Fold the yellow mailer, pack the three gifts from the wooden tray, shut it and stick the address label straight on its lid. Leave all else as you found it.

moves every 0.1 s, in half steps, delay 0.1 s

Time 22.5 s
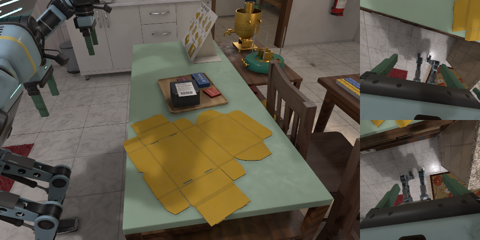C536 R398602406500600500515500401110e406565332 L410591492499600500516500401110e368560552

hold
B502498500
B506494501
B511488503
B516482505
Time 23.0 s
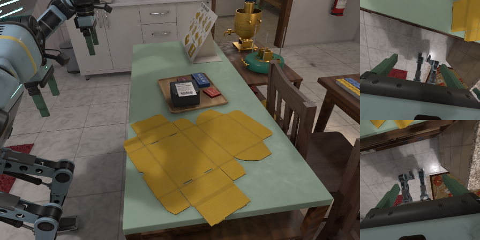C536 R401602405500600499516499401110e409564330 L412591491500600499517500401110e370560550

B521477506
B526473507
B529469507
B531466508
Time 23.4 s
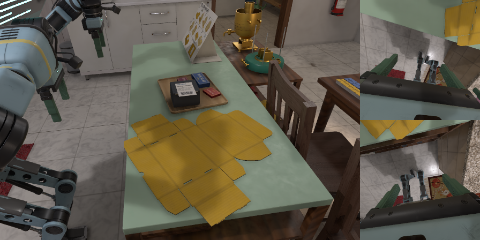C536 R412602398500600499518499402110e419564325 L422591484500600499518500402110e377560545

B532465509
B532465509
B531467508
B529469508
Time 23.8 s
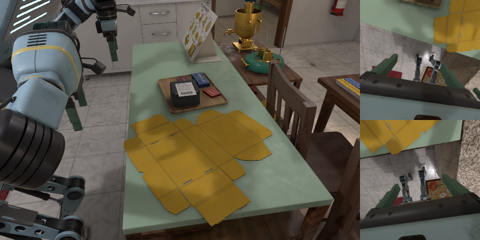C536 R432602387500600500520500402110e443565313 L439591473499600500521500402110e394560531

B527471507
B524475506
B520479505
B514484504
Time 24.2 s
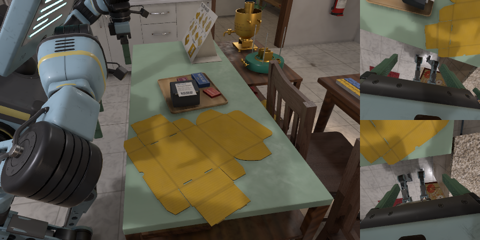C536 R444602380500600500522500402110e455565307 L449591466499600500523500403110e402560525

B508490502
hold
hold
hold
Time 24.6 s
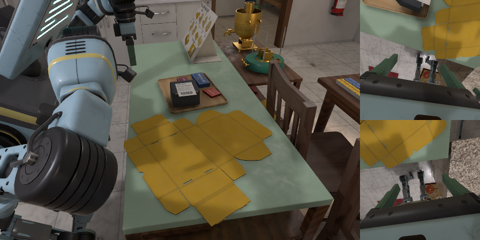C536 R448602378500600500523500403110e461565304 L453591464499600500523500403110e406560521

hold
hold
hold
L499500498
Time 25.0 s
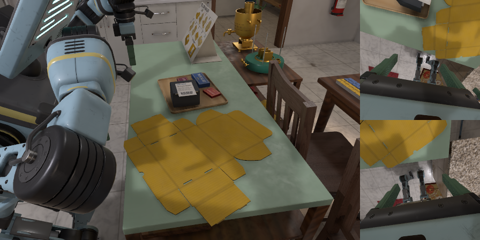C536 R447602378500600500523500403110e460565305 L452591464499600500523500403110e406560522

L497502495497498502500
L495504489493496504500
L492506484492494505500
L488508477488492508500e497500502
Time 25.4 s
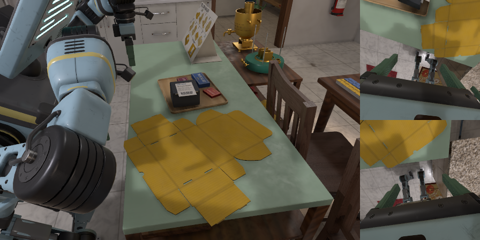C536 R447602378500600500523500403110e460565305 L452592463497600496525497403110e406560522

L483508470485490510500e495498503
L480508465483486511500e497500502
L477508460481484515500e498504504
L473508455477482520500e498504504
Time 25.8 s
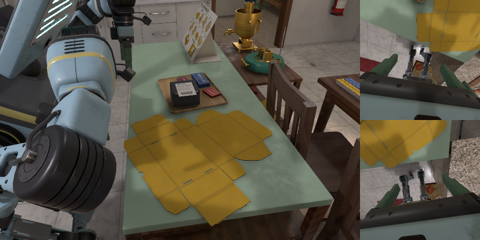C536 R447602378500600500523500403110e461565305 L447594455490598482536487408110e406560522

L470504450474478522500e499504503
L467500445474474526500e499506506
L465494442473472532500e499504503
L465490439472468535500e498506504
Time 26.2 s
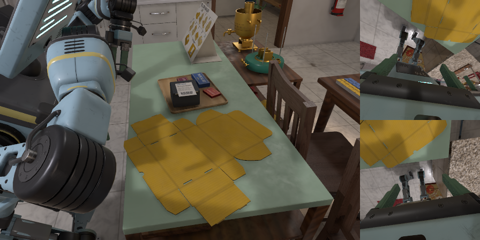C536 R447602378500600500523500403110e460564305 L441594444478591464553480418110e406561523

L466482436471464540500e497508507
L467474438471462547500e499508506
L471466437473458553500e497508507
L479460438474456560500e497508507
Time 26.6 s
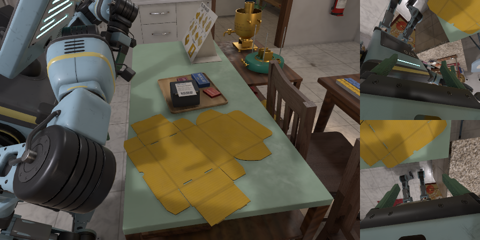C536 R447602378500600500523500403110e460564305 L434589431466571439579486440110e405562524

L487454439476454566500e499508506
L496448443476452573500e499508506
L508444447477450579500e499508506
L523442452482448586500e500510504
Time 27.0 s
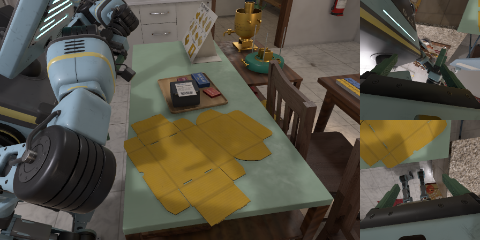C536 R447602378500600500523500403110e460564305 L433577416465535413592530475110e405564525

L537444454484448594500e501506502
L553448461484450601500e503504501
L565460468484450604500e504504500
L574472474487450609500
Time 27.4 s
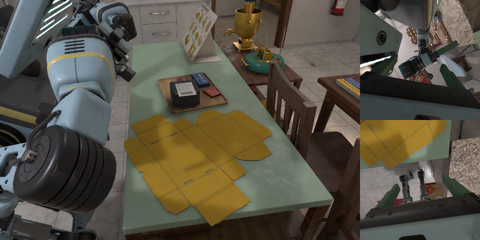C536 R447602378500600500523500403110e460565305 L442567409483507402559580496110e405564525

L579488482488454610500
L581502488487456609500
L582518494487456609500
L575532499489456607500
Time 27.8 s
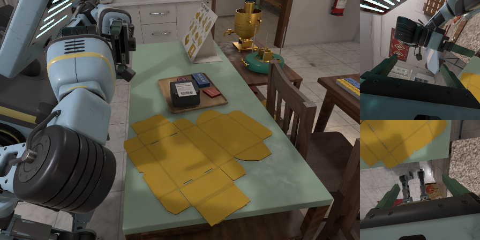C536 R447602378500600500523500403110e460564305 L461567405522498402472596492110e407564523

L569544503487456606500
L559552507487456601500
L549562513488454599500e512500490
L538566518490454595500e510492486
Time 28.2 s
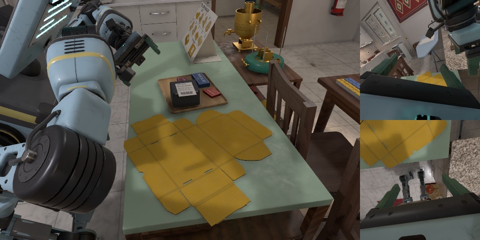C536 R447602378500600500523500403110e460564305 L473576406546513412423556468110e410565522

L526568519489454590500e512494485
L516570521491454585500
L506572524493452581500
L495570525497452576500
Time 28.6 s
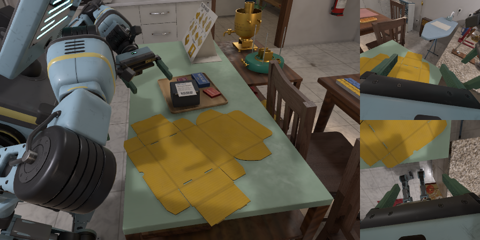C536 R447602378500600500523500403110e460565305 L478594412556545431426490434110e413564519

L486566526498452570500e514494484
L477560527500452567500e513496487
L471556528502452563500e513496487
L465550527505454556500e512496485
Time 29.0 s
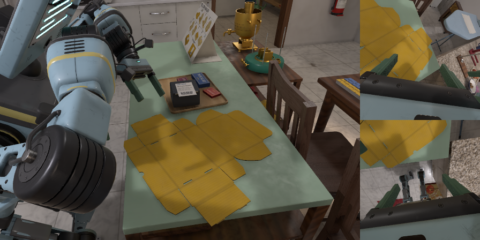C536 R447602378500600500523500403110e460564305 L474606417549569447461463416110e415563516

L461544528507456551500e512498485
L458538527509458547500e511498488
L458532527510462541500e510498489
L459526524511466536500e510500489
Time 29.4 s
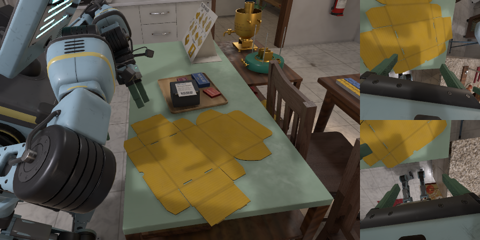C536 R447602378500600500523500403110e460564305 L465615423534587465506461408110e417562514

L459520524512468533500e508498490
L462516522512470530500e508498490
L465514520512474526500e506498491
L469510518511478521500e506500494
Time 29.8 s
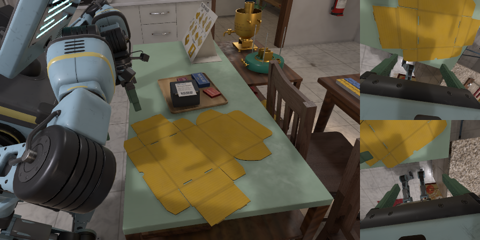C536 R447602378500600500523500403110e460564305 L457619428519596479536473411110e419562512

L472506516511482517500
L477504512509486513500
L483504511507488510500
L488502508504492507500e503504498
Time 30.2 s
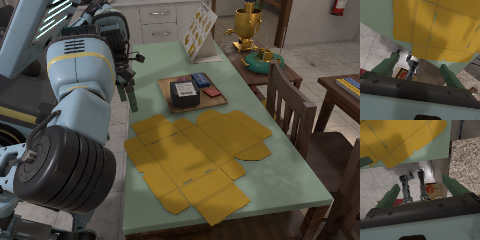C536 R447602378500600500523500403110e460565305 L451620431509599488551485415110e420561510

L493500504503496505500
hold
L500500500
hold
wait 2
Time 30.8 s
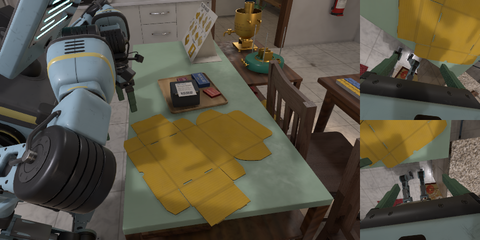C536 R447602378500600500523500403110e460565305 L450620432507599490553488416110e420562510

R507500500501498502500
R520500501504496502500
R533502500504494502500e500510488
R547504498505490504500e496510483
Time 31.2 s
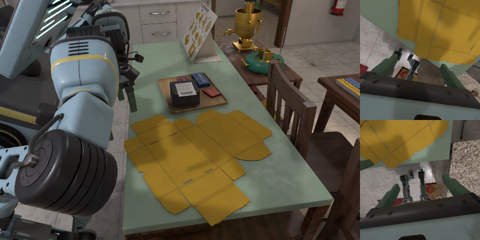C536 R451602378498600501525502403110e461566303 L450620432507599490553488416110e420562510

R562508496508488505500e496516479
R576512489509486503500e496522476
R588518481510484501500e495524474
R591524472508484502500e494526473
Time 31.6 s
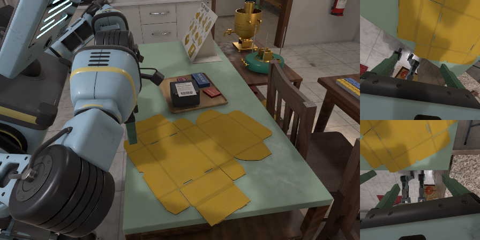C536 R467605376495600507535509407110e460571298 L450620432507599490553488416110e420562510

R594530461507486500500e493530471
R592534450506486498500e492528472
R587538444503486498500e490524473
R576540441501486497500e493526478
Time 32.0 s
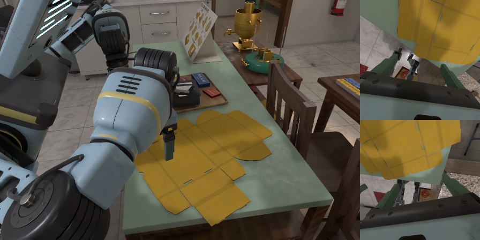C536 R485611367493599511544513411110e459575294 L450621432507599490553488416110e420562510

R565538442501488497500e490522478
R552534447499490498500e492514484
R537526457499494498500
R523516473499496498500
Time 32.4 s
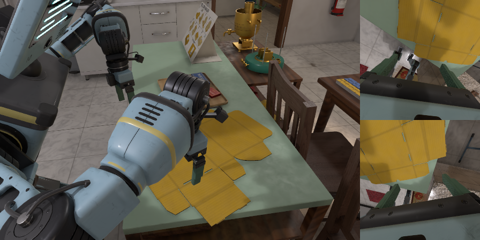C536 R498619355493599511552513416110e457580289 L450620432507599490553488416110e420562510

R510508486
hold
hold
hold
hold
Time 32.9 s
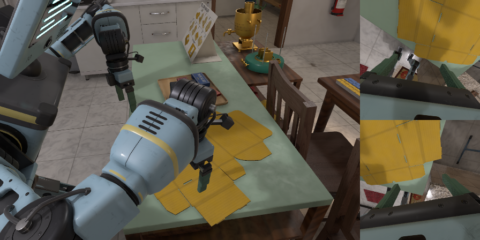C536 R500621353493599510553512416110e456581288 L450620432507599490553488416110e420562510

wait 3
R493544500500500500472 L495544496500500500472e522540500
R487590499500500500460 L492588491500500500460e534566502
R486610497500500500460 L493608490500500500460e531558497
R486604497500500500460 L493604490500500500460
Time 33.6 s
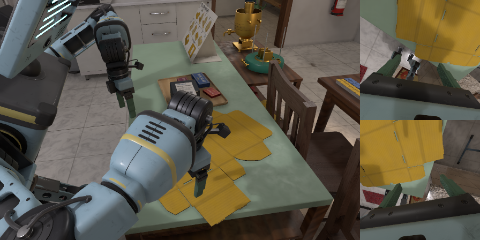C536 R498630353493599510553512416092e456585286 L449630431506599490553488416087e424569510

R484598498500500500460 L492596491500500500460
R487592499500500500467e497532492 L493590493500500500472
R493574500e498520497 L496572493e516536492
R496550500 L498550497e511526495
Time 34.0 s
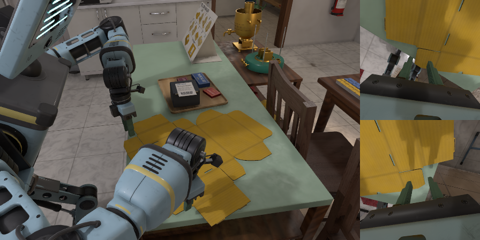C536 R495652352493599510553512416034e455593284 L447652429506599490553488416030e430580508

R494526506502500499500 L502526496e506512498
R492510513 L504510495e506506494
R488510518 L506506491e506504494
R485510521 L508506490497500499500e504504495
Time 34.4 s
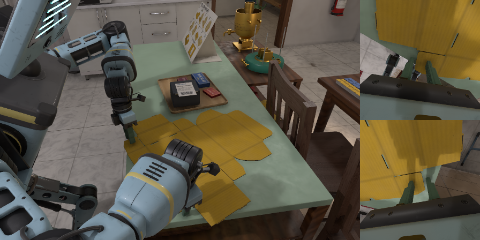C536 R495658353495599510553511416031e455594284 L447658428506599491553489416031e431583507

R488510518 L506506491
hold
hold
R495500508
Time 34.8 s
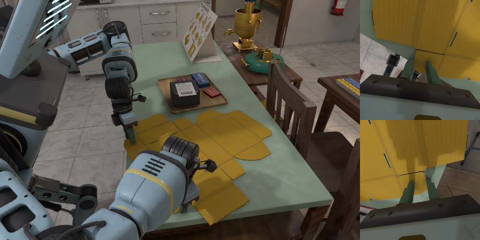C536 R493658355495600509553510416031e456594285 L447658428505600492553490416032e432583506

R494488509
R493470512509500506500
R489456516513500508500
R483448525515498509500
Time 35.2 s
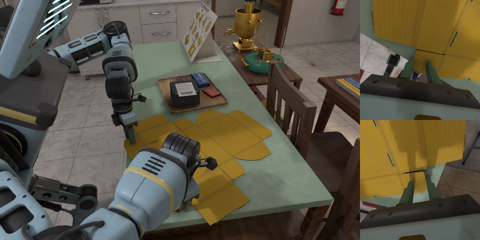C536 R493653355493599511552513416031e456594285 L447658428505600492553490416032e432583506

R478448536516498511500
R471458547514498510500
R465470553513498508500e511484514
R463488560512498507500
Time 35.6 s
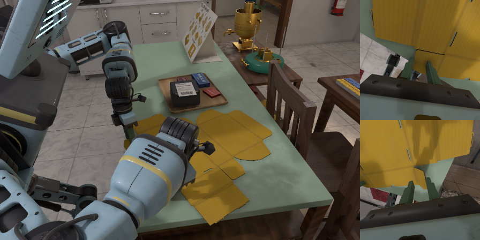C536 R488641363488597520552524418030e456590286 L447658428505600492553490416032e432583506

R461506561513500508500
R461528558518500512500
R467548552524500518500
R475564538524500518500
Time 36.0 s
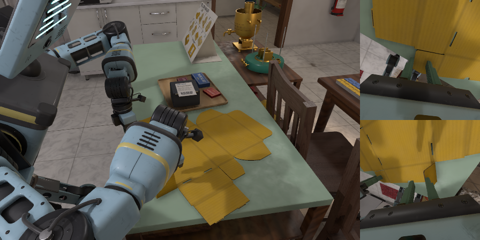C536 R481641375483594529550534421030e458590288 L447658428506599491553489416031e432583506

R482552531524500515500
R486538523517500508500
R491532515509498503500
R495528508
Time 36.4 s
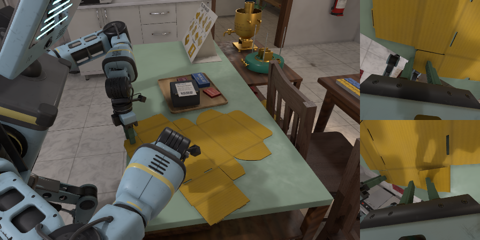C536 R477653381474587542547549427030e459599288 L447658428505599492553490416031e432583506

R499526503501500502500
L508506487
R500522500 L512504482
L512494482
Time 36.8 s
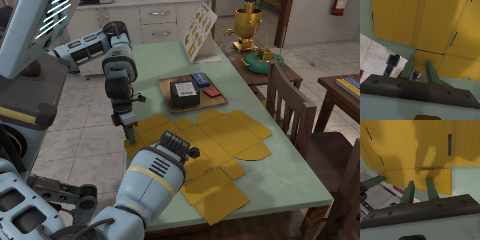C536 R477653381474587542547550427029e459600288 L447658427505600492553491416033e433583505

L511484484
L512466482490500495500
L515454479485500491500
L523448469481500489500e488476508
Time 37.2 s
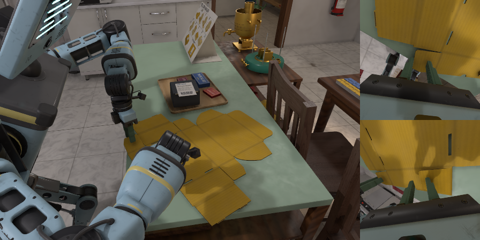C536 R477653381474587542547549427029e459600288 L448652426507599489553487416032e431581506

L529448460481500489500e494480499
L536454448484500489500e506490487
L539470442487500492500e516494473
L541488438488500493500
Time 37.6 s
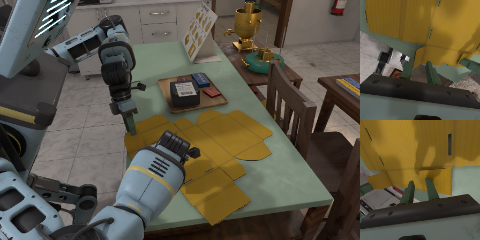C536 R477653381475587542547549427029e459600288 L453641419513597481552477418031e431577505

L541506438487500494500
L539526442482500490500
L534544449477500486500
L525556462477500486500
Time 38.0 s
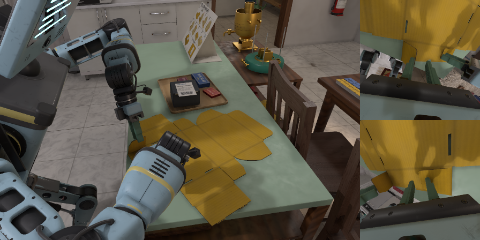C536 R477653381474587542547550427029e459599288 L461642406519594471550466421030e435578498

L524544468476500485500e505540504
L517538475484500489500e505534504
Re502506503 L512532485492500495500e508528497
L507530493e505524497
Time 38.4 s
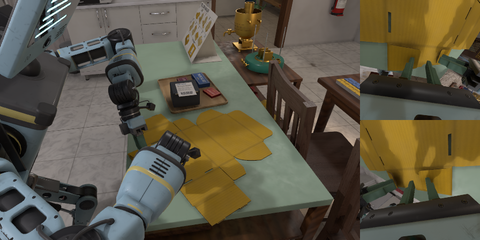C536 R477654381474587542547550427029e459599288 L465652400526587459547451426030e437588497

L505522497499500498500e502512496
L502520499
hold
hold
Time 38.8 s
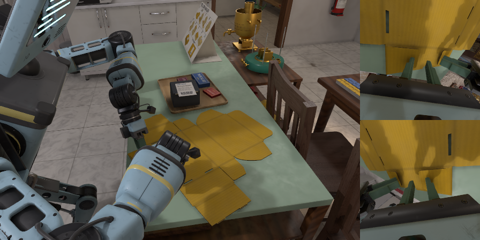C536 R477653381474587542547549427029e459598288 L465653399527587458546450427030e438590497

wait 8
R497516502499500503500 L501512502
R505486492494500499500 L496482512506500506500
R514450481488500496500 L490448525513500508500
R523422473486500493500 L486422533513500508500
R530418469484500489500 L482420542516500511500e478436517
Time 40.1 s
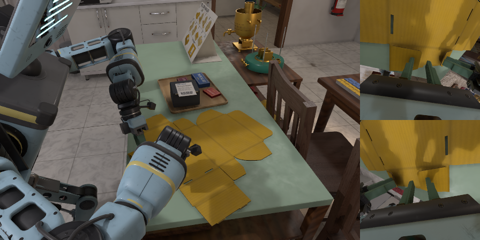C536 R479646378476590537548544424030e459594289 L464646403524590463548456424030e436583499

R553438461480500487500 L487438568520500513500e471446526
R578460452477500486500 L492458591524500515500e467464538
R594478446477500486500 L493478607524500515500e464480547
R596496443480500487500 L490494614521500515500e459492555
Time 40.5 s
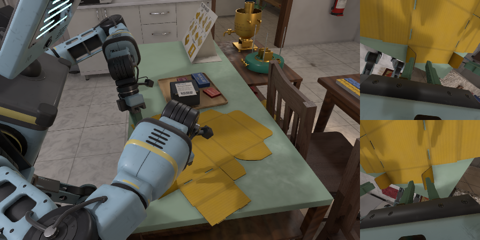C536 R490635370484596525551529419030e460588291 L461634416516595475551470419030e431575504

R593516442484500489500 L488514610516500511500e456508562
R591530441488500493500 L487528606512502507500e451516565
R588538441492500495500 L486538604508500505500
R585546443495500496500 L486542600507500503500
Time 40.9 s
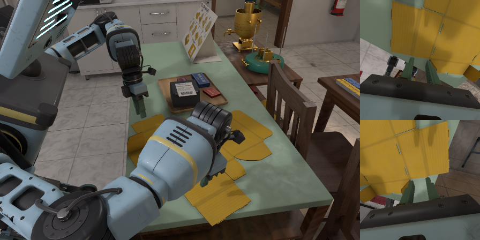C536 R510637358491599513553516416030e462588295 L459636440508599487553484416030e421576517

R568560454495500496500e516520521 L489556579504500502500
R549568468e510522515 L493564555
R527548483e505514508 L495544529
Re501506502
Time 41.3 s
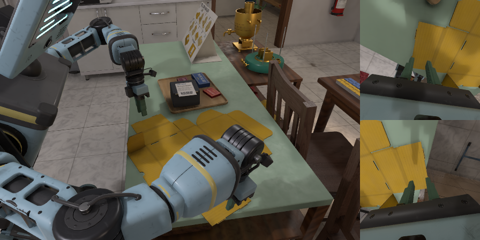C536 R525650347493599510553513416030e465593299 L456649458506599489553487416030e411584528

hold
hold
R500520500 L500522500
R497538499 L499540498
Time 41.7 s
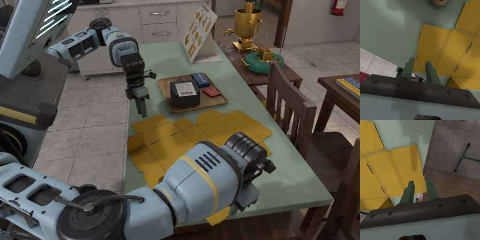C536 R526651347493599510553512416030e465593299 L456650458507599489553487416030e411585528

R497540499 L499540498
R498530501 L501530497
R497516507 L505518492
R493506512 L508506487
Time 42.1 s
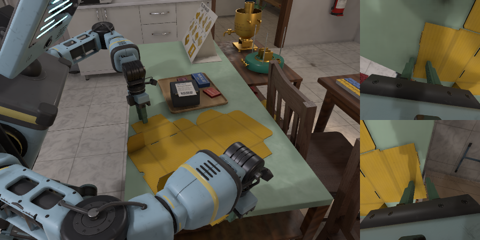C536 R525658347493599510553512416030e466596299 L456658458507599490553488416030e412588528

R491506515 L511506484e516498487
R493504514 L512506482e516496485
R493504514 L511504484
R494500513 L511502484
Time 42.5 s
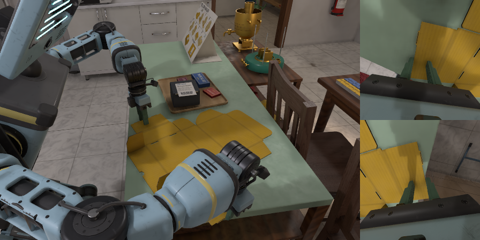C536 R524658349494599509553511416031e466596299 L456658457505600492553491416033e415587526

R493494514 L509494485
R493484514504498502500 L509484485
R490472518510498505500 L511472484487500492500
R488466522516498511500 L511464484482500488500
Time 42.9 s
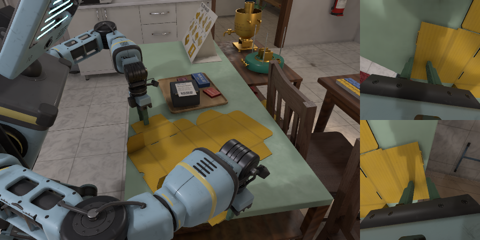C536 R524657348494599508553510416032e465596299 L457657456505600492554491416033e415586525

R485462529523498514500e501492502 L515458479479502485500
R483462532526498514500e500492500 L516458473475502483500
R481466536527498516500 L520460468472500482500
R482468531526498519500 L520464468472500482500
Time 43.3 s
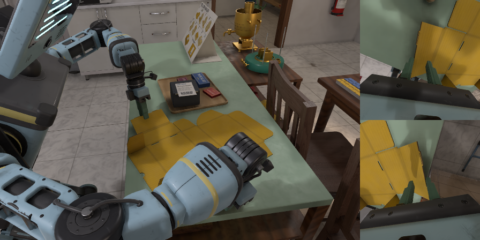C536 R522647353486596522552526419030e465594298 L459647453514596478552474418030e409586530

R483466525526500519500 L518466472473500484500
R485472524523500514500 L514472477477500486500
R501494497507500503500 L499496503492500495500
R518518472488500493500 L482518528509500506500
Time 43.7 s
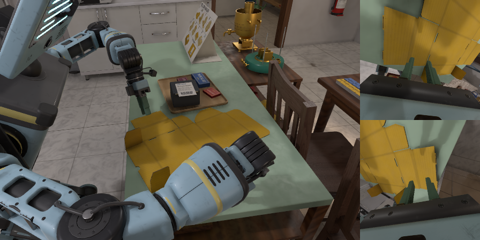C536 R519641358476589538548545425030e465595299 L462641447524590463548455424030e406588532

R524534463480500487500 L476534537521500515500e502490496
R522540467475500483500 L480540535527500516500
R520540465473500484500 L481540534527500516500
R525532472477502486500 L484532534523500514500
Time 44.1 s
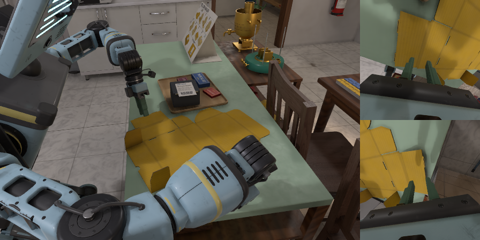C536 R523649350485596523552527419030e465595299 L458649455515596477552473419030e407587531

R535498503484500489500 L515498531516500511500
R544468536490500492500 L551468524509500506500
R541468564495500496500e532478575 L575468509505500504500e540480467
R532484579496500498500e529484581 L585484495504500502500e549486459
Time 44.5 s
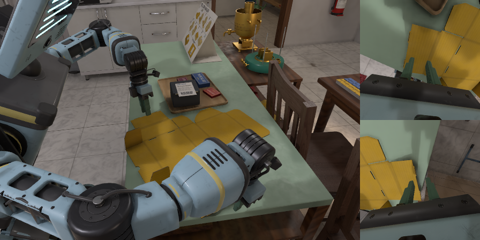C536 R530648351492599513553515416030e468593305 L461648461508599487553485417030e410585529

R525496586e525494584 L589494483e557496449
R519504585 L585502481503500501500e556504447
R516518580499500498500 L580518479e551512450
R514528570 L569528482
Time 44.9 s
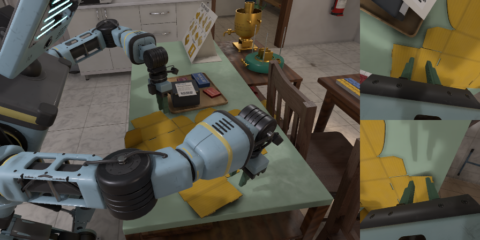C536 R536646369493599511553513416030e474591323 L480646458506599489553488416030e422584518

R508522542 L543522489
hold
hold
hold
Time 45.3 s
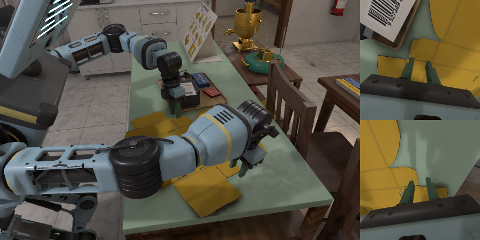C536 R538650379493599510553512416030e475594334 L490650456506599490553488416030e428586512

R487518501500504500500 L495520515500504500500
R475536502500508500500 L491538527500508500500
R479540501500508500500 L493540519500506500500
R492532503 L498532504
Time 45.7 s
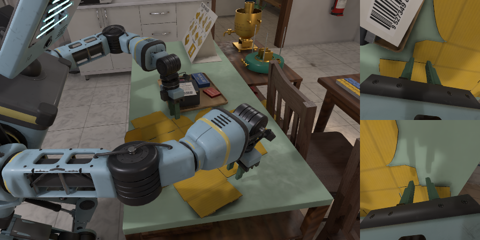C536 R535655379494599511550512414030e475596329 L488655459506599489550488414030e427590515

R495518508 L505520492
R493506514 L507508486
R489508519 L510504482
R490506521 L511504481
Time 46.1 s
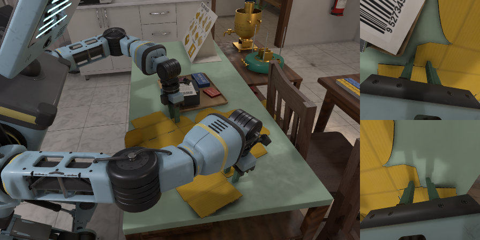C536 R533657380495599510549511414030e475597329 L489658458506599490550489414031e428591513

R491498515 Le506494491
R494486513 L505504492
R494468516508498505500
R490454521513498508500
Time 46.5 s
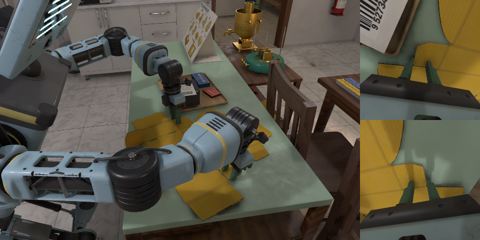C536 R533656381495599509549511413031e475596329 L490658457505599491550490414032e429590511

R484448530515498509500e498476501
R480448539516498511500
R473458551514498507500
R469472556512498507500
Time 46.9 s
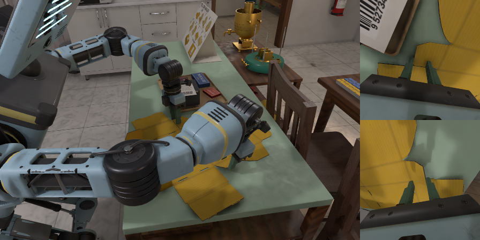C536 R531645385490598518548520415031e475592329 L490658457505599491550490414031e429590511

R465486563512498507500 L505504492496502498500
R465504563512498507500
R465526561516500511500
R470544553523500516500
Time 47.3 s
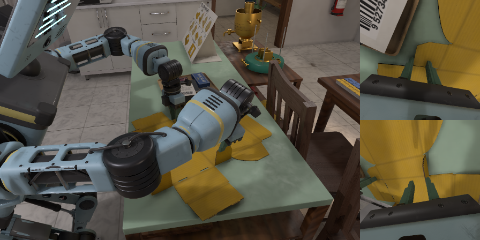C536 R523639399486595526548530417029e475592332 L490658457505599491549489414031e429590511

R478560540525500517500
R484550534526500514500e498542494
R486538523517500508500
R491532515
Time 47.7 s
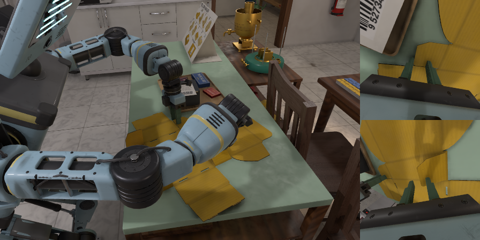C536 R518650407476588542543548424030e475601331 L490658456505599490549489414031e429590511

R497530509
R499526503501500502500
R501520502 L505504490
L507504486
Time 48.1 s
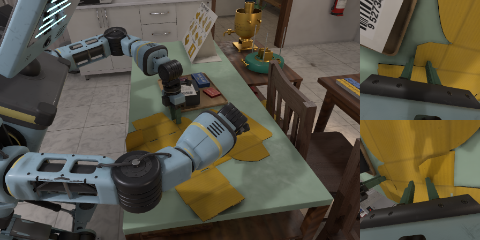C536 R517653409476587544543550425029e475603332 L490658456506599490549489414031e429590511

L507494486
L507482486
L509466485492500495500
L511456481487500492500
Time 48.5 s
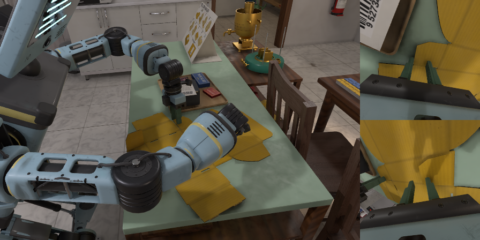C536 R517653409476587543543550425029e475603332 L490656456505599491550489414032e430588511

L516450470485500491500
R497520502501498502500 L522450460483500492500
L527456449486502493500
L532470443487502494500
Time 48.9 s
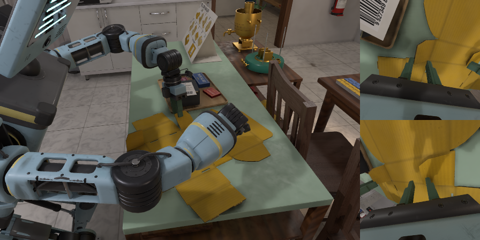C536 R517653409476587543543549425029e475603332 L493646452510598483549480415031e429586511

L534486438490500495500e524496463
L535504437488500493500
L532524439482500490500
L529542445476500489500
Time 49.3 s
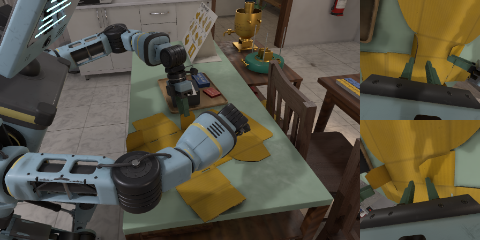C536 R518653409476587544543550425029e475603332 L501639438516595474547470417030e434586503

L522556457475500490500
L523544466475500487500
R497518502 L516540477482500490500
L511536484e500522500
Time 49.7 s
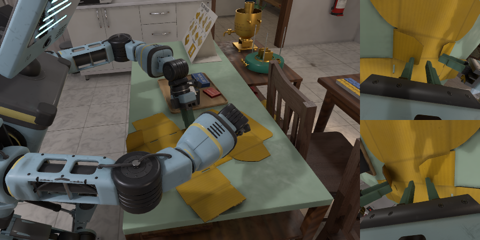C536 R517653409476587544543550425029e475603332 L505649429524588459544452424030e435597503

L506530491e505510492
L503524498
L503518501
L503518501500500500500
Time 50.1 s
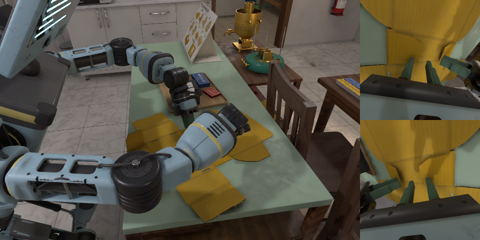C536 R517653409476587544543550425029e475603332 L506653428525587457543450425030e435598503

hold
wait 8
R498514501 L503514501
R508486495493500500500 L502504506502500503500
R519454485488500496500 L500490512505500504500
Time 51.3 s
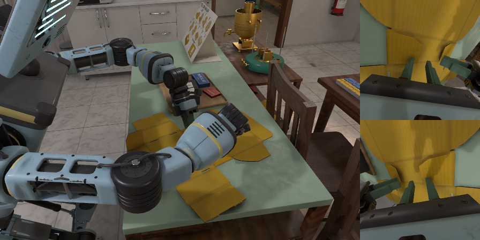C536 R518652408476588542544548424030e475602332 L506653428524587457544451425030e435598503

R526426478487498492500 L498476516507500503500
R524424478486494490507 L495464515506500501500
R519444481487486484500 L495464515507500503500
R514470484491476479506e498466501 L497468514505500504500
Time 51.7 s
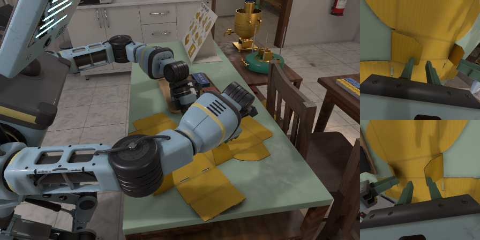C536 R523639404481592533549538422037e476594335 L505648431523589461544454423030e435595503

R510484486493472478500 L498468511505500504500
R508490487494472480507 L496468512507500503503e497472499
R505492490494470480500 L493464512508500505500e498466497
R505496490494470480506 L490470507510500505512
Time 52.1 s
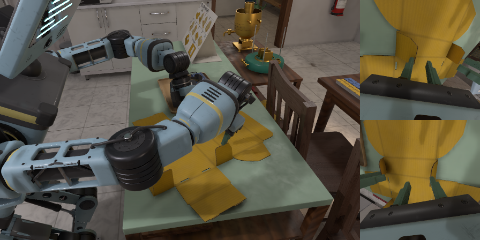C536 R525635401491596525572524435049e475589334 L504640434520592465546460421033e435588503

R506498491496470479500 L488478496512500507500
R506496491497470481505 L483488485513500508512
R505498490495470482500 L479500478514500507500
R505498492495468482506e498488489 L478506474514500507512
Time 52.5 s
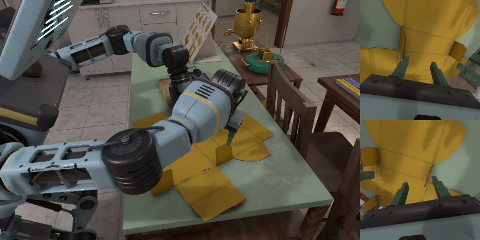C536 R526634399500598520588510453060e475588331 L501637431515595474548470417055e436584498

R506500494495468484500 L480506473513500508500
R506502494495468484505 L479506471513500508512
R506506494493468485500 L477510472514500507500
R504500495493468485504 L479506471513500506512
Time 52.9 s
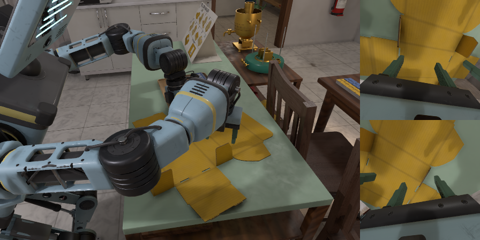C536 R527634397507598517597497476071e474586329 L496638425509598484549482415080e439581491

R503500498493466485500 L479506471513500508500
R505502497494466487504 L478506474513500508512
R506504498493466490500 L479510471514500507500
R503504498493470490500 L480512473513500506500
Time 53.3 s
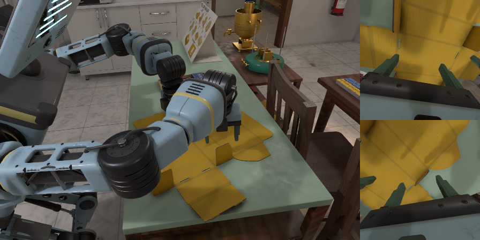C536 R528635397512598515599488499079e474587328 L492639420504600493550492414104e441580485

R502502499496482493500 L486508483
L497502495501500502500
hold
hold
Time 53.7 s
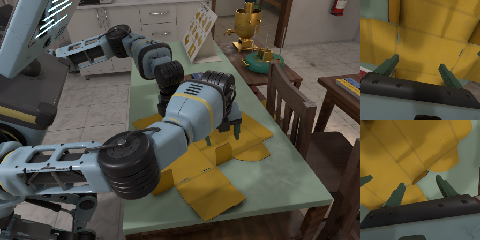C536 R529635397514598514598484510079e474587328 L490640417502600497550497413104e442579479

R502504499496486498503e498492501 L495516492504500502506
R503506501491470494507 L489532486507500503500
R504504500490466492500 L491540487
R504504500492466491504 L497542492
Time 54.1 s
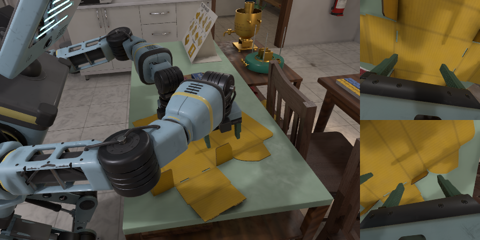C536 R529636397515598512594482528086e474586329 L489646414500600500550500413110e443582477

R506506501492466491500 L497546495e504516495
R504506502493468493500 L497540495
R503502501495480496500 L498524497
hold
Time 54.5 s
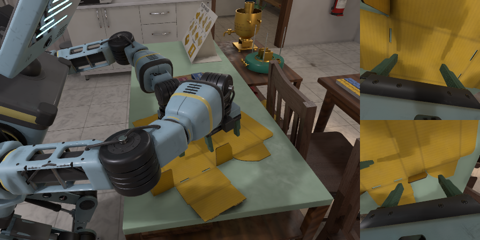C536 R530637397518598511585479548090e474586329 L488654413500600500550500413110e444585476

hold
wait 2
R500516500 L506512501
R502534499 L507526500
R502542499 L504528500
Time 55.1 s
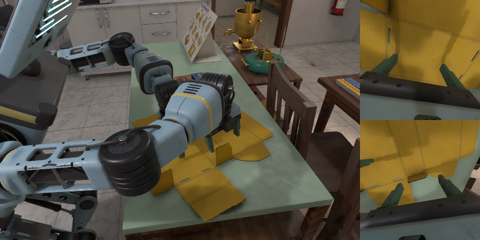C536 R530639397518598510585479549090e475588329 L489656413500600500550500413110e444587475

R502540499 L503522501
R502538499 L501522502
R501538497 L501530502
R488520489e498498482
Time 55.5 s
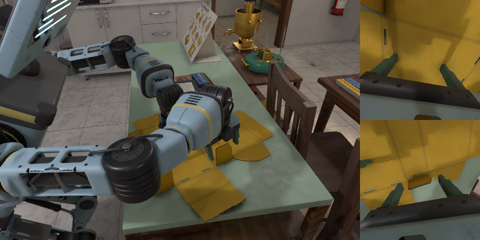C536 R530647396518598510585479549090e475593329 L489658413500600500550500413110e445588475

R474498481498500501497e495486470
R471478481498500504500
R466474481495500508494
R463478476493500512500 L501530502
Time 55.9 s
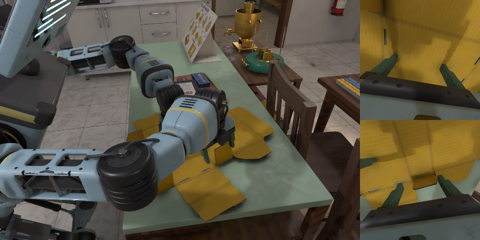C536 R526646394518598510585479549089e474590324 L489658413500600500550500413110e445588475

R459484474493500514494
R458494472493500514500
R454504470493500514494
R452512469491500515500
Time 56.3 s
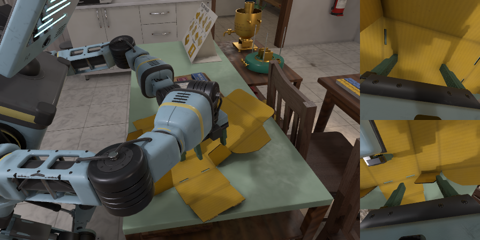C536 R517638389514599508586484549075e472586317 L489658413500600500550500413110e445588474

R453522471491500515493e494498480
R457532473491500515500
R462540475492500517500
R476536482
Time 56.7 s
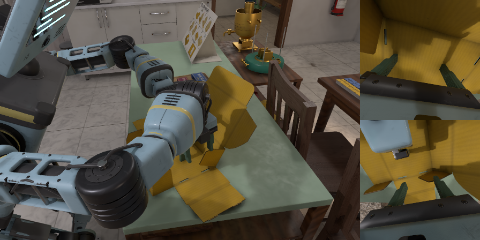C536 R509639384509599505586490550068e470585313 L489658413500600501550500413110e445588474

R497528492
R522506508
R535484518
R529468515498500501500
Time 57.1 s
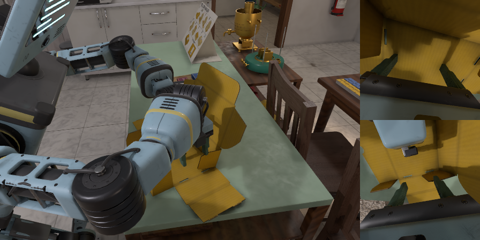C536 R508639384505600503586494550068e471585315 L489658413500600501550500413110e445588475

R507458503505500492500
R471468481511502484500e477480446
R440484463514500477500
R424492452514500474500
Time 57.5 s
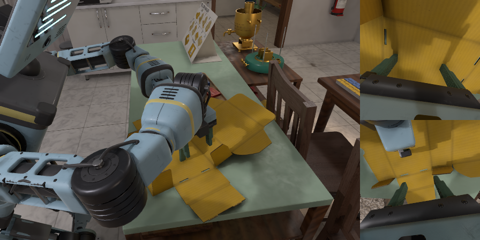C536 R505632382514599508586484549068e467582304 L489658413500600500550500413110e445589475

R418490451518500472526
R415500450514500474500
R418506451511500481500e437516417
R445508467507500488500e455506448
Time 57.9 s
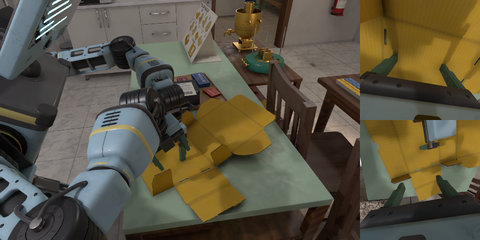C536 R487630371534592519580462546094e453586283 L489658413500600500550500413110e445589475

Re481500479
R500504500
hold
hold
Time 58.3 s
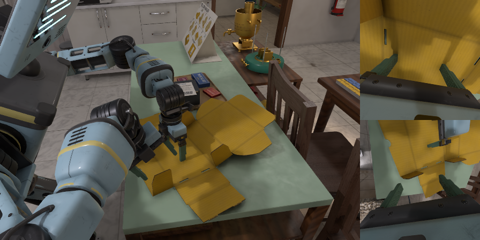C536 R481631368537591521579458545094e451585281 L489658413500600500550500413110e445588475

hold
R507502500
R509504499
hold
hold
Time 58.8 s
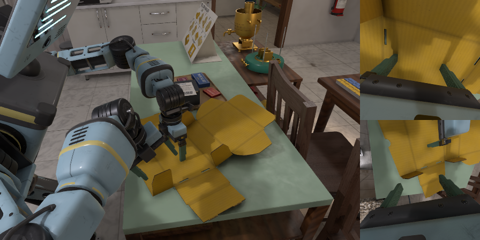C536 R482631368537591521579458545094e451586281 L489658413500600500550500413110e445588475

R504502500
hold
R504504500
R503520501
R502540499
R502550499
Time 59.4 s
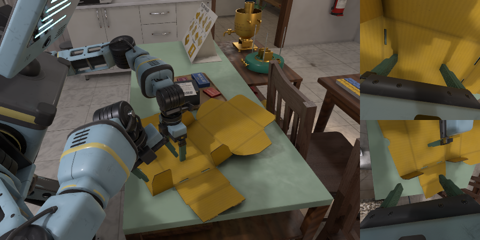C536 R482634368537591520579458545094e451586281 L489658413500600500550500413110e445588475

R506546501502502499500
R518528510500502500500
R532504517
R540484522499500503500
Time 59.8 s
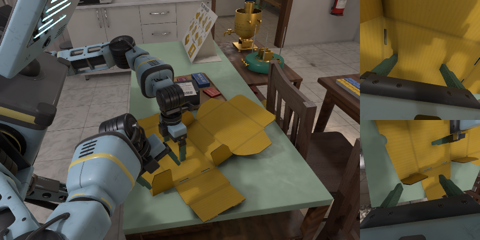C536 R485640370537591520579458544095e454590283 L489658413500600500550500413110e445588475

R543476522499500503494
R548480523
R551484524500500500484e520486527
R553496527500500500500e521488529
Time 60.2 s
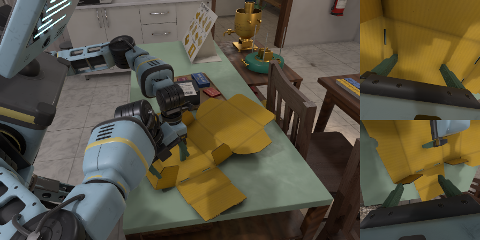C536 R492635374533592519581462545078e458586289 L489658413501600501550500414110e445588474

R553506527500500500490
R550520525500500500500
R550528525500502500500
R545538521
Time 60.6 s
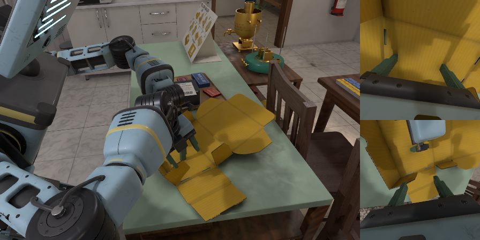C536 R501634379532593518581463546068e462586294 L489658413501600501550500414110e445588475

R539544520498500501500 L500526500498502501489
R524540511 L498492501
L499452503498502501460e495470508
L505414511499500498465e488448515
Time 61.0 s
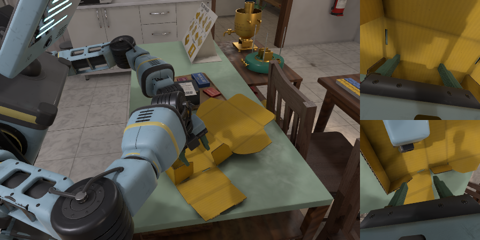C536 R508638383531594517581465546067e466587301 L489656414499600501550501413092e445588475

L506404524499500498460
R500520496500500500500 L515412538501500497460
L523426550503500493461
L537454564509500485500
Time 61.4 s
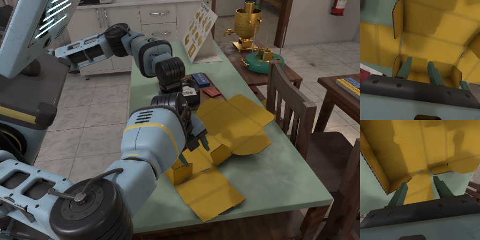C536 R508638383531593518581464545067e465587300 L492634422503600501550500413027e441576481

L548486578515500476481e482474535
L557504585516502470500
L558508586516502470494
L559516581514500474500
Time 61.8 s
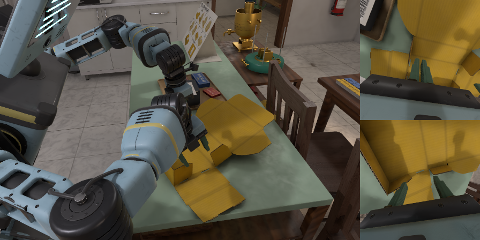C536 R508638383531593518582464545067e465587300 L501633437520597511549500413000e438573487

L559520569512500478500
L540516543507500486500
L514508515
hold
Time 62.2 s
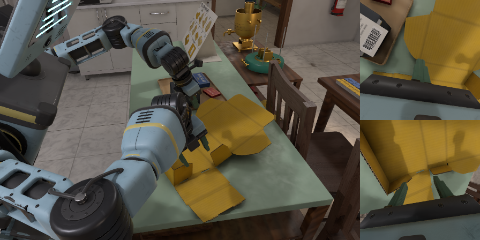C536 R508638383531593518582464545067e465587300 L511636450533593518549499413000e437575492

hold
hold
hold
L491520494e500500500
L479536490e499502503
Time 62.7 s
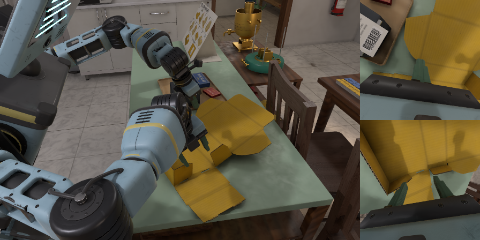C536 R508638383531593518582464545067e465587300 L510636450533593518549499413000e437575493

L470526484
L464504481500498500500
L461492477
L460490476
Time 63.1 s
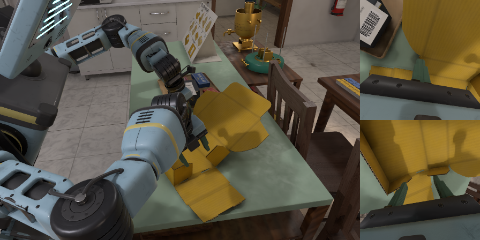C536 R508638383531593518582464545067e465588300 L502639446533592518550499413000e436573494

L458496475
L458504475
L459510477e498490497
L459518477e500492496
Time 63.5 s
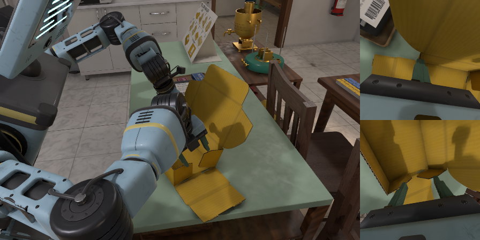C536 R508638383531593518582464545067e465588300 L493638440534592519550499413000e435571494

L461524477
R500522496498500501500 L465528480
R500526496492500513500 L480522487
R500532496486500523500
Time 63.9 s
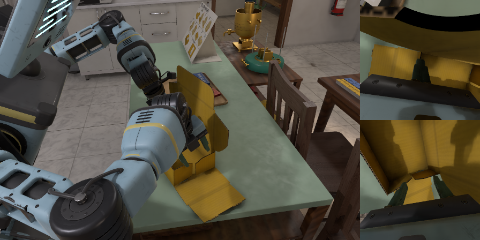C536 R507638382527595515583468546067e466587302 L487640437534592519550499413000e435570493

R501534497484500527500
R501534497484498530500
R500534496484498530500e518502543 Le503508501
R498532494484500527500
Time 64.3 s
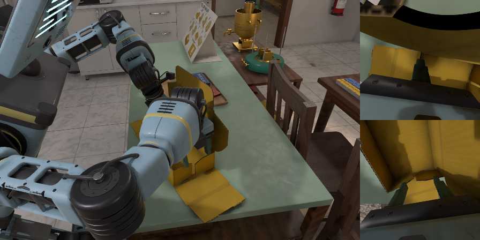C536 R508641383508599506587490549067e469587309 L487640437534592519550499413000e435570493

R498528494490500514500
hold
hold
L498482497
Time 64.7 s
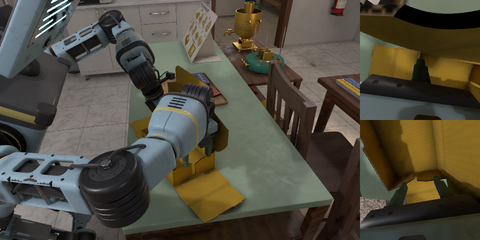C536 R508641383501600501587499549068e471586314 L487640437534592519550499413000e435570493

L493454500497502507510
L474456519489502512500
L450484537478500521521e461500573
L439498546474500526500
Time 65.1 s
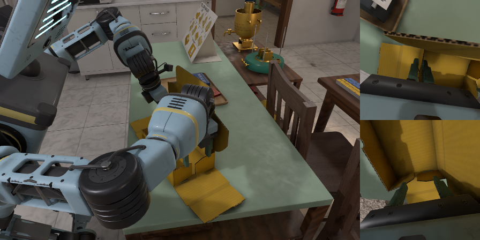C536 R508641382501600501587498549068e471586314 L482633439528595513549497413017e432568497

R498526494496500505506 L436502548474500526508
L434516552475500524500
R498526494 L437532557478500521500
L446554561485500514500e445540566
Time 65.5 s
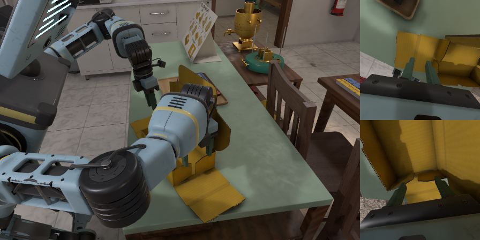C536 R508641383501600501587499549073e471586314 L465636452509599492551488414029e418576520

L462570556494500506500
L473574546
L482572535
L493562519
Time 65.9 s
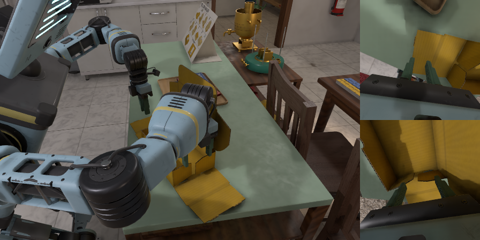C536 R508641383501600501587499549073e471586314 L458650461507599489551487415029e411582528

L500550504
L506528491
L508510487
L511504484
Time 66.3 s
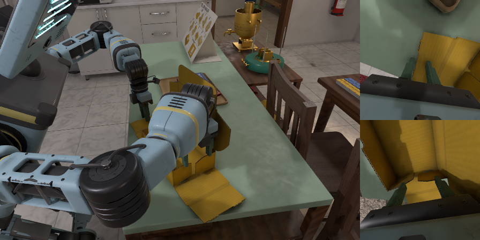C536 R508641383501600501587499549073e471586314 L458658462507599490551488415029e410587529

L512504482
L510504486e512496492
L510502489e506494494
L510502489
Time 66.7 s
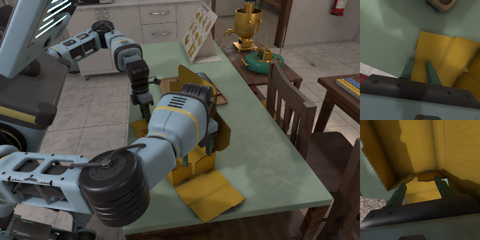C536 R508641382501600500587499549073e471586314 L459658461506599491551489415030e413586527

hold
hold
L508494487
L506484484496500498500
L507472486491500494500
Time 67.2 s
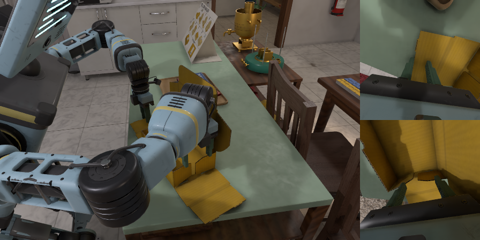C536 R508641382501600500587499549073e471586314 L459656460506599491551489415030e413586527

L510466486485500491500
L514460484481500489500
L515458479477500486500
L519458474476500485500
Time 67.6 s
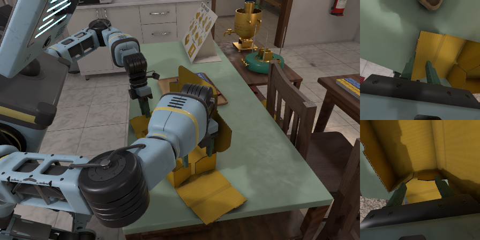C536 R508641382501600500587499549073e471586314 L460648457513597479550476417030e408585530

L521462470473500484500
L523468466473500484500
L522476467477500486500e490504507
L507500493492500495500
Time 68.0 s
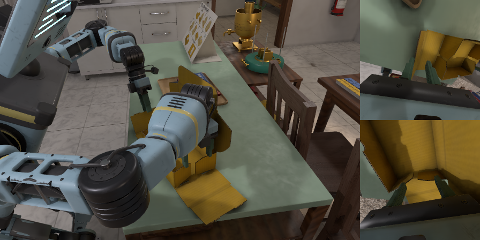C536 R508641382501600500587499549073e471586314 L463641452522591465547459422029e405586533

L490524521508500505500
L483538532519500511500
L483544532524500515500
L484542534525500517500
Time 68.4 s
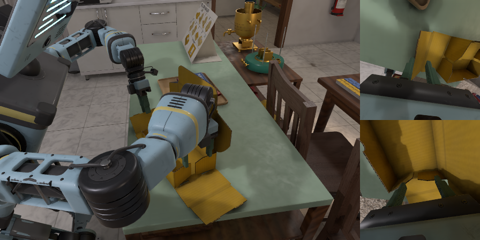C536 R508641382501600500587499549073e471586314 L460647457516595474549470418029e405586533

L484536534524500515500
L490522521
hold
L503502501501500502500
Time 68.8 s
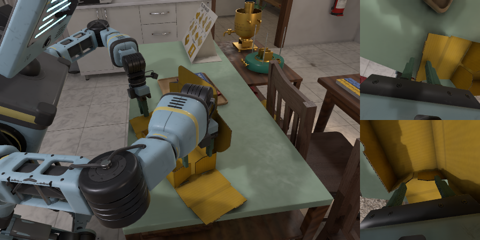C536 R508641382501600500587499549073e471586314 L457652462509598484551482416029e407586532

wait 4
L503502501
hold
hold
L509498499505496485508e496488500
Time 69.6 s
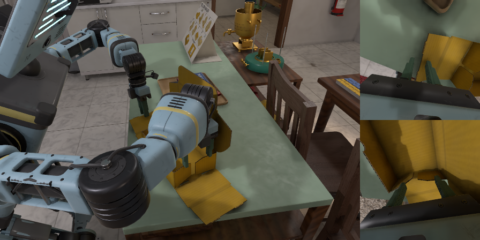C536 R508641382501600500587499549073e471586314 L457652462509598485551482416029e407586531

L515492497508492471516
L516486495508490464500
L515486497508490464507
L515486497507492467500
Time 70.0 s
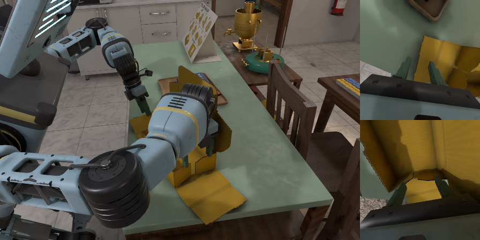C536 R508641382501600500587499549073e471586314 L460650461530595491551476417051e405584532

L515488497509492466508
L515492497509490466500
L514498496507490467500e515506493
L513520491505494475500
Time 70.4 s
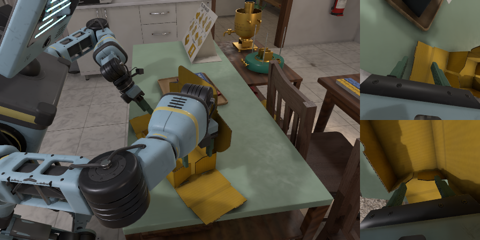C536 R508641382501600500587499549073e471586314 L463647461556583501549467419060e407585531

L514540489503496486500
L509532492
L505512497502500499503
hold
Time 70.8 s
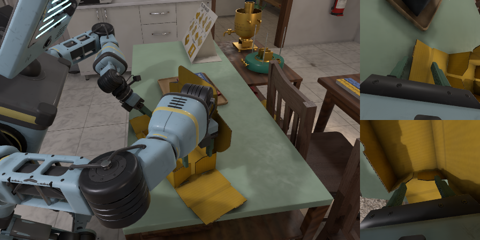C536 R508641382501600500587499549073e471586314 L464653459562579503549465420060e411589529

hold
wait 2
L508494490
L514486481
L516478477
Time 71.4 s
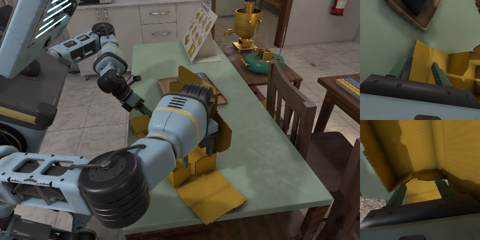C536 R508641382501600500587499549073e471586314 L465652459562579504549466419063e412589528

L516472477
L519474471e525474472
L522482464502500503500
L528490458506500506500
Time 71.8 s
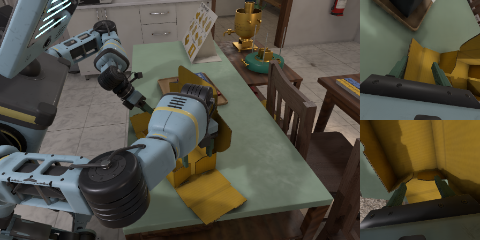C536 R508641382501600500587499549073e471586314 L468647454561579504549466420063e416585524

L530496454509502506500
L530490454512502507500
L528480458514500507500
L529468457514500507500e536464431
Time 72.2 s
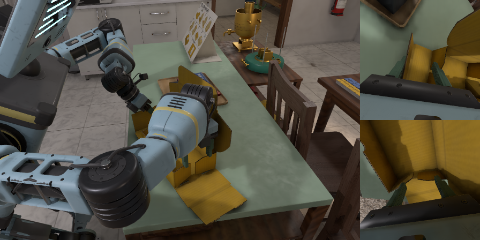C536 R508641382501600500587499549073e471586314 L473644445557581509550474417064e426581513

L528464455514500507500
L531468452514500507500
L535476447514502507500
L537486443513502508500
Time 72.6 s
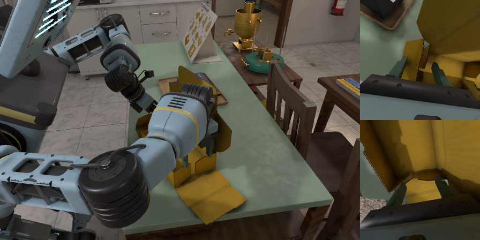C536 R508641382501600500587499549073e471586314 L480636434552583520552489415063e436573494

L539496442512500507500e527496420
L537508443508500505500e523502425
L533514448505500504500e519506433
L530524454504500502500
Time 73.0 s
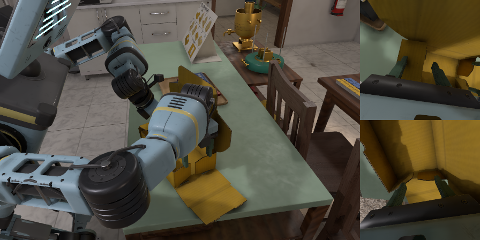C536 R508641382501600501587499549073e471586314 L486635423548584526552498414063e440573481

L524532463501500502487
L516542477501500502500
L512546492503500501474
L503546508504500502500
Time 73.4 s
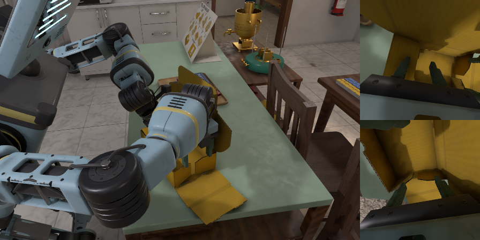C536 R508641382501600501587499549073e471586314 L491642415546584529552501415043e444578470

L496542519505502504484
L495540529508500505500
L495534532509500506494
L493526533510500508500e499504510
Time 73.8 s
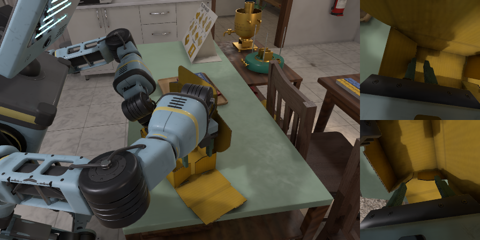C536 R508641382501600501587499549073e471586314 L490650419544583534552507415014e444582472

L492522532510500508500e499498506
L494518520504498514500
L498516508499496520500
L502520503498498518500
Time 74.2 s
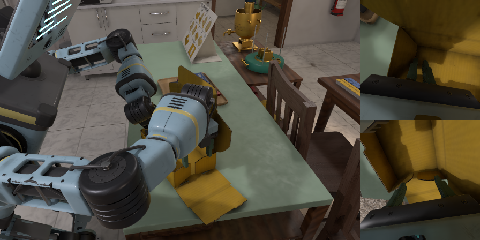C536 R508641382501600501587499549073e471586314 L488654424536585537551515415014e444583473

L501524502498498511510
L497520507497498507500
L497514509496500505522
L494514513
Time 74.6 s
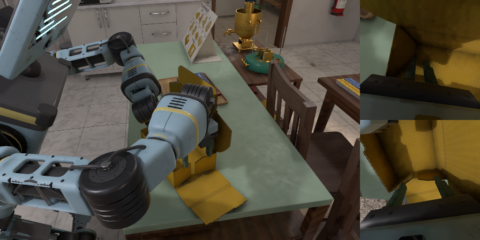C536 R508641382501600501587499549073e471586314 L487656425530588536551517416021e444585474

L493512514
hold
hold
L495512510505500504500
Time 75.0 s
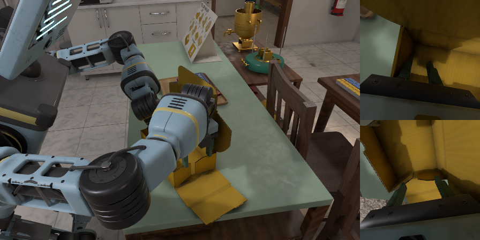C536 R508641382501600501587499549073e471586314 L487656426530589533551514415036e444585477

L497512509507500500507
L498512511512502492500
L501512513516504485500
L503514515518502484500
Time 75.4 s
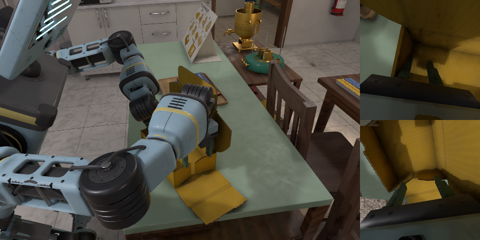C536 R508641382501600501587499549073e471586314 L487656426535586536550514415039e444584476

L504516517519502481509
L505518518516500477500e504498481
L504520521516500477500e503500479
L505524523519500474500e504502476
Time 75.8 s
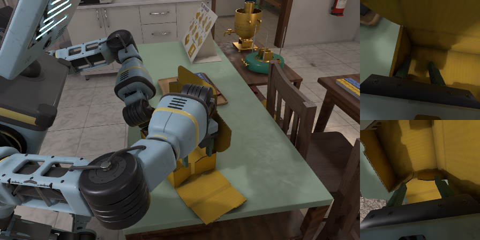C536 R508641382501600501587498549073e471586314 L488655426544580540549516414045e444582473

L505528523518498472500
L502530522515496476500
hold
L500532522
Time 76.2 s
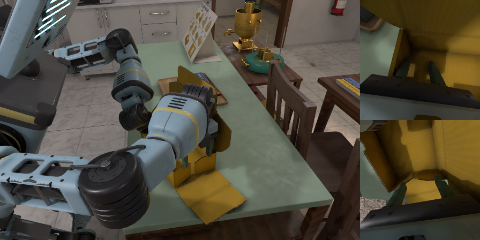C536 R508641382501600501587499549073e471586314 L488654426549575543548518414045e444582471

hold
L501532521
hold
hold
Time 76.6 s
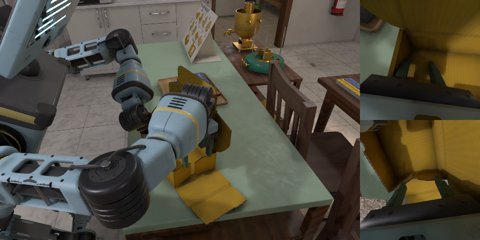C536 R508641382501600501587499549073e471586314 L488655426549575544547519414045e444582471

R497490495 L500512512500494488491
R498456494498502504500 L498492504490492499483
R504454495506514501500 L498470494482494502500
R506478491511526502497 L496450486478496507500
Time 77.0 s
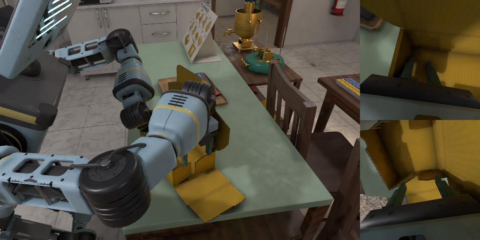C536 R508635382500600501588500547074e470584314 L487653427544580541549517415028e443581474

R507498488514534503500e490500473 L490442485474498512500e487470535
R508500487516536502500 L488442493472498516500e483472547
R508498490514534500500 L478446502473498517500
R508498490516534502500 L468456509474498519506
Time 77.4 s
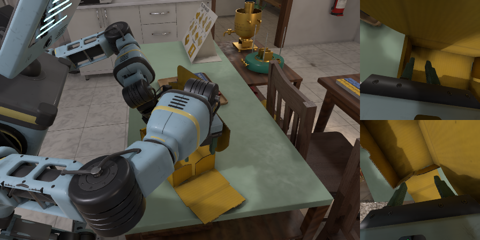C536 R509634379500599510596498527071e469584309 L486642424536589528550507414028e441577481

R510500489516536502500 L460482519480500517500
R508500487516534502500 L457516525488500515500
R510498489514534500500 L471540518494500509500
R510498489514534500497 L490546507498500504466
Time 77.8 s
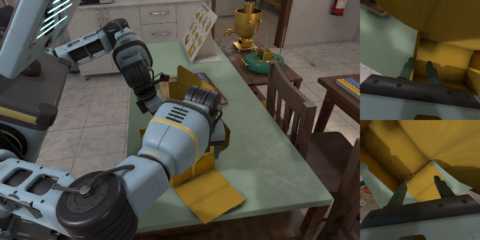C536 R511634377503598521600497500071e466587302 L477638428524596514550500413034e438577492

R510500489516534502500e486504471 L500532500
R510500486516534502497e483502470
R510498486516536502500e482504471
R510498489514534500500
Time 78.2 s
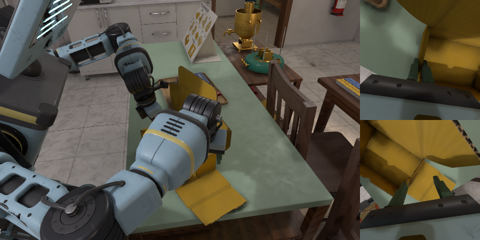C536 R513633374509595530596499474067e463588296 L476645429522597513550500413009e438581494

R511498488514534500500
R510500486516534502500
R512500485516534502497
R512500485516534502500
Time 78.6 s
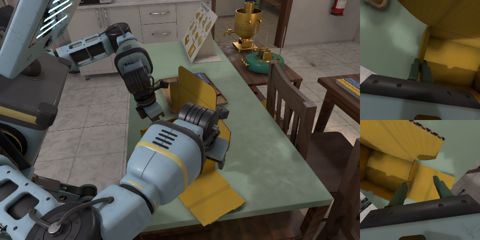C536 R515633372518591537586504449067e460589290 L476645429522597513550500413008e438581494

R512500482516534502500
R512502482516534502500
R515506479516534502500e479502475
R517510475516534502500
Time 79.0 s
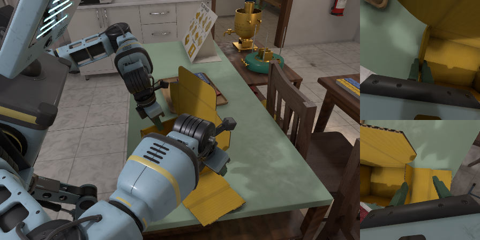C536 R519633368528586542568514428064e455591284 L476645429522597513550500413008e438581494

R520518468518532502500
R524530460520528506500
R533548448517516508500
R535564444514506507500
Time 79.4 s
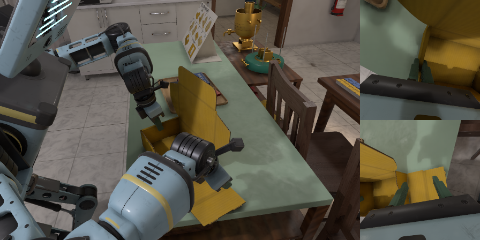C536 R523637361535582546551525417064e451594280 L476645429522597513550500413008e438581494

R524570460510502505500
R510566482507500503500
R502540496504500502500
R500514500
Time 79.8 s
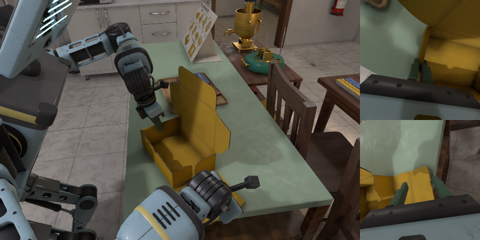C536 R528651353533579552547534419064e449601278 L476645429522597513550500413008e438581494

hold
hold
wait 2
R496500500 L497500499
R496498500 L497498499
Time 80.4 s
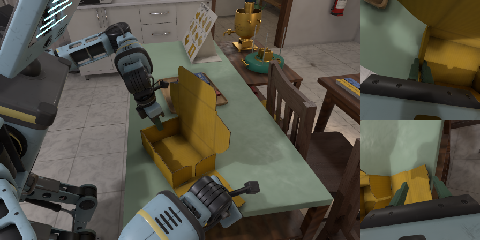C536 R528653353532579552547534419064e449601278 L476645429522597513550500413008e438581494

hold
hold
hold
R493502504 L500500500
R488504508
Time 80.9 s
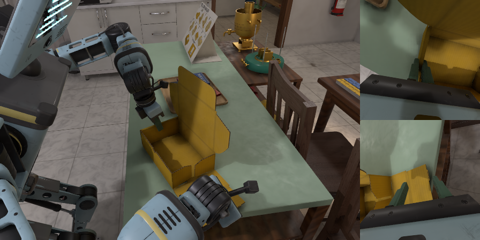C536 R527653353532579552547534419064e449601278 L476645429522597513550500413008e438581494

R488506510
R488504510500498500500
R489496512500498500497e499492498
R492488513e504488502
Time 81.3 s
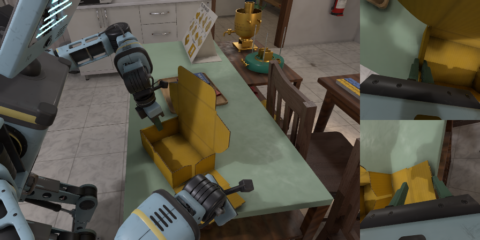C536 R525653355532579552547534419063e448601277 L476645429522597514550501414008e438581494

R490480518
R488474522
R486474523
R487476525
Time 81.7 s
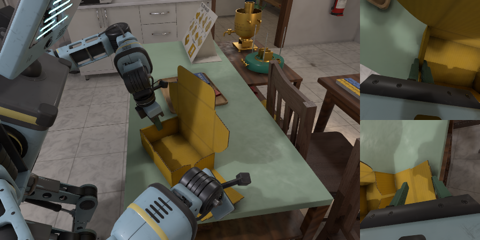C536 R524649356534579551547533418062e448599277 L475645430522597514550501414008e438581494

R484486530501498502500
R481496534500498500500
R482504528
hold
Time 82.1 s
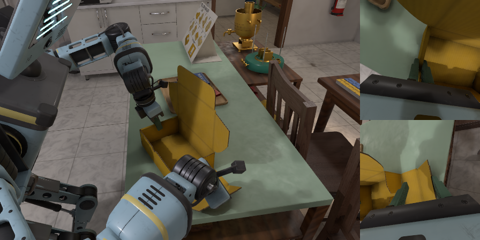C536 R521644360536579550547530417062e449597277 L475645430522597514551501414008e438581494

hold
hold
R499498503
hold
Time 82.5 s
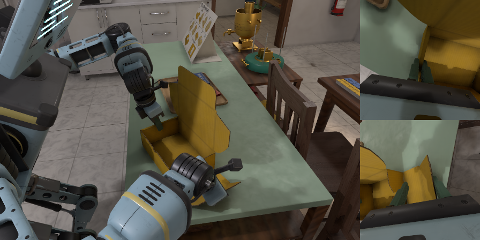C536 R520645362534579551548532418061e449598278 L476645429522597513550500414008e438581494

hold
R494500523496498498500
R486498545492496495500
R479490549488496493500
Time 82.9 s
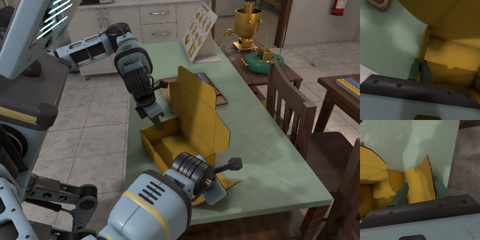C536 R520645364534580550548531418061e450598279 L476645429522597513551500414008e438581494

R476480544486498493500
R473468543485500491500e522472526
R471464547485500491500e525466531
R469468551486500493500
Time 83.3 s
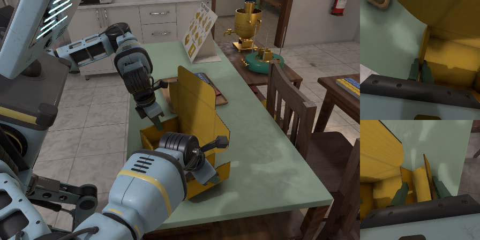C536 R515639374539582541551518416062e456592285 L475644429522597514550501414008e438581494

R467478552486500493500
R464486559488498493500
R463498560490498495500
R463508557491500497500
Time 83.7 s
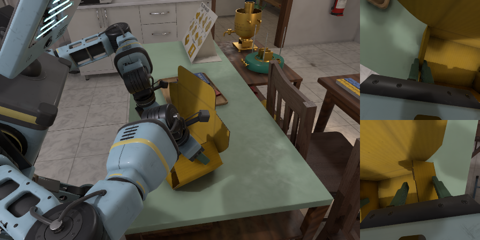C536 R509634384544583533552507415061e461588292 L475645429522597514550501414008e438581494

R467516552493500497500e527492549
R471526547496500498500e525496546
R476534537497500499489
R485540524498500501500
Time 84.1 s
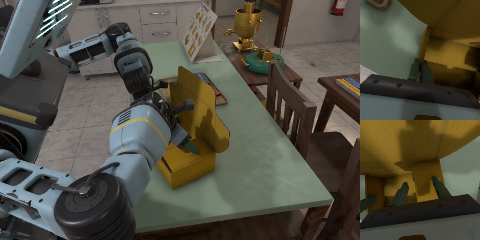C536 R501637396547584528552499415061e468587305 L475645429522597513550501413008e438581494

R495544510497500499473
R505544497496500498500
R515542486493500497484
R521538477492500495500
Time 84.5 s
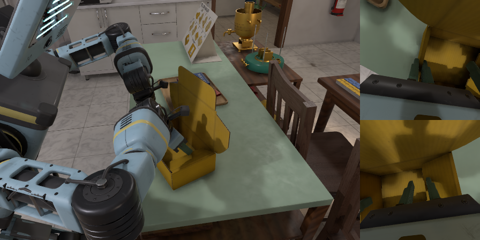C536 R500645398548584526552497415032e469590307 L476645429522597513550500413008e438581494

R523532476491500494494
R524524475490500495500e498502494
R523520476490500495500e499496498
R514514484487502501500
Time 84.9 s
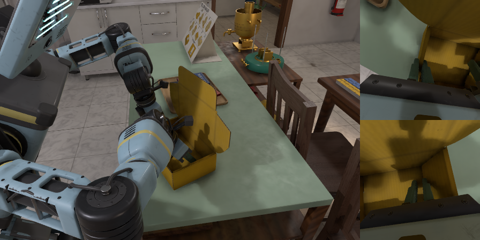C536 R505652393551584521552489415014e469593306 L476645429522597513551500414008e438581494

R506514494483504511500
R502518499486504511500
R501522497491502508510 L500500500500502500500
R503522491495502508500
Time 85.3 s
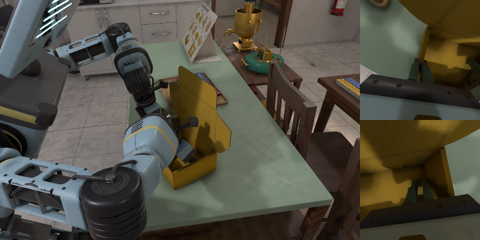C536 R506655391547588511551483416015e471591311 L476645429522597513551500414008e438581493

R509520485496502505517
R511518481
R515518476
R515516476
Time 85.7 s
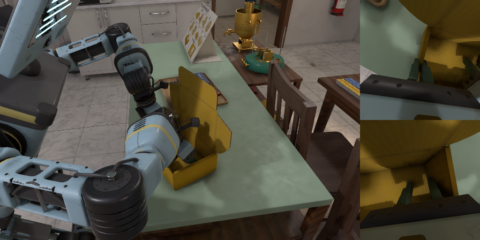C536 R506655391545589510552483416037e470591311 L476645428523597513551499414008e438581493

hold
hold
R512518482501502497506
R514516484505500490500
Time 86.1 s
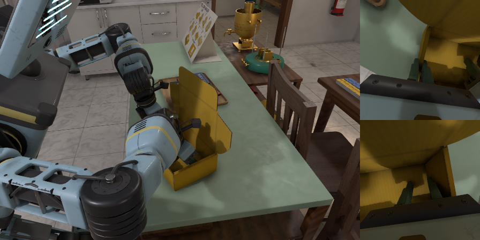C536 R507655390545589510552483416037e470591310 L476645428523597513551499414008e438581493

R516516485509498480500
R518516488510498479500
R518516488511500481507
R520520490510500482500
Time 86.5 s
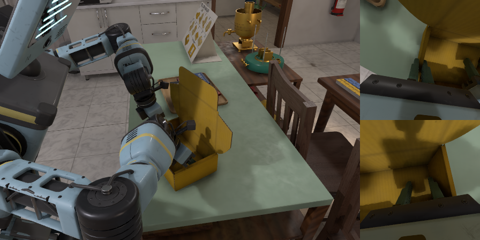C536 R507655390554582518552483417042e469594306 L476645428523597513551499414008e438581493

R521524489511498484500e490520478
R522526490514500481500
R522530490517500479500
hold
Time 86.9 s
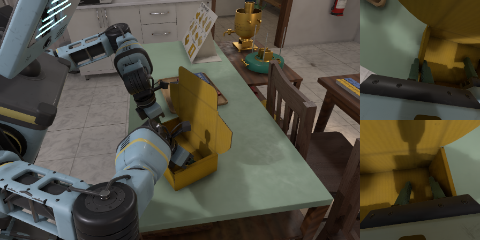C536 R508654391563575522553480418046e468595304 L476645428523596513551499414008e438581493

R518536488515502490500
hold
hold
R516532480510508505497
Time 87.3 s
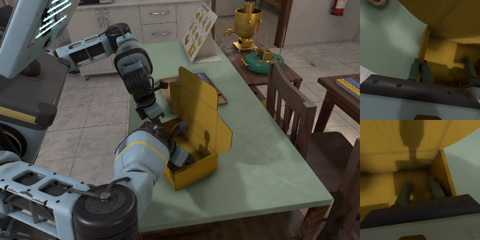C536 R508654391565573522553478418046e468595304 L476645428523597513551499414008e438581493

R514528474504512517496
R511526474498512523500
R508524471494510528500
R506522472491510530500
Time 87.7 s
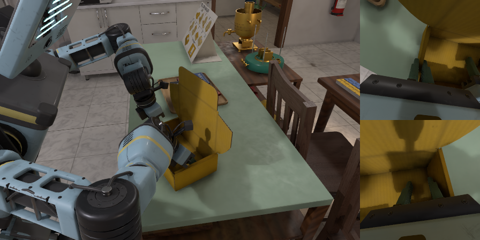C536 R508655389556581515551480416040e469593307 L476645427523597512550499414008e438581493

R505520475487508528500e504486514
R506518477490506518500
hold
hold
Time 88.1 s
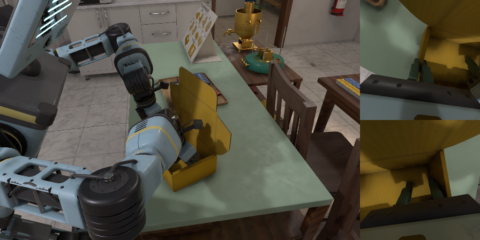C536 R508655388544589508551483416041e470590309 L476645427523597512550499413008e438581493

hold
hold
hold
hold
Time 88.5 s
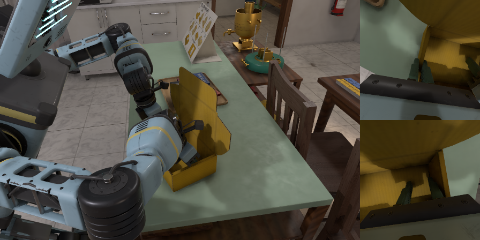C536 R508656388544590509551483416041e470590309 L476645427523597512550499413008e438581493

R506514484503500491500
R509514485510500479500
R509514485513498475500
R512516485511498476504
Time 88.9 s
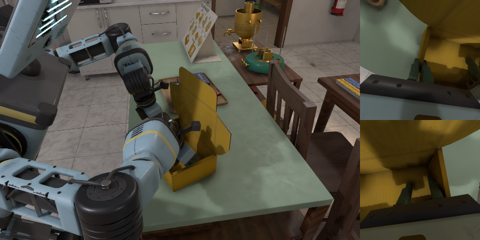C536 R508655388550585514551483416040e469592306 L476645427523597512550499413008e438581493

R513518487510500479500
R516522487511500481500
R517526489514500481500
R518530488516502480500
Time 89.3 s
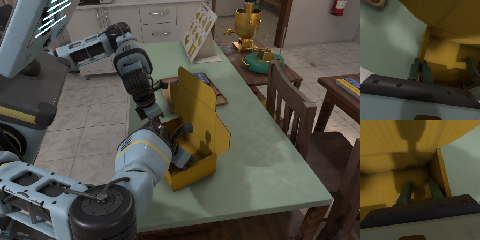C536 R508655388560577520552481417041e467594303 L476645427524596513549499413008e438581493

R516532487515502483500
R515534486
hold
R514534484515506490500
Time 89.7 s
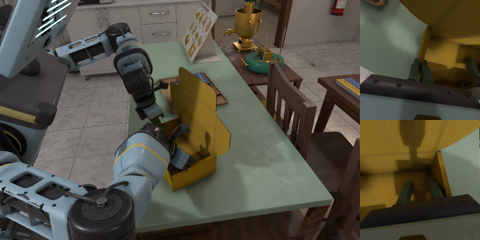C536 R509654389564574522553479418042e467595302 L476645427523596512550499413008e438581493

hold
hold
hold
R506514487513510501492e493508485 L500500507501498502518
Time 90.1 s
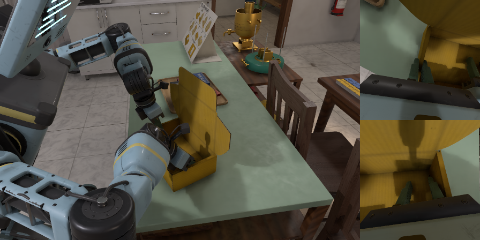C536 R509654389564574522553479418042e467595302 L476645427523596512550499413008e438581493

R496494486509512513486 L501492502
R490470488505512523500 L503452501
R485444495503508527500 L498412504e484450505
R483430496502506529500 L477410527e473446525
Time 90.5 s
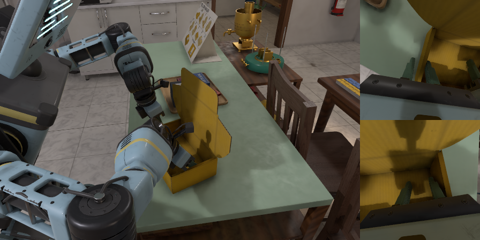C536 R508652387556581518550485414040e467591302 L477641427522597513550500413026e438579492

R485426491501504531500 L460432545
R483426478501502531500 L471464536
R479430464501500528500
R475442440499500517500
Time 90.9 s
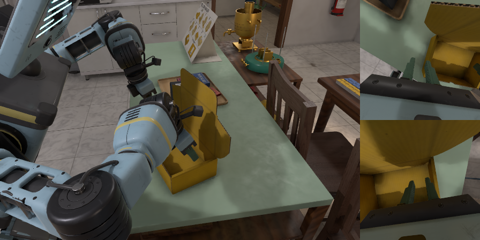C536 R503634383534592517549498413028e463582298 L471625434523597512550499414026e432571500

R472456420499500506500e453488435
R470462412e442492425
R470464412
R471464414
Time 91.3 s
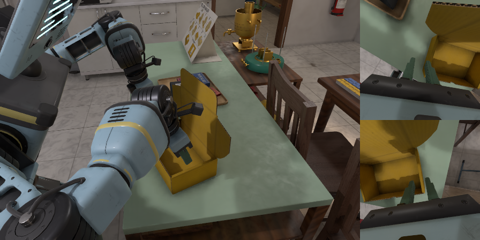C536 R498625368530594517549500413028e455580287 L471626434522597513550500414026e432571499

R470464412
R470464412
R468466418
R459482443
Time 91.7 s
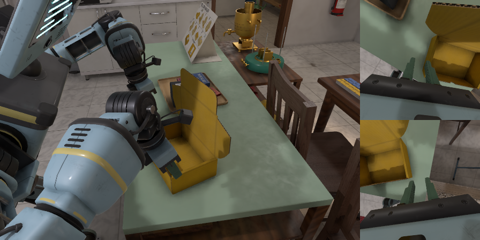C536 R490616347530594517549500413028e438585270 L471626434522597513550500414026e432571499

R448496472
R444504486
R445506488
R467504493
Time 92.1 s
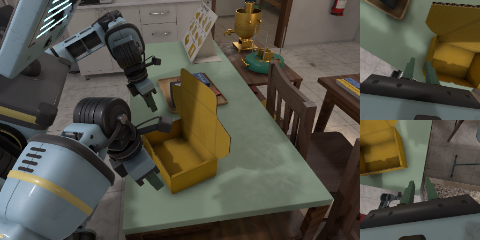C536 R481615341530594517549500413028e431587266 L471626434522597513550500414026e432571499

R489502498
hold
hold
B500501499
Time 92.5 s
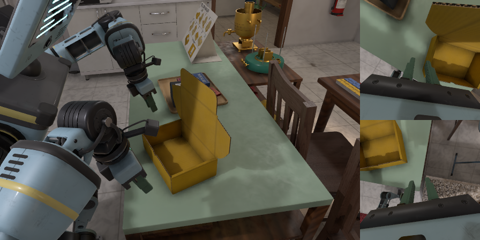C536 R476616340530594517549500413028e429589264 L471626434522597513550500414026e432571499

B501505490
B505511473
B509517455
R502500503 B511522444
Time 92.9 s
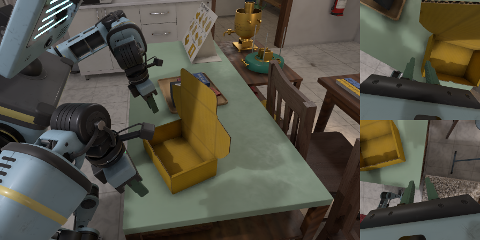C536 R472616335531594515542500409028e420589264 L474626430523597511544500410026e441571498

B512523441
B511521445
B508517456
B505510474
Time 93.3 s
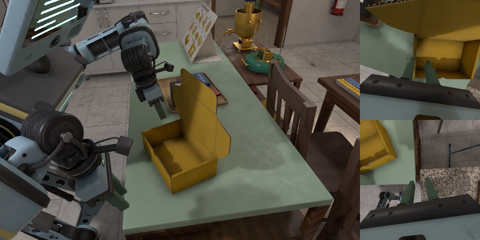C536 R464616328533594509527500404028e400588266 L481626420525597507529500404026e459571493

hold
hold
hold
hold
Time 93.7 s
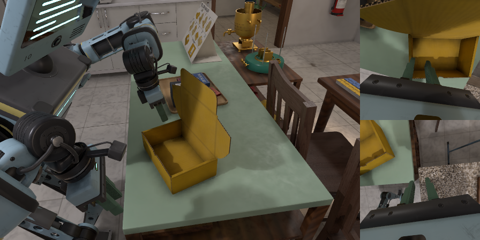C536 R463616327533594509525500403028e399588266 L482626419525597507527500404026e461571492

hold
hold
hold
L473500520500484500504
L448498541498470501509
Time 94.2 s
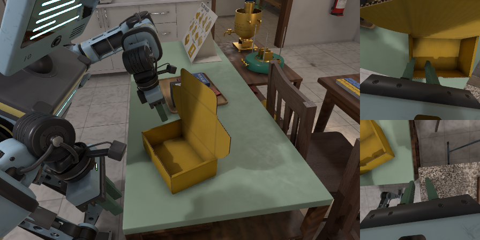C536 R463616327533594509525500403028e399588266 L481626419525597507529500404026e460571493

L438498547498464501500
L436498548498462501504
L442498550498464501500
L447500551499464503505e480484535
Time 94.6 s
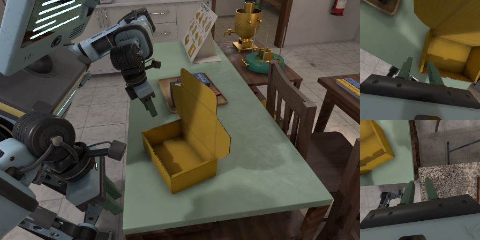C536 R463616327533594509526500403028e399588266 L467625430522597512553498415039e457569501

L459500558501464502500
L474498567501462502504
L495498577498462501500
L513498587498464501505
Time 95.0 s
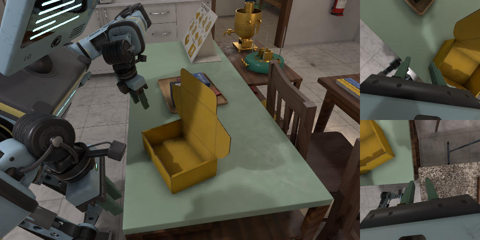C536 R463616327533594509525500403028e399588266 L460625443517597517575499434048e451568513

L526498592499466503500
L535498594499464503504
L539498594500464500500e451522568
L542498594500466500503e450518559
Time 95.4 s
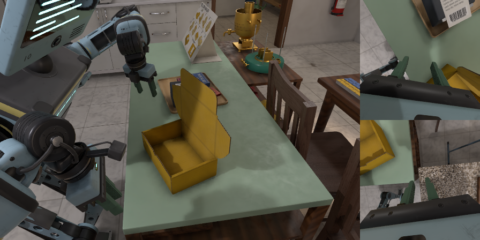C536 R463616327533594509526500403028e399588266 L465625461511597519588499453057e443572526

L547498591500470500500e457518547
L554498587500472500503
L560498582500476500500
L567498578500478500500
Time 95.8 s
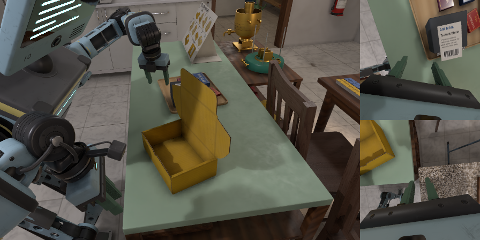C536 R463616327533594509525500403028e399588266 L475624481506598521597499475063e434576536

L569498574500480500500
L569498574500482500504
L572498575502482499500e505502497
L571500573502482499503e511496491
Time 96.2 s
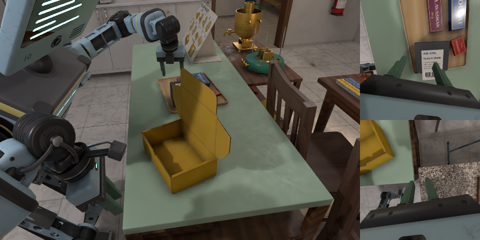C536 R463616327533594509525500403028e399588266 L491624500502598521600500493067e432580538

L571498573500484500500
L574498574499482498500
L574500574501482497500
L572498570502482499504
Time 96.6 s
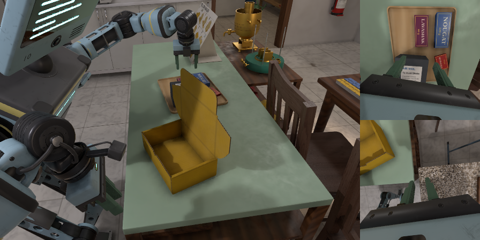C536 R463616327533594509525500403028e399588266 L504624515499598521600500505070e436580536

L566498565502484499500
L562498560500486500500
L555510552500488500500
L546532542501490497500
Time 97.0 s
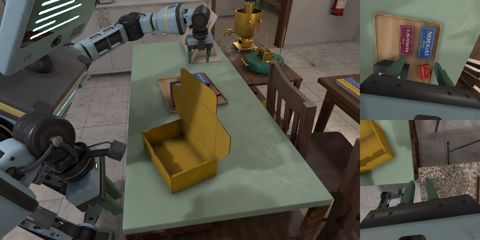C536 R463616327533594509525500403028e399588266 L518624531495598520598501518074e445580527

L533536529501494497500
L516520511502498499500
hold
hold
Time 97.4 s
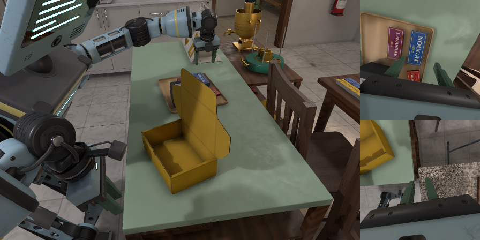C536 R463616327533594509525500403028e399588266 L525629537495598520597501524074e451584520

L502498499
hold
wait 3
L502500499
hold
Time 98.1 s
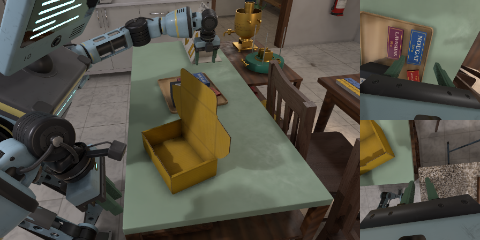C536 R463616327533594509525500403028e399588266 L525629537495598520597500523074e451584520

hold
hold
L480534517500496500500e479506530
L463570531
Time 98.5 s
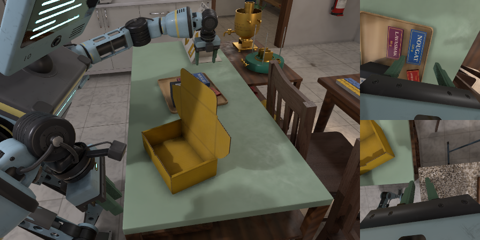C536 R463616327533594509525500403028e399588266 L525630537495598520597500524074e451584520

L471590526
L491590508499498498500
L501572497
L500548500
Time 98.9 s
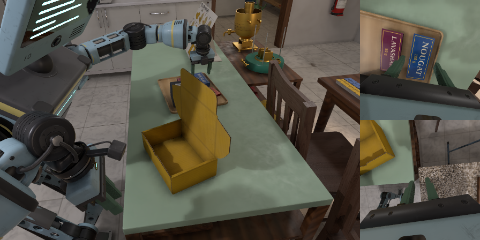C536 R463616327533594509525500403028e399588266 L520650541495598520597500526074e446592529

L500522500
L498508501
hold
L500500500500500500472
hold
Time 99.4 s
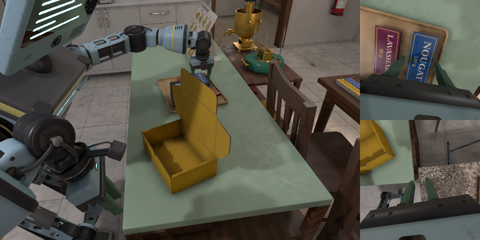C536 R463616327533594509525500403028e399588266 L520653541495598520597500526074e446593529

hold
hold
hold
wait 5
L500456500
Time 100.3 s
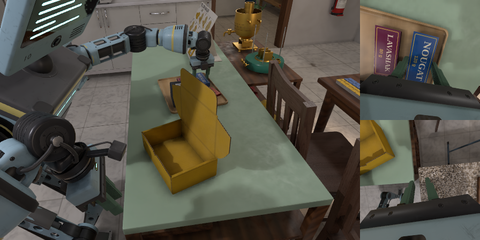C536 R463616327533594509525500403028e399588266 L520653541495598520597500526057e446593529

Re500502500 L500412500e500458493
L500390500e502446489
L496398493501502502500
L478422474501508502500
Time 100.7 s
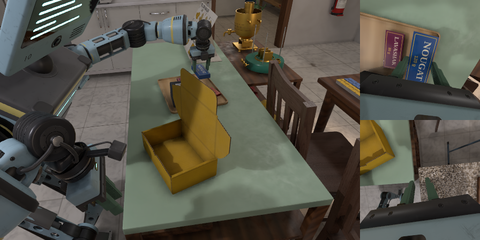C536 R463616327533594509525500403028e399589266 L520638541495598520597500526057e446586528

L459454448500514500500
L444478432500518500500
L436494423500522500500
L435500418498524501500
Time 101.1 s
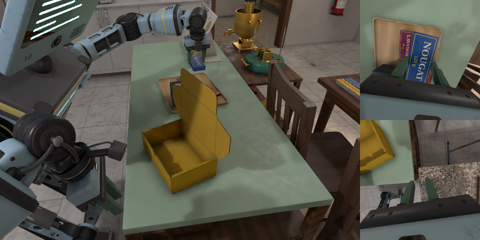C536 R463616327533594509526500403028e399589266 L511626529498598521599499514057e436581536

L435502418498522501500e468494523
L435502418499522503500
L435502418499522503500
L437504417498524501500
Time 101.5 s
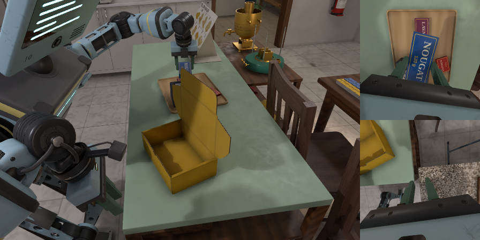C536 R463616327533594509525500403028e399589266 L497626511501598521600500497057e431581540

L437504414498524501500
L441502412498526501500
L444502410498528501500e513486487
L449504407501530502500e525482476
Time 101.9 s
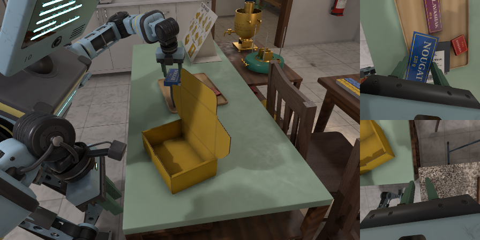C536 R463616327533594509525500403028e399589266 L486626496505598521598499481057e430580540

L454502406501532502500e533482469
L456504402498534501500e537480462
L459502403498534501500
L465502406498536501500
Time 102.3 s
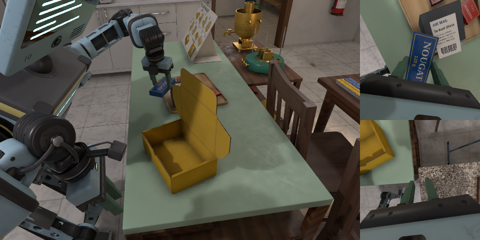C536 R463616327533594509525500403028e399588266 L475627472510598519589500455057e439575531

L475502409498536501500
L485502414500536500500
L493502416500536500500e541484438
L502502422500536500500
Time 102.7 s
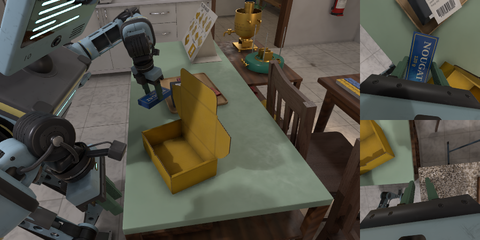C536 R463616327533594509525500403028e399589266 L470627453514598516574500432057e449572518

L509500425500536500500
L516502421498536501500
L523504414498532501500
L536506412500522500500e533502419
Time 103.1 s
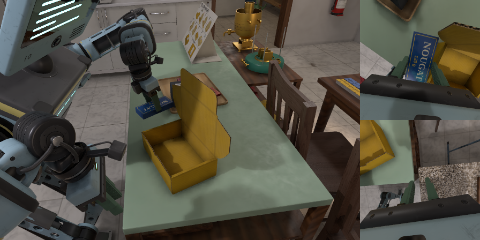C536 R463616327533594509525500403028e399589266 L472628438517598512556500417057e455572508

L548508412499512498500e528500415
L553510413499504498500e524504413
L553508420
L535504451
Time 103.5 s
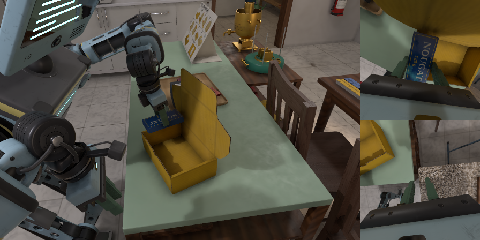C536 R463616327533594509525500403028e399589266 L481630419518598510546500411057e462573490

hold
hold
hold
L500500500
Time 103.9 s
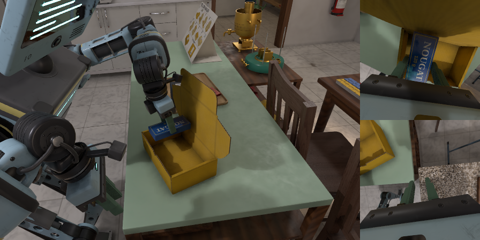C536 R463616327533594509526500403028e399589266 L486630412519598509546500411057e463574483

hold
L500522500
L501560502
L503586501
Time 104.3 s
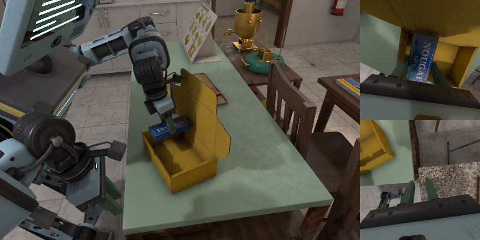C536 R463616327533594509525500403028e399589266 L486634412519598510546500411057e464577483

L502584499e509538496
L499566498
L497550499
L498532501
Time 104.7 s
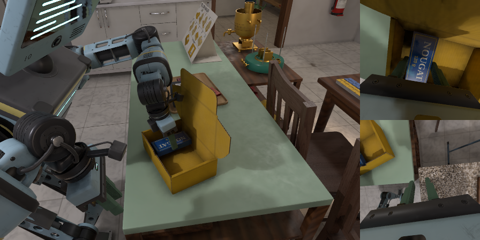C536 R463616327533594509525500403028e399589266 L486651412519598510546500411057e466584482

L500514500
hold
hold
L500500500500500500510
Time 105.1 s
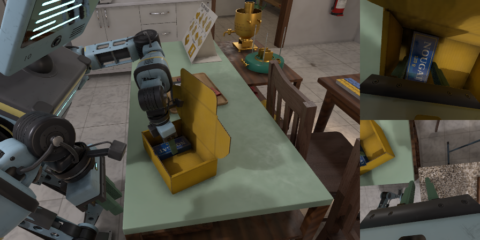C536 R463616327533594509525500403028e399589266 L486654412518598509546500411057e466586483

L500500500500500500509
hold
hold
L500476500
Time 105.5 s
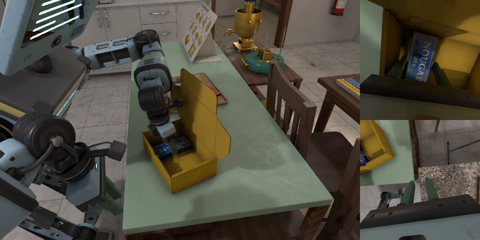C536 R463616327533594509525500403028e399589266 L486654412518598509546500411066e466586483

L500432500
L499400503e487442506
L495396508
L481416529
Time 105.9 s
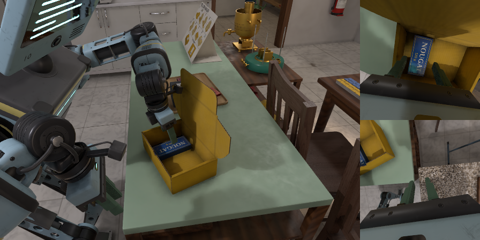C536 R463616327533594509525500403028e399588266 L486635413519598509546499411066e464576484

L460450559
L446474582500496500500
L442482590500492500500
L446488590498482501500e464490588
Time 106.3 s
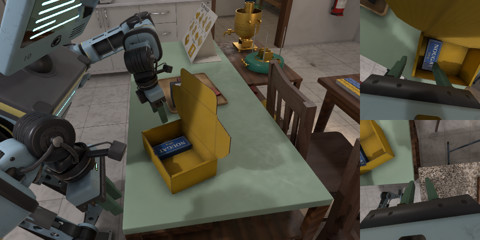C536 R463616327533594509526500403028e399588266 L477627426519598509548499412066e460572495

L454494587498472504500e461494583
L461498583496464505500e460502581
L466502577493462504500e456506576
L474502574495462503503
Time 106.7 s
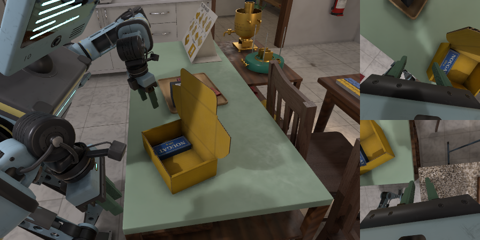C536 R463616327533594509526500403028e399589266 L467626445515598510565497424066e452571514

L483502577495462503500
L494502583495462503500
L503502589495462503500
L515500593495464503500
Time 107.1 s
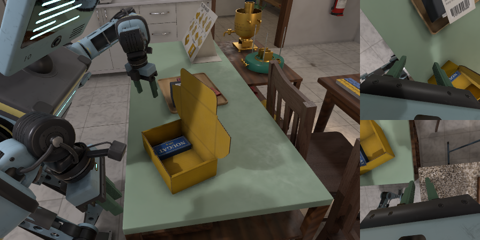C536 R463616327533594509526500403028e399589266 L464626465510599509586496449069e437576534

L523500597495464503500
L528500599495464503500e438524547
L534500600495464503500e442522540
L539500597497466502500e453520530
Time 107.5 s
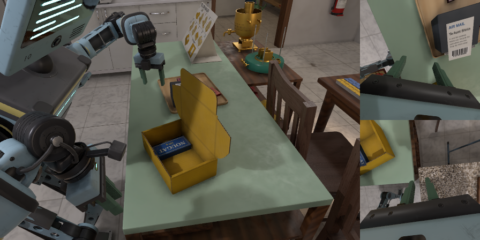C536 R463616327533594509526500403028e399589266 L469626483506600506596497472069e426581543

L548500596497468502500
L554500594496470500500
L556500590496474500500
L559500588498474501500
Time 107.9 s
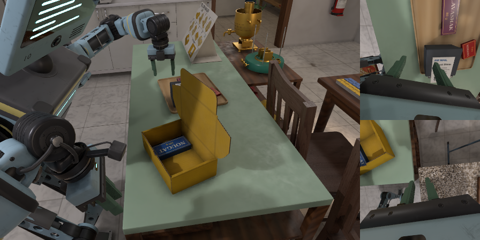C536 R463616327533594509526500403028e399589266 L479626505503600504600498495069e418586548

L560500585498474501500
L563500586498476501503
L562500588496476500500e521494489
L556512578497476499500e523492488
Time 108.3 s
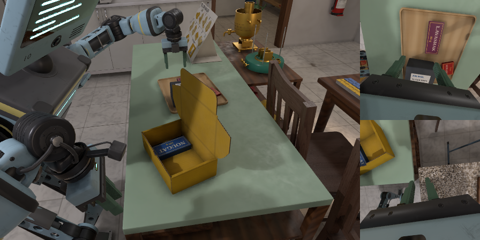C536 R463616327533594509525500403028e399589266 L492626524500600501599500515072e419587548

L544532560500482500500
L530534535500490500500
L515520516
hold
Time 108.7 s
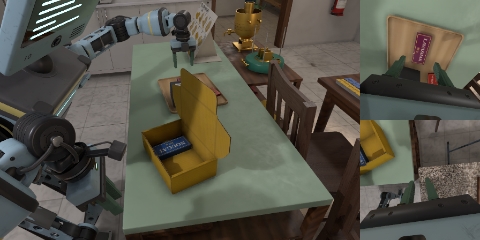C536 R463616327533594509525500403028e399589266 L499632536499600500596501526072e424587546

hold
hold
hold
L502542499
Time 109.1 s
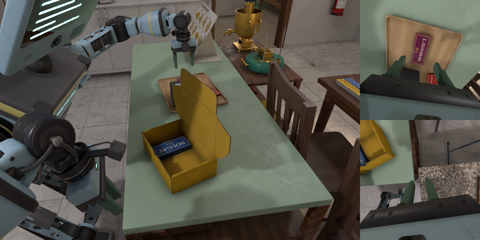C536 R463616327533594509525500403028e399589266 L499632536500600500597500526072e424587546

L502582499
L500592500
L500582500
L500562500
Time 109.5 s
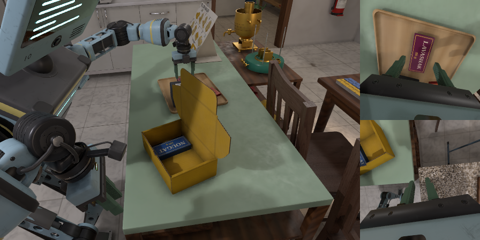C536 R463616327533594509525500403028e399589266 L500650536500600500597500526072e423593546

L500542500e498506501
L500522500
hold
hold
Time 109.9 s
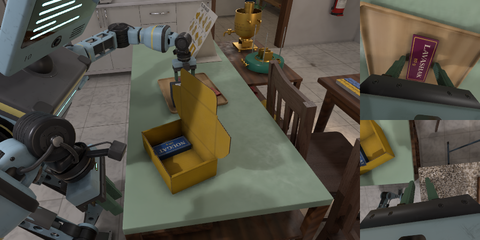C536 R463616327533594509525500403028e399589266 L500656536500600500597500526072e424594546

L500500500500500500470
hold
hold
hold
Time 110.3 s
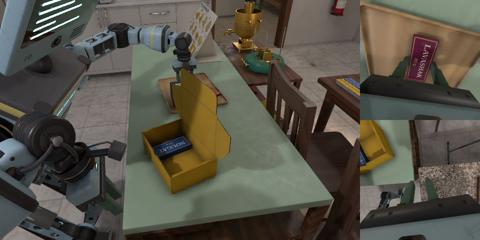C536 R463616327533594509525500403028e399589266 L500656536500600500597500526054e424594546

hold
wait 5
L500454500
L500406500
L499386498
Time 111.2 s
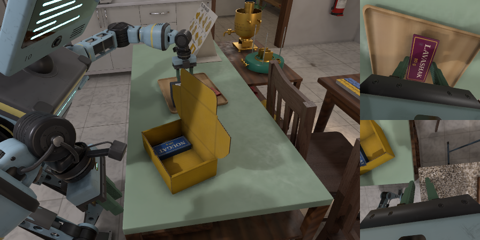C536 R463616327533594509525500403028e399589266 L500649536500600500597500526054e423593546

L495396492500502500500e500466496
L477426465500510500500
L458456435500520500500
L443482420501524502500
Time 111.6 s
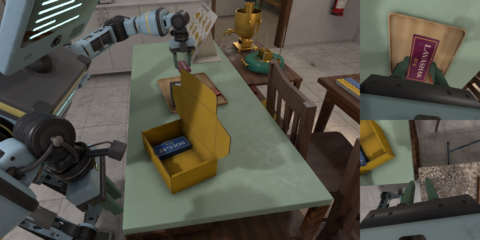C536 R463616327533594509525500403028e399588266 L495630528501600500598499519054e421587547

L441494412501526502500
L439500409498526501500
L437502407498526501500e492498503
L439502406498528501500e497490499
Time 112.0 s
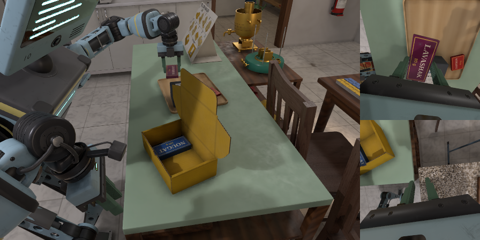C536 R463616327533594509525500403028e399589266 L482629509501600501600499499054e417587549

L441500405498528501500
L444500403498530501500
L452502400499532503500
L459502396499536503500
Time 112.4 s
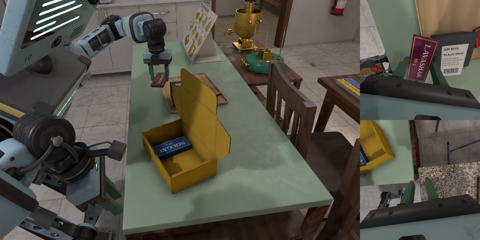C536 R463616327533594509525500403028e399589266 L471628488500600500597500477054e421585546

L466500396500538500500e556474461
L470500395500538500500e561468454
L477500398498538501500
L485500403498538501500
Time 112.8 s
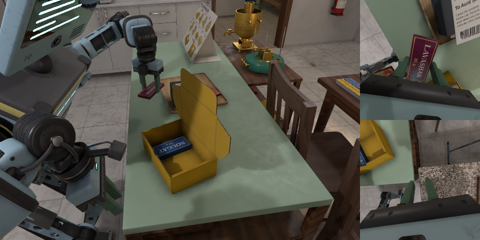C536 R463616327533594509525500403028e399589266 L465628468500600501589500454054e431580539

L496498410498538501500
L509498418498538501500
L518500421500538500500
L525498424500538500500e548490431
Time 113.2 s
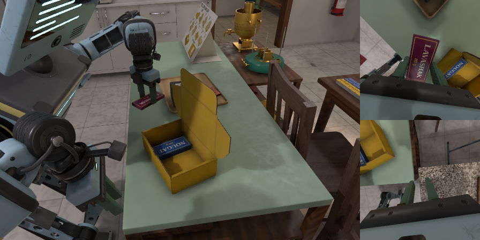C536 R463616327533594509525500403028e399589266 L466628447500600501569501428054e448576522

L532498424500538500500e542488432
L540500419499534498500
L546502413499528498500
L551504410499516498500
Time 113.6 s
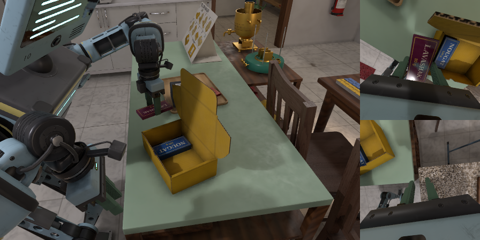C536 R463616327533594509525500403028e399588266 L473628432500600500550500413054e456575509

L555504408
L556506406
L558506405e519504397
L557506408e513504394
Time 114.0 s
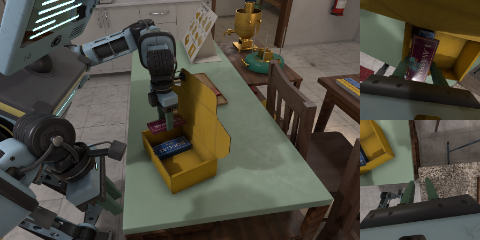C536 R463616327533594509525500403028e399588266 L485629411500600500546500411054e463577488

L553504413e505508401
L533502448e501508440
L512502485e500500481
L503498501
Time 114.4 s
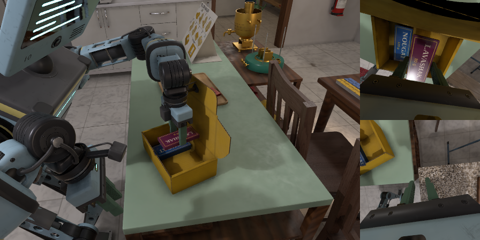C536 R463616327533594509525500403028e399589266 L494630397500600500546500411054e465578469

hold
hold
hold
L503534498
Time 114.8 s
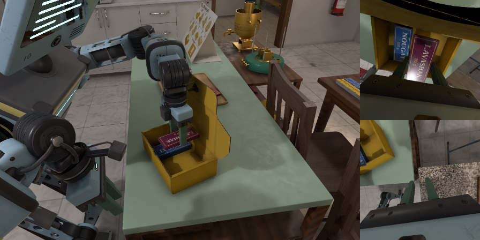C536 R463616327533594509525500403028e399588266 L494630397501600500546500411054e465578469

L505568492
L506582487
L507576486
L505564490
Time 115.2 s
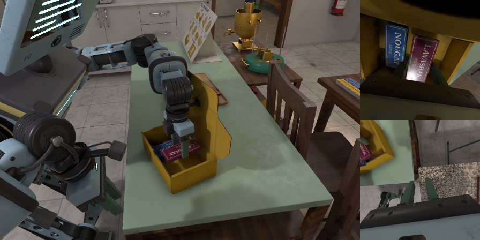C536 R463616327533594509525500403028e399588266 L495646395500600500546500411054e467587466

L503550493e502520492
L503540498
L502532499
L500518500
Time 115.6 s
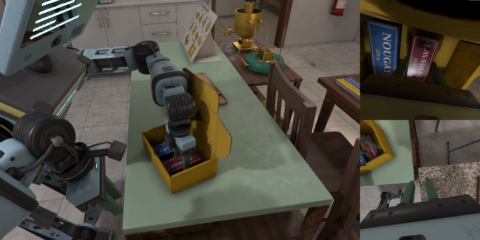C536 R463616327533594509525500403028e399588266 L496656394501600500546500411054e467591465

hold
hold
L500500500501500502510
L500500500501500502508
hold
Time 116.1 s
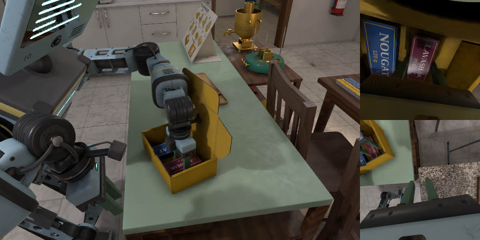C536 R463616327533594509525500403028e399588266 L496657394500600500546500411058e467592465

hold
L500492500
L499454503
L497414507
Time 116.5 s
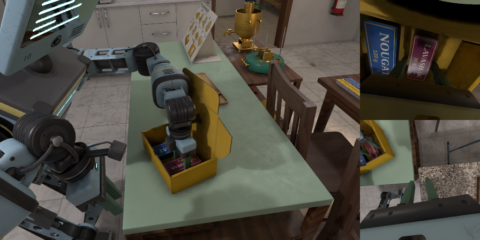C536 R463616327533594509525500403028e399588266 L496656394500600501546501411062e467592465

L493394512e494442516
L487398520e491442523
L474424545500500500500e492452553
L459454569
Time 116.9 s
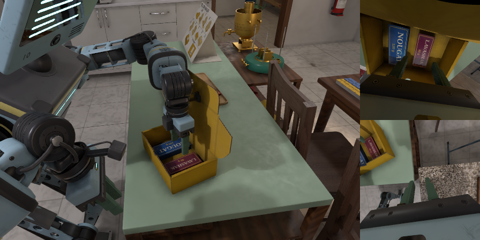C536 R463616327533594509525500403028e399588266 L494635396500600500546500411062e466581468

L450472585
L445484592
L444488594
L443490592501500502503e472492597
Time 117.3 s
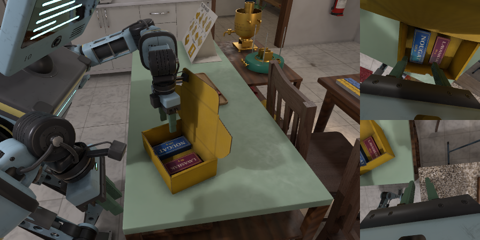C536 R463616327533594509526500403028e399589266 L484628413501600500546500411062e463576488

L438492588e465490594
L430496583501500502509e463494586
L424498578
L430500576501498502504
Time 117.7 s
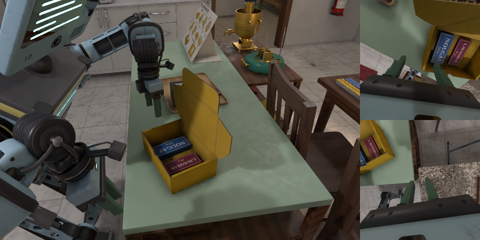C536 R463616327533594509526500403028e399589266 L470626432500600500546500411072e456574508

L469502584
L514504591501498502503
L545504592
L559502588500500500503e457522554
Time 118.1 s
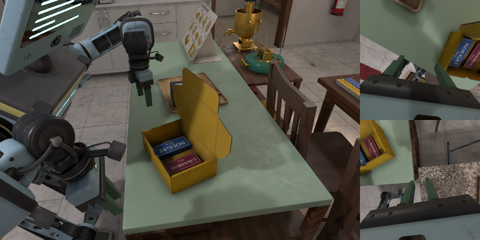C536 R463616327533594509526500403028e399588266 L463626450500600500547500412079e446577525

L565500586500500500500e462516541
L567500585500500500503e468514532
L569500584
L568502582502498499500
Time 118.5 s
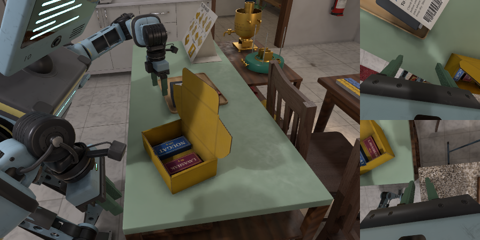C536 R463616327533594509525500403028e399588266 L479626472500600499547499412085e436582537

L572502578
L580500572502500499504
L588500562
L594500556e530496473
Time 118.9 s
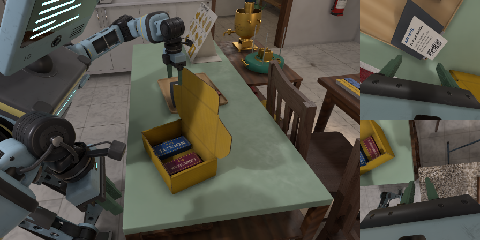C536 R463616327533594509525500403028e399589266 L495626489500600499547500412089e437585536

L596500552e538488463
L596498550502498499503
L593498545
L589500542
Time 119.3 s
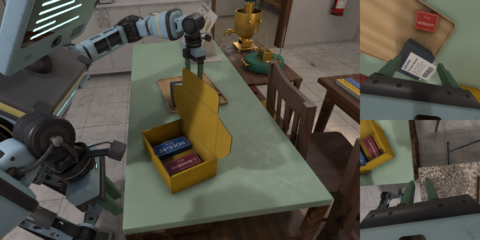C536 R463616327533594509525500403028e399589266 L515626501499600500548500412092e446583527

L578516535
L563536528
L539534516
L515516505
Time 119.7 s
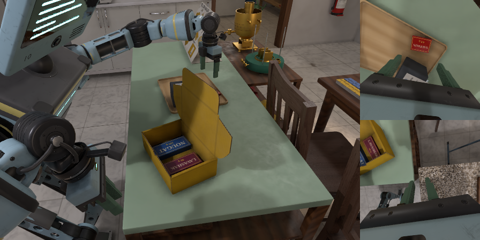C536 R463616327533594509525500403028e399589266 L529630508499600500548500412092e453585518

hold
hold
L506542501499498498500
L508582505500496500500
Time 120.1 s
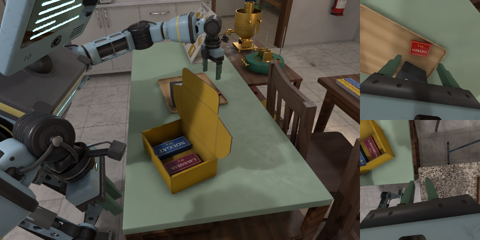C536 R463616327533594509525500403028e399589266 L531633509500600500548500412092e454588517

L503594505500496500500e498536508
L502580499
L499562498
L500544500
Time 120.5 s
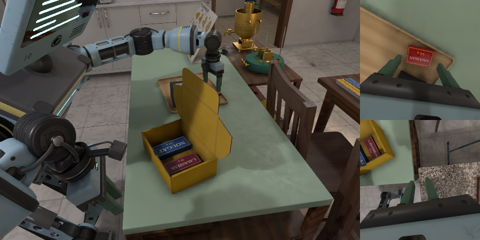C536 R463616327533594509525500403028e399588266 L531652510500600500550500413092e454595518

L501520502
L500508500
hold
L500500500500500500471
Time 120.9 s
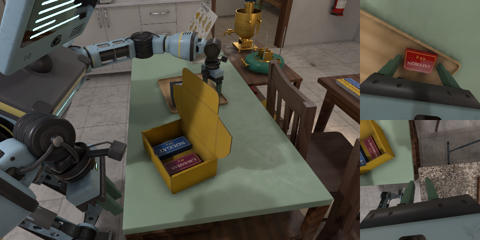C536 R463616327533594509525500403028e399588266 L531656510500600500550500413092e454597518

hold
hold
hold
hold
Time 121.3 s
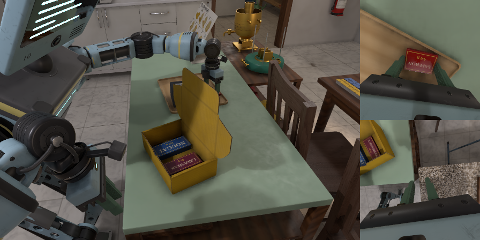C536 R463616327533594509525500403028e399588266 L531656510500600500550500413072e454597518

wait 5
L500454500
L500410500
L499392498
L493400497e498450494
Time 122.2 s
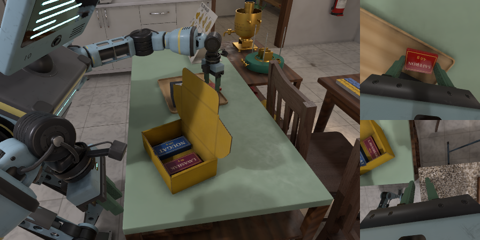C536 R463616327533594509525500403028e399588266 L531643510500600500550500413072e454590517

L470426484e481460522
Re497498499 L442456469e462476548
L423480462
L409494454
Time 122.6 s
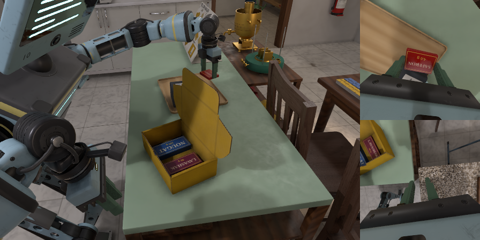C536 R463616327533594509525500403028e398588266 L523629505501600500550500413072e447584526

L406498451
L405502449
L407502448499502503500e464500533
L409502444e469492525
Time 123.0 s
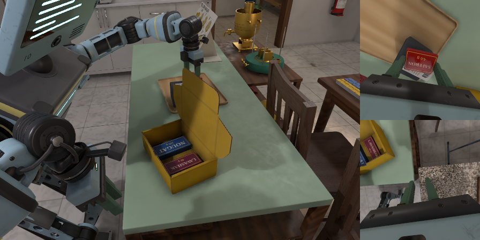C536 R463616327533594509526500403028e398588266 L505629496501600500550500413072e439585534

L414500437e481494515
L419500431
L427502424
L430502417498502501500
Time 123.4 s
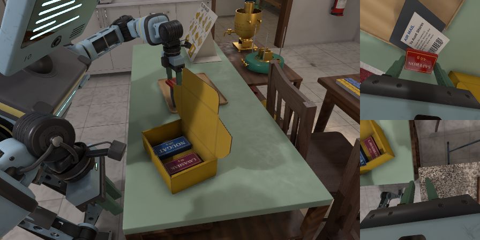C536 R463616327533594509525500403028e399588266 L485629480500600501549500413072e435584537

L434500416
L435500414e528478470
L435500414
L435500414498502501500
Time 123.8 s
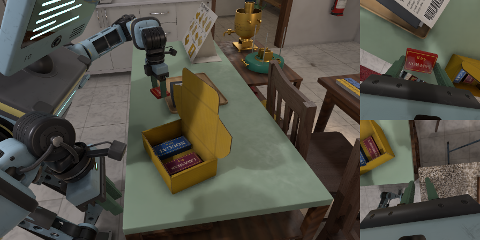C536 R463616327533594509525500403028e399588266 L473628464500600500548500413072e439581533

L447500411
L464498407
L506498413500502500500
L550498422e544490424
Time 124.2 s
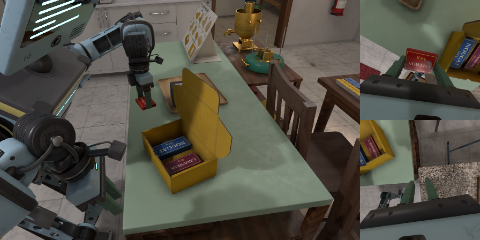C536 R463616327533594509525500403028e399588266 L461628444500600500548500412072e449577520

L571500426498502501500e540496422
L573502424e536498419
L568504418499502498500
L559504411
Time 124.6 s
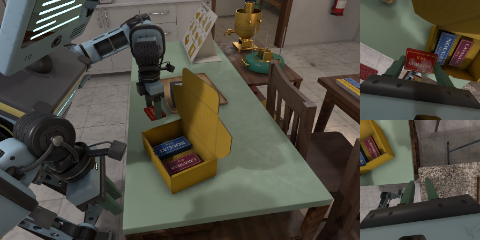C536 R463616327533594509525500403028e399588266 L474628428499600500547501412072e459576503

L556506409
L557506411
L557506411
L553506413e505506397
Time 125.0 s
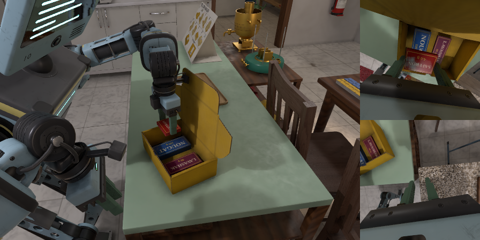C536 R463616327533594509525500403028e399588266 L487629408499600500546501411072e464577482

L537504440e500502426
L516500477
hold
hold
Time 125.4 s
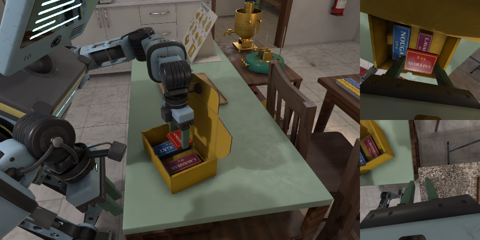C536 R463616327533594509525500403028e399588266 L494630395500600500546500411072e465579467

hold
hold
L504542495
L507582488
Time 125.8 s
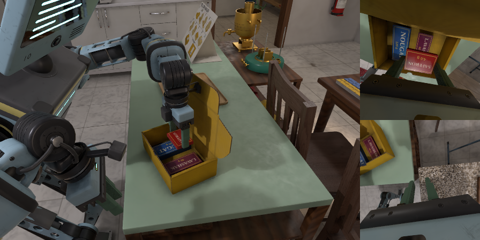C536 R463616327533594509525500403028e398588266 L495631396500600500546500411072e465580467

L509592485
L507576486500498500500e504534483
L503558491
L501542497
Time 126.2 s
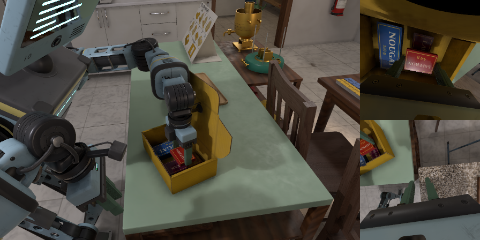C536 R463616327533594509525500403028e398588266 L496648393500600500547500411072e466588464

L500524500
hold
hold
L500500500500500500511
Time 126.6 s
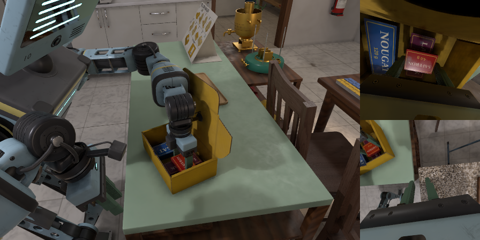C536 R463616327533594509525500403028e398588266 L496654392500600500547500412072e467591463

hold
hold
hold
L498494501
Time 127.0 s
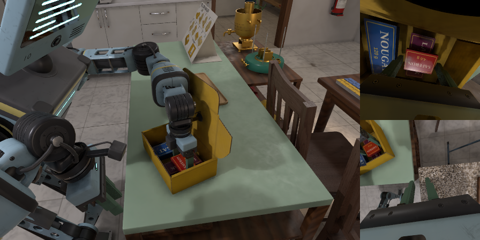C536 R463616327533594509525500403028e398588266 L496654392500600500547500412083e467591463

L499460503
L499424506
L495408510
L488412518e491446523
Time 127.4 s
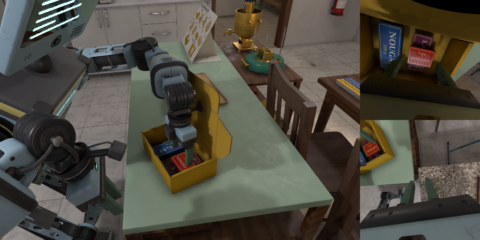C536 R463616327533594509525500403028e398588266 L496643393500600500547500412083e466587464

L473430536e494454539
L459450555e495468565
L450468566e493476578
L445480569
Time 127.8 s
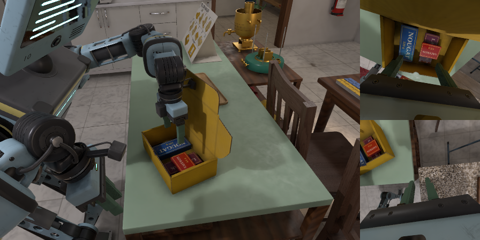C536 R463616327533594509526500403028e398588266 L489628402501600500547500412083e465577474

L441484571
L442486573
L441484574
L445486566
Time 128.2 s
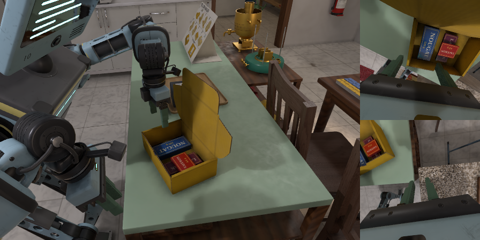C536 R463616327533594509526500403028e398588266 L475624420501600500547499412083e461574496

L465492542
hold
hold
hold
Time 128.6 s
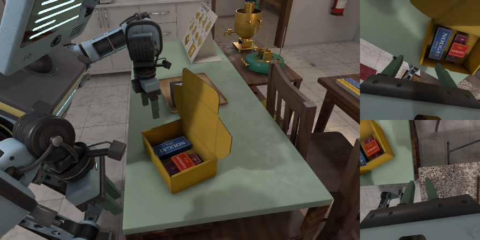C536 R463616327533594509525500403028e398588266 L470623425500600500547500412083e459574501

hold
hold
L500500500 B499498503
B495492510
B490484519
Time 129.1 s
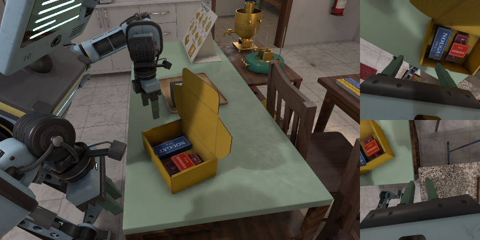C536 R463616327533594509526500403028e399588266 L470623425500600500547500412083e458574501

B486476528
B483471533
B482469536
B483470535
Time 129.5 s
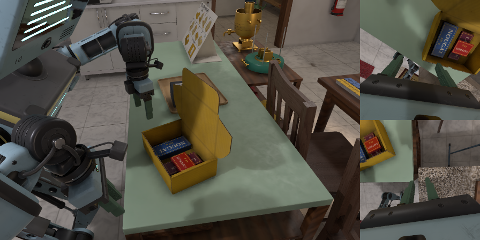C536 R464616325532594512534500406028e406588257 L462623424500600500555500416083e441574498

B485474531
B489481523
B494489514
hold
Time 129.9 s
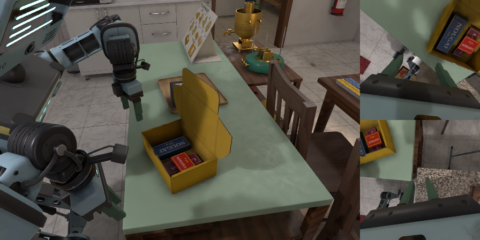C536 R465616324531594515542500409028e412588252 L454623421500600500562500421083e429574495

hold
hold
hold
hold
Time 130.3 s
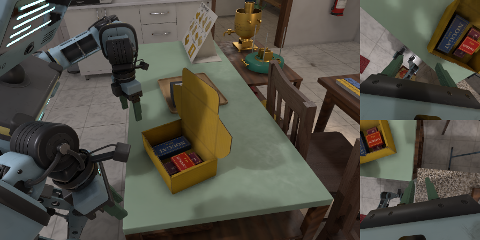C536 R465616324531594515543500409028e412588252 L454623422500600500562500422083e429574495

hold
hold
R516496514497486499500 L507496507501514494496
R535492528496470498500 L514490515501530490493
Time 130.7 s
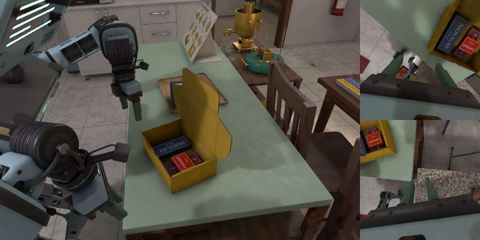C536 R466615325530594515546499411028e414587253 L455623422502600500559499419083e429574495

R541490533496464498500e542490521 L517490520500534488500
R540490532496466498503 L516490518499534487496
R540490532496466498500 L515490516500536486500
R540490532496464498500 L515490516501534487496
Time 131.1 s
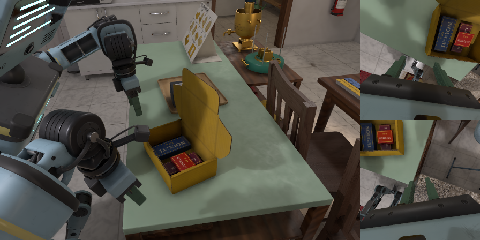C536 R475613332527594520568496427031e423585258 L458620426511599498535494406072e426575500

R541490533496464498500 L516490518501534487500
R540490532496466498500 L518488517500536486497
R538490533496466498500 L517488515500534486500e484500520
R540488532496466498500 L514488515501534487496
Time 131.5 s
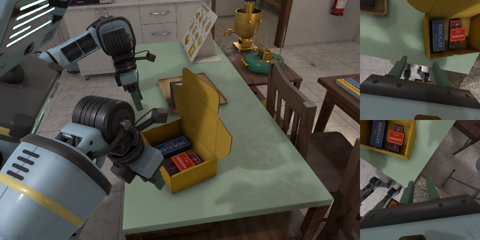C536 R484611339522595524585494448031e432582265 L462618430520598494509493401065e423576504

R540490532496466498500 L515488516500534488500
R540490532496466498503 L515490516500534488496
R540490532495466496500 L515490516501534487500
R540490532495464496500 L514490515501534487497
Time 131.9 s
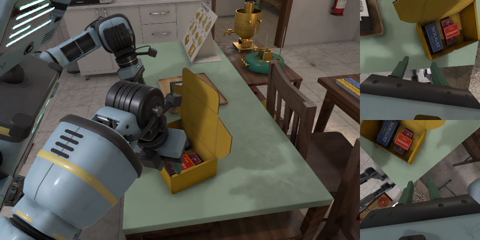C536 R492609346517595526596491472034e440580273 L465616434527596489482494402057e420578509

R540490532496464498500e535488544 L516488514499534487500
R538490530496466498500e530484543 L515488516499534487496
R538490530496466498500 L515490516501534487500
R538490530496466498500 L514490515501534487497
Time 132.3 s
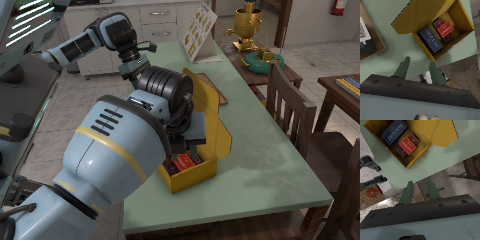C536 R500607352511596527599489496034e446578280 L468614437532593481459496409050e417580513

R541490531496466498500 L514488515501534487500e480506520
R538490530495466496500 L514488515501534487496
R538490530495466496500 L514488515499534487500
R540490529496466498503 L511488514499536487496
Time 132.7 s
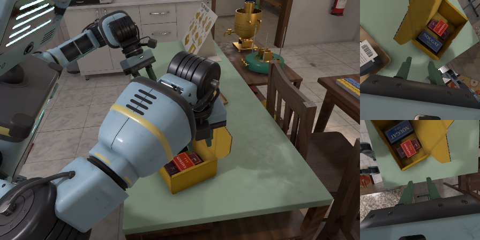C536 R508604359506596526597488522034e453576292 L471611440535590473437502422043e413582517

R541492531496466498500 L513488516501536487500
R537492528496468498500 L514488515501534487497
R521494517498480497500 L513490513500534488500
L511490514500532488500
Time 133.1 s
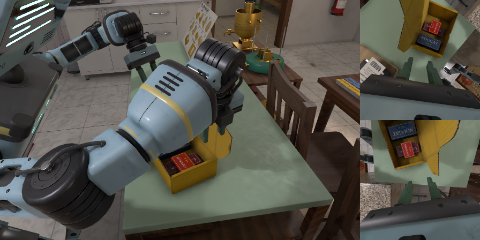C536 R517602365500597524589489545037e458575307 L474609443535587464419508442036e410586520

L505494508500520493500
hold
R500500500500500500500
hold
R505500504 L506500501
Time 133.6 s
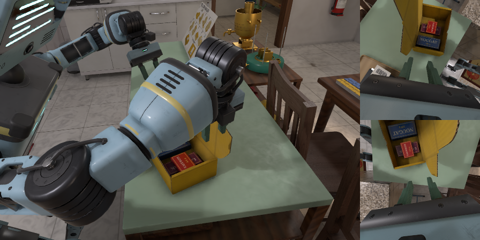C536 R517602365501597524588488546037e459575308 L475608445534585460413512452036e409588521

R529502515 L528500513501498497500
R556506528500498500500 L552504526501496497500e512498492
R554518532 L557516522
R533534526 L544528502
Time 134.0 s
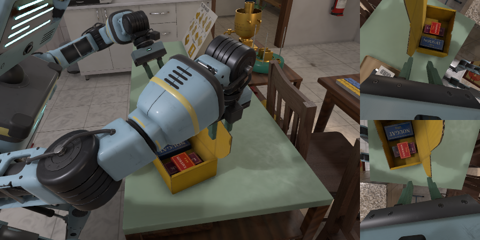C536 R523603368501597524588488547037e460575317 L481608447535585460414513451036e410588520

R515544516501500497500 L527536487
R505548511501500497495 L517540479500498500495
R493536504497500502500e505512492 L505530482498498504500
R486516497494500509495e500498504 L492514488495500508495
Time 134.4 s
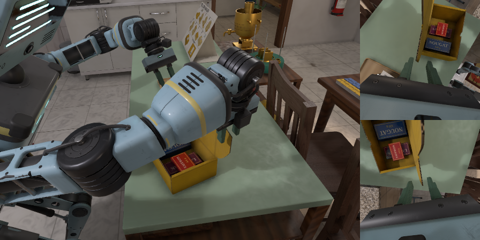C536 R527611373501597524587487547036e462579323 L488615446536585461414513450031e414591517

R487500494497500509495 L490502495495500508500
L493500497498500504495
R499500498498500501495
R500500500 L500500500500500500495
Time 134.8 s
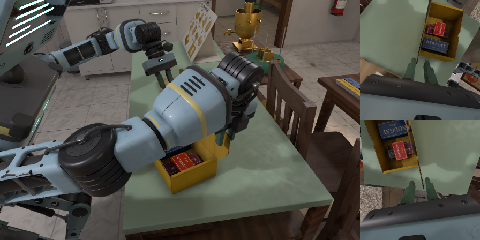C536 R525613372496597522588493547027e462579323 L487617445532585458414507450021e415592517

R500500500500500500495
R500500500 L500500500500500500495
R500500500500500500495
L500500500500500500497
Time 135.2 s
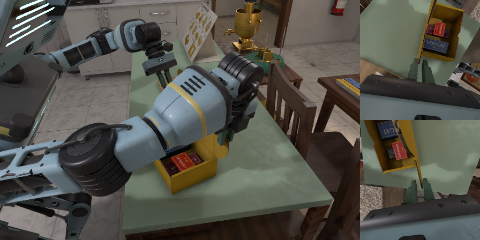C536 R525613372496598521588493547012e462579324 L487617445532585458414507450011e415592517

R500500500500500500497
R500500500 L500500500500500500497
R500500500500500500497
hold
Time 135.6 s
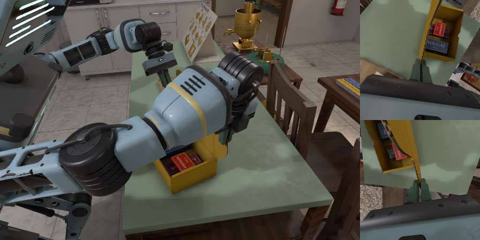C536 R525613372496598521588493548007e462579324 L487617445532585458414508450003e415592517

hold
L499500498500500500497
R500500500500500500497
hold
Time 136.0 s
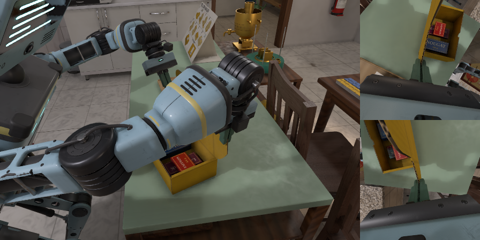C536 R525613372496598521588493547002e462579324 L487617445532585458414508449002e415592517

L500500500500500500504
R500500500500500500504
hold
hold
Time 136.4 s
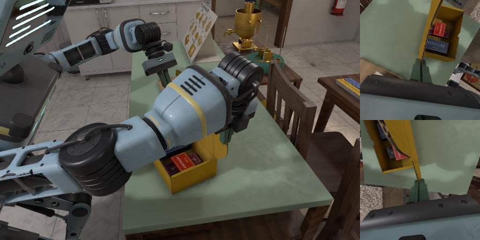C536 R525613372496598521588493547002e462579324 L487617445532585458414507449002e414592517

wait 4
L500502500
hold
hold
R493500497501516502500 L495502496498486501500
R487500494503530501500 L487504492497470499500
R481502493503536501500 L485504488499464498500
R482502495503538501500 L484504486497464499500e493486504
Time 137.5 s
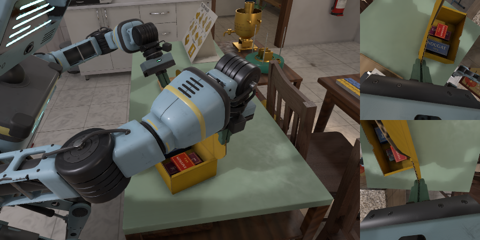C536 R524613371499597523593493537002e462579319 L486617444537585462420507440002e414591518

R483500496504538502500 L487504487497464499500e499482498
R482500498502536503500 L489504486497466499500
R483500499502536503500e490494470 L487504484497466499500
R483500499504536502500e490494470 L489504483497464499500
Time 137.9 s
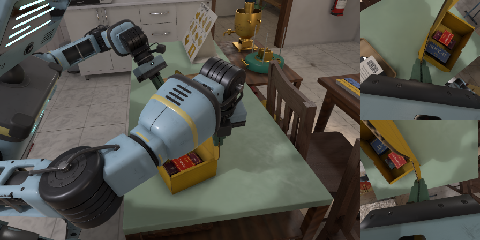C536 R520614370505597524599492510002e460580309 L483617441547583471439507421002e413588518

R482502502504538502500e490494473 L491504482497464499500
R482502502504538502500 L492504484497466499500
R482500505504536502500 L494504483497466499500
R482500505502536503500 L495504482497464499500
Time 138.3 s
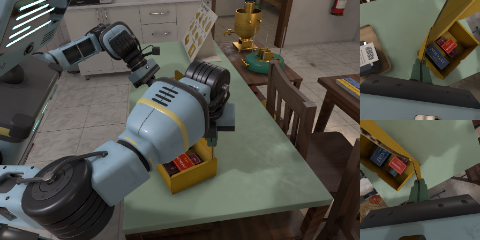C536 R516614370512596525598493482002e458578303 L481618438555582484463507407002e417586514

R483500506502536503500 L495504482497464499500
R485502507504536502500 L497504481497464499500
R485502510504536502500 L499504479497464499500e531480459
R485500510504538502500 L500504481497464499500e529482460
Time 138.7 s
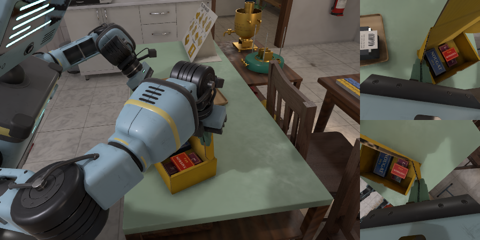C536 R512614372518596522588495452002e456577300 L480618433559581500493505400002e425582505

R485500510504536502500 L501504483497466499500
R486500511504536502500 L502504482497466499500
R486500511504536502500e497488502 L504504481497464499500
R487500513504536502500e497484507 L504504481496464498500
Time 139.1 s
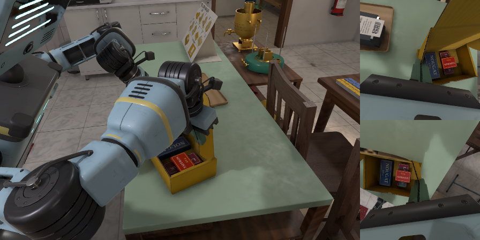C536 R509615374523595519571497429002e456575300 L480618429558580514519503402002e431580495

R490500514504536502500 L505504482496464498500
R490500514504536502500 L506504484496466498500e517480453
R489502512504532500500 L504508483498470494500e511468455
R487506509508528495500 L499512484502476489500e506462458
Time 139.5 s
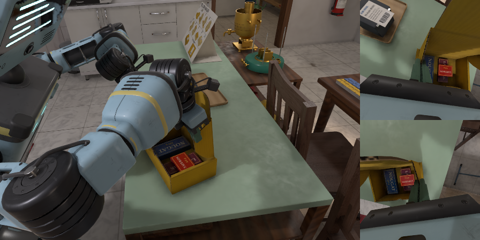C536 R507615377528595515549499413002e456573301 L480618425555579527545500411002e435576485

R482514498512516485500 L491520487509488480500e502462463
R476520489515504476500 L485526488513496472500e501464461
R474524486516500473500 L481532489516500470500e505474456
R475526487515500471500 L482532490516500470500e509486451
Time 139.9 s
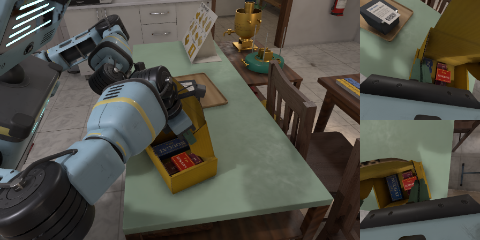C536 R503617376542589519540501408002e453574294 L479621423563569537552498415002e435570478

R479528490516500470500 L483534492515500471500e509490444
R479530490516500470500 L484534494515500471500e508490431
R481532489516500473500 L487536494515500471500e511504433
R483530492514498474516 L490534495514500474500e514520436
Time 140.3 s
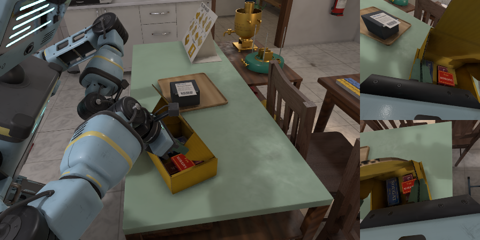C536 R498624373564570531540503408002e447583280 L475628421579543544551496414002e438567462

R490520495509498485500 L493522497509498485500
L497510499
hold
R498498501 L498504501499500503500
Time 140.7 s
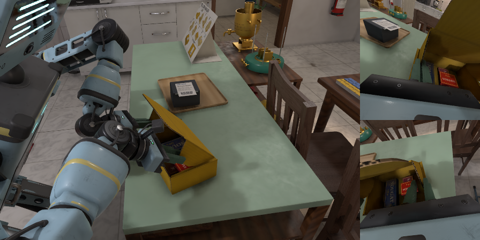C536 R496628372571561535541504409018e446587277 L474631420583532547551495414002e439569457

R487490494
R476480489
R471474485
R475474480
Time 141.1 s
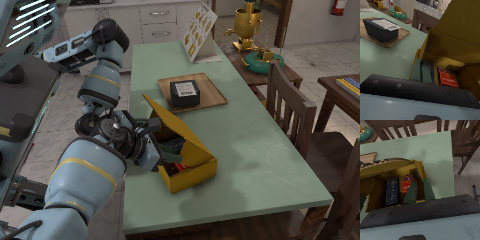C536 R493625371571562535541505409018e443586275 L473631420583531546550495414002e439569457

R500472455
R525466429498498501503
R531462430492492503500
R524460449485484503503e461480473
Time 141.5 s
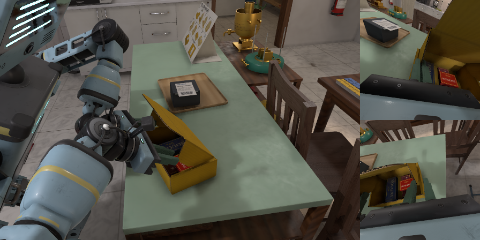C536 R494618360570563535542504409021e434585265 L473631420583531546550495414002e439569457

R513462475479478504500e484474494
R506466494474476505503
R502470506474476505500
R498470508474476505503
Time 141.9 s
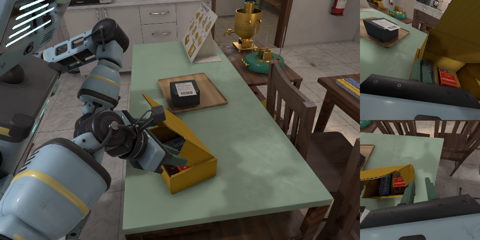C536 R496610355562570535557491418027e433580266 L473631420583532546550495414002e439569457

R498472508474474507500
R498472508476474506503e522482526
R498470508474476505500e525488527
R498470508474476505503e522478531
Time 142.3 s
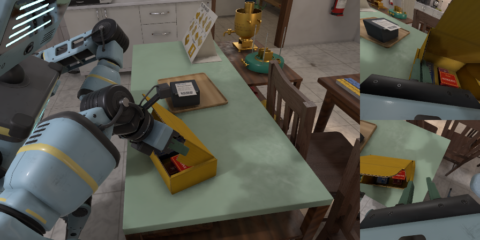C536 R496603357552579532572480434033e437575272 L473631420583531546550495414002e439569457

R497472509476474506500e523480532
R498472511476474506503e527488535
R497474514474474505500
R496476519476472504503
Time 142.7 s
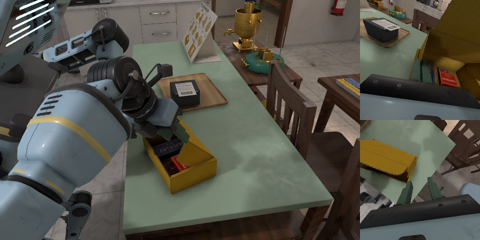C536 R495597359542587526584473454039e442571279 L473631420583531546550495414002e439569457

R496478527479470504500
R496484534481470503500
R494488542482470502500
R491492549484470501504
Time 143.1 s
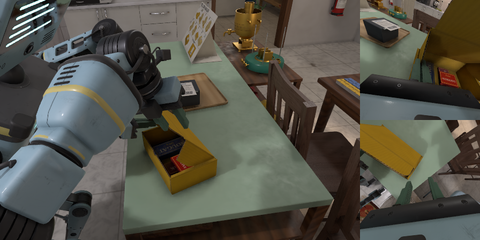C536 R494593365535592520593469479042e447567289 L473631420583531546550495414002e439569457

R492496553486468500500
R491498556486466500500
R490496559486466500500e517482556
R490496559487468501504e514480558
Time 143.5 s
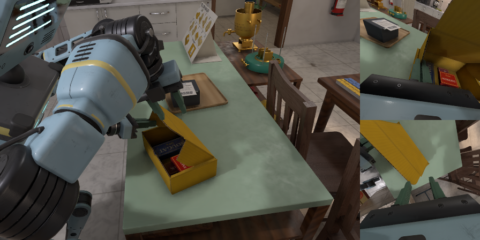C536 R492592375530594518595469503046e451565297 L473631420583531546550495414002e439569457

R491496556487468501500
R491498556486468500500
R491496556486466500500
R492496553487468501500
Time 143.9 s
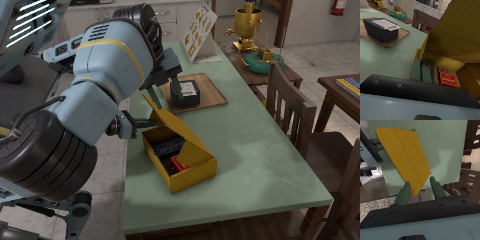C536 R490591388525596514591471529050e454562310 L473631420583531546550495414002e439569457

R495498532493482500500
R499500510497494499503
hold
hold
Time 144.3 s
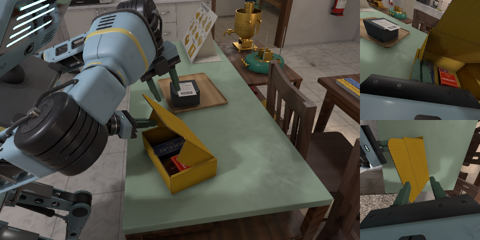C536 R489590395523597512586474545053e455561319 L473631420583532546550495414002e439569457

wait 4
R502500499
hold
hold
hold
R506520501
R511538502500502500500
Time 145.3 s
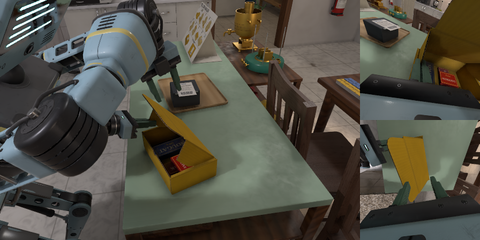C536 R489590395523597512586474545053e455561319 L473631420583532546550495414002e439569457

R513544501e507514496
R507540500
R492536495
R480536491
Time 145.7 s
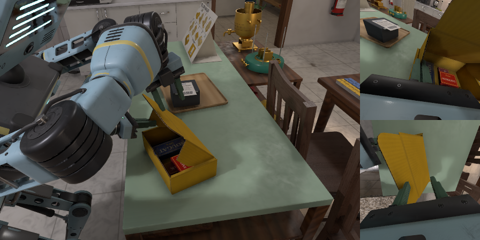C536 R491600395523597511586474544053e457565317 L473631420583532546550495414002e439569457

R478536488
R482544490
R488550493
R493552497501500502494
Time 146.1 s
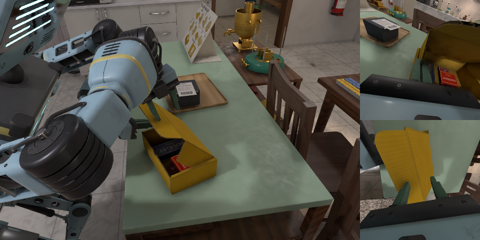C536 R487607393523597512586474544053e458569313 L473632420583532546550496414002e439569456

R504550502e506518498
R517546508499500503495
R524542511496500505500
R528536513495500508495
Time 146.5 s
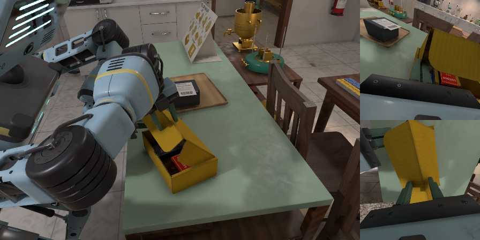C536 R488615393522597512586475544042e459572313 L473632420582532547550496414002e439569457

R518526510
R505514504498500501496 L499498498499500498514
R500512500
hold
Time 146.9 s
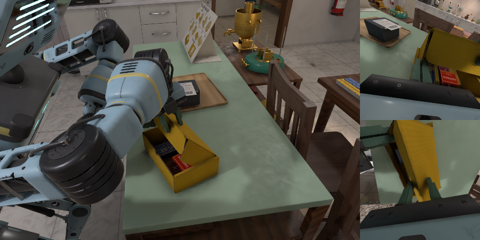C536 R491619395519598509587479544034e460574316 L473632420582532547551496414008e439569457

L503502501
L500502500498502501500
L488500493498502504500e495486492
L479500485497502507500e490474478
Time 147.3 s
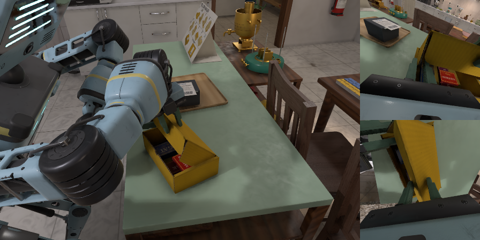C536 R491619395519598509587478545034e460574316 L473632420582533546550495414016e439568456

L472500482497500509500e492480481
L471498488495500510506
L470494517492500517500
L471486547487500525509
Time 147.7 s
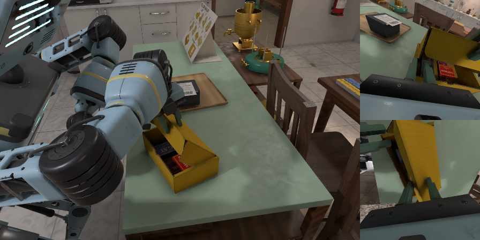C536 R491620395519598510587478545034e460574316 L467631417581539545550496414019e438566454

L471484562485500529500e474474607
R500508500502502499500 L473486558487500528500e469478599
R493518497507502488500 L482490535492500517500
R486530493513500475500 L496496512
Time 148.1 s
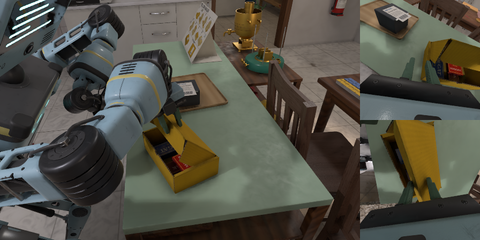C536 R490620395521597511587476544034e460574314 L460628429570559539551497414028e432561477

R484538489517500468500
R485540491519500466500
R487540492517502468500e492518462
R488540493515502469500
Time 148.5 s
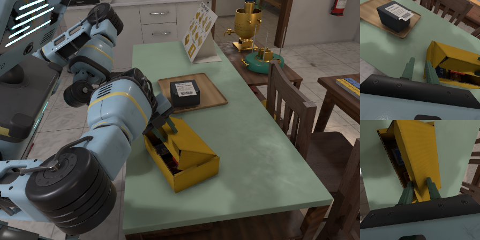C536 R487626393541589521579454540034e458577305 L460628429570560539550497414028e432561477

R491540494517500468500
R492538495516500470500 L500500500
R496524498510500482500
hold
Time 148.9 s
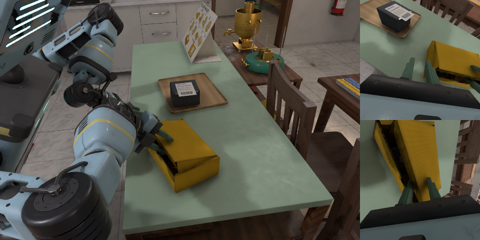C536 R485634392561573531565431533034e458584299 L460628430570560539551497414028e432561477

R500502500
hold
R500500500499500503500 L499496506
R503500501493498514500 L488476534499500503500
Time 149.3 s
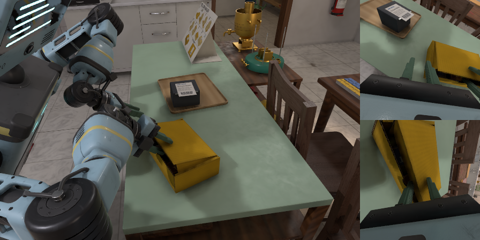C536 R485635392563571532563429532034e458585299 L460628430570560539551497414028e432561477

R504498502486498526505 L481456562500502507512
R505496504483498532500 L506464572502504518500
R502496503483496532513 L538482566502504529516
R498496501483498532500 L557496558501506535500e466532577
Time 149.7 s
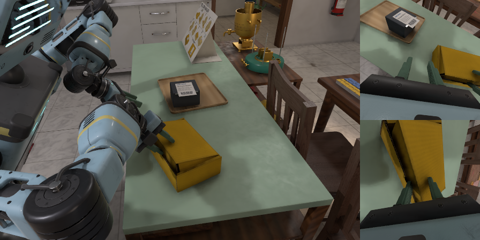C536 R485635392550582526573443538040e458582301 L459621440566564538549501413040e423558492

R492498495483500532511 L560498552501508535510e479538556
R488498493483500532500e505486526 L559500555502506537500
R488500493483500532508e505488526 L559498555502506537511
R488504493483500532500 L560498552501508535500
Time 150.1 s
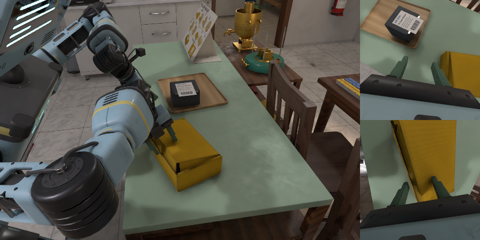C536 R484634391525596513584471545066e460578309 L473620455545582536542516411068e417565505

R487508494483500532503 L561498554502508537511
R490518495485500529500 L559498555504508536500
R493528497488500522500 L559498555503508534510
R496532498493500512500 L559496555501508535500
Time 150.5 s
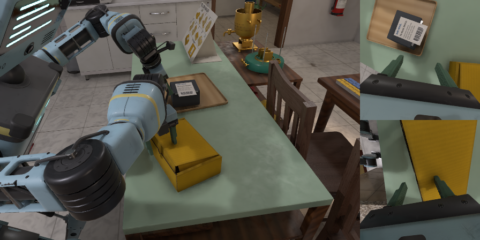C536 R482636390506600503588494547070e461579314 L484620465526590535533526409083e420567504

R496532498498500504500 L558494553504506536511
R497520499 L553496549505506533500e541508445
R499510498 L548496545502506529500e540510441
R501490494 L536496534501506521500e531510452
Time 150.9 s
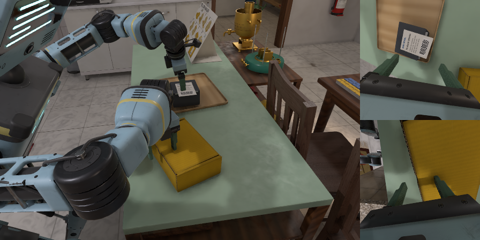C536 R481640390501600500588499547070e462582316 L498619478500594535518534408104e430571492

R505454485 L517498515
R515436469e488466477
R530448443 L500498500502500499500
R539464425 L500500500
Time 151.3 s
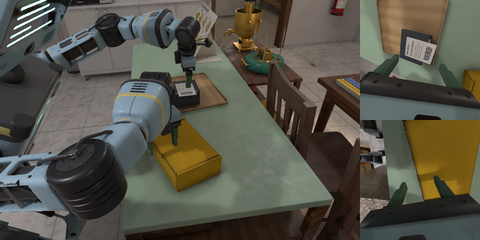C536 R483631385501600500588499547070e460577310 L501618481495593535514536408104e432571489

R542470418
R542472421
R540470422e482492457
R542470421e481492460
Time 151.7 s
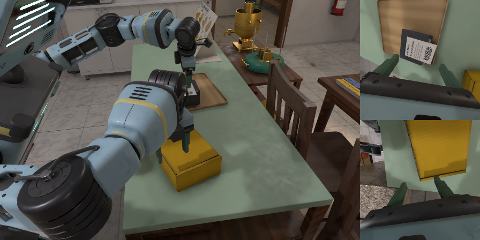C536 R492624368500600500588500547070e456577299 L501619481495593535514536408104e432572489

R542470421e482492464
R542470421
R541472423
R532478439
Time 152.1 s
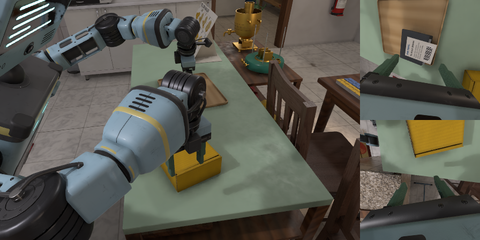C536 R502618350500600500588500547070e452576292 L501619481495593535514536408104e432571489

R515490471
hold
hold
hold
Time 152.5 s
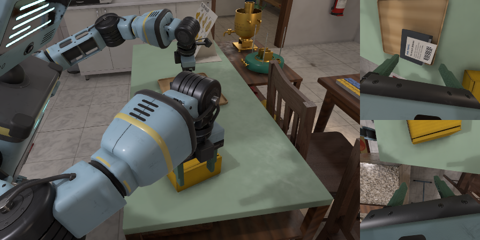C536 R505616345500600500588500547070e452576291 L501619481495593536514536408104e432572489

hold
L499530510
L498562523
L499572527
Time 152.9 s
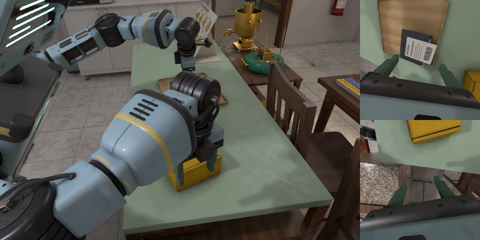C536 R505616345500600500588500547070e452576291 L501621482495593536514536408104e431573490

L499560524500498500500
L499552520
L498540518e496512512
L498512511
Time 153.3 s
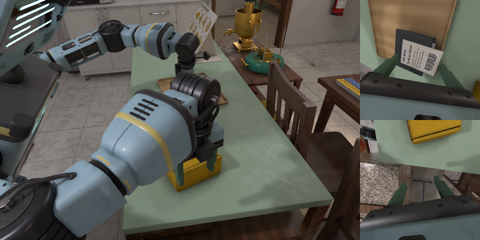C536 R505616345500600500588500547070e452576291 L500635487494593536515536408104e431580494

L499480503
L500466500
L498466501500500500490
L498474508
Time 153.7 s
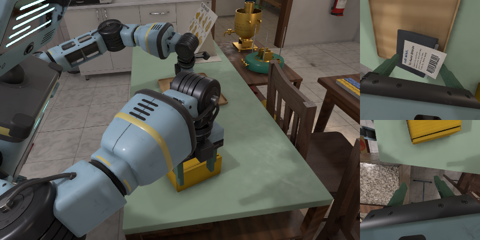C536 R505616345500600500588500547070e452576291 L500632489495593536515536408104e430577495

L496482517497500499470
L498496518487500499500
L498512516477500498471
L500520504472500497500
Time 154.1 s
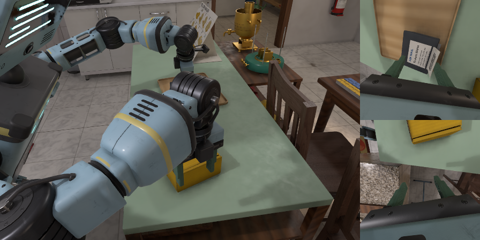C536 R505616344500600500588500547070e452576291 L500628491495595531515532406068e429577497

L501522494471500495477
L503520486471500495500
L504516483471500495477
L502520482476500496500
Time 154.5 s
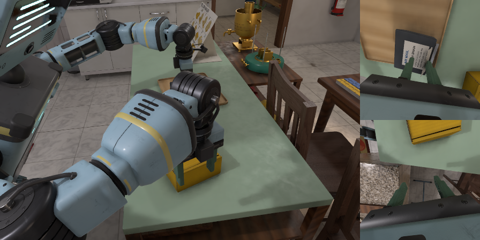C536 R505616345500600500588500547070e452576291 L500632490498599510516510402031e426581503

L502526482483500496496e498510508
L502518482492500498500e501504502
L502512484497500499487
hold
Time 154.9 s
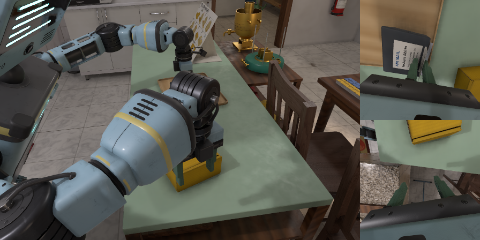C536 R504616345500600500588500547070e452576291 L500637486501600497516497401013e425584505

L500500500
hold
hold
hold
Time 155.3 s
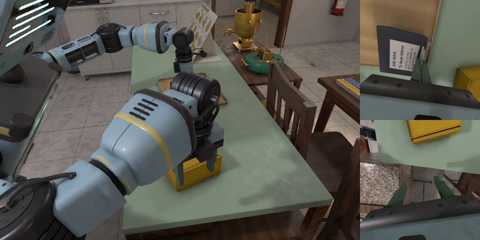C536 R505616345500600500588500547070e452576291 L501637485501600496516496401000e425584505

L499474513493500500500
L496448527487500499500
L494434542489500498500
L491440549
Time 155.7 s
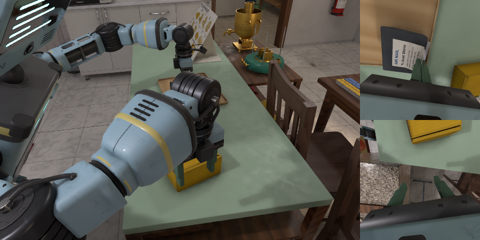C536 R505616345500600500588500547070e452576291 L500631487502600492516491402000e424583506

L493436552
L492434546503502501500
L493446507506514498500e499470491
L496466464509526496500e501476490
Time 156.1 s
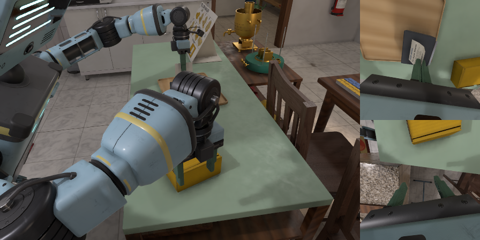C536 R505616345500600500588500547070e452576291 L498616498502599490514490402000e421576507

L498484435511532495500e502480489
L498494420511534495500
L500500415511536495500
L501500413512536492500
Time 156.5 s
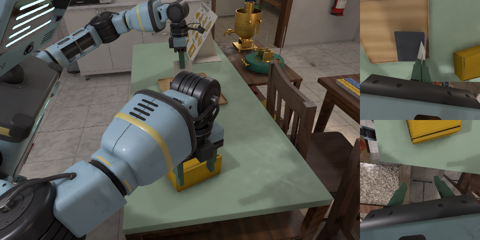C536 R505616345500600500588500547070e452576291 L498613486504600497493497400000e422573505

L500500415512536492500
L498500413511536495500e515484469
L501500413511534495500
L500498412511534495500
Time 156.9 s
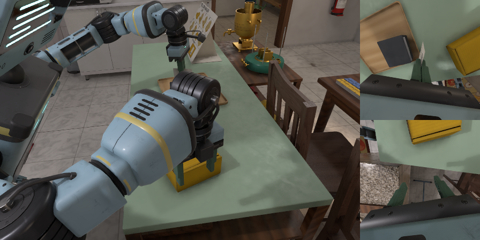C536 R505616345500600500588500547070e452576291 L498613465509599505463508407000e426570497

L500500412510536493500
L501500413510536493500
L501500413511536495500e521490451
L500500412511536495500e518486448
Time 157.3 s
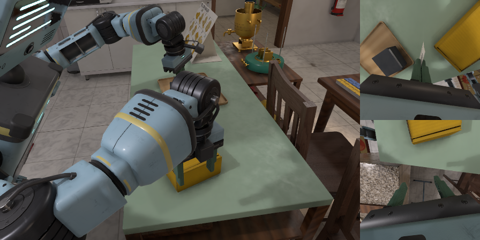C536 R505616345500600500588500547070e452576291 L499613446516598510440517422000e431569487

L501498413512534492500e517488446
L501498413512534492500e516492444
L502498411511536495500e516492437
L506502410511534495500e516496433
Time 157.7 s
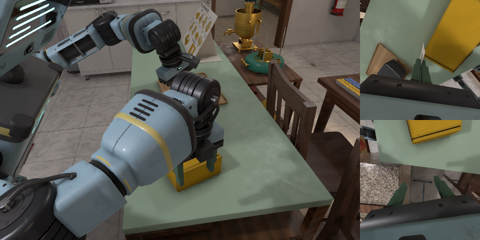C536 R505616345500600500588500547070e452576291 L499612426523596513423527442000e435567474

L518512407507524496500e519504419
L529520412503512498500
L522514445
L507506481
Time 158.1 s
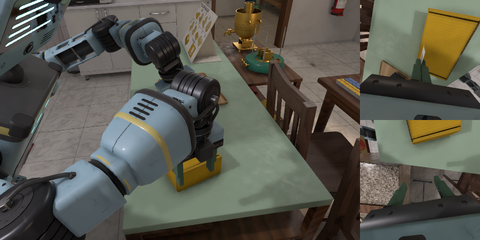C536 R505616345500600500588500547070e452576291 L503614409527595514416531456000e438568460

L501500502499500498500
hold
L500504500
L498518501
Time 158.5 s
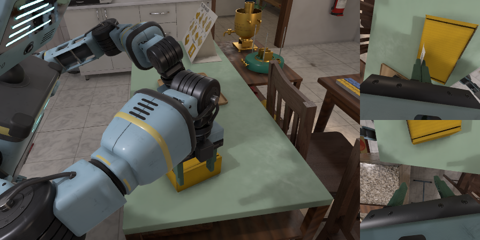C536 R505616345500600500588500547070e452576291 L504615407528595514416531456000e439569458

L495534503
L486534497500498500500
L474526489
L469524485
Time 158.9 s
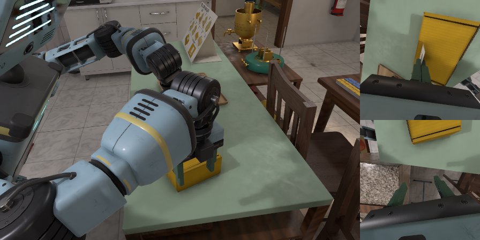C536 R505616345500600500588500547070e452576291 L502621407528595514416531456000e440571460

L468526483498500504500
L469530485495500510500
L472534487493500514500
L478540488490500521500e507524500
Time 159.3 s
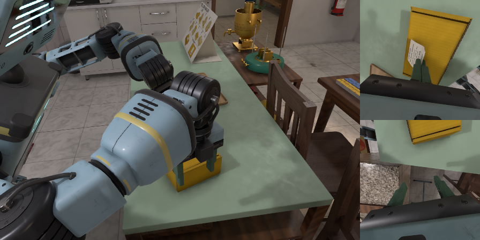C536 R505616345500600500588500547070e452576291 L495626403524596513415528455000e440573461

L482544490487500525500
L488544493487500525500
L493542497487500525500
L499534498488500522500
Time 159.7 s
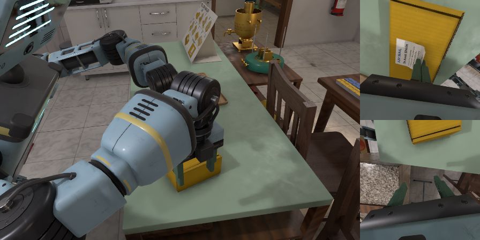C536 R505616345500600500588500547070e452576291 L491636401508600504412509453000e442580461

L500522500491500515518
L493516497493500512500
L486516493497500509536
L482510490498500508500
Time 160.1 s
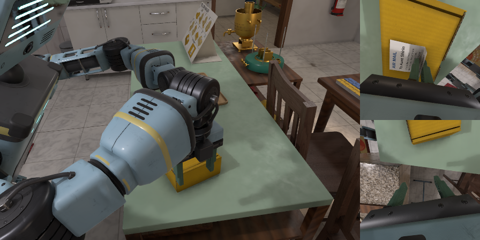C536 R504616345500600500588500547070e452576291 L490640400494600496412493453021e443586461

L485506491499500506526
L482508490
L485508491498500501516
L483508492
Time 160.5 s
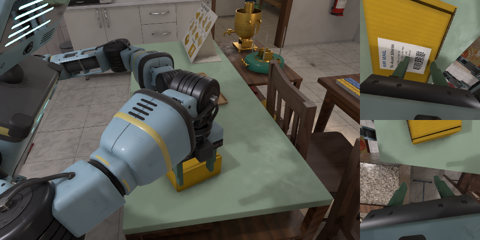C536 R504616345500600500588500547070e452576291 L487639398492600496412491453054e443586461

L488508493e499496503
L490508495
L492506495499502503500
L500494500501502502500
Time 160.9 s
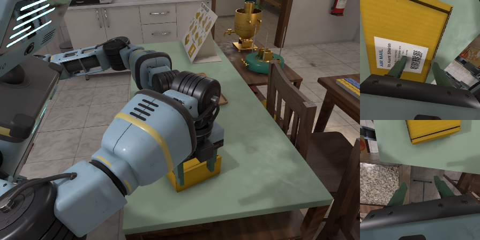C536 R505616345500600500588500547070e452576291 L485639397493600495412491453067e443585462

L504482502503500498500
L510470505503500493500
L510470505503500493500
L508482505502500496500
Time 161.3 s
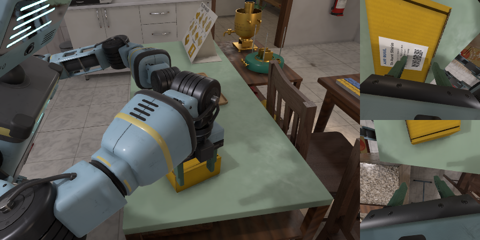C536 R505616345500600500588500547070e452576291 L486635398496600498412495453066e442582461

hold
hold
hold
L527514501500500500481
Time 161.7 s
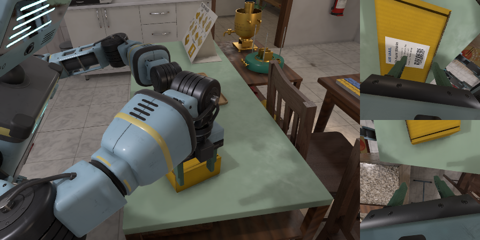C536 R505616345500600500588500547070e452576291 L486634398497600498412496453066e442581461

L553528501
L542536502
L516536502501500497500
L501524502503500491500
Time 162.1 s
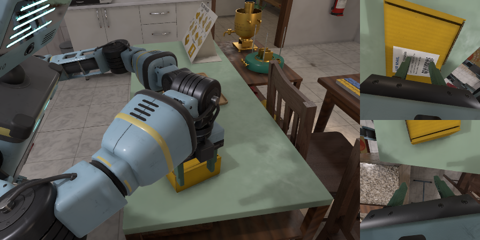C536 R505616345500600500588500547070e452576291 L494640399497600498412497453047e443586457

L500514500507500486500e499490506
L500514500509500485500e497486507
L498510501509500485500
L499498503507500488500
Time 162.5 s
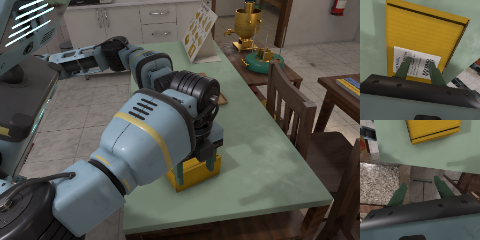C536 R504616345500600500588500547070e452576291 L494640399508600504412508453047e443583458

L495486508
L487484525
L481492536
L487514528
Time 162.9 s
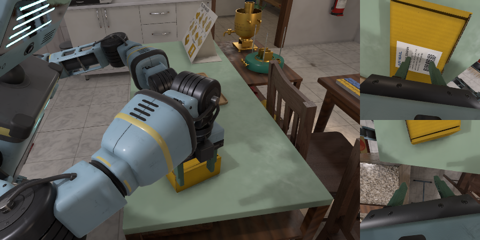C536 R505616345500600500588500547070e452576291 L491637403511599506412513454047e442581464

L497528509499500503500
L498522501497500509500
L500516500492500517500
L499514498490500518500e504516495
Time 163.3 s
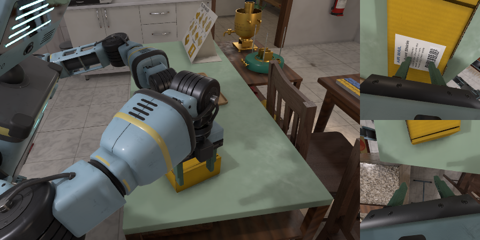C536 R504616345500600500588500547070e452576291 L491640405504600502412505453047e442584465

L499512498491500515500e505510492
hold
L499512498499500506500
hold
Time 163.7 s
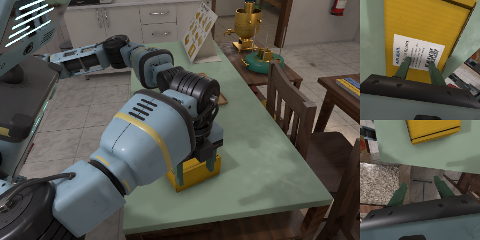C536 R504616345500600500588500547070e452576291 L491640405498600499412498453047e442584464

hold
L496474505
L490438514499500503503
L475430535
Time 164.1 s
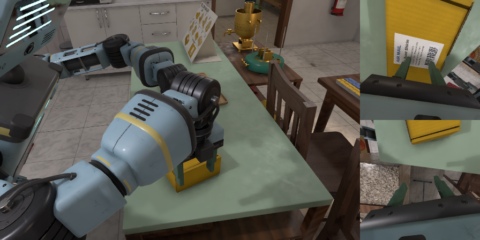C536 R505616345500600500588500547070e452576291 L491636405497600499412497453047e442583465

L459446558500500500506
L451460572e470472586
L451464572498500501504e468474580
L451464572e465480578
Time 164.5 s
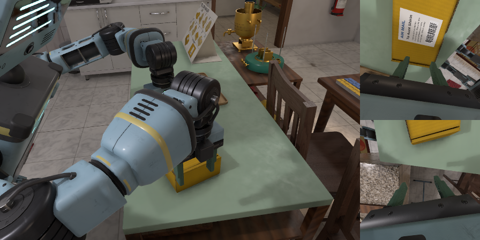C536 R505616345500600500588500547070e452576291 L480623420498600498412497453057e436575483

L451464572501500502503e461482573
L450462573
L452466566
L472480542
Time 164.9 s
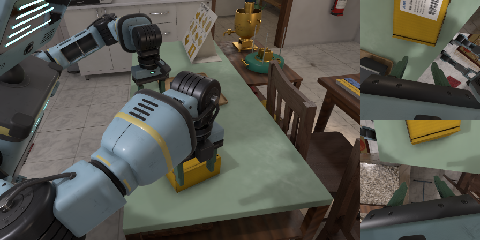C536 R505616345500600500588500547070e452576291 L471616434498600498412497453060e429572495

hold
hold
L501500497
hold
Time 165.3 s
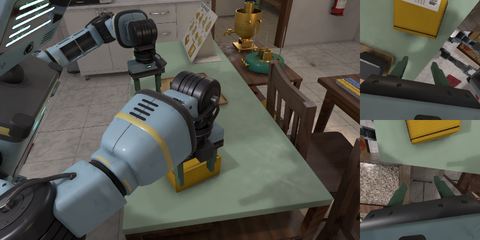C536 R505616345500600500588500547070e452576291 L468615437497600498412497453060e425572500

hold
hold
hold
hold
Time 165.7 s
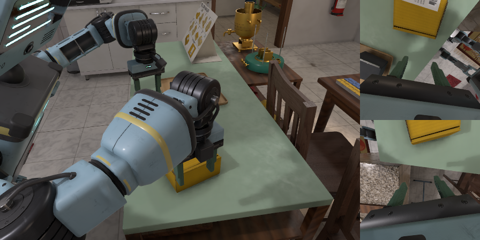C536 R505616345500600500588500547070e452576291 L468615437497600499412497453060e425572500

hold
hold
hold
hold
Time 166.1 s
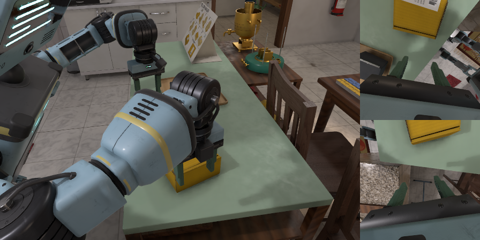C536 R505616345500600500588500547070e452576291 L468615437497600499412497453060e425572499

done
